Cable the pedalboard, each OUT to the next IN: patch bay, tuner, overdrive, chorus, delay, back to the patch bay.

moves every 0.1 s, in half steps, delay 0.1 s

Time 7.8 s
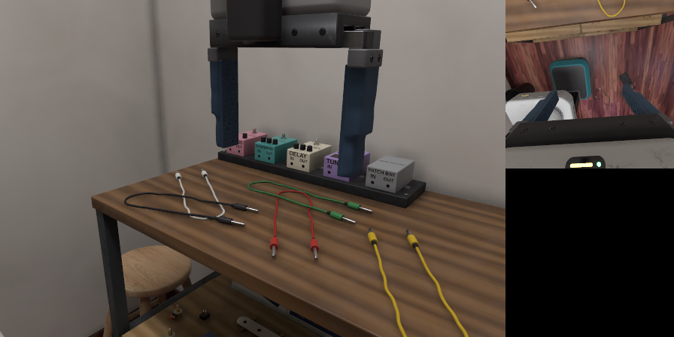C518 R505523321499600500575500434110e414445314

hold
B504500501
B513500503
B526500506
B536500510
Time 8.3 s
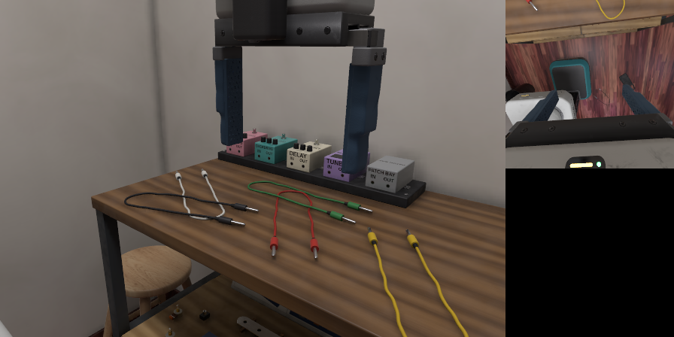C518 R507523324500600500575500434110e415445315

B543501514
B544501517
B542501516
B533501514
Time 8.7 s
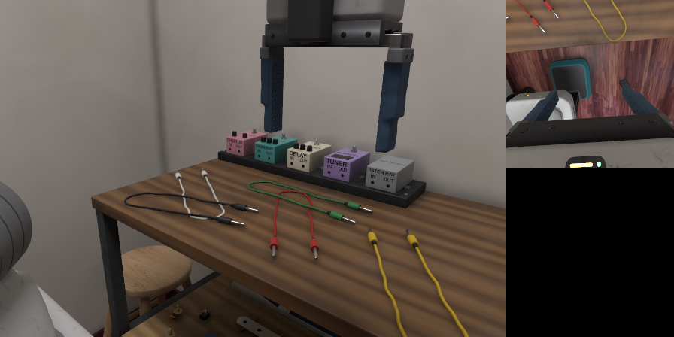C518 R518523339499600500576500436110e426444328

B522501510
hold
hold
hold
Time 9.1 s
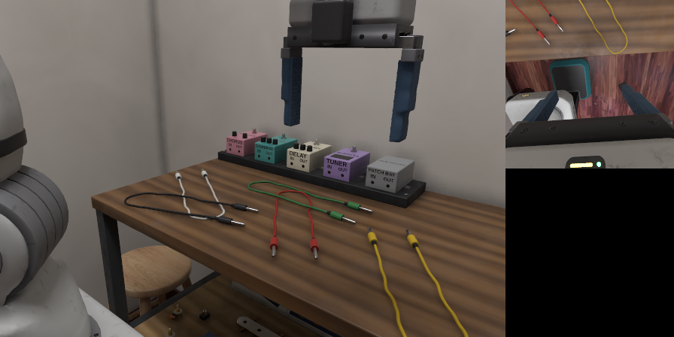C518 R522523346499600500578500437110e432444335

hold
R508510521500510500496 B500500500
R514520542503522499487
R526536571503536497500
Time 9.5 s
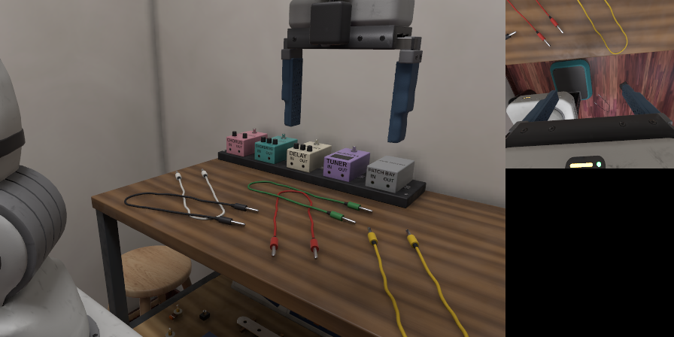C518 R523524348500600500575500434107e432444335

R533544590504546495487
R536550601504552495500
R539550604506554494491
R539552604506554494500
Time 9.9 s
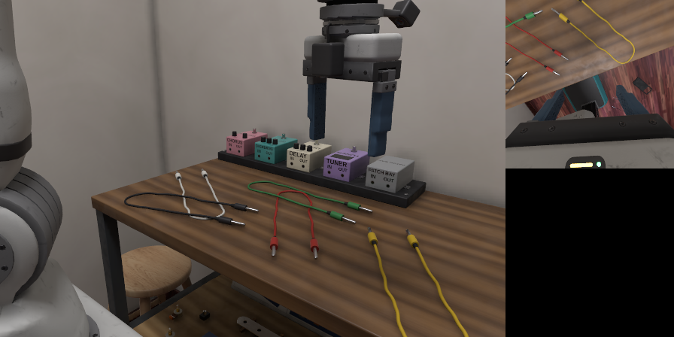C518 R529533366503600501550500414085e441445337

R539550604504554493491
R539550604502554492500
R539552604502554492491
R539552604502554492500
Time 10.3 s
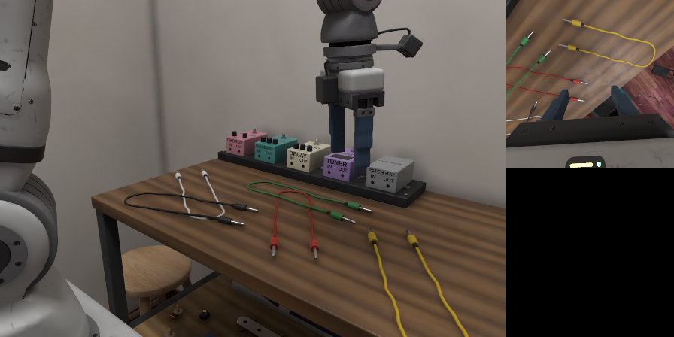C518 R536542384508600501520499402072e454447345

R541550603502554492491
R539550602500554492500
R539550602500554494491
R537552602500554494500
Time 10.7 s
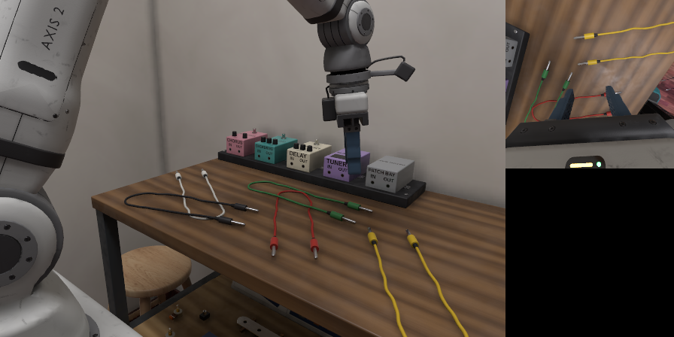C518 R544553407513599496478499403050e467453358

R537552602498554493492
R535550597498552493500
R532546592498548493497
R528536572499540496500
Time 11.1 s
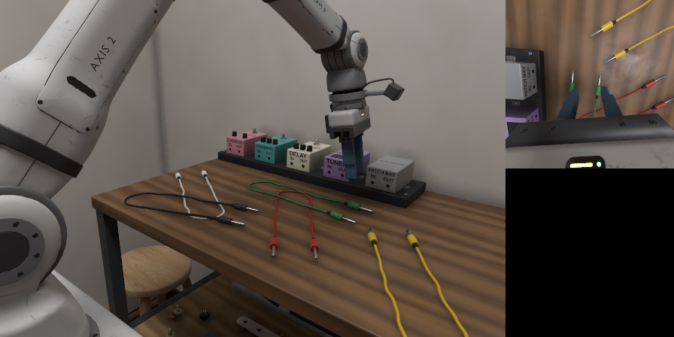C518 R552564427514598489444499417034e479465375

R519526552499528496500
R511512526501514498500
hold
hold
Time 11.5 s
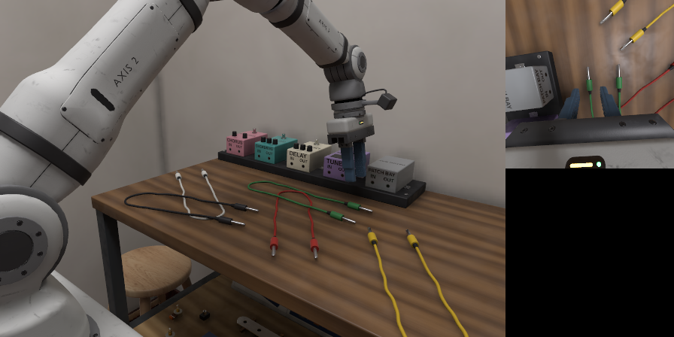C518 R555569436514598486431500428034e485474384

hold
R500500500500500500500
R500510500500500500496
R499528502
R499550502500500500490
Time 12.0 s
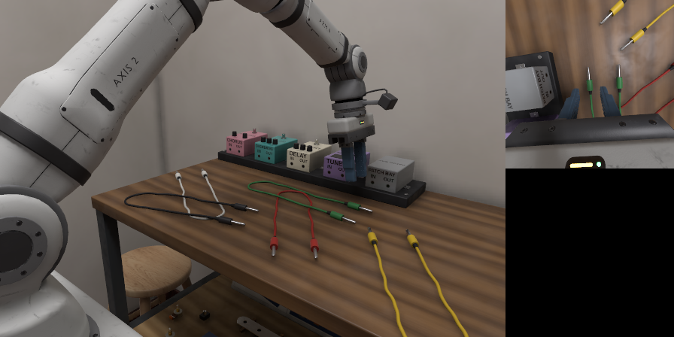C518 R555569436514598486431500428034e485474385

R499568504
R499568502
R500556500
R500532500
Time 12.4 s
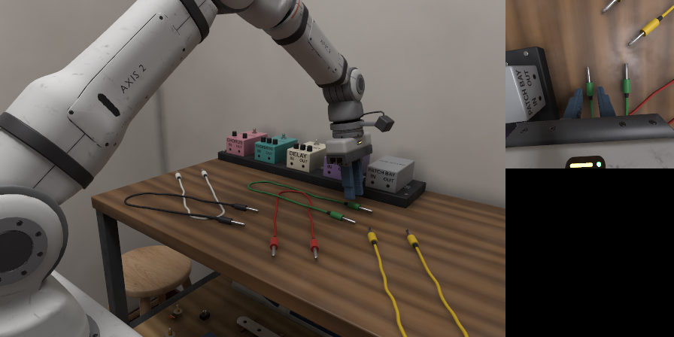C518 R555581437514598486431500428024e488479387

R500514500
hold
hold
R501498498500500500476
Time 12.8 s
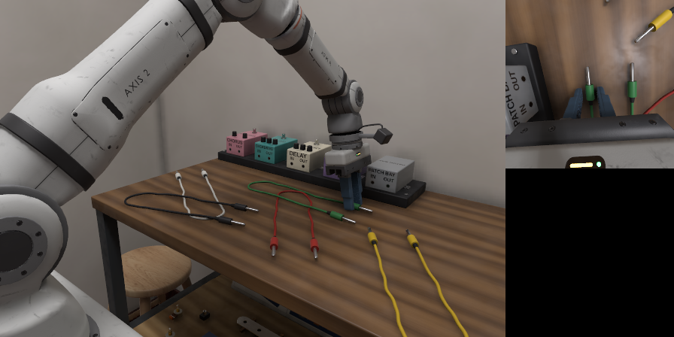C518 R555585437514598486431500428024e489481389

hold
hold
hold
hold
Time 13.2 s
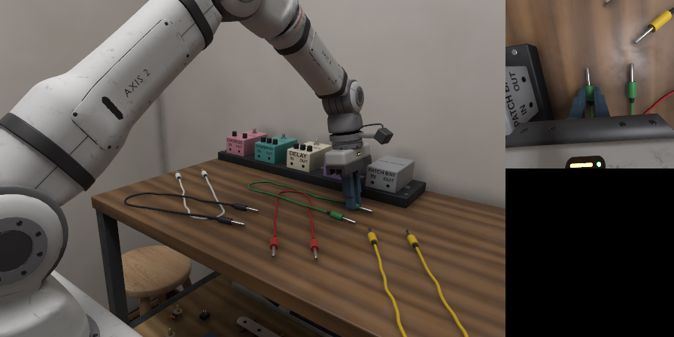C518 R555585437514598486431500428013e489480388

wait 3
R500476500
R497450501500498500500
R494424505500486500500
R486422510500472500500
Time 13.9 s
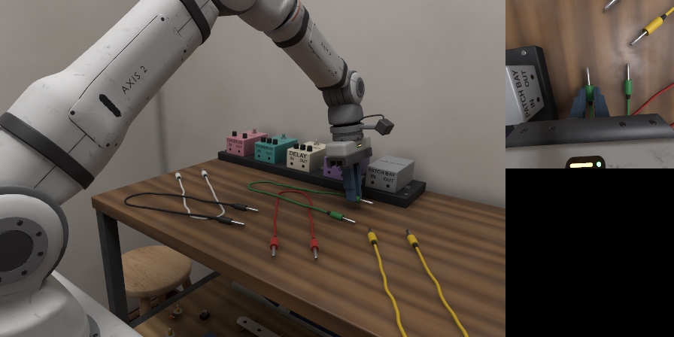C518 R555579437514598486432500427012e488479387

R477444520500446500500
R468476528500424500500
R464494535498412499500
R464498535500410500500
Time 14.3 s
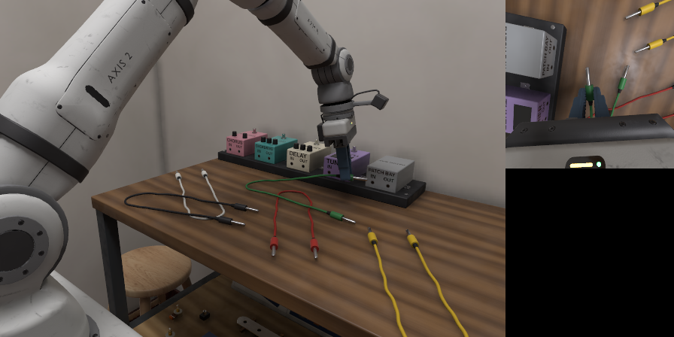C518 R550570441519598493467500406012e482472384

R462496534500410500500
R460498534500410500500
R460498536500408500500
R462500534500410500500
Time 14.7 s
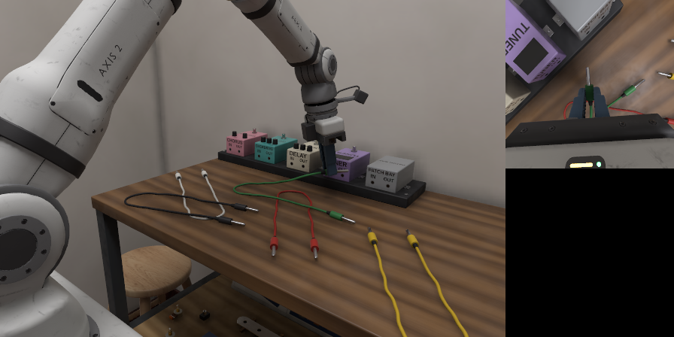C518 R543569448519598505528500404012e477468383

R470512537500418500500
R481524540500432500500
R497538537500456500500
R510538528500480500500
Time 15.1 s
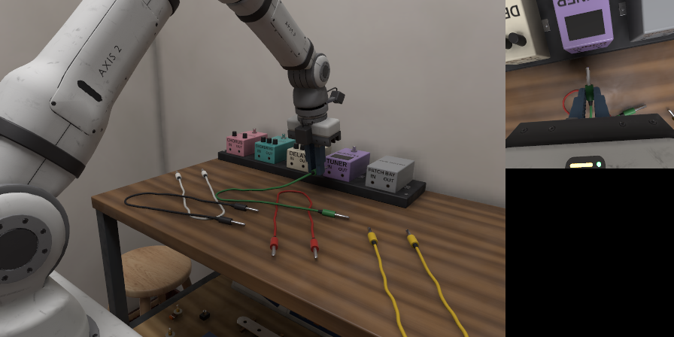C518 R537572456514598514573500431012e476469385

R510526514
hold
hold
hold
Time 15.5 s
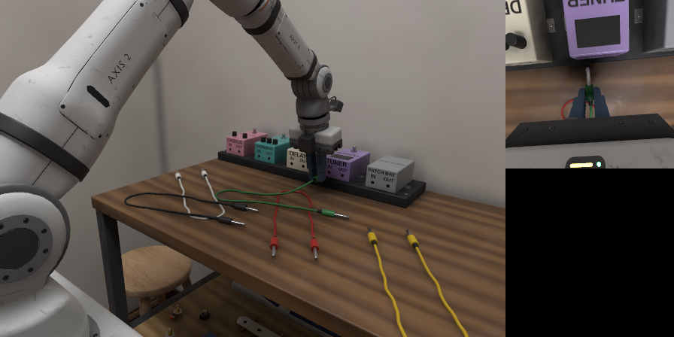C518 R539577459513598515576500435012e479473388

hold
R506500508
R512502514500498500500
R516502517
R514500517
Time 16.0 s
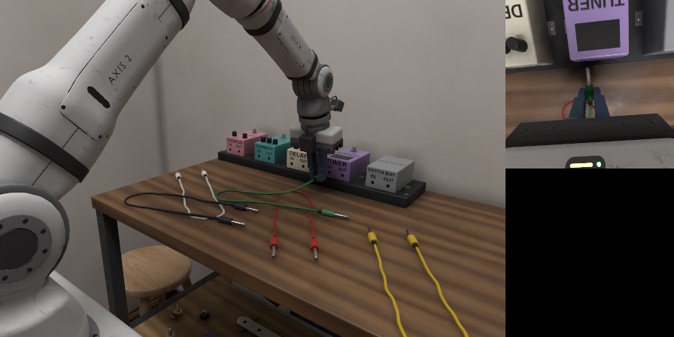C518 R540577460513598515576500435012e480474389

R516498517
R516500522
R522500524
R523500526
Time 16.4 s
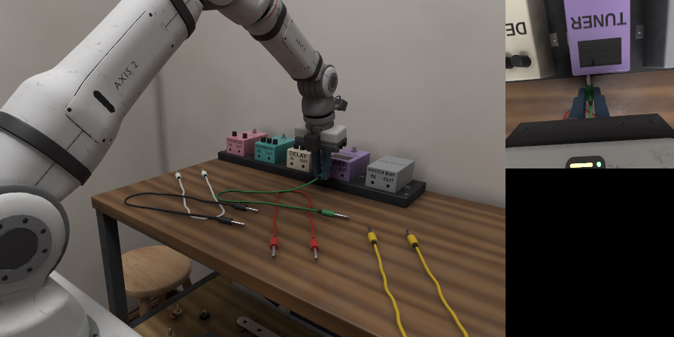C518 R543577464513598515576500435012e482477391

R525498529
R527500529
R522500524
hold
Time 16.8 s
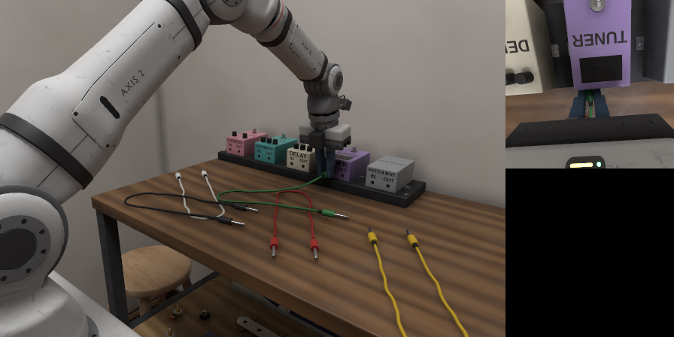C518 R546577467511599513576500435013e484482394

R512500514
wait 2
R506500506
R502500501
R500500500
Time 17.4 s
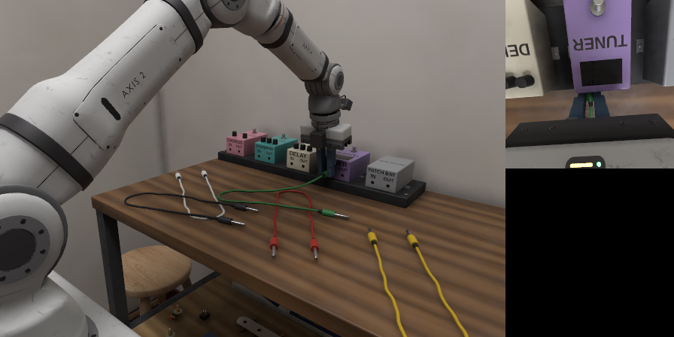C518 R546577467511599513576500435013e485482395

hold
hold
R500500500503500499511
hold
hold
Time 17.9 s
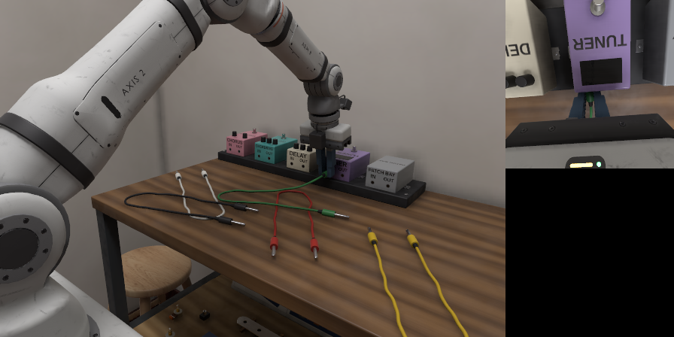C518 R546577467512598515576500435013e484481394

hold
hold
R500498500
hold
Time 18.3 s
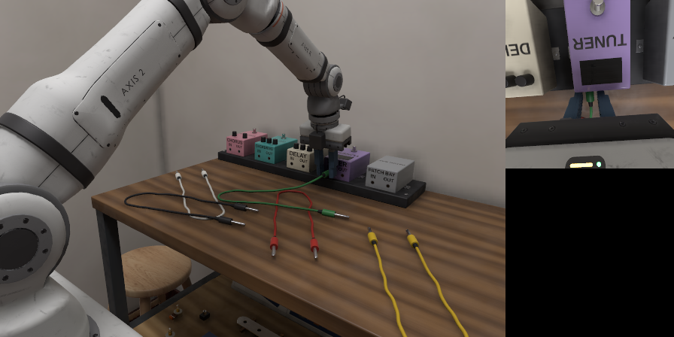C518 R546577467513598515576500435024e484481394

hold
R495472494
R490448484500506500503
R487438460500530500500
R484454436500556500505
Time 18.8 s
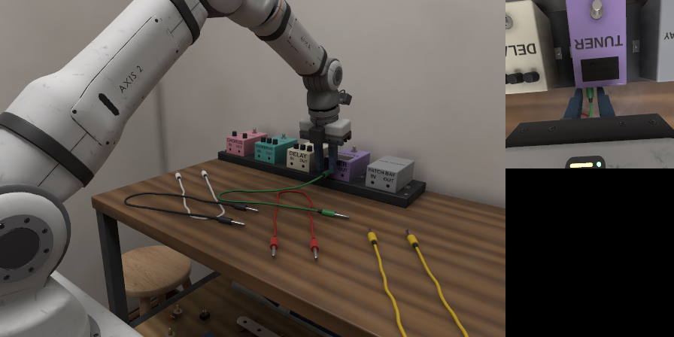C518 R545572466513598515575500434024e482478392

R487478421500578500500
R488494412500588500500
R488506412499594502500
R488506412499594502504
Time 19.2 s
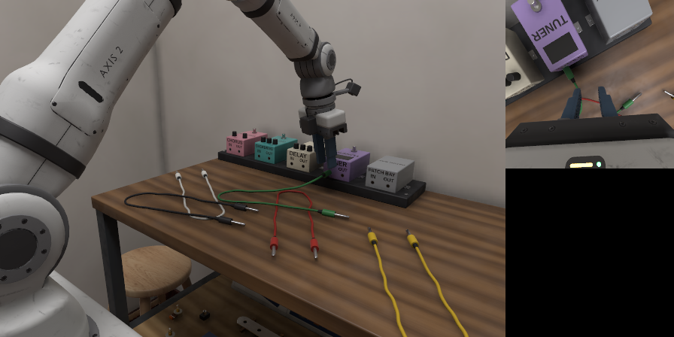C518 R543567452519598508537500407029e477468384

R487506414499592502500
R488506419500588500500
R489506434500572500500
R491504453500552500500
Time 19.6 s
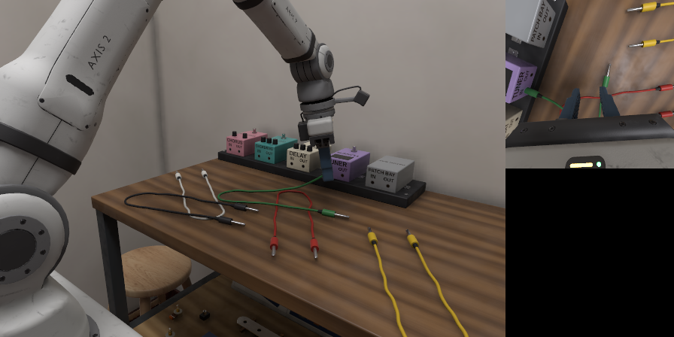C518 R540568435519598495474500403033e474464378

R495502475497528501500
hold
hold
R500500500
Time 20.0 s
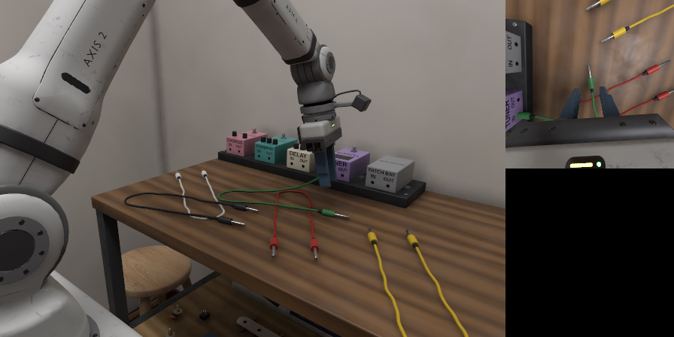C518 R539568428517598490452500412033e474463376

hold
R501510498502498501497
R501528496503496503500
R502550494503496503500
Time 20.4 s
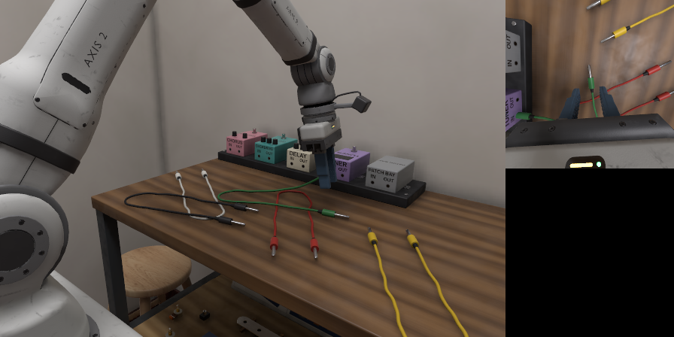C518 R539570428517598491453500412030e474463376

R502568494503494503495
R501568496501496503493
R501556498
R500534500
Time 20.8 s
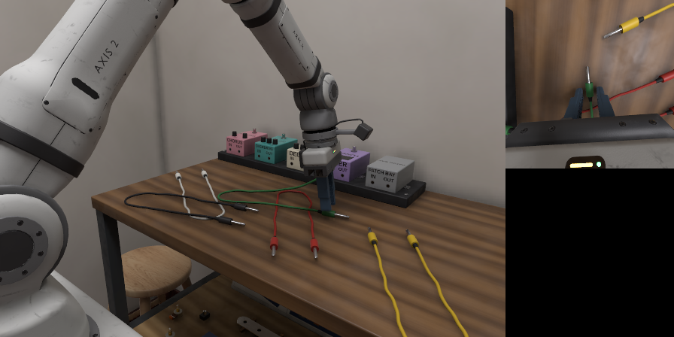C518 R539582427515599493455500411023e478466379

hold
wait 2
R500500500500500500477
hold
hold
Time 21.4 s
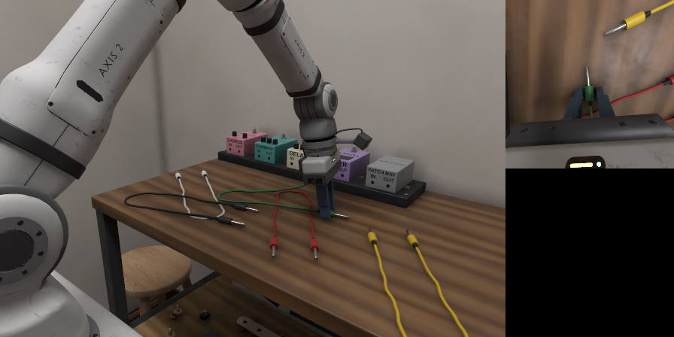C518 R539585427515599493455500411023e479468380

hold
hold
hold
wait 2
R500474500
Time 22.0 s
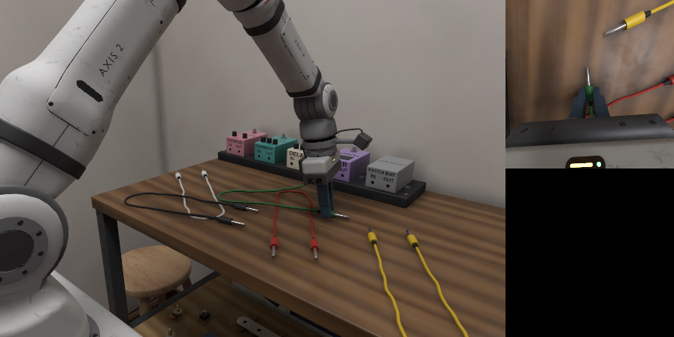C518 R539585427515599493455500411012e480468380

R502450501500496500500
R512426502500480500500
R525426501500460500500
R542448505501438498500
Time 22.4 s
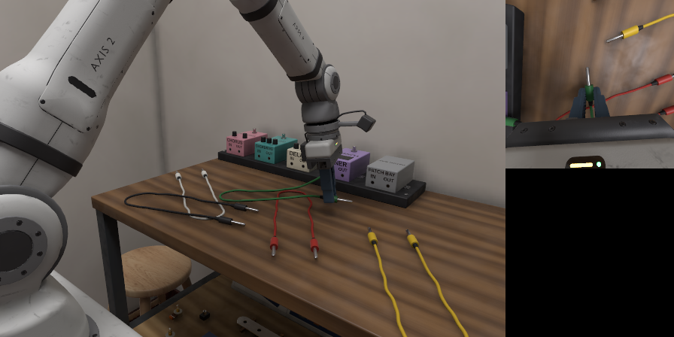C518 R541575428516599494463500407012e477465378

R553476506499422497500
R558494508499412497500
R558498508499410496500
R556496507501410496500
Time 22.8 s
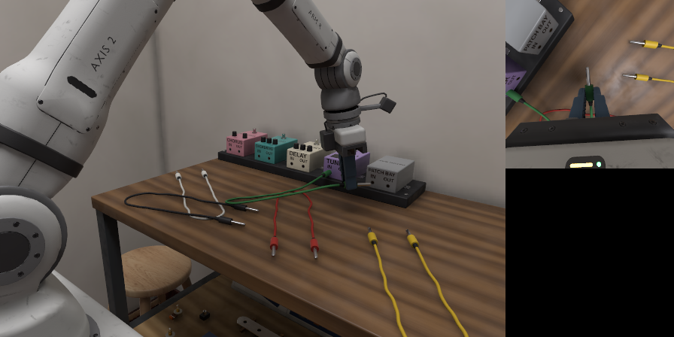C518 R551570429517598503516500401012e479465375

R556498509501412496500
R557512513501422498500
R552528520501436498500
R541538523501460498500
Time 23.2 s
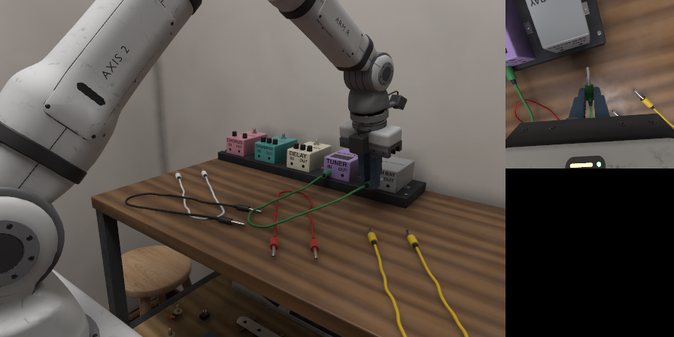C518 R561570431515598512563500422012e486469374

R526536523501482498500
R511524512
R503510505
hold
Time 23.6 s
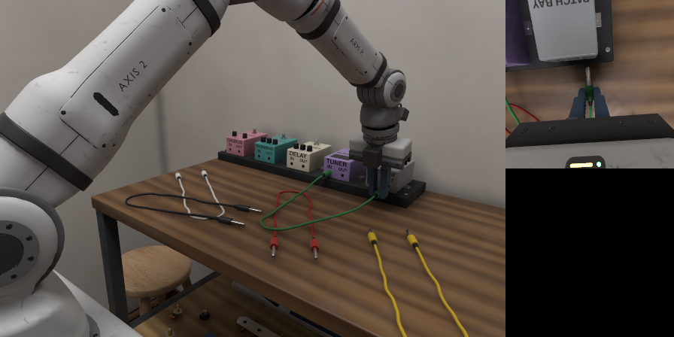C518 R567578435513598515576500435012e493476377

hold
R500498500
hold
R500496500
hold
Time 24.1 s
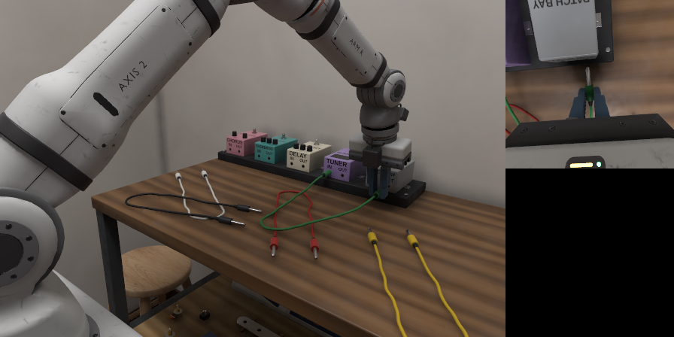C518 R567578435513598515576500435012e493476377

hold
hold
R504500508500498500500
R510502514
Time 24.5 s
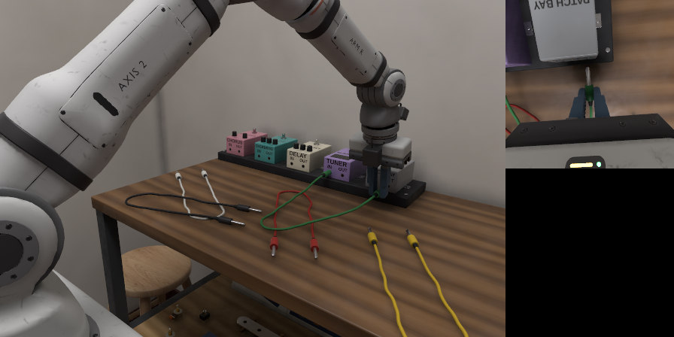C518 R567577435513598515576500435012e493476377

R513502519
R514502517
R514500517
R517500520
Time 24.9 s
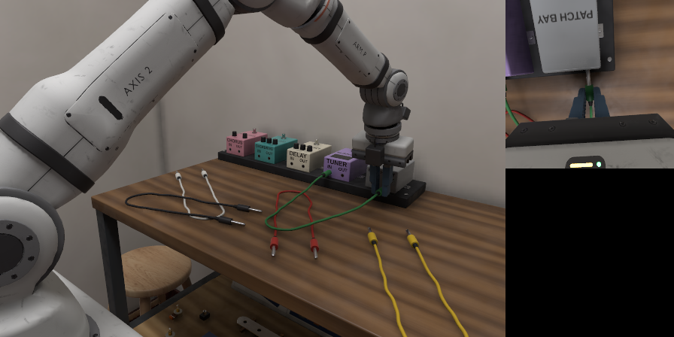C518 R570578438513598515576500435012e495479379

R520500523
R523498526
R524498531
R526500531
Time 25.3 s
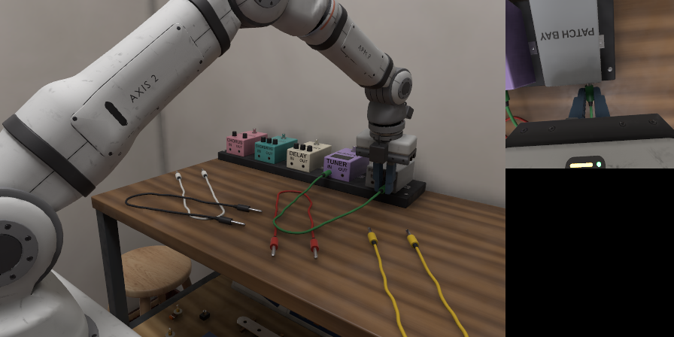C518 R573578442511598514576500435013e497483382

hold
hold
R512500514
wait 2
R506500506
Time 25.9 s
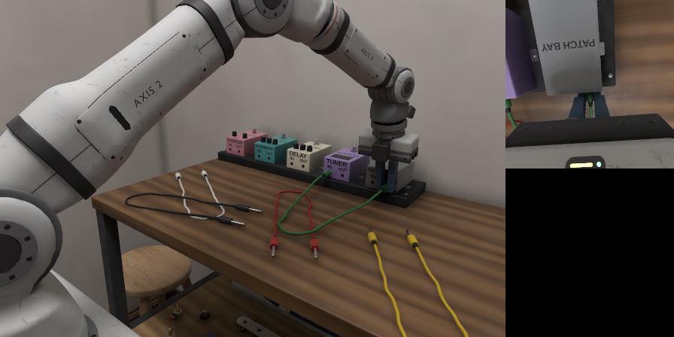C518 R574578443511599513576500435013e499486384

R500500500
R499500497
hold
hold
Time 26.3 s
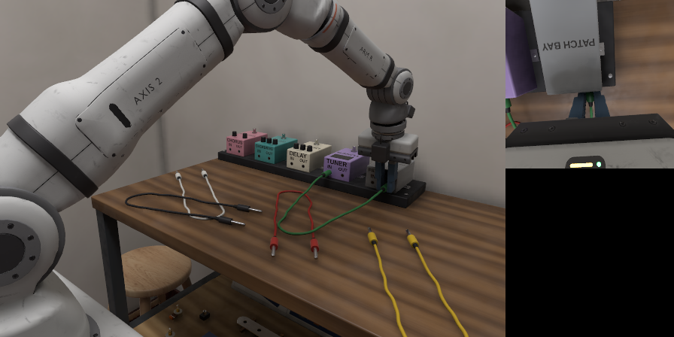C518 R574578443512598515576500435013e498484383

R499500497501500498511
hold
R500500500
hold
hold
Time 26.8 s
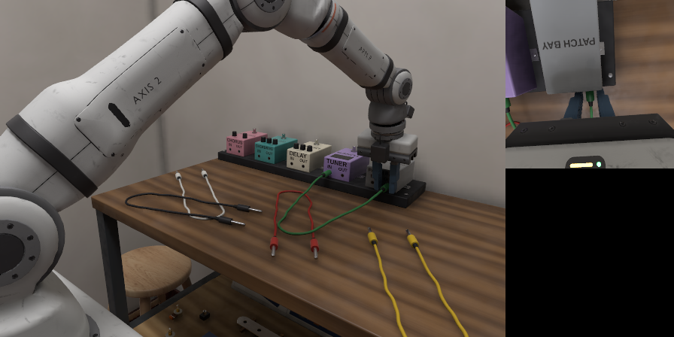C518 R574578443513598515576500435024e498484383

hold
hold
R495474494
R485450489500502500500
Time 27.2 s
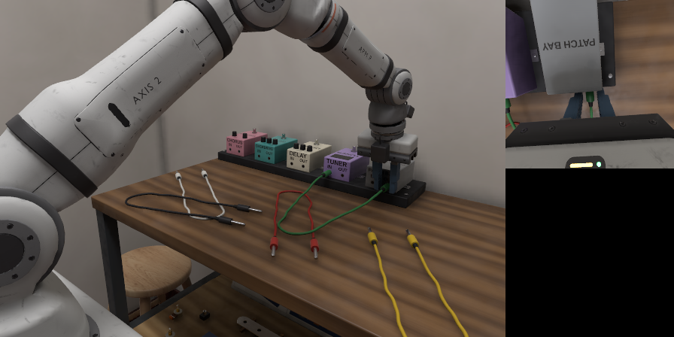C518 R574578443513598515576500435024e498484383

R453438483500516500500
R419450483500532500503
R393472486500546500500
R380490488502554501505
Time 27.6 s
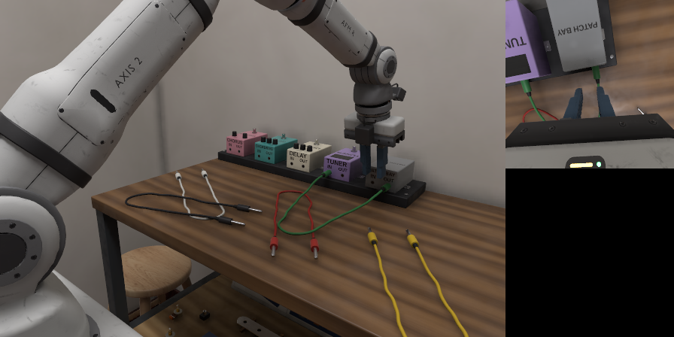C518 R563567440516598513566500425027e490474379

R374504488501558503500
R373504490499560502500
R373504490499560502500
R374504488499560502503
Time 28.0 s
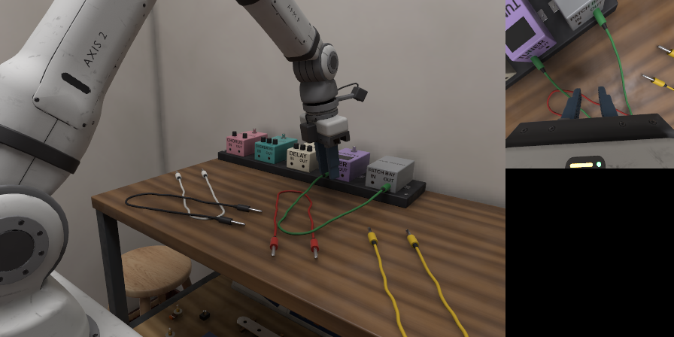C518 R538567438520598506531500405029e474463376

R374504488501558503500
R374504488499558502500
R376504489499558502500
R384504489499556502500
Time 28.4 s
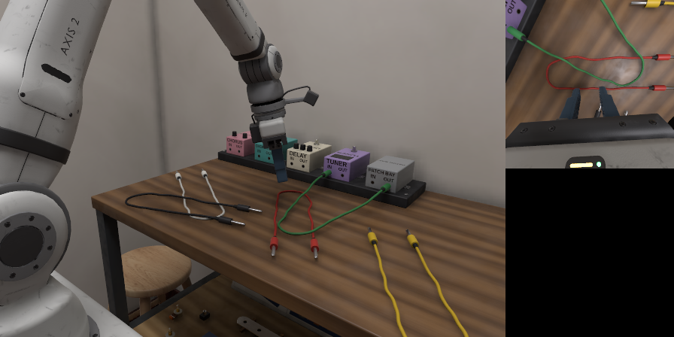C518 R516568436520598500497500400032e461456374

R406502492502544501500
R433502494502532501503
R465502498499518502500
R487502500
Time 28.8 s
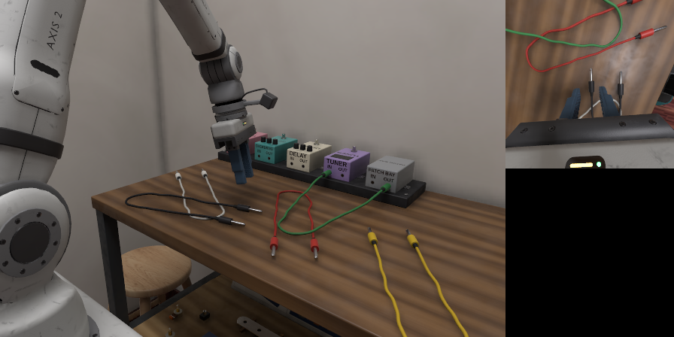C518 R496568434520598494466501406032e452453372

hold
hold
hold
hold
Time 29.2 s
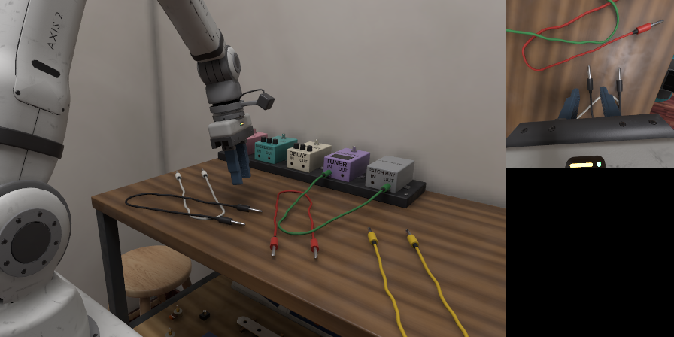C518 R495569434519598492463500407035e452454372

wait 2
R501518498502502501496
R501540498503502503490
R503564499503504505500
R503572499503504505488
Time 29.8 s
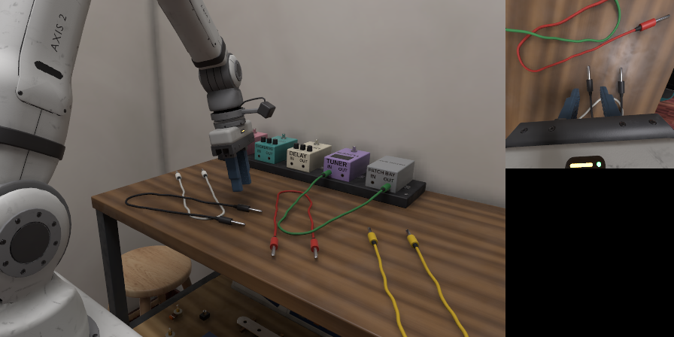C518 R495574434517598493462500407030e453454374

R503564499
R500544500
R500522500
hold
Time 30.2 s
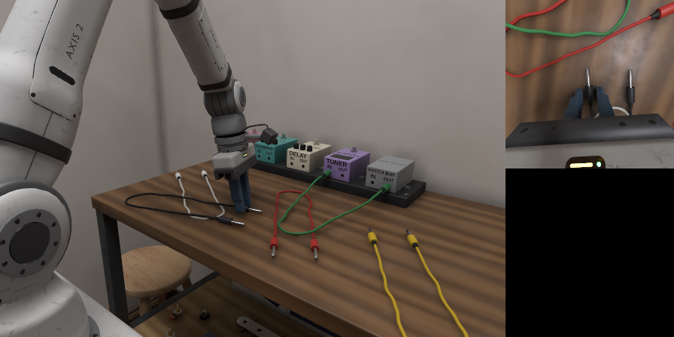C518 R495585434515599494461500408023e457458380

hold
R500500500500500500477
hold
hold
hold
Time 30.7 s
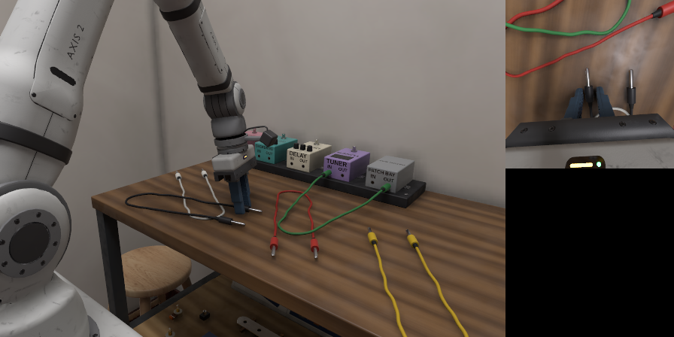C518 R495585434515599494461500408018e458459381

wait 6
R500502500
hold
hold
R500478500
R499452504500498500500
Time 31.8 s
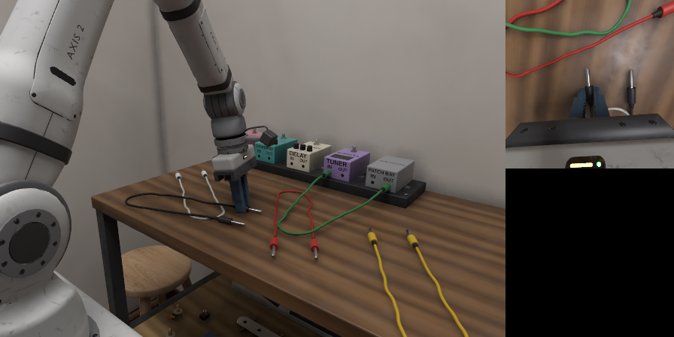C518 R495585434515599494461500408012e458459381

R498426520500486500500
R497422543498472499500
R498446575499452497500
R497476597499438497500
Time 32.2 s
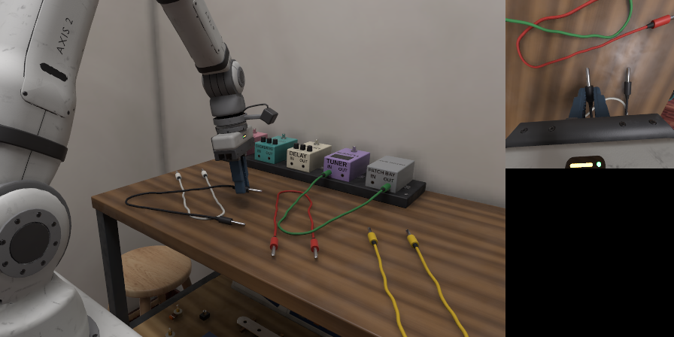C518 R495573438516599495469500405012e454456376

R495496611501430498500
R494496613501428498500
R495496611501428498500
R495496611501428498500
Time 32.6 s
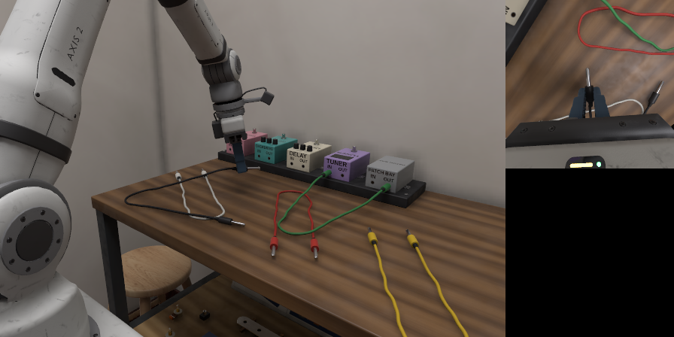C518 R494570459518598502515500401012e454460385

R494498613503428499500
R493498611503430497500
R500512601503440497500
R509528586503454499500
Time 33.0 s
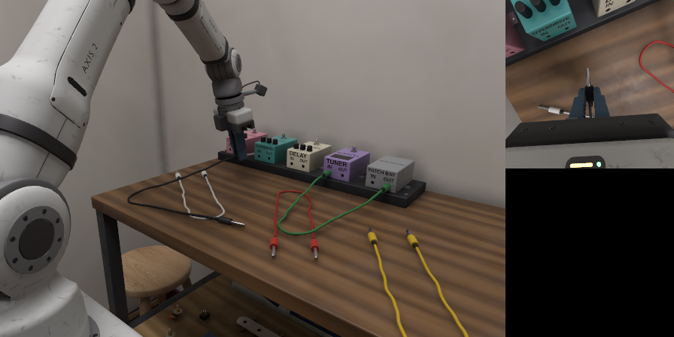C518 R493570481515598511560500420012e456469397

R516538562502474501500
R518536537
R510522516
R503510503500500500500
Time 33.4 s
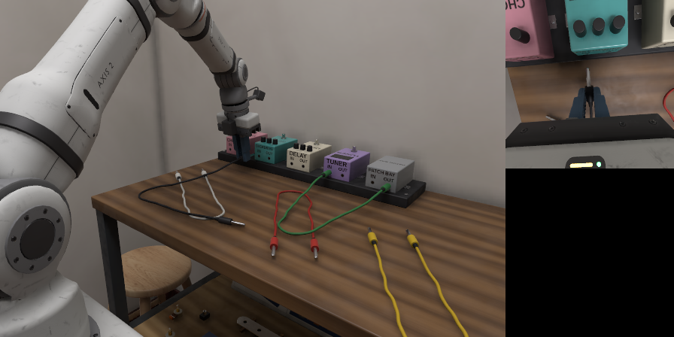C518 R495576495513598515576500435012e459479406

R501500498
hold
hold
R506500506500498500500
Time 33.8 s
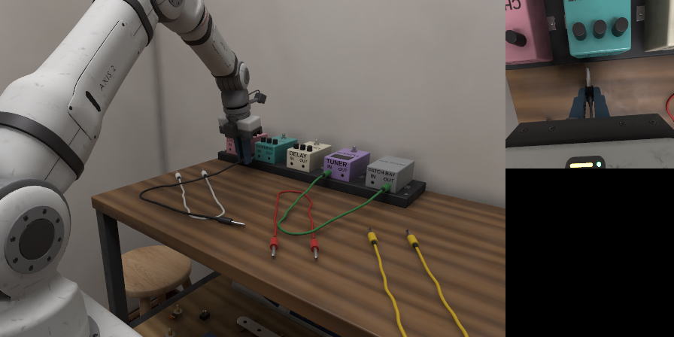C518 R496577495513598515576500435012e460480407

R515500513
R518500516
R516498515
R516498517
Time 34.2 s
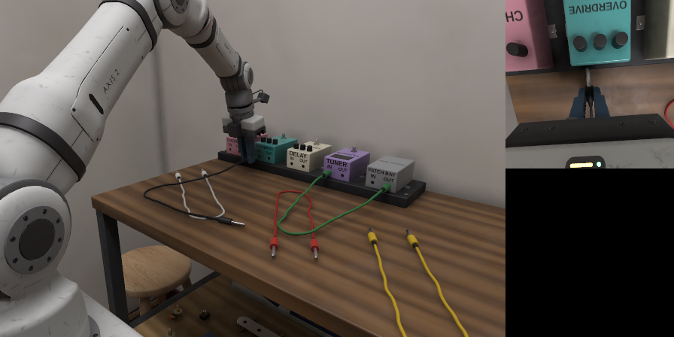C518 R498577498513598515576500435012e461482408

R519500521501500498500
R523498526
R522498524
R523498526
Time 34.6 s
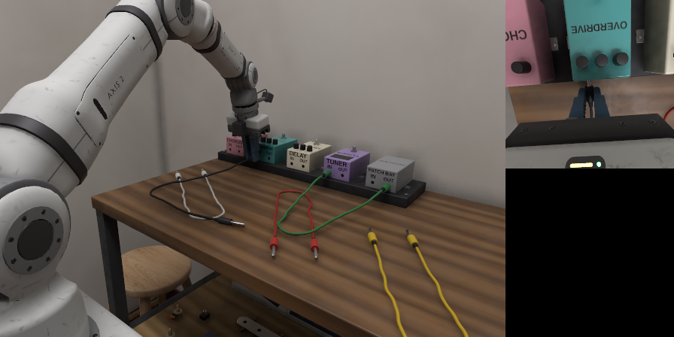C518 R502578501513598515576500436012e463486411

R523498526
R520498523
hold
hold
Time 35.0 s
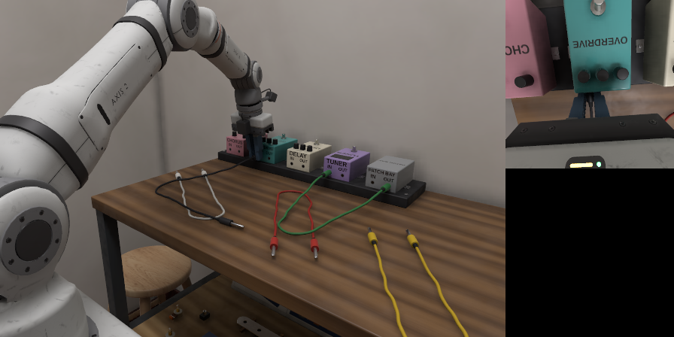C518 R504578504512598514576499435012e465491414

R505498504
R501498498
R499498497
hold
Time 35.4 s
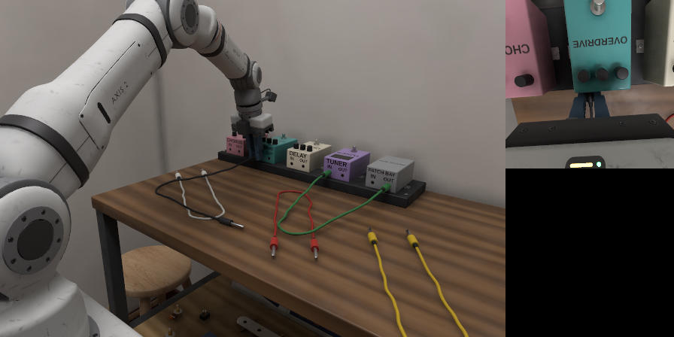C518 R504578504513598515577500436012e464489413

hold
R499498497500500500512
hold
hold
hold
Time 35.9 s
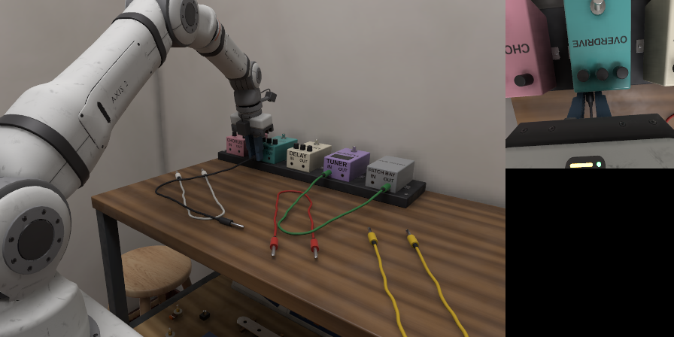C518 R504578504513598515577500436020e464489413

R500498500
hold
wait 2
R495476496
R490454486500502500500
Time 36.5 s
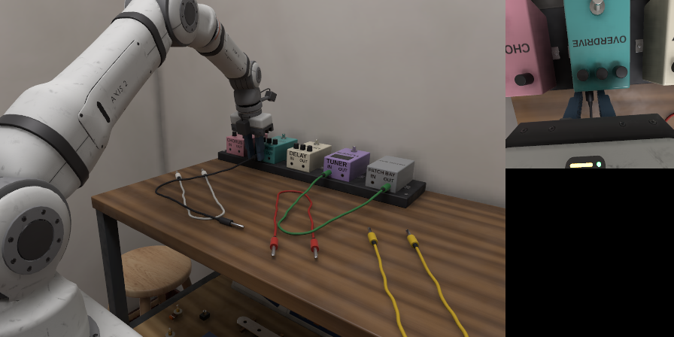C518 R504577504513598515576500436024e464489412

R484440457500514500500
R481450427500530500503
R478468401500546500500
R479488387500556500500
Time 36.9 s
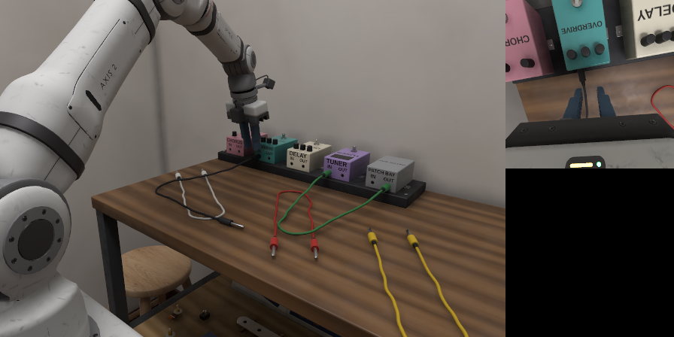C518 R501568496515598514570500429024e461479406

R481502381499560502500
R481506381499560502500
R479506380499560502500
R477504380500560500503
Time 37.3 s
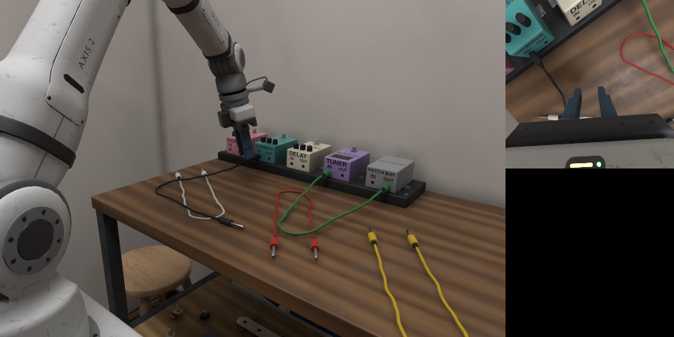C518 R496567470519598507532501405027e456465392

R479504380500560500500
R478504382497560501500
R478504382499560502500
R478504382499560502503
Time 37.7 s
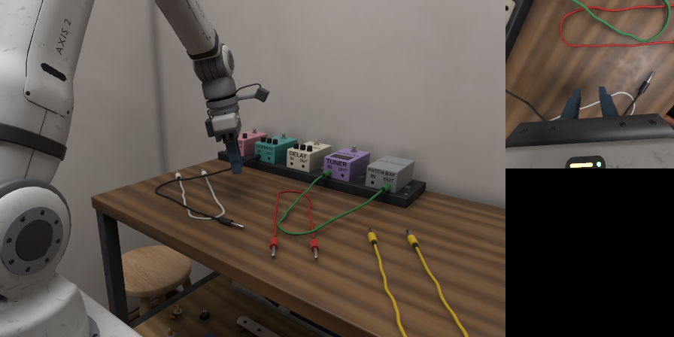C518 R492568446520598499491501400030e452456379

R477502384500558500500
R479504393497554501500
R483504415497544501500
R488502438497532501500
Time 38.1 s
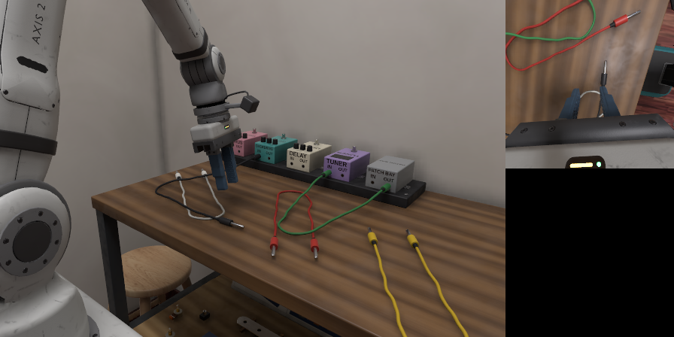C518 R487569424518598491454501411033e448450366

R493500469500518500500
hold
hold
hold
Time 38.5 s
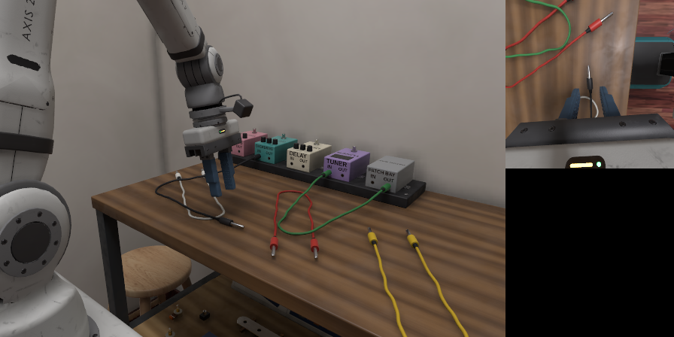C518 R486569418517598490444501417033e446449361

R500500500
R501502498500500500497
R503520499
R504540499
R504562499
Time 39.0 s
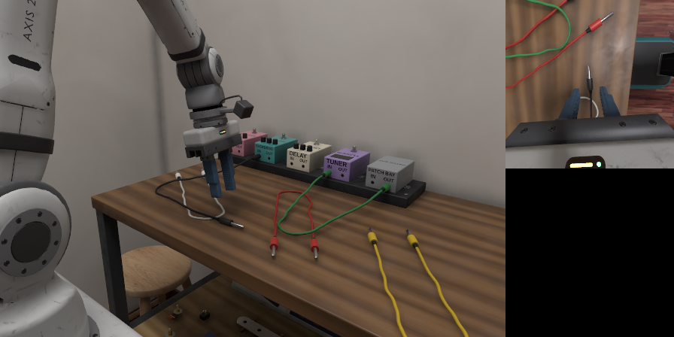C518 R486570418517598490444501417033e447449362

R504570499498500499500
R503562499500500500492
R500544500500500500500
R499522497
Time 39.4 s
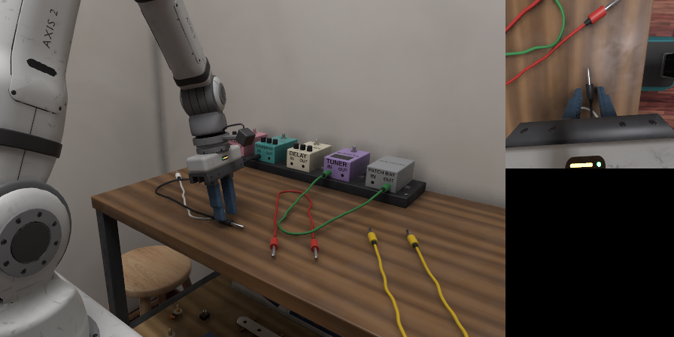C518 R487583418517598489444500417023e451453371

R498508499
hold
R500502500500500500477
hold
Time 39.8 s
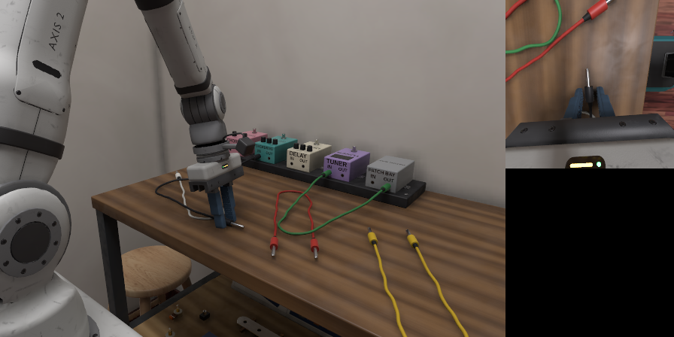C518 R487585417517598489444500417023e452454373

hold
R503502503
hold
hold
hold
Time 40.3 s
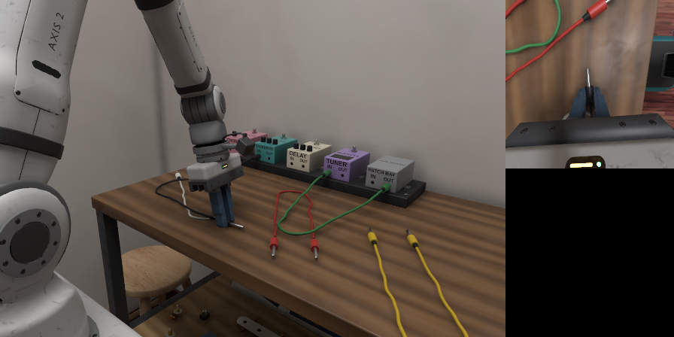C518 R487585417516598488444499417013e452454373

R502478501
R503454503500498500500
R514428509500488500500
R533420516500476500500
R561442534500456500500
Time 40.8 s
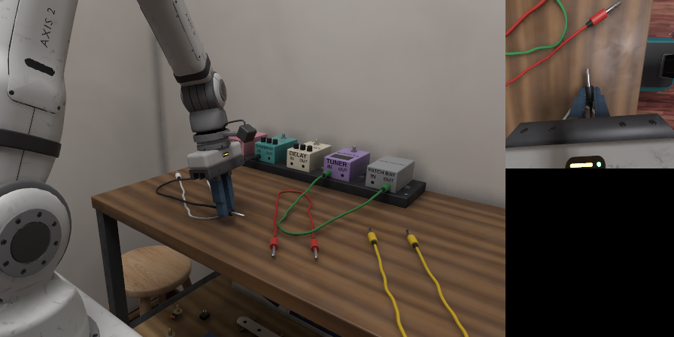C518 R488578418517598489447500415013e450451368

R581474544500440500500
R593494552500432500500
R595498553501430498500
R593496552501428498500
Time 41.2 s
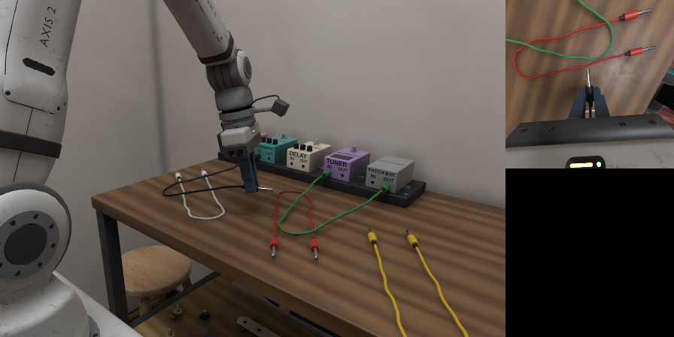C518 R503570426519598496481500402013e454452368

R592498554501428498500
R592496554501428498500
R591496551501430498500
R591496551501430498500
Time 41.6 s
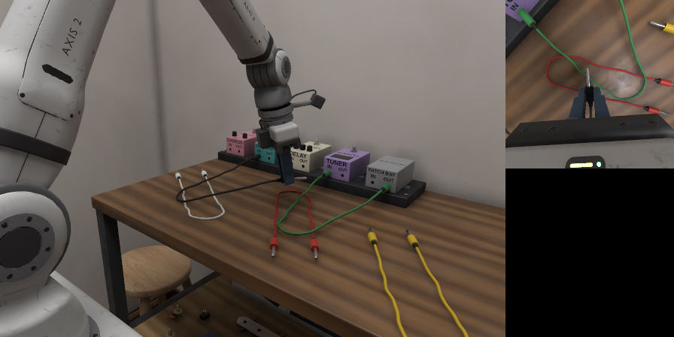C518 R519570436519598505523500403013e464457374

R588500553501432498500
R579514550501442498500
R565528546500456500500
R546538535500476500500
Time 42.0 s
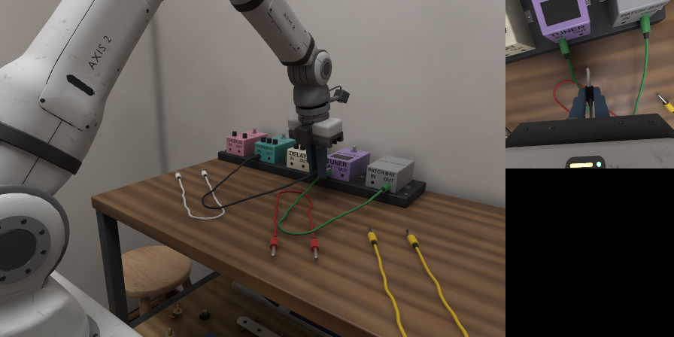C518 R537570446515598513565500424013e475465380

R527536527501490498500
R510522514
R503508505
hold
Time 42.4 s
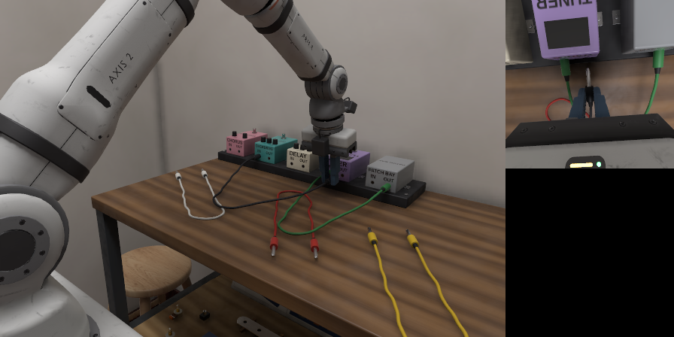C518 R545577453513598515576500435013e482473385

hold
hold
R506498506
R513500512
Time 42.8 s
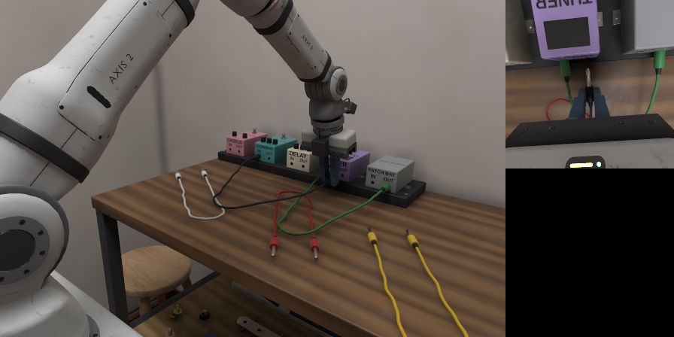C518 R545577453513598515576500435013e482473385

R516500517499498502500
R516500517
R516498517500500500500
R517500520
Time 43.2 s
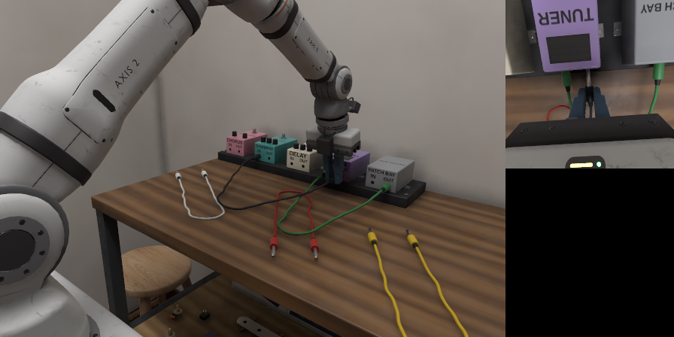C518 R548577456512598515577500436013e484476387

R519498525
R521498526
R523498526
R523498526
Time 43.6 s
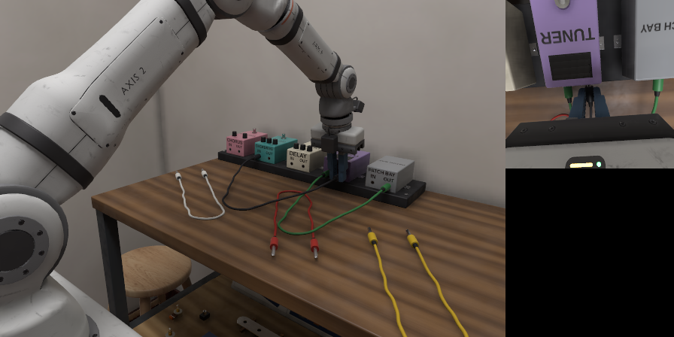C518 R552577460512598514576500435013e486480390

R520498523
hold
hold
R505498506
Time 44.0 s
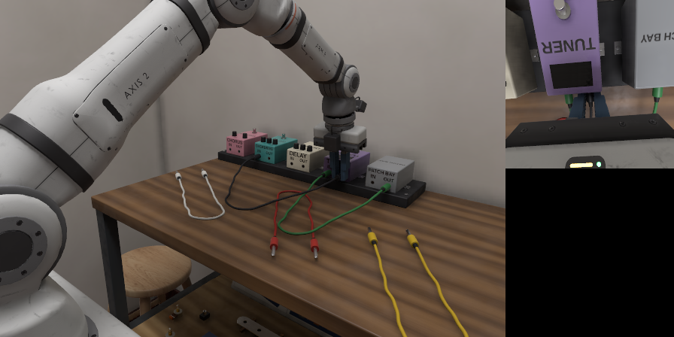C518 R553577462511598513576500435013e488483392

R500498500
R498498499
hold
hold
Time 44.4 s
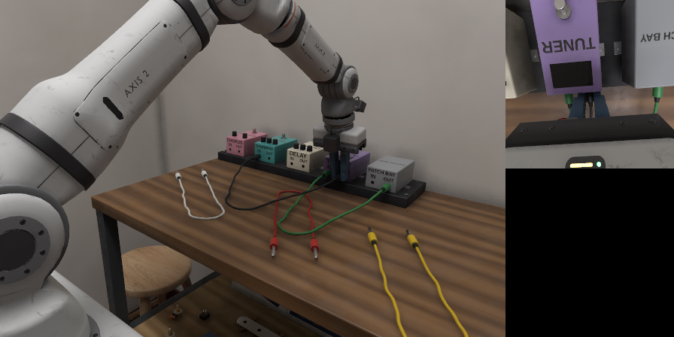C518 R553578462513598515576500435013e487481391

R498498499500500500511
R500498500
hold
hold
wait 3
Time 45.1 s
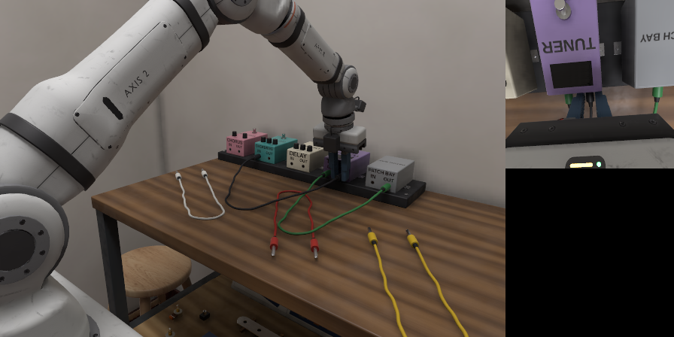C518 R553577462512598515576500435021e487481391

hold
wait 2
R495476494
R486452491500498500500
R458438500501488498500
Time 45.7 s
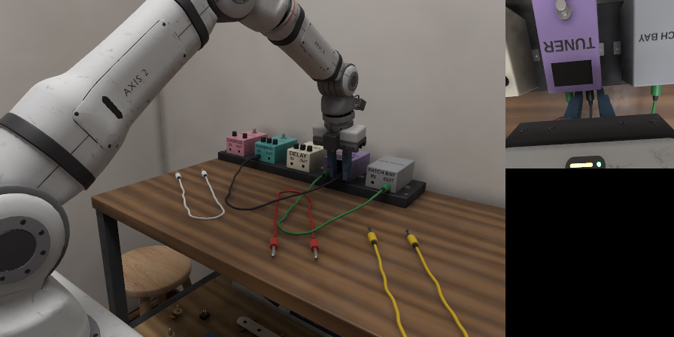C518 R553575461512598515576500435024e487481391

R427448513500478500503
R401470530500470500500
R389490539500464500504
R381504545500462500500
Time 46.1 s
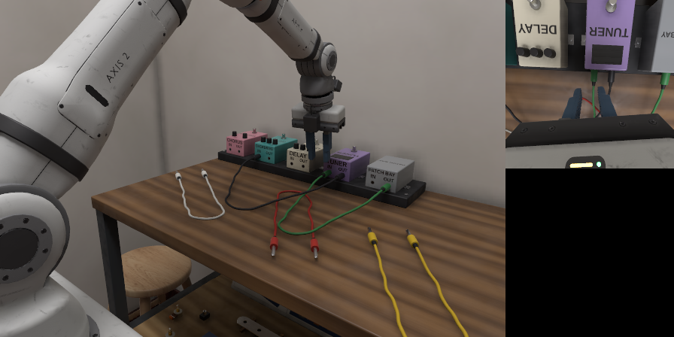C518 R537566465511598517586500448028e479472388

R381506545499460502500
R382504543499460502500
R383502545500460500503
R381504545500462500500
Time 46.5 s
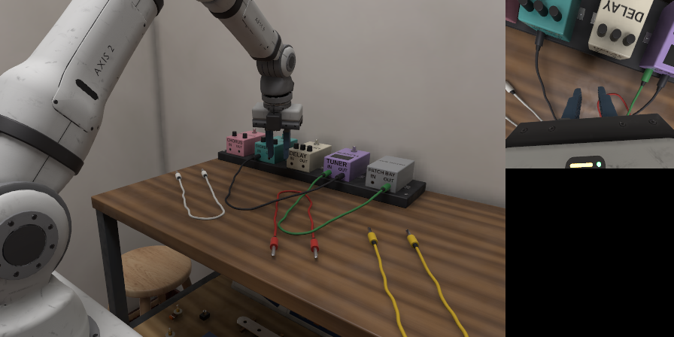C518 R517567472506598519596500470028e469469390

R381504545500462500500
R382502543499460502500
R382502543499460502503
R386504542501462503500
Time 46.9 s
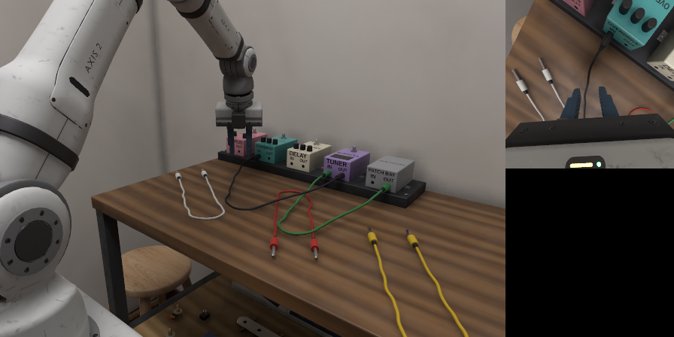C518 R490568482500598519600500501034e459468394

R393504540502464501500
R415502532500472500500
R438502523500480500500
R469500511
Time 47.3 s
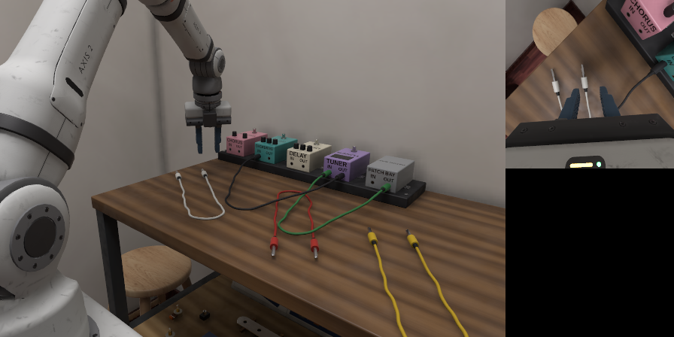C518 R470568490496598519597500523034e452469398

R489500503
hold
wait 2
R503520497500498500497
R504540495500498500491
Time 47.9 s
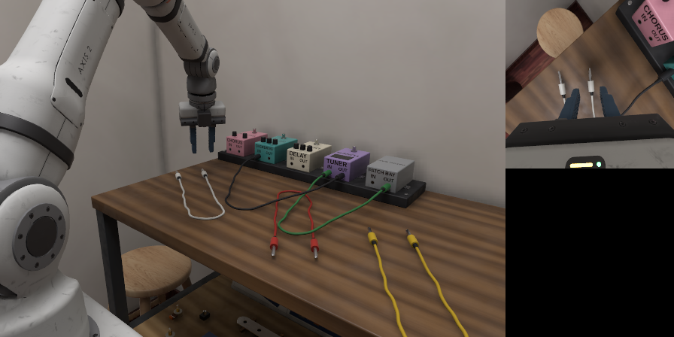C518 R468569491495598519597500526034e450469399

R504564495
R503570497
R501564496
R501546498
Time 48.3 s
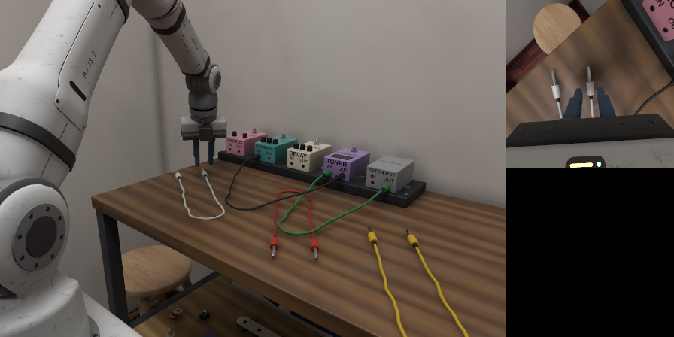C518 R468577490495598519596500526025e452472402

R501522498
hold
R500500500
R500500500500500500475
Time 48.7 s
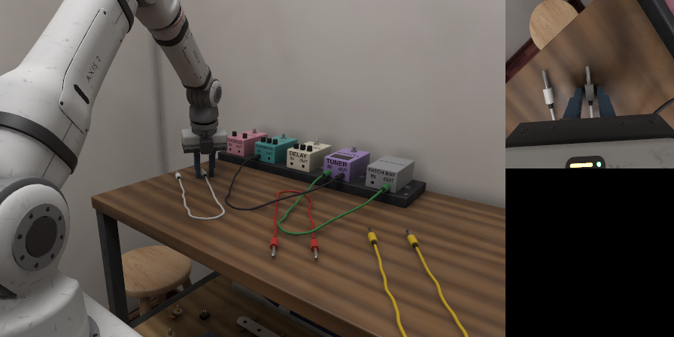C518 R469586490495598519596500526025e452475404

hold
hold
hold
hold
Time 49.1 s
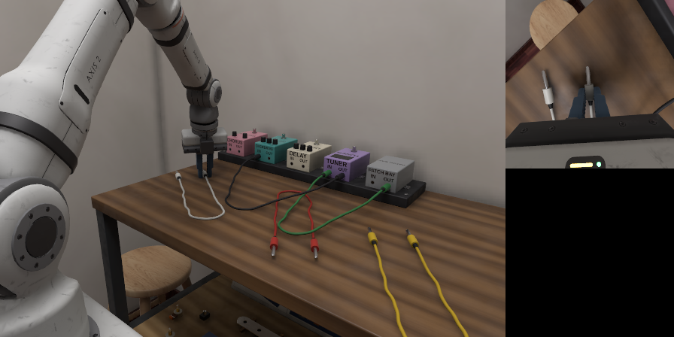C518 R469586490495598519596500526013e452475404

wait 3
R498474499
R503448499500504500500
R520424498500518500500
R544424493500538500500
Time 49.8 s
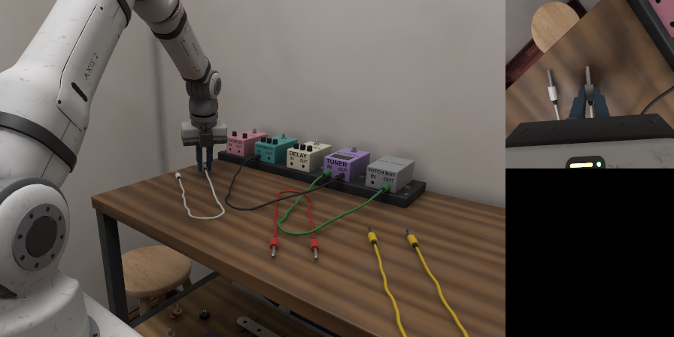C518 R469579489495598519597500525012e452473402

R570446490500560500500
R584476486500576500500
R592494487500584500500
R594500487500584500500
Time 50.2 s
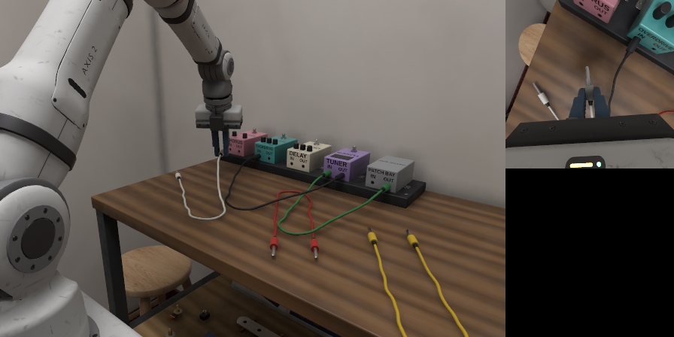C518 R483570487504598519598500481012e454469398

R590510494500576500500
R579526504500562500500
R557538513500538500500
R534538517
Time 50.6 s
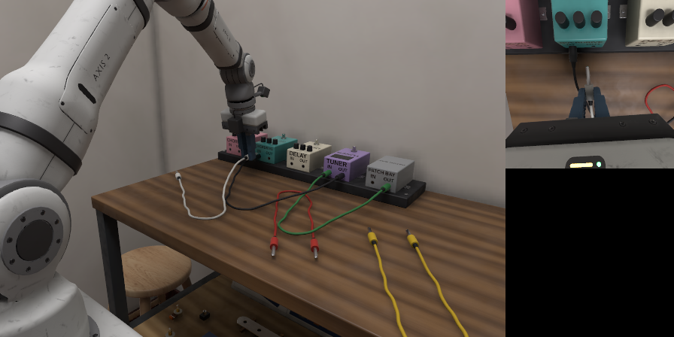C518 R498572487511598516581500441012e460473400

R515524513
hold
R498500499500500500500
hold
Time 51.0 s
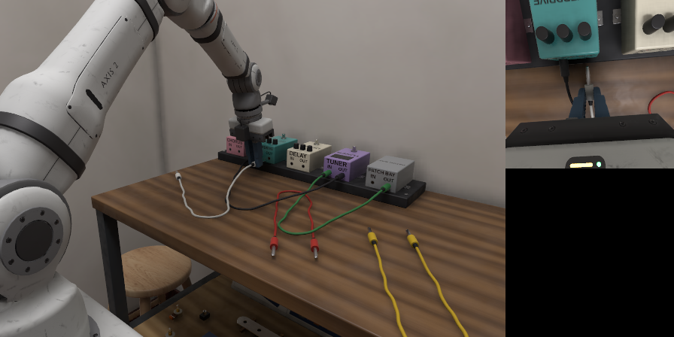C518 R503578489513598515576500435012e463478404

hold
R506500506
R512498514
R516500517
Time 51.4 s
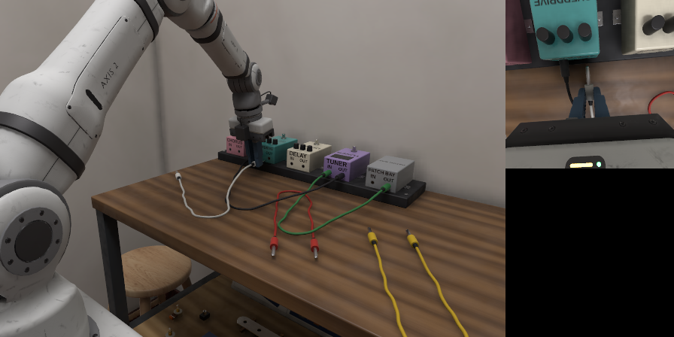C518 R503578489513598515576500435012e463478404

R516498517
R516500517
R519500521
R519500525
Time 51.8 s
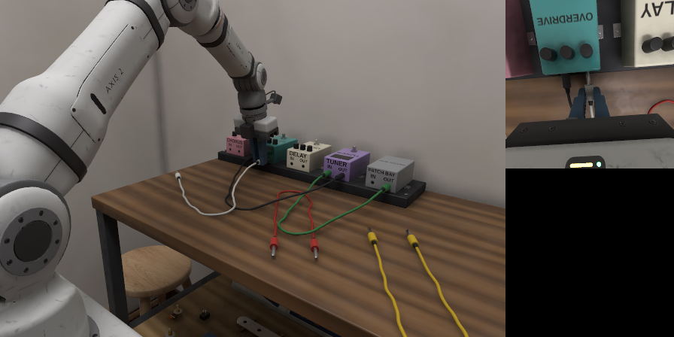C518 R507578493513598515576500435012e465481406

R521500526
R521500526
R523500526
R517502520
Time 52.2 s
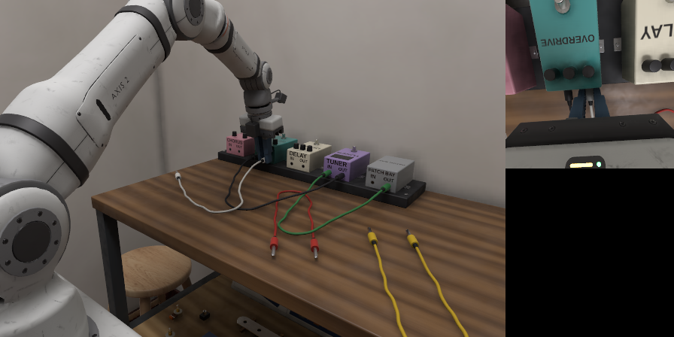C518 R510578498512598514576500435012e467486409

hold
hold
R506502506
R500502500
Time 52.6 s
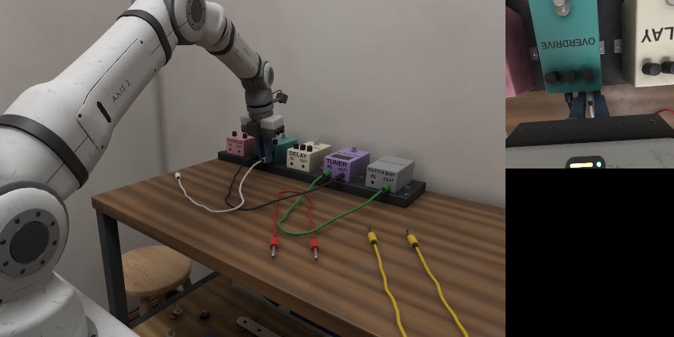C518 R510578498511599513576500435012e468488411

R499500497
hold
hold
R501500498501500498512
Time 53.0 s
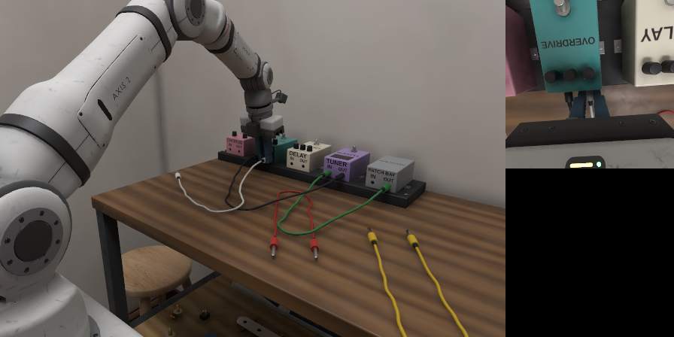C518 R510578498512598515576500435012e467486409

R500500500
hold
hold
hold
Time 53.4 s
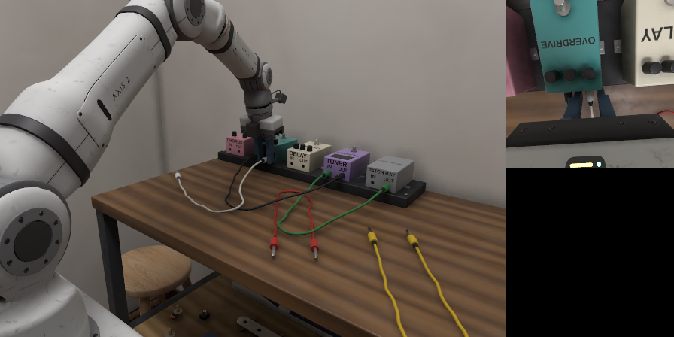C518 R510578498513598515576500435024e467486409

hold
R497478495
R488456490500498500500
R463440484502486501500
R433446481500472500503
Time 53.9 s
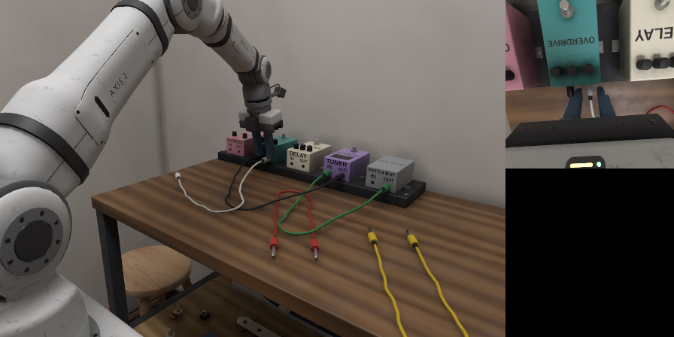C518 R509572496513598515577500436024e466484408

R405468481500458500500
R390490483500450500505
R384504481500446500500
R384506483500444500500
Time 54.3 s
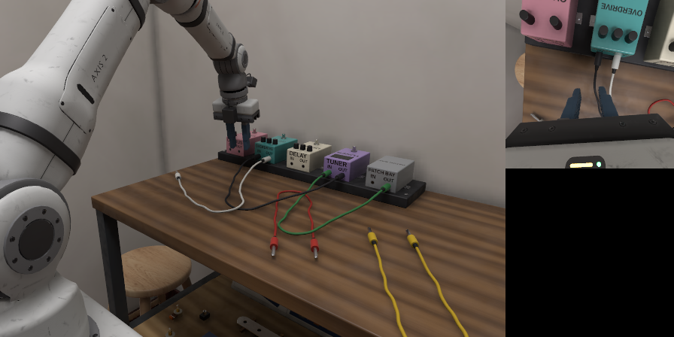C518 R490567493508598519592500462029e458474401

R382504482498444499500
R384506483497444501504
R388504482499446502500
R397504482499450502500
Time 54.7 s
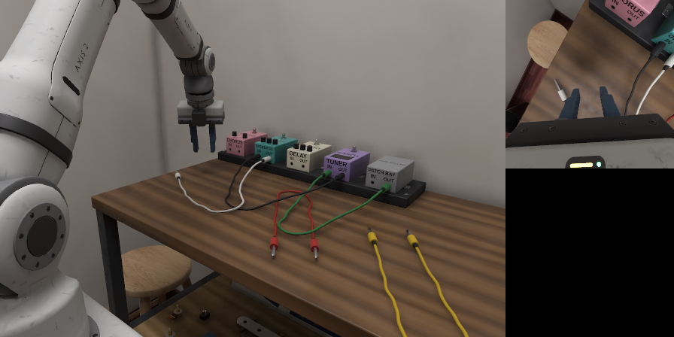C518 R466568489500598519600500500033e449468397

R416502486500460500500
R440502492500472500500
R470502495500484500500
R490500499
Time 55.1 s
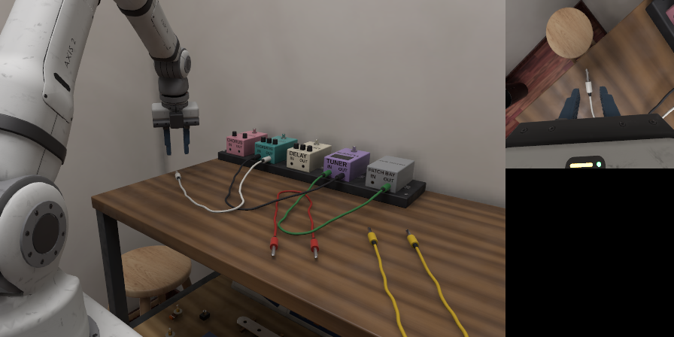C518 R452569487496598519597500524033e443465395

R500500500
hold
hold
R501518496499500502497
R504540493499500502491
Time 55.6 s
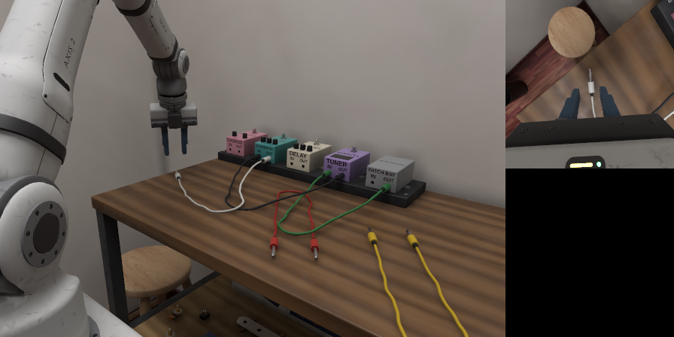C518 R451569487495598519596500526033e442465395

R505564491
R504570493
R501562496
R501546498
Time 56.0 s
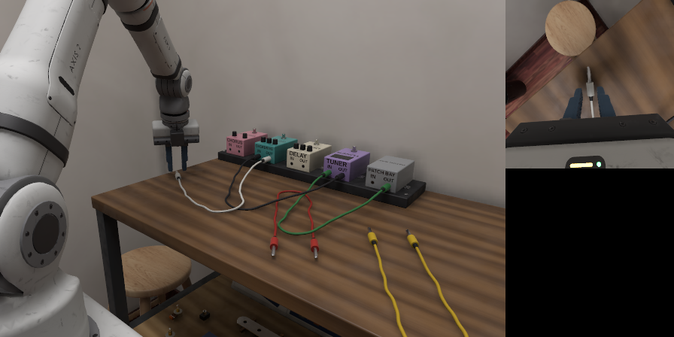C518 R451581485494598519596501526024e443468399

R500524500
hold
hold
R500500500500500500476
hold
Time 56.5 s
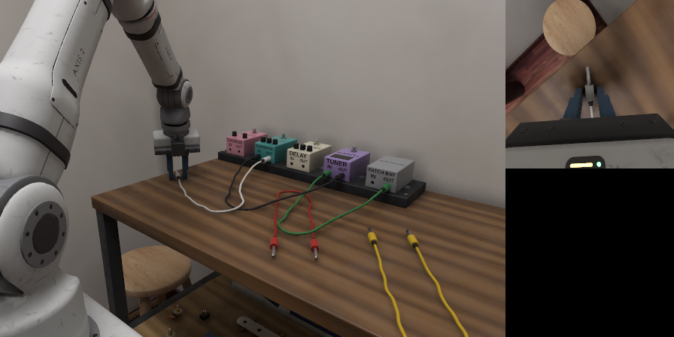C518 R451586485494598519596501526024e444470401

hold
hold
hold
hold
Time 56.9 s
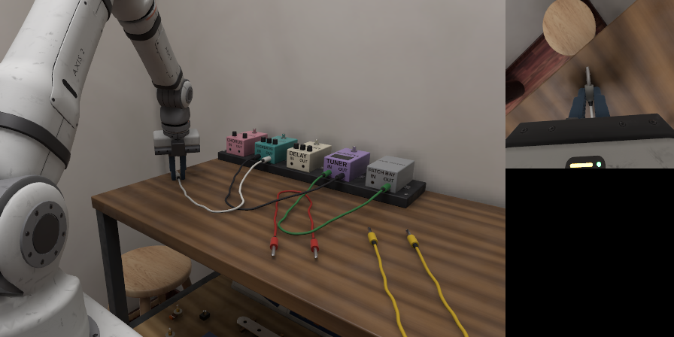C518 R452586485494598519596501526013e444470401

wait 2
R501474498
R502446501500504500500
R514424517502520501500
R527424534500540500500
R543448555500562500500
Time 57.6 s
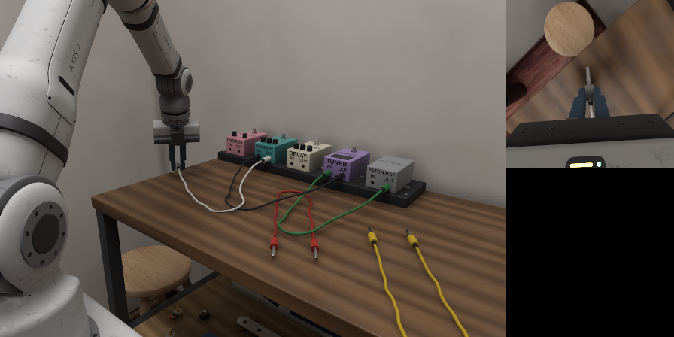C518 R452577486495598519598500521013e444467398

R554476567500576500500
R561496573500584500500
R563500574500584500500
R560510569500576500500
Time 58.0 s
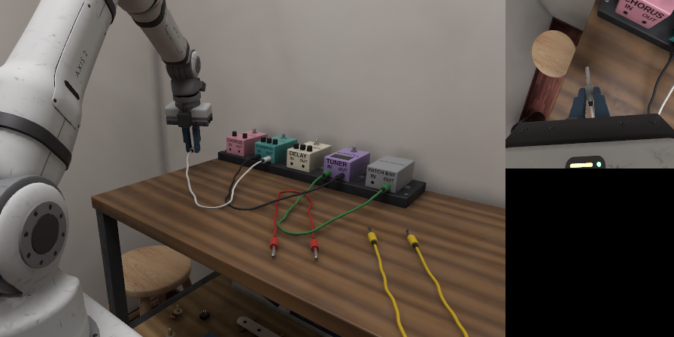C518 R462570499505598519596500473013e446473404

R554526563500560500500
R541538549501536498500
R527538534503516499500
R512524516
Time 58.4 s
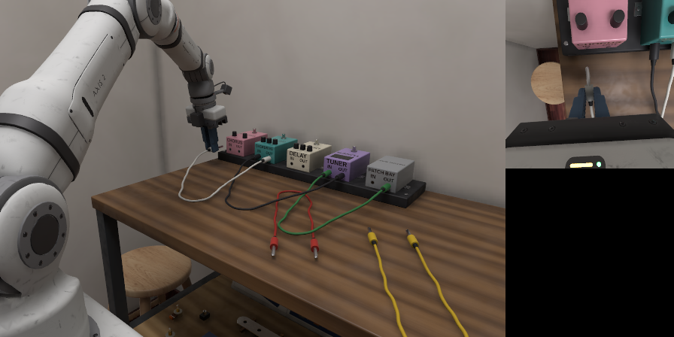C518 R473575511512598514577500436013e449487416

R505510506
hold
hold
hold
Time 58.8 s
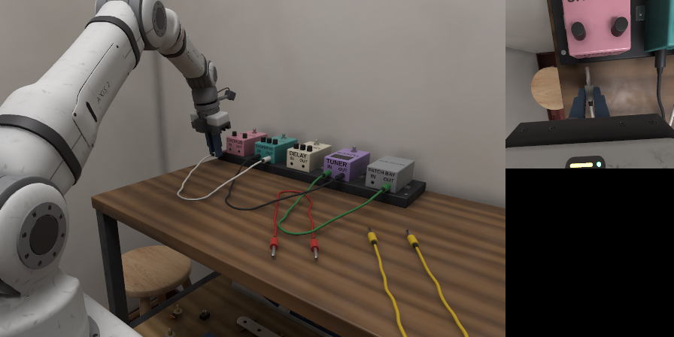C518 R475578513513598515576500435013e450490418

R506498506
R512498514
R516498517
R514498517
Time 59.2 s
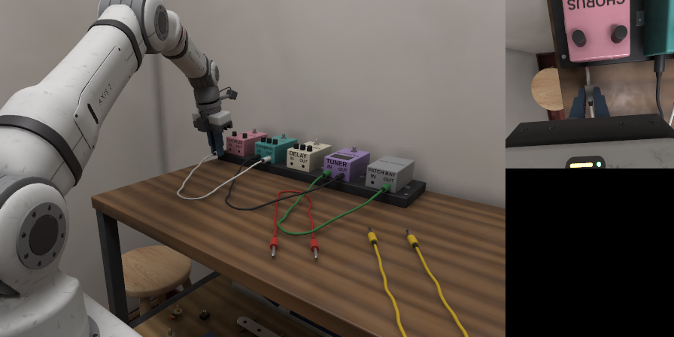C518 R476578515513598515576500435013e451492418

R516498517
R519500521
R522500524
R522500524
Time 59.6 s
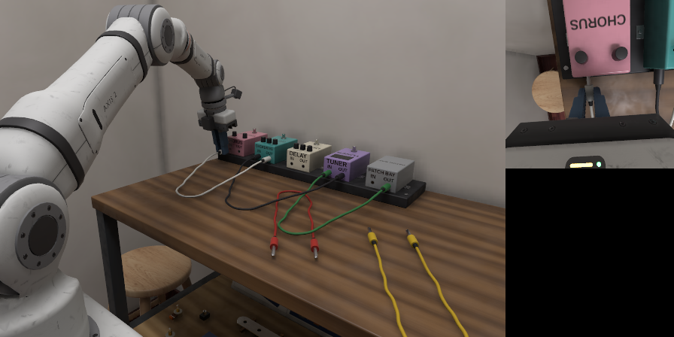C518 R479577519513598515576500435013e453497421

R523500528
R525500529
R525500527
hold
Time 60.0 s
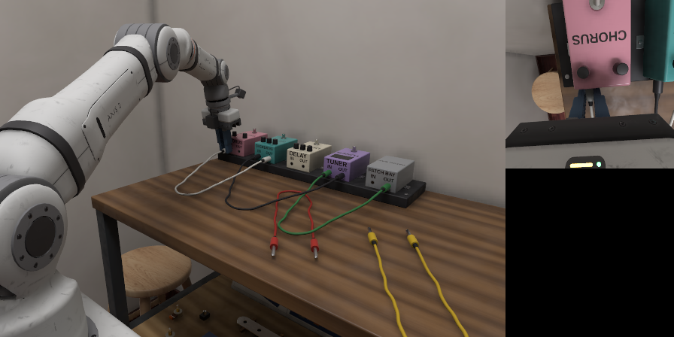C518 R482577522512598513576500435013e455504424

hold
R506500506
R500500500
R499500497
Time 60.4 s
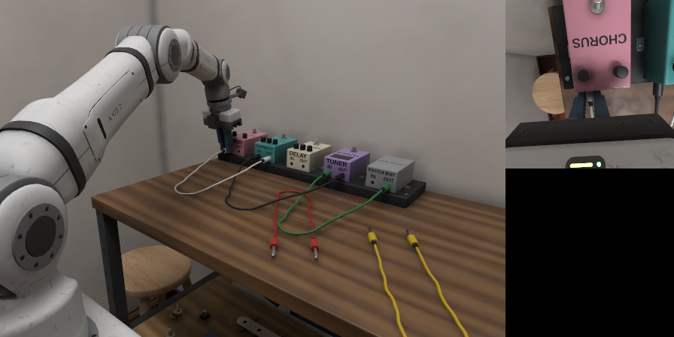C518 R482578522512598514576500435013e455505425

hold
hold
R499498497500500500511
R501498498
hold
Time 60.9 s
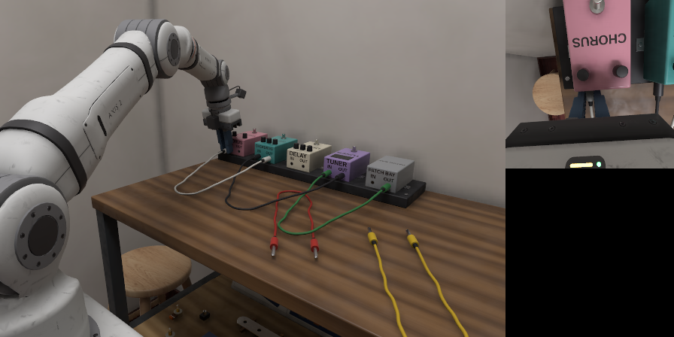C518 R482578522512598515576500435013e454502424

hold
hold
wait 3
R495474494
R492450485500504500500
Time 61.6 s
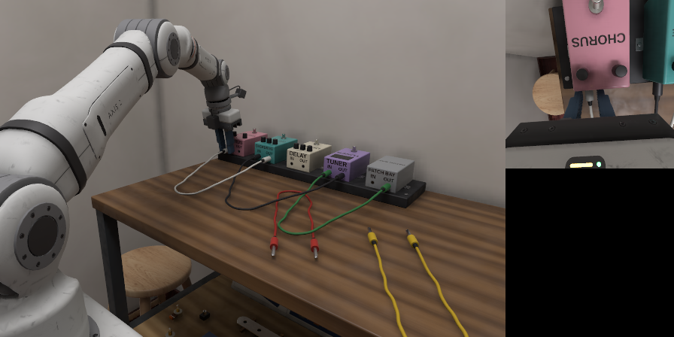C518 R482577522513598515576500435024e455502423

R498438453500522500500
R509450419500542500503
R521470391500558500500
R529490381500568500500
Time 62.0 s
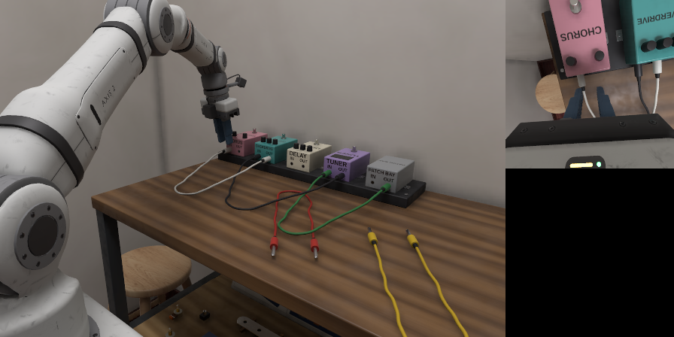C518 R482569516514598514570500428024e453490417

R532502378497572501500
R532504378497572501500
R530502377497572501500
R530502377498572499500
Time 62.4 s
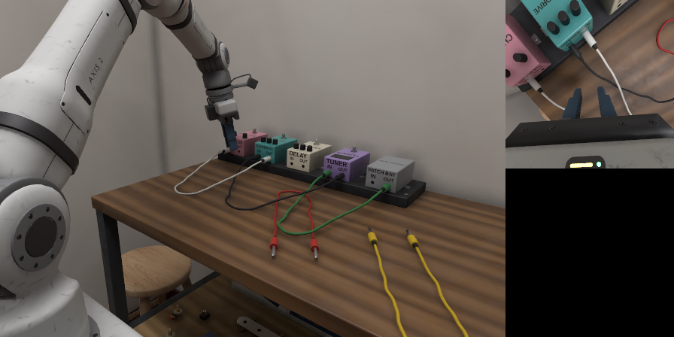C518 R488567489519598505524500403027e453474403

R529502379500572500503
R527502379500572500500
R527502379497574501500
R527504379497574501504
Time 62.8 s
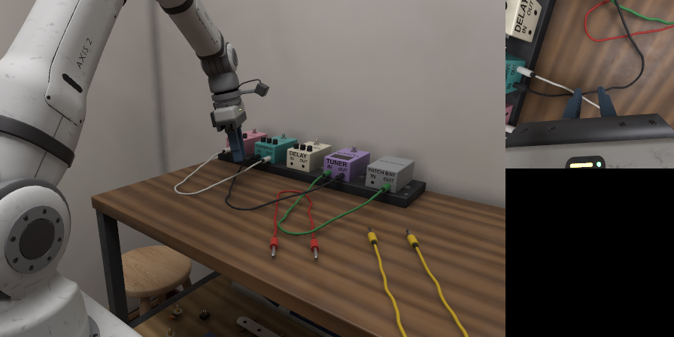C518 R494567465519598496475501403027e454464391

R527504379498572499500
R527502379500572500500
R527500381500572500500
R527502381499572502500
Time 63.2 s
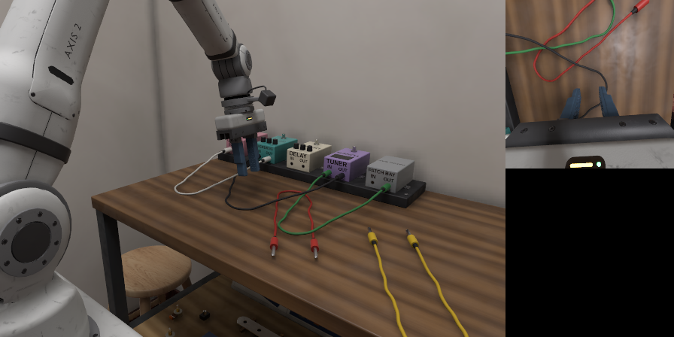C518 R499568440514598487431500428031e456458379

R527502381497572501500
R527502381498572499503
R526502384498570499500
R524502390498566499500
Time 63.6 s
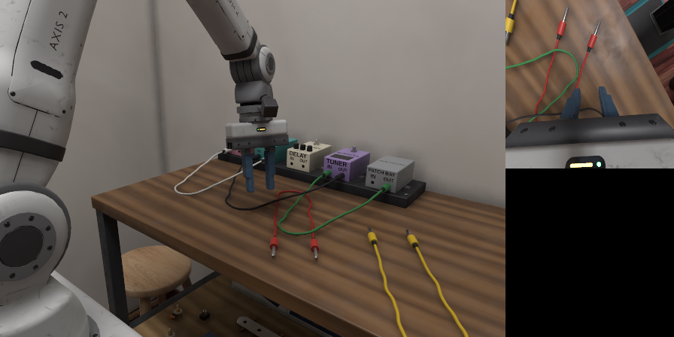C518 R505568416505598481404500470033e458453368

R519500412500554500500
R513500437500538500500
R506500468498520499500
hold
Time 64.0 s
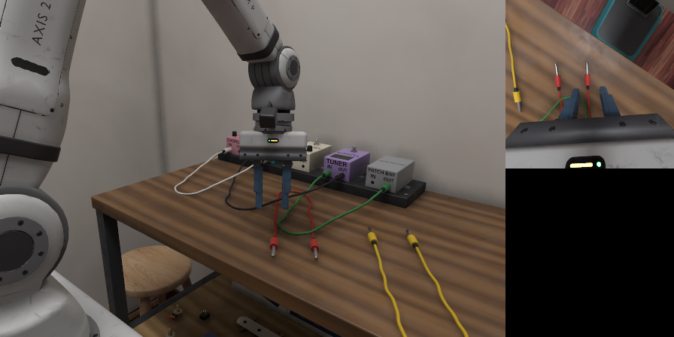C518 R508568398498598481400500509034e458451359

hold
R500500500
hold
R501510498500500500497
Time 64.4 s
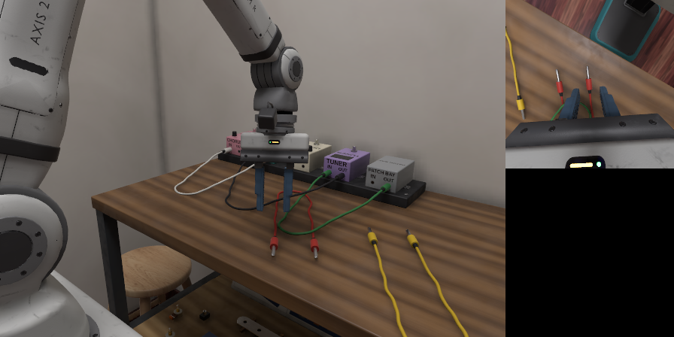C518 R509569397498598480401500512034e459451359

R503528499
R503552497500498500500
R503568497500498500494
R503568497502498501492
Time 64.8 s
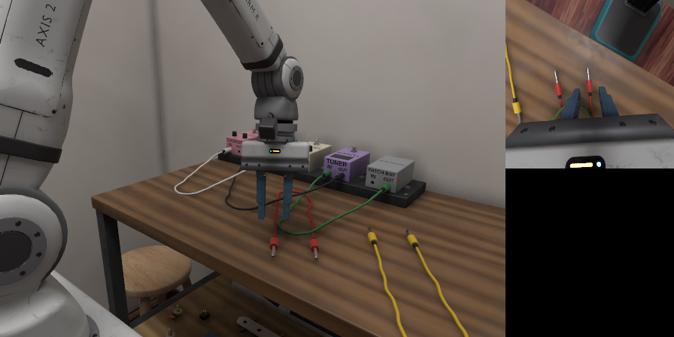C518 R509574396498598480401500511031e461452361

R503554499
R501534498
hold
R500502500
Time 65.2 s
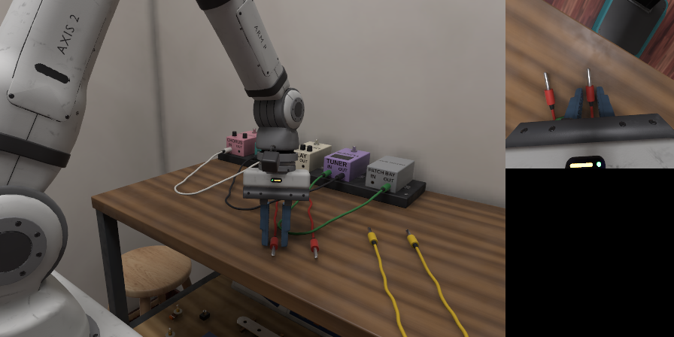C518 R509585396497598480401499511023e467456366

hold
R500500500500500500477
hold
hold
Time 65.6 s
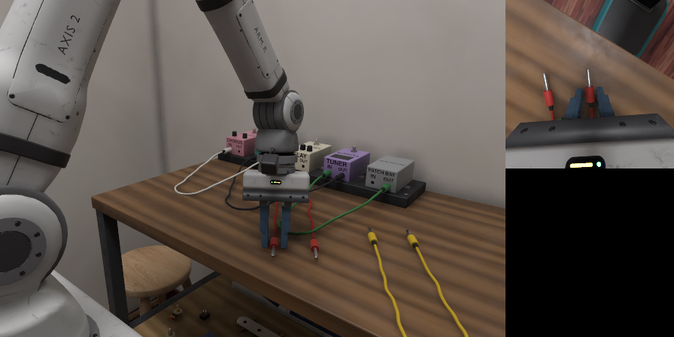C518 R509585396498598481401500511020e467456366

hold
hold
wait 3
R500474500
R499448504500498500500
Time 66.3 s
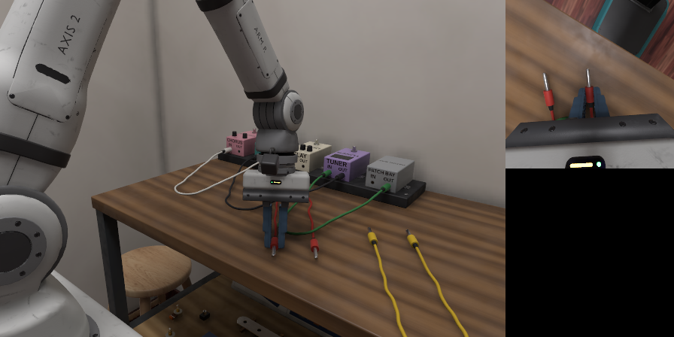C518 R509585396497598481401499511012e467456366

R502426520500482500500
R504426541498460499500
R507450565498436499500
R508478582500420500500
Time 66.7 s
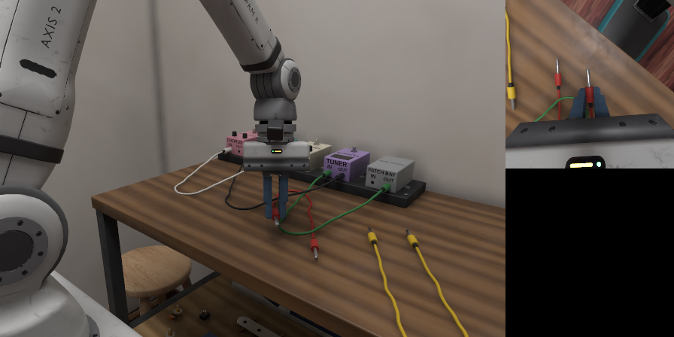C518 R510573399500598480400500498012e461452362

R507496590500414500500
R509498593502412501500
R507498592502412501500
R509498593502412501500
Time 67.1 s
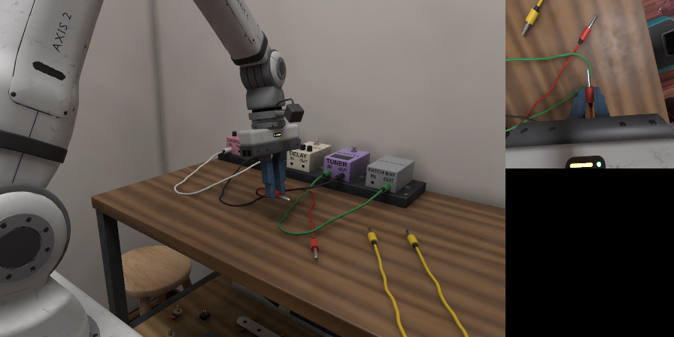C518 R511570419512598484422499438012e460454369

R506498594501412498500
R506498594501412498500
R504498594501412498500
R506498594502412501500
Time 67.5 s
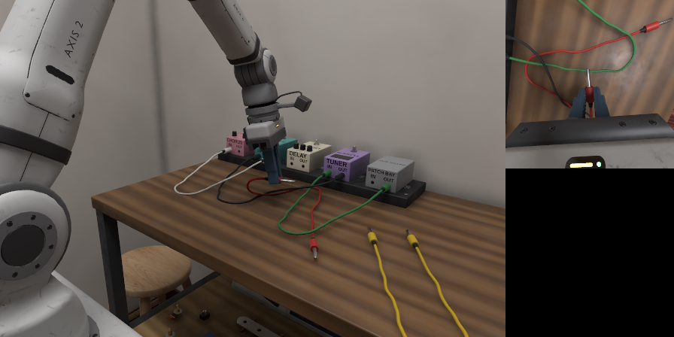C518 R513570438519598494472500404012e461457376

R504498594502412501500
R504498594500412500500
R502498593500412500500
R502500593500412500500
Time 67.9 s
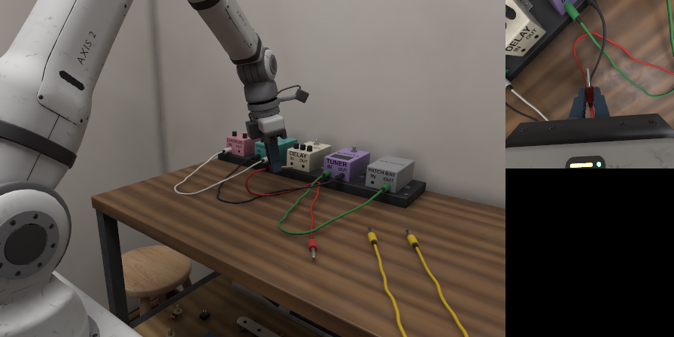C518 R514570457519598506532500405012e463462384

R506512588503422499500
R513526579503436499500
R518538558500462500500
R520538538500484500500
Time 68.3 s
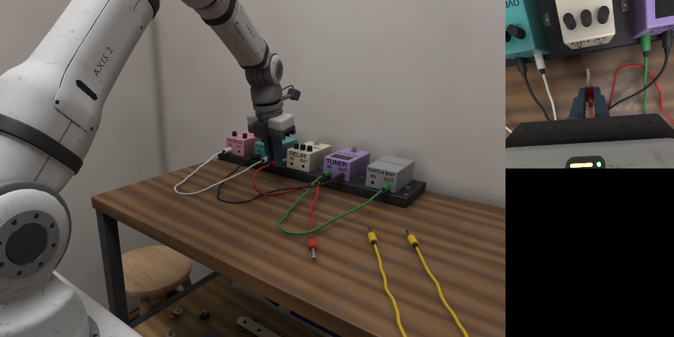C518 R515573474513598515574500433012e467469392

R512526516
hold
hold
hold
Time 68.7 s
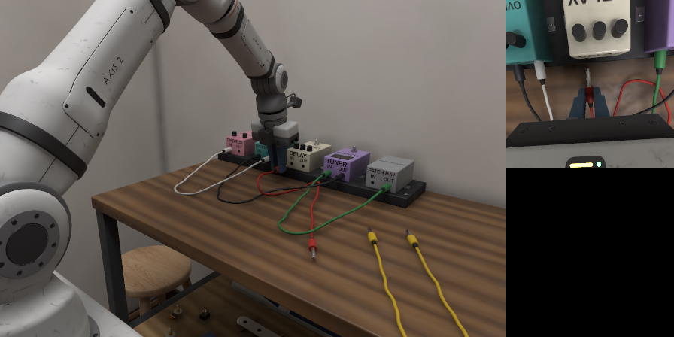C518 R517577477513598515576500435012e470475397

hold
R508500507
R514500515
R516500517
R514500517
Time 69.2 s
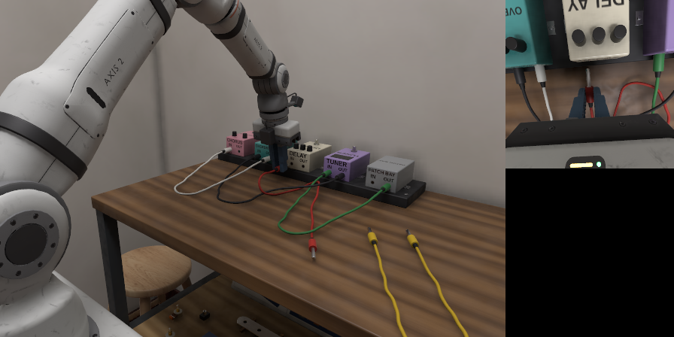C518 R518577478513598515576500435012e470476398

R516498517
R518500522
R523498526
R521498526
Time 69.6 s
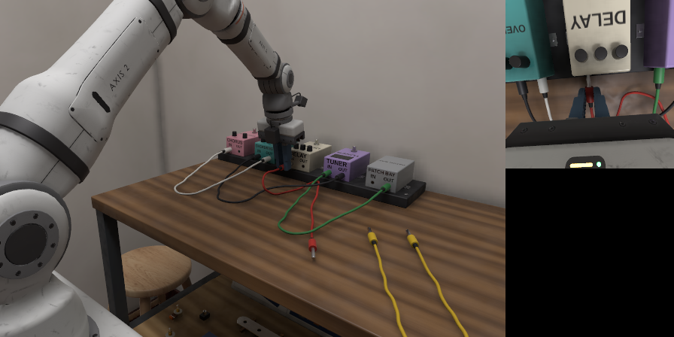C518 R521578481512598515576500435012e472479401

R523498526
R525498527
R523500526
hold
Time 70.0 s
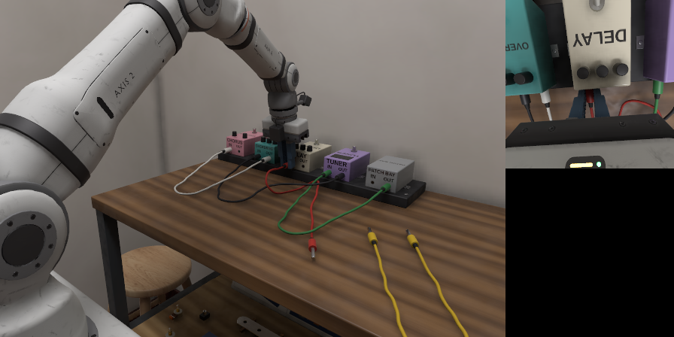C518 R525577485511598513576500435013e475484404

hold
R506500506
R500500500
R499500497
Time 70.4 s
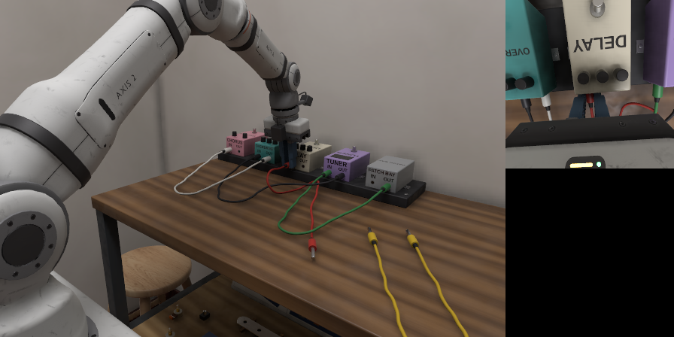C518 R525577486511598514576500435012e475484404

hold
hold
R499498497500500500512
hold
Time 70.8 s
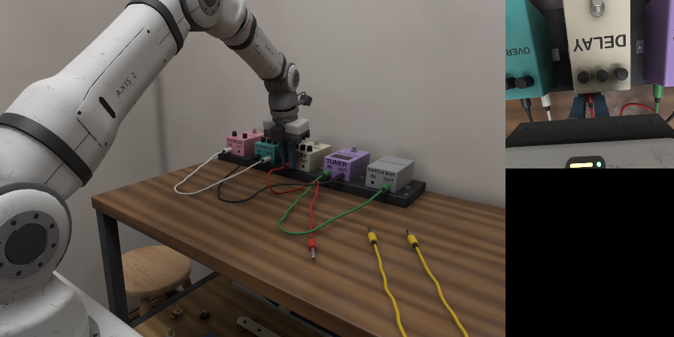C518 R525578486513598515576500435012e474483403

R500498500
hold
hold
hold
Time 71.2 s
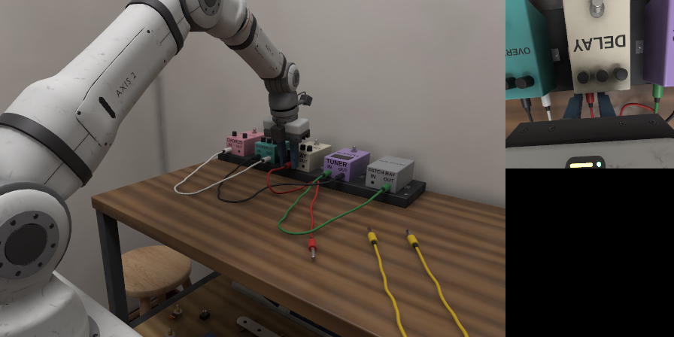C518 R525577486512598515576500435024e474483403

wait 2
R495476494
R492452485500504500500
R491440462501520498500
R495450436500542500500
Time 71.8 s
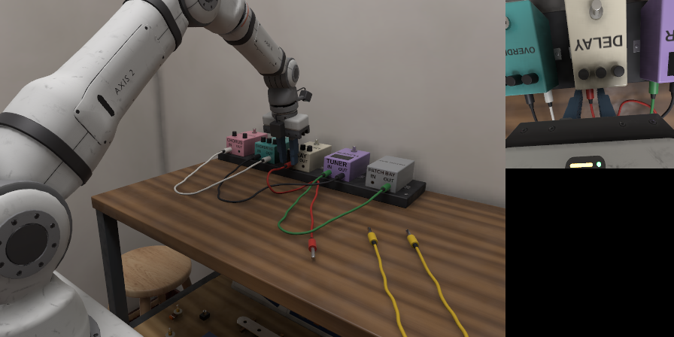C518 R524573485513598515575500434024e473481401

R499470416500564500500
R504488405500576500503
R506502401499580502500
R506504401499582502500
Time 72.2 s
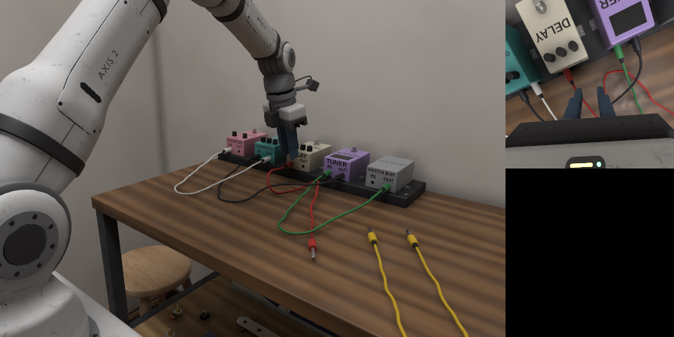C518 R524566470518598509545500411025e469470392

R506502401499582502500
R503502403500582500500
R504502401500582500500
R502504400498582499503
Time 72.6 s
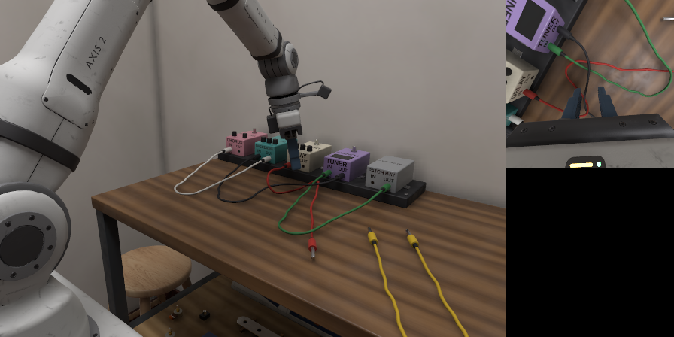C518 R525567450519598499490501400027e467464383

R504504401497580501500
R503504403499580502503
R501502402500582500500
R499502403500582500500
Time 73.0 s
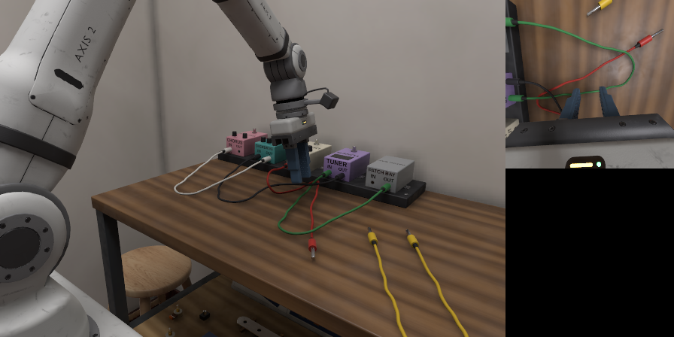C518 R526568430515598488439500421032e467460376

R501502404500582500500
R501504404499580502500
R500502406497578501500
R500502414498574499500
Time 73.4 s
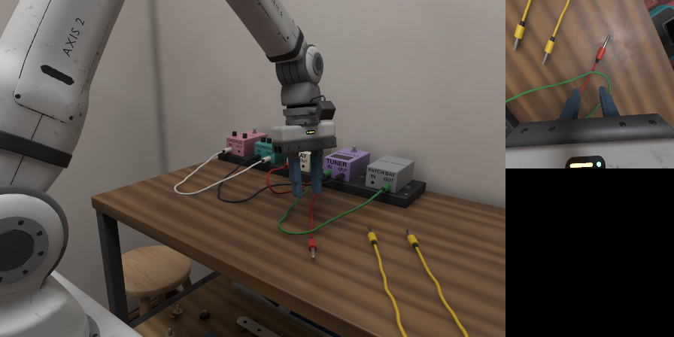C518 R526568411506598482406500467032e468456368

R500502433500560500500
R500502452500542500500
R499500475500522500500
hold
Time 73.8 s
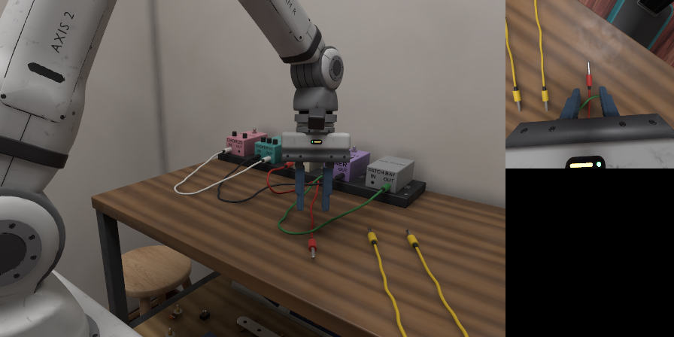C518 R526569396498598481400500509032e468455362

hold
hold
R501520498
R501540496500498500493
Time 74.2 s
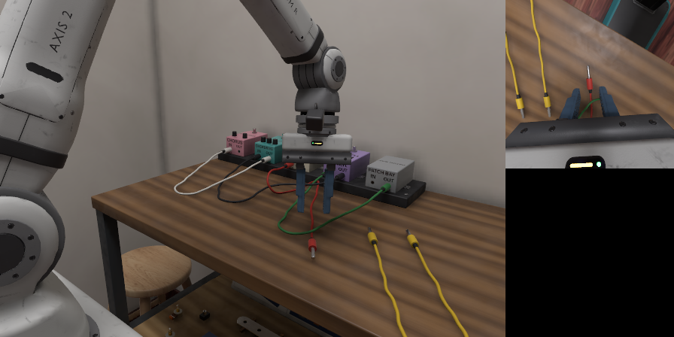C518 R526569395498598481401500512032e468454361

R501564496
R503570497498500499491
R501562498
R500544500500500500500
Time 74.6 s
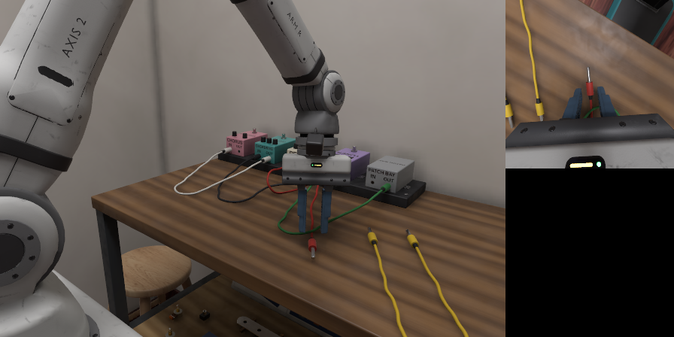C518 R526579394498598480401500512023e473458365

R498522499
hold
R500500500
R500500500500500500477
hold
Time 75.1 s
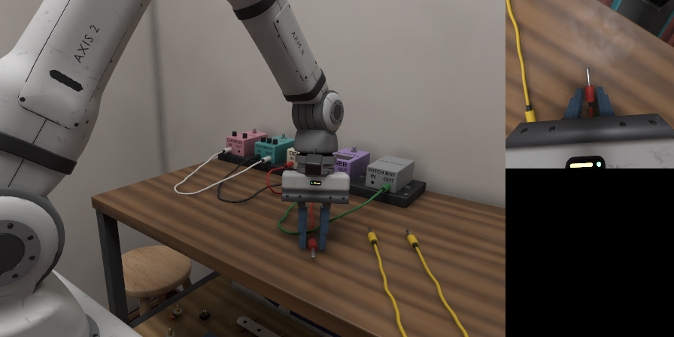C518 R526585394498598480401500512023e476460367

hold
hold
hold
hold
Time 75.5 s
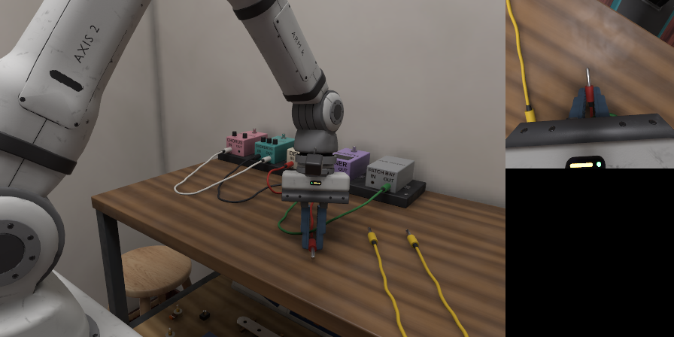C518 R526585395497598480401500512013e476460367

R480494492500484500500
R457488484500468500500
R434482490500452500500
R425480504500444500500
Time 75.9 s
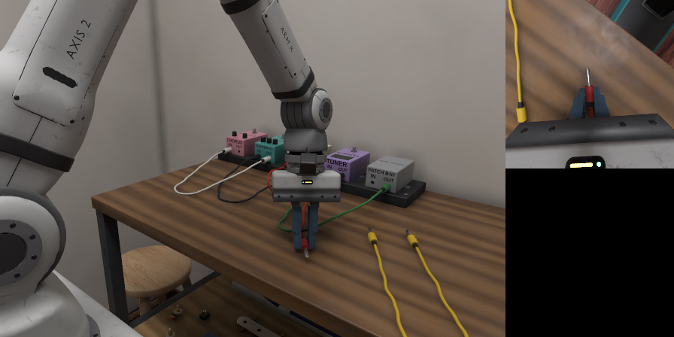C518 R520584393500598480400500497013e473458366

R424482529500438500500
R426484548500438500500
R432484565500436500500
R437480575499434502500
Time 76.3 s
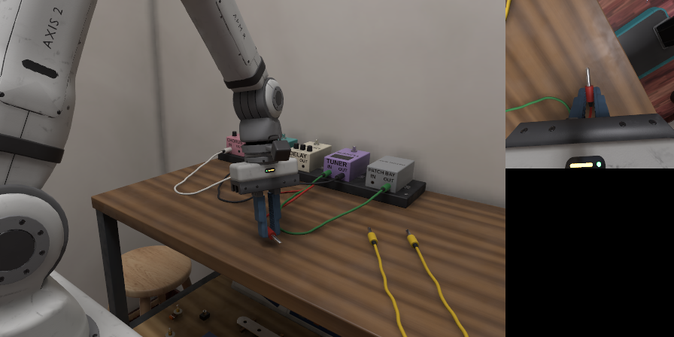C518 R505581399509598482410500456013e461453364

R447474588499434502500
R459470605501434503500
R470470616502434501500
R475470620502432501500
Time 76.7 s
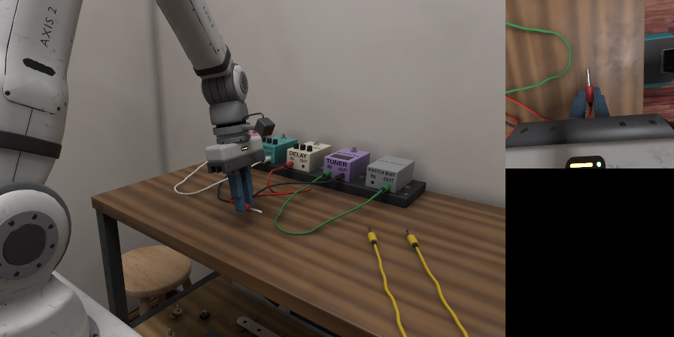C518 R496575418516598487439500421013e453452367

R476474623500434500500
R476480624500434500500
R475488628500436500500
R475494628502436501500
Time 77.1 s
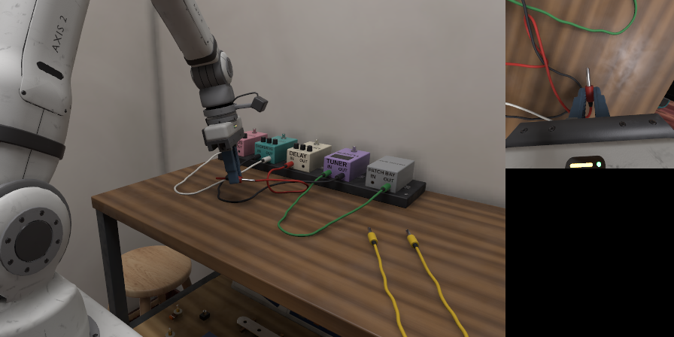C518 R491571443520598495481499402013e451455376

R475496628502436501500
R473498626502436501500
R473498628500436500500
R473498628500436500500
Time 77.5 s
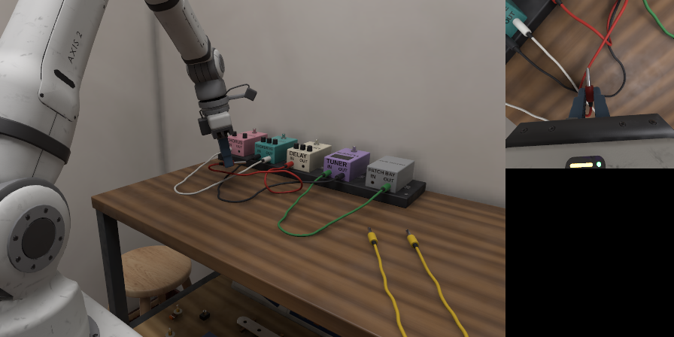C518 R485570468519598504525499403013e451462388

R473496628502436501500
R473498626502438501500
R483510616502444501500
R491526602502454501500
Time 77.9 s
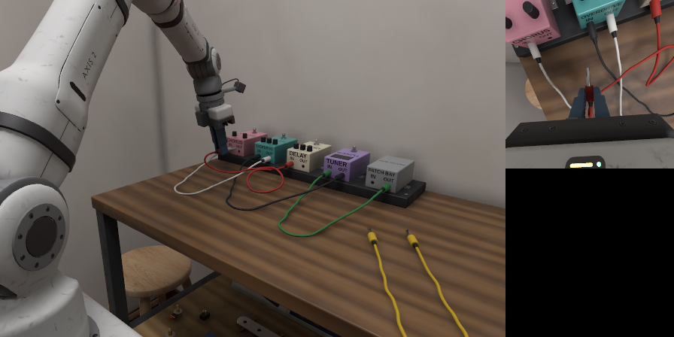C518 R480570494515598512564499423013e451472402

R505538573502472501500
R514540544
R513526519
R507510504
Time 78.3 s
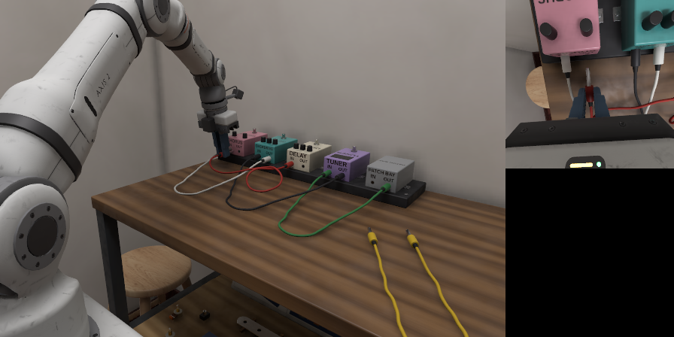C518 R481577507513598515576500435013e453485413

hold
hold
hold
R506498508
R512498514
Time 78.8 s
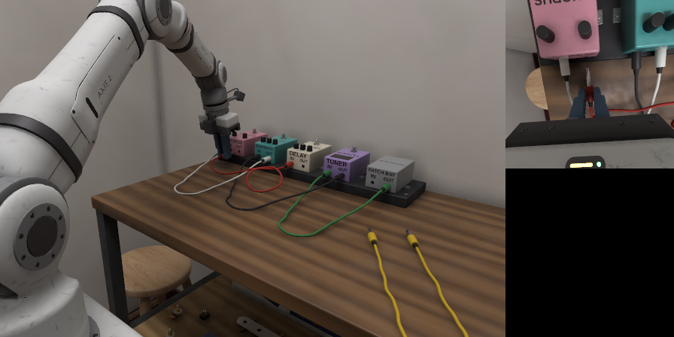C518 R481578507513598515576500435013e453486414

R517500518
R516500515
R516498517
R517500520
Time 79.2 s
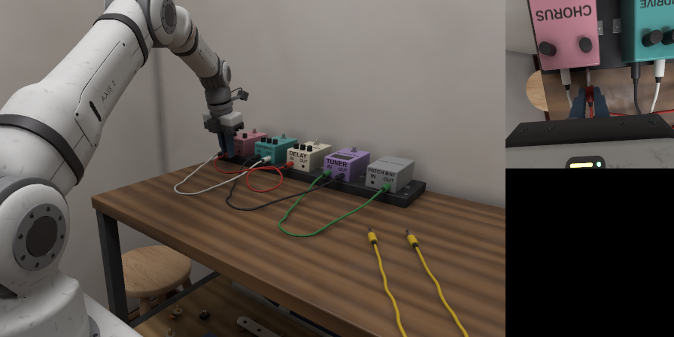C518 R484577510513598515576500435013e455490416

R523498526
R521498526
R523498526
R523498528
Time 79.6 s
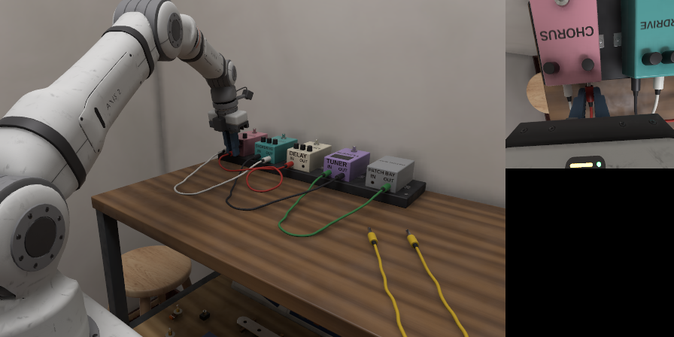C518 R487577514512598514576500435013e457496419

R523498526
hold
hold
R505498506
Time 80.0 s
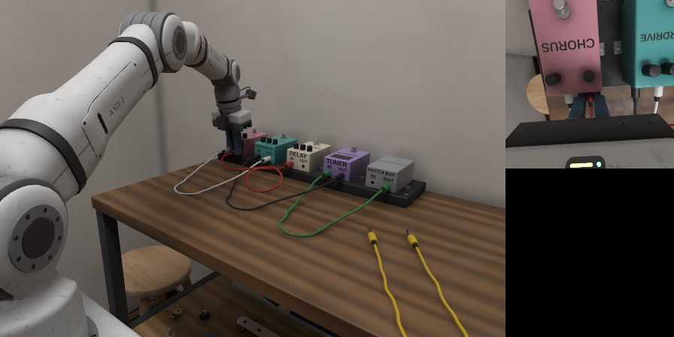C518 R489577516512598513576500435013e458500421

R500498500
R499498497
hold
hold
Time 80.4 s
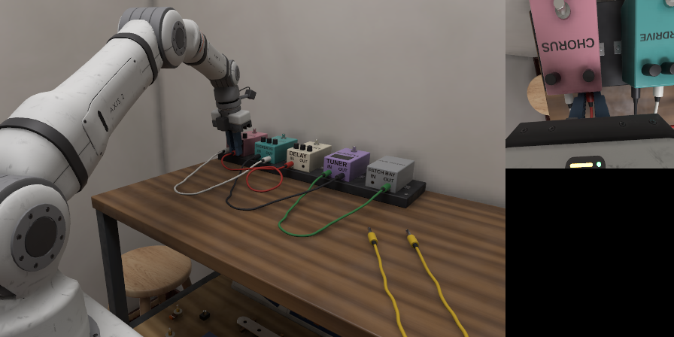C518 R489578516512598515576500435013e458498420

R499498497501500498511
hold
R500498500
hold
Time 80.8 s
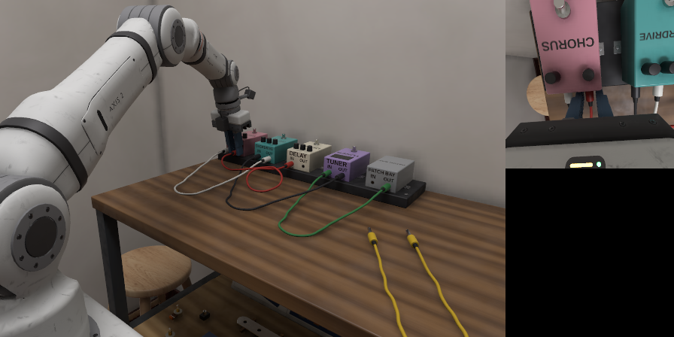C518 R489577516513598515576500435024e458497420

hold
hold
R495474494
R494450486500498500500
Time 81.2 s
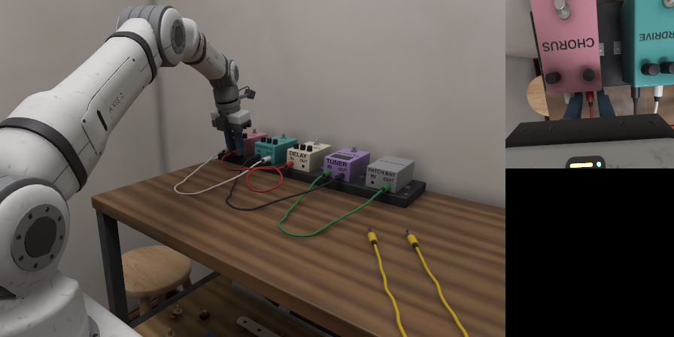C518 R489577516513598515576500435024e458497420

R507438456500494500500
R528450425500492500503
R549470402500488500500
R561488393500486500500
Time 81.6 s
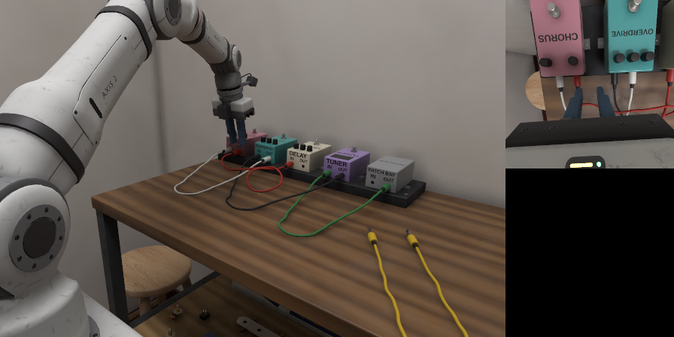C518 R492567506513598516579500438024e458486413

R566502389497484501500
R567504387497484501500
R565502386498484499500
R564500388500484500500
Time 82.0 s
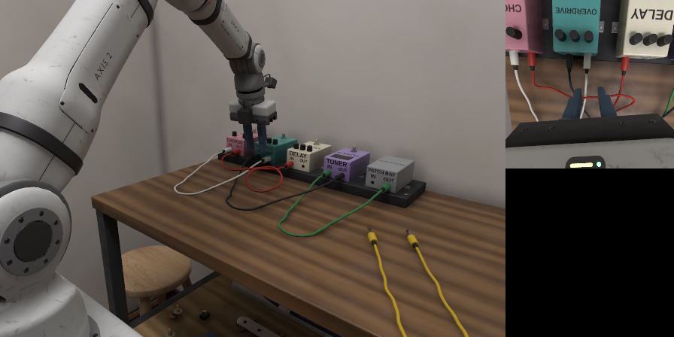C518 R505567484510598517585500447027e462472398

R566502389500484500500
R568502389498484499503
R566502389498484499500
R566502391498486499504
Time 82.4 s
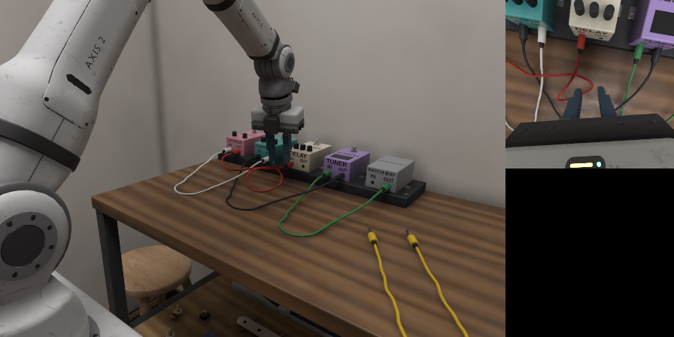C518 R517567464509598518590500456027e467464385

R566502389500486500500
R566502389498484499500
R566502389498484499500
R566504389498484499500
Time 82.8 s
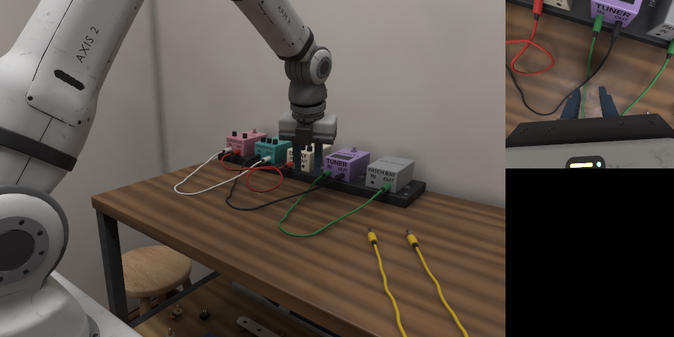C518 R532567439506598519594500467031e471460374

R564504388500484500500
R564502388500484500503
R563502392499486497500
R561502398499486497500
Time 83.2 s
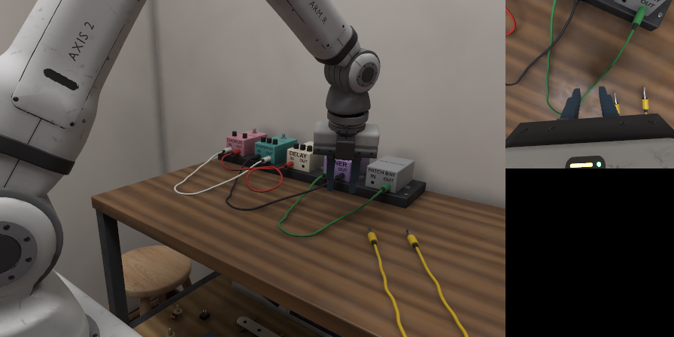C518 R545568417504598520598501478031e476459364

R549502417498488499500
R535500440500492500500
R518500470498496499500
hold
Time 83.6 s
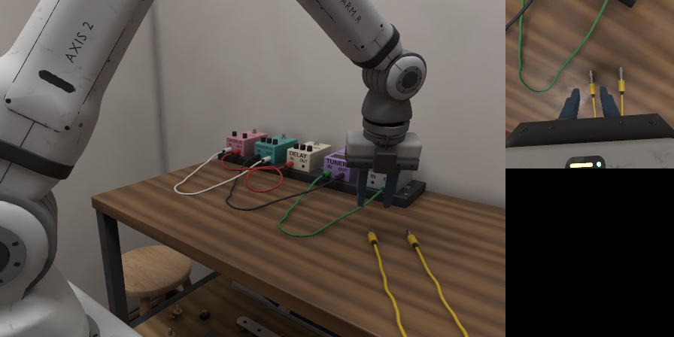C518 R554568401503598520599500485034e481459357

hold
R500500500500500500500
R500500500
hold
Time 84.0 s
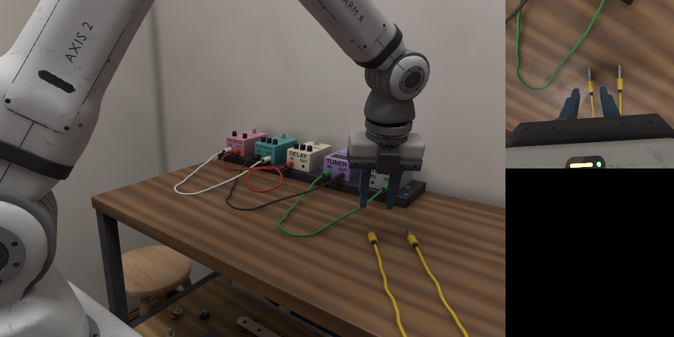C518 R554568401503598519599500485034e481459357

R500510500500500500497
R499530496500498500500
R500552494500498500492
R502568494500498500500
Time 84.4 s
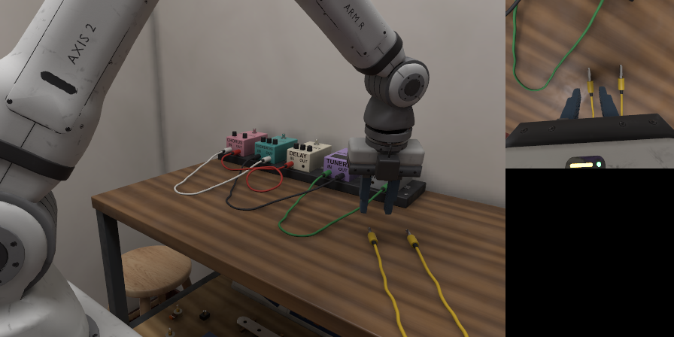C518 R554572400503598519599500486026e482460357

R501568496
R499556497
R499534497
hold
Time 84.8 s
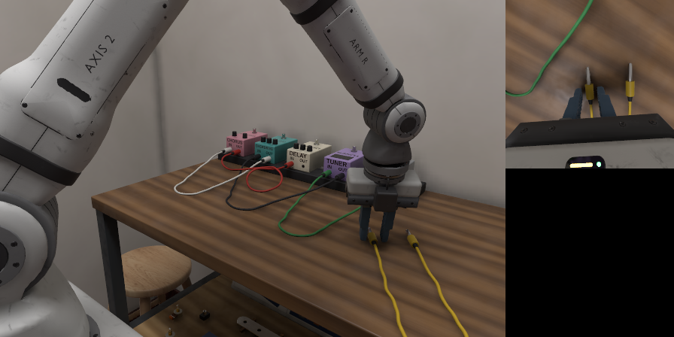C518 R554585400503598519599500487025e488464359

R500502500500500500497
hold
R500500500500500500475
hold
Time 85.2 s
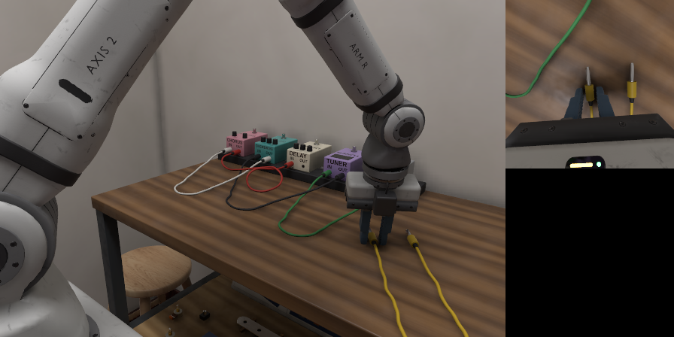C518 R554585400503598519599500487022e489465360

hold
hold
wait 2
R500476500
R499450504
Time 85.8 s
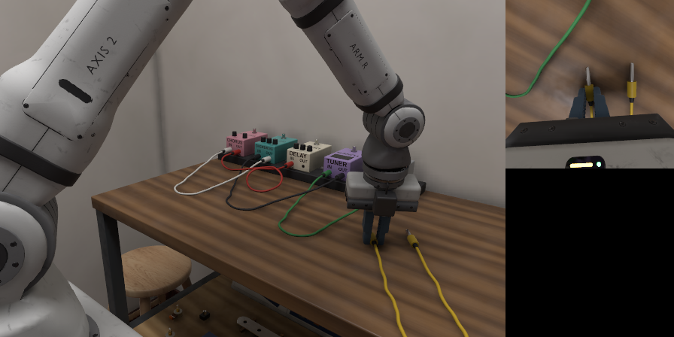C518 R554585400503598519599500487012e489465360

R489426522500504500500
R478424543500510500500
R462446574500518500500
R451476596500524500500
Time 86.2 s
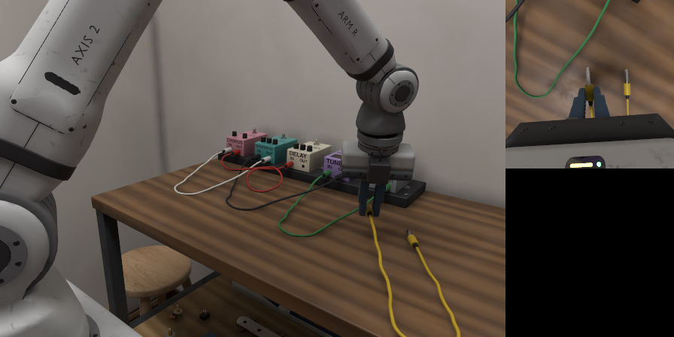C518 R551572405504598519598500482012e483461359

R445496609502526501500
R445498611502526501500
R445496611502526501500
R445496611500528500500
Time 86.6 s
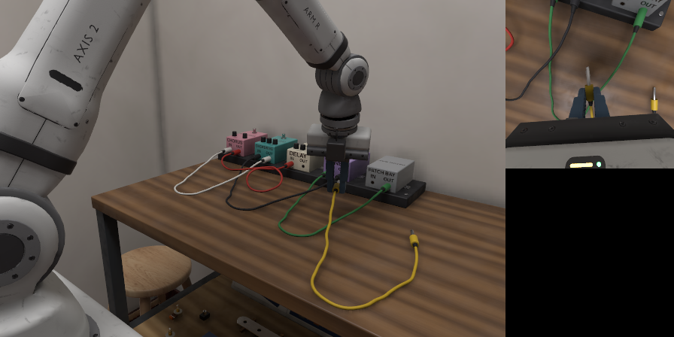C518 R540570427507598518594500465012e476460367

R445498611500528500500
R445498609502528501500
R445498609502526501500
R448500607502526501500
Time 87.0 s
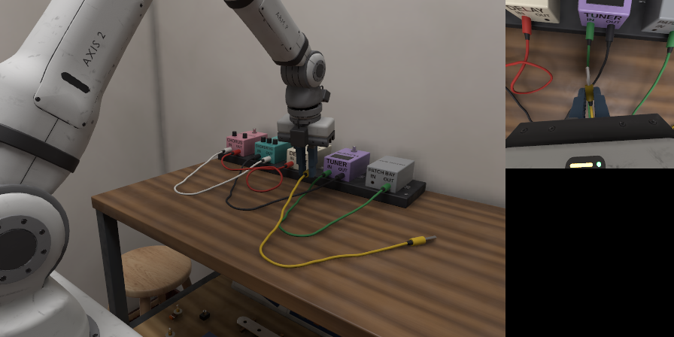C518 R529570449511598517585499447012e472462377

R461514599502522501500
R478528585502518501500
R498538560
R507536538500504500500
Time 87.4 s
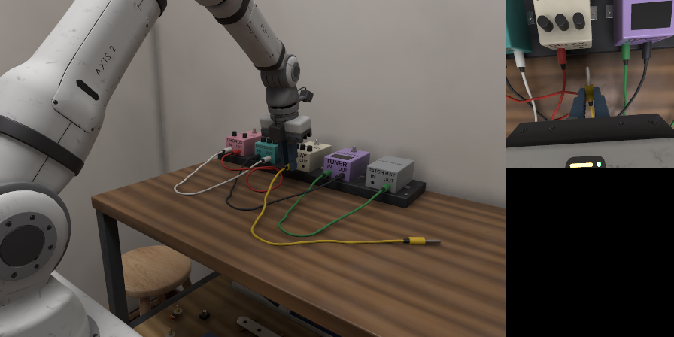C518 R523573468513598515577500436012e470469389

R510524516500502500500
hold
hold
hold
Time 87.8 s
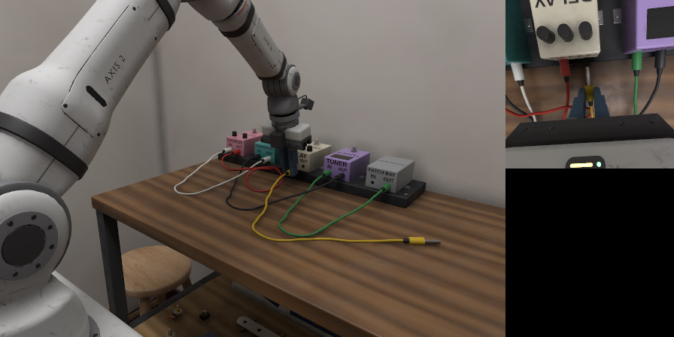C518 R524578471513598515576500435012e472474394

hold
R506498506
R512498514
R516500517
R516500517502500501500
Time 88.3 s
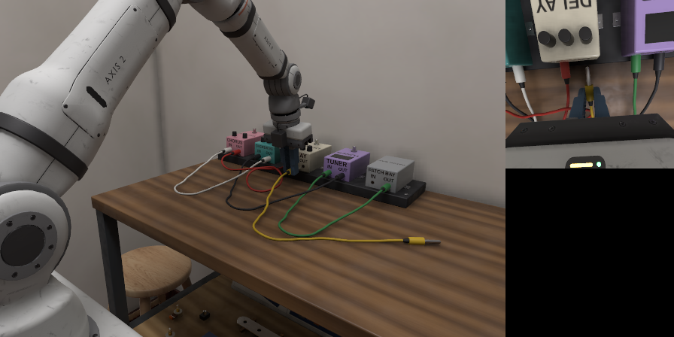C518 R525577472513598515576500435012e473475395

R516500517
R519498521
R520500523
R521498526
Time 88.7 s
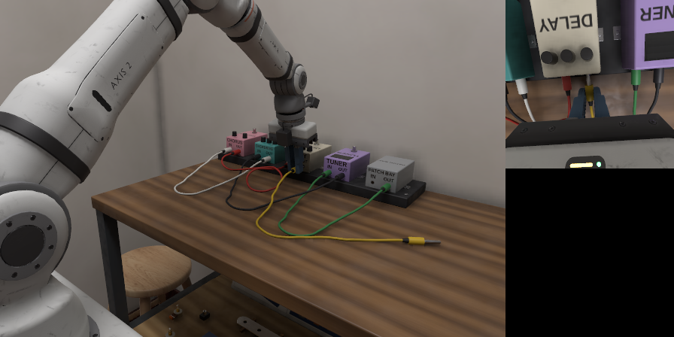C518 R528577476513598515576500435012e475478397

R523500526
R525500529
R518500522
hold
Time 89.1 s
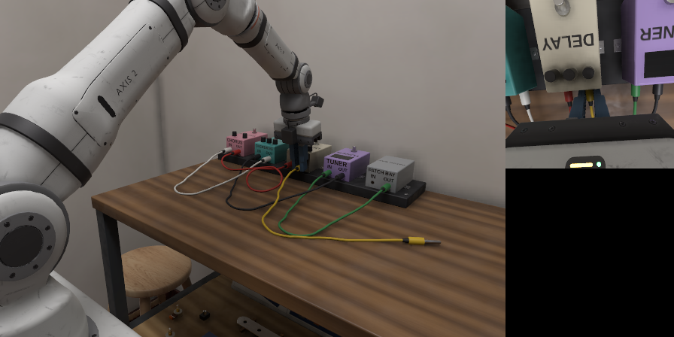C518 R531577479512598514576500435013e478482400

hold
R506500506
R500500500
R499500497
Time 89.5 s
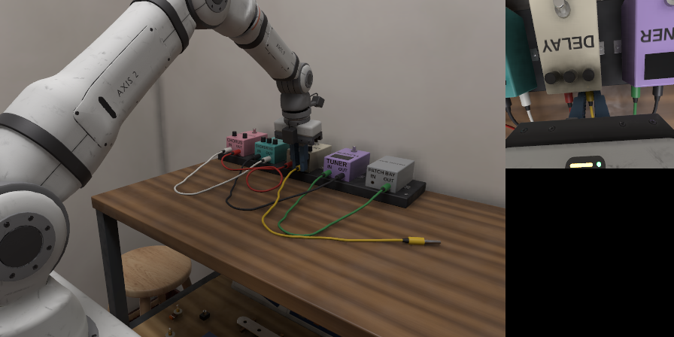C518 R531577480512598514576500435012e478483400

hold
hold
R498498499500500500512
R500498500
hold
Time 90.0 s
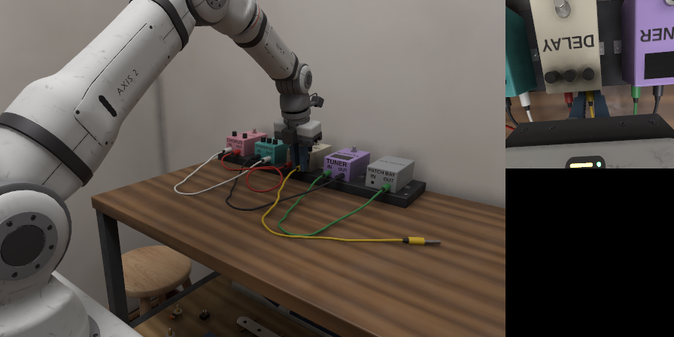C518 R531578480512598515576500435012e477481400

hold
R500500500
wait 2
R495476494
R494452486500502500500
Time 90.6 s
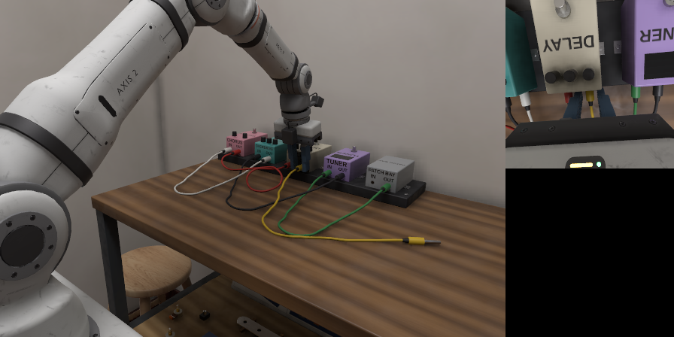C518 R531577480512598515576500435024e477481400

R507438458501512498500
R525450428500522500503
R545472403500532500500
R555490391499536502500
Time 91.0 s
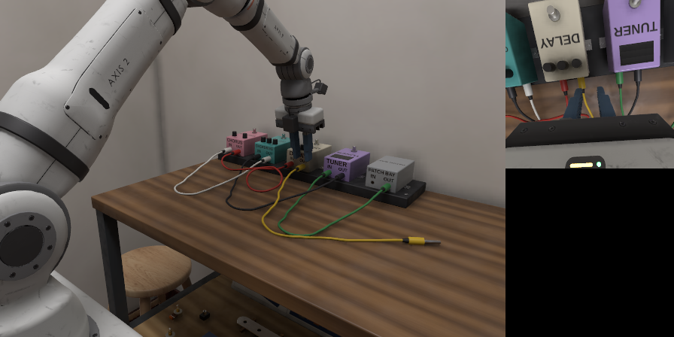C518 R533568472514598515571500430024e475474393

R560502389500540500500
R562504389500540500500
R562504387498540499500
R562504387497540501503
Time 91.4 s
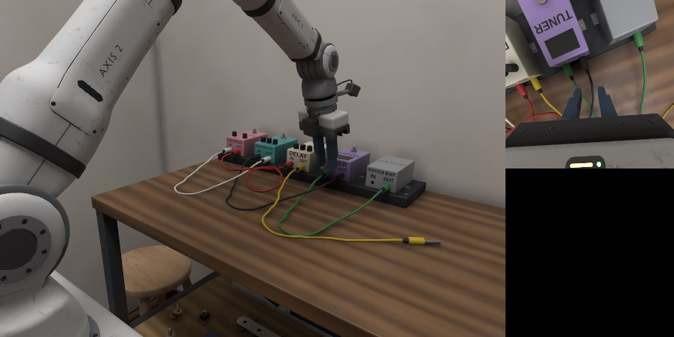C518 R544567450517598511550501413027e478468382

R562504387498540499500
R560504389500540500500
R558504388500540500500
R560502389500540500503
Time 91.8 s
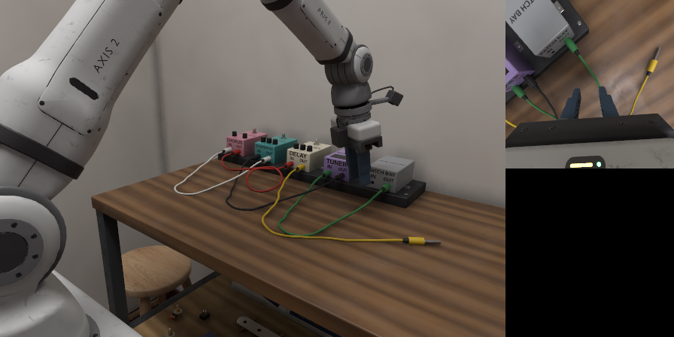C518 R555568431519598506528500404030e482465373

R559502391498538499500
R555502398498536499500
R545502418498530499500
R531502441500520500500
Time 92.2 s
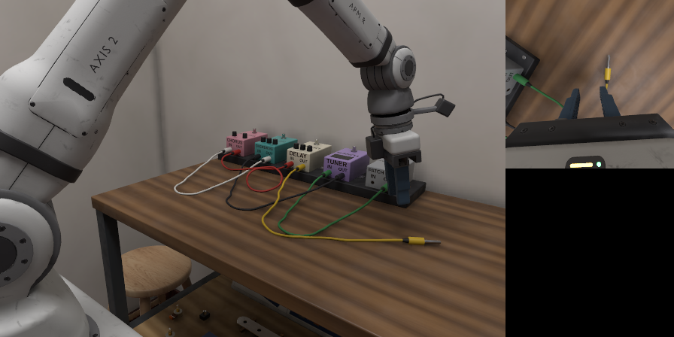C518 R568568406520598500498500400033e486465365

R516500469500510500500
R505500489
hold
hold
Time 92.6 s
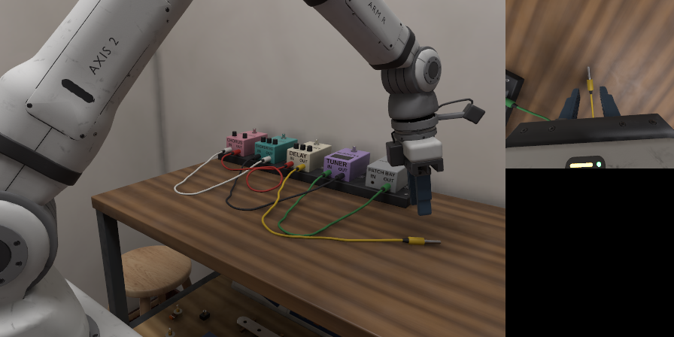C518 R573569398519598498488500401033e488465362

hold
R500518500500500500497
R500540500500500500491
R500564500
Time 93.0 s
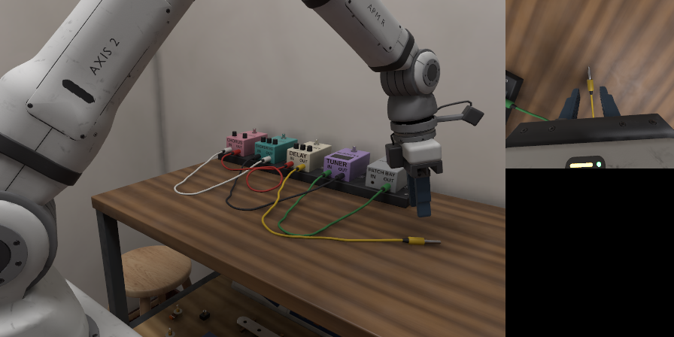C518 R572571398519598498488500401033e489466363

R500572500500498500490
R498562499
R498546499
R500522500
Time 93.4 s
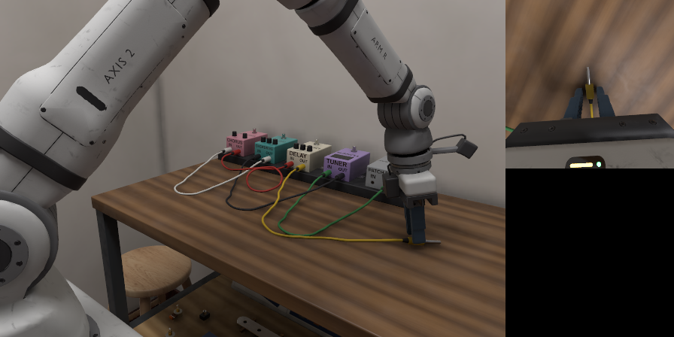C518 R573584398519598498489500401023e494470365

hold
hold
R500500500500500500477
hold
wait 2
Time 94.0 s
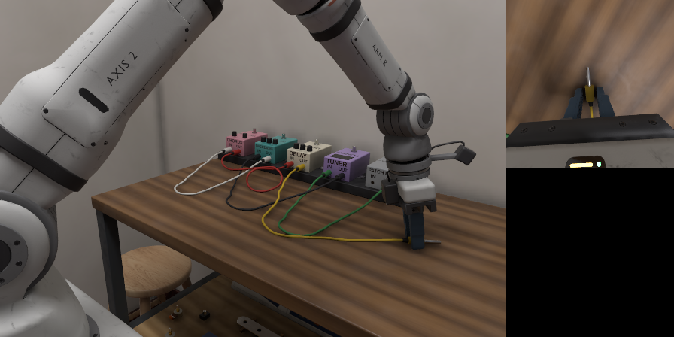C518 R572586398519598498489500401022e495471366

hold
hold
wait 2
R500478500
R499452502
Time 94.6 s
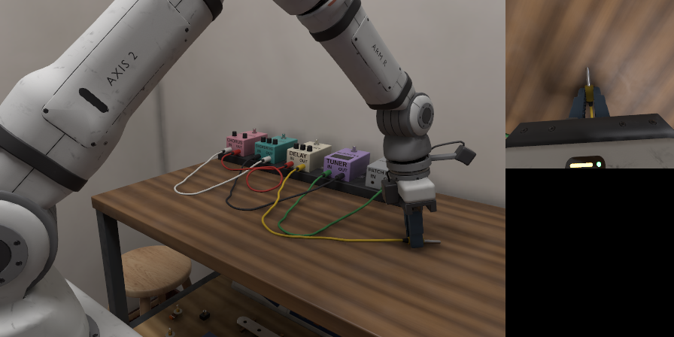C518 R572586398519598498489500401012e495471366

R493426515501490498500
R485422533500476500500
R475444561500456500500
R466474584498440499500
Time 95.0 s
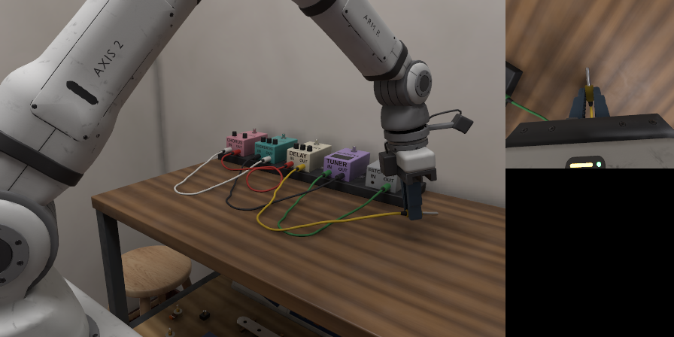C518 R571572403520598500500500400012e489467364

R460494596500430500500
R459496598500430500500
R460496594500430500500
R461500593500432500500
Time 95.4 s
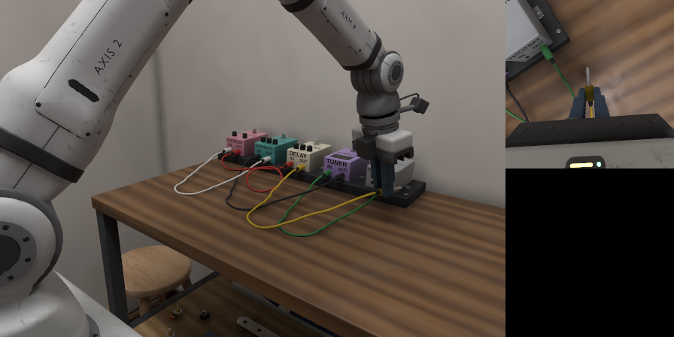C518 R563570421518598509545500411012e486466369

R473514588500442500500
R487528576502456501500
R504538554502474501500
R511536533
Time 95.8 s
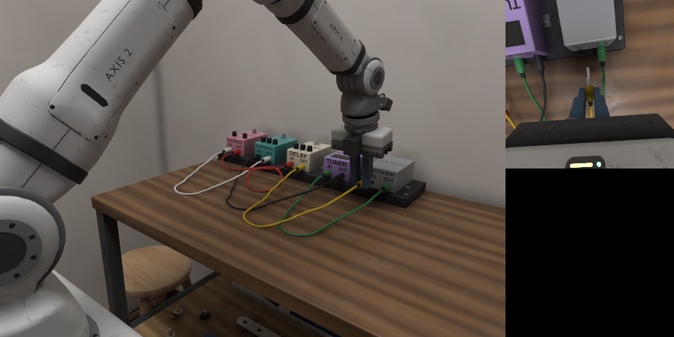C518 R558574438513598515574500433012e486470377

R510524514500498500500
hold
hold
hold
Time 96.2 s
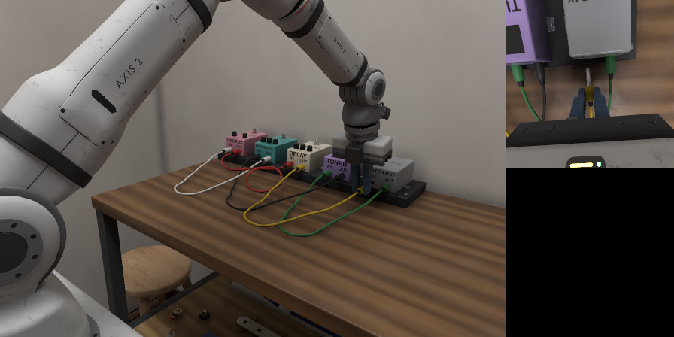C518 R560578441513598515576500435012e489475380

hold
R506498508
R510498514
R514498517
R514500515
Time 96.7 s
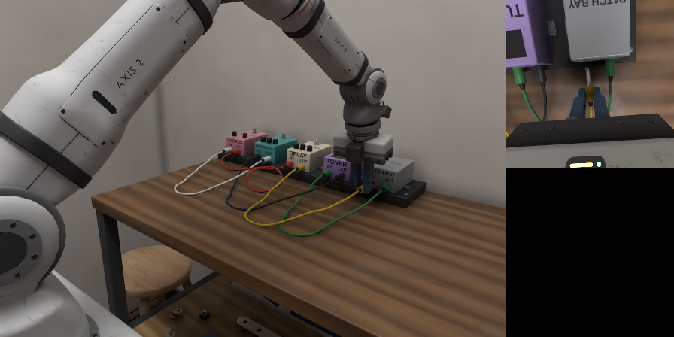C518 R561577442513598515576500435012e490476381

R516498517
R518500522
R519500525
R521498526
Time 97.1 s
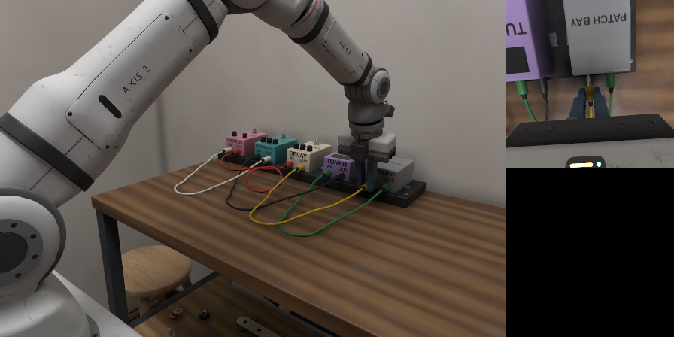C518 R564577446513598515576500435012e492479383

R523498526
R525500529
R521500526
hold
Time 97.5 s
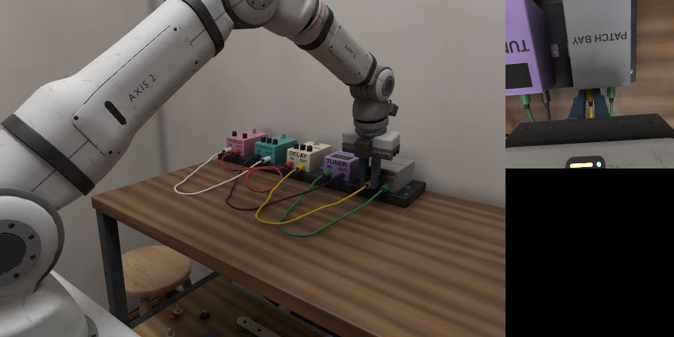C518 R567577448511598514576500435012e495484386

hold
R506500508
R500500500
R498500499
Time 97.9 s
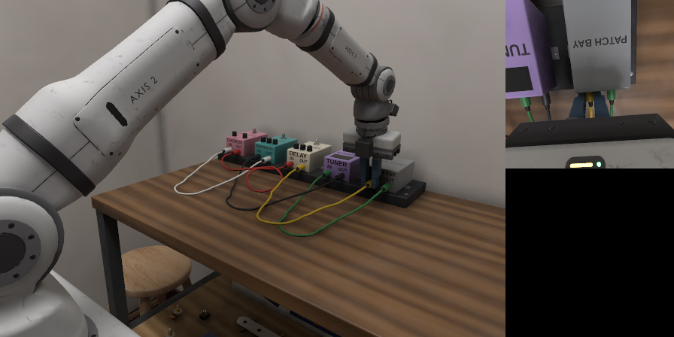C518 R567577449511598513576500435012e495484386

hold
R498498499
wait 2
R498498499501500498512
hold
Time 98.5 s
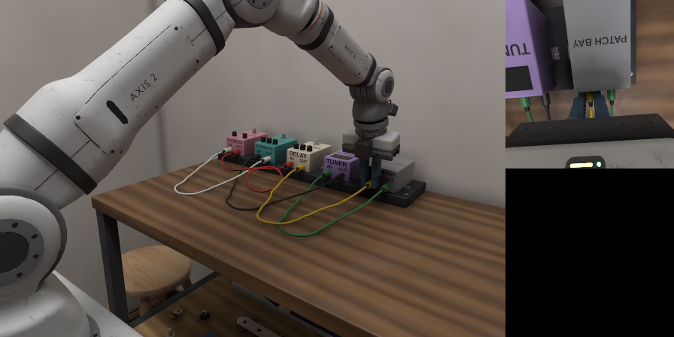C518 R567578449513598515576500435012e494483385

R500498500
R500498500502500501500
hold
hold
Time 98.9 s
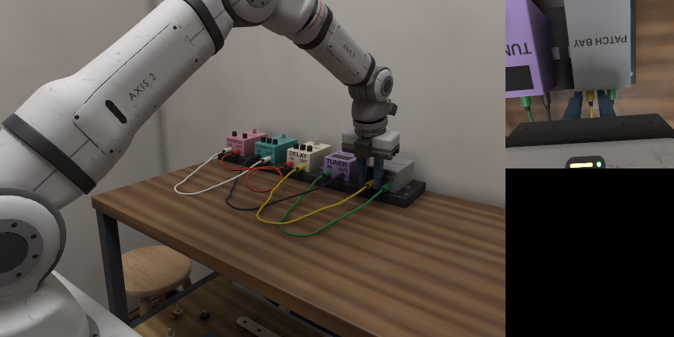C518 R567577449513598515576500435024e494482385

hold
hold
R497480495
R492458491500500500504
R483432480
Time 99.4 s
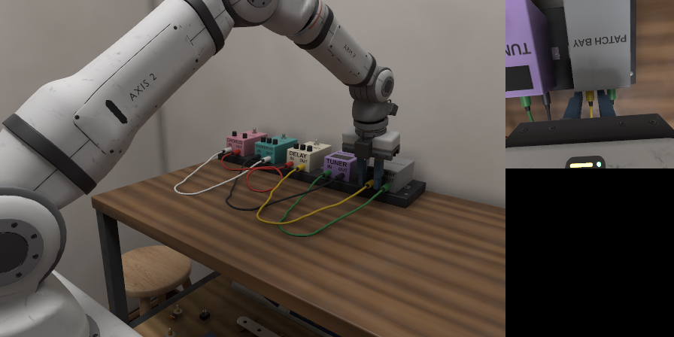C518 R567577449513598515576500435024e494482385

R473418471500500500518
R463412457
R455414448500500500517
R454422446
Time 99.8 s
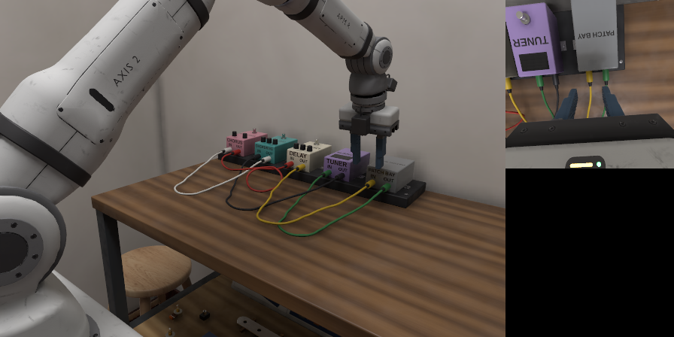C518 R562562444513598515576500435042e487472379

R459430451500500500509
R466446460
R477462472
R488480486
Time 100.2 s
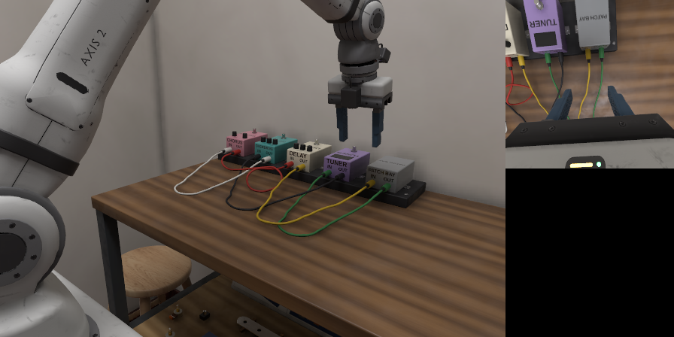C518 R554547434514598516576500435060e477461369

hold
hold
R500502500
hold
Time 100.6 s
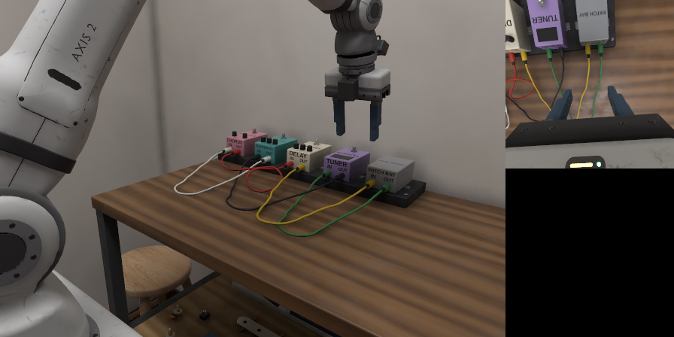C518 R552545432513598516576500435060e475459367

hold
hold
hold
hold
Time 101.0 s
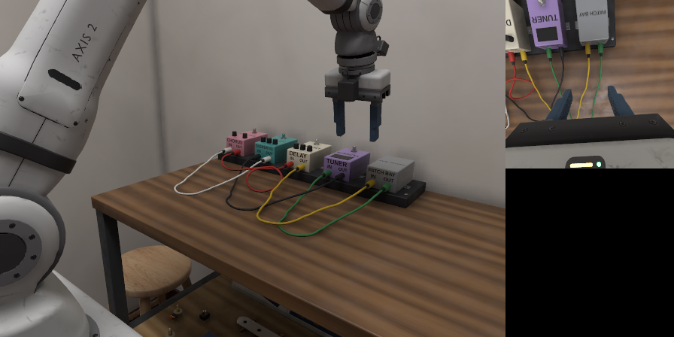C518 R552545432513598515576500435060e475459367

hold
hold
hold
hold
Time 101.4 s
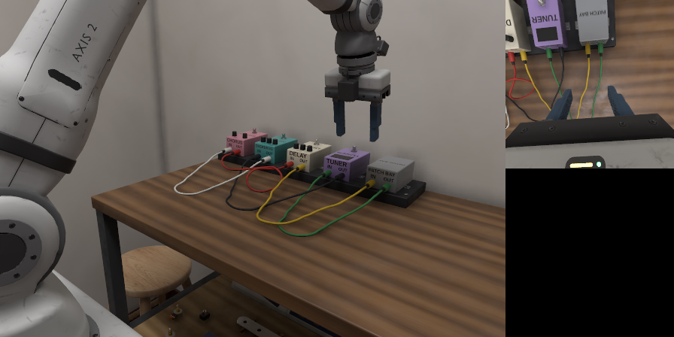C518 R552545432513598515576500435060e475459367

done
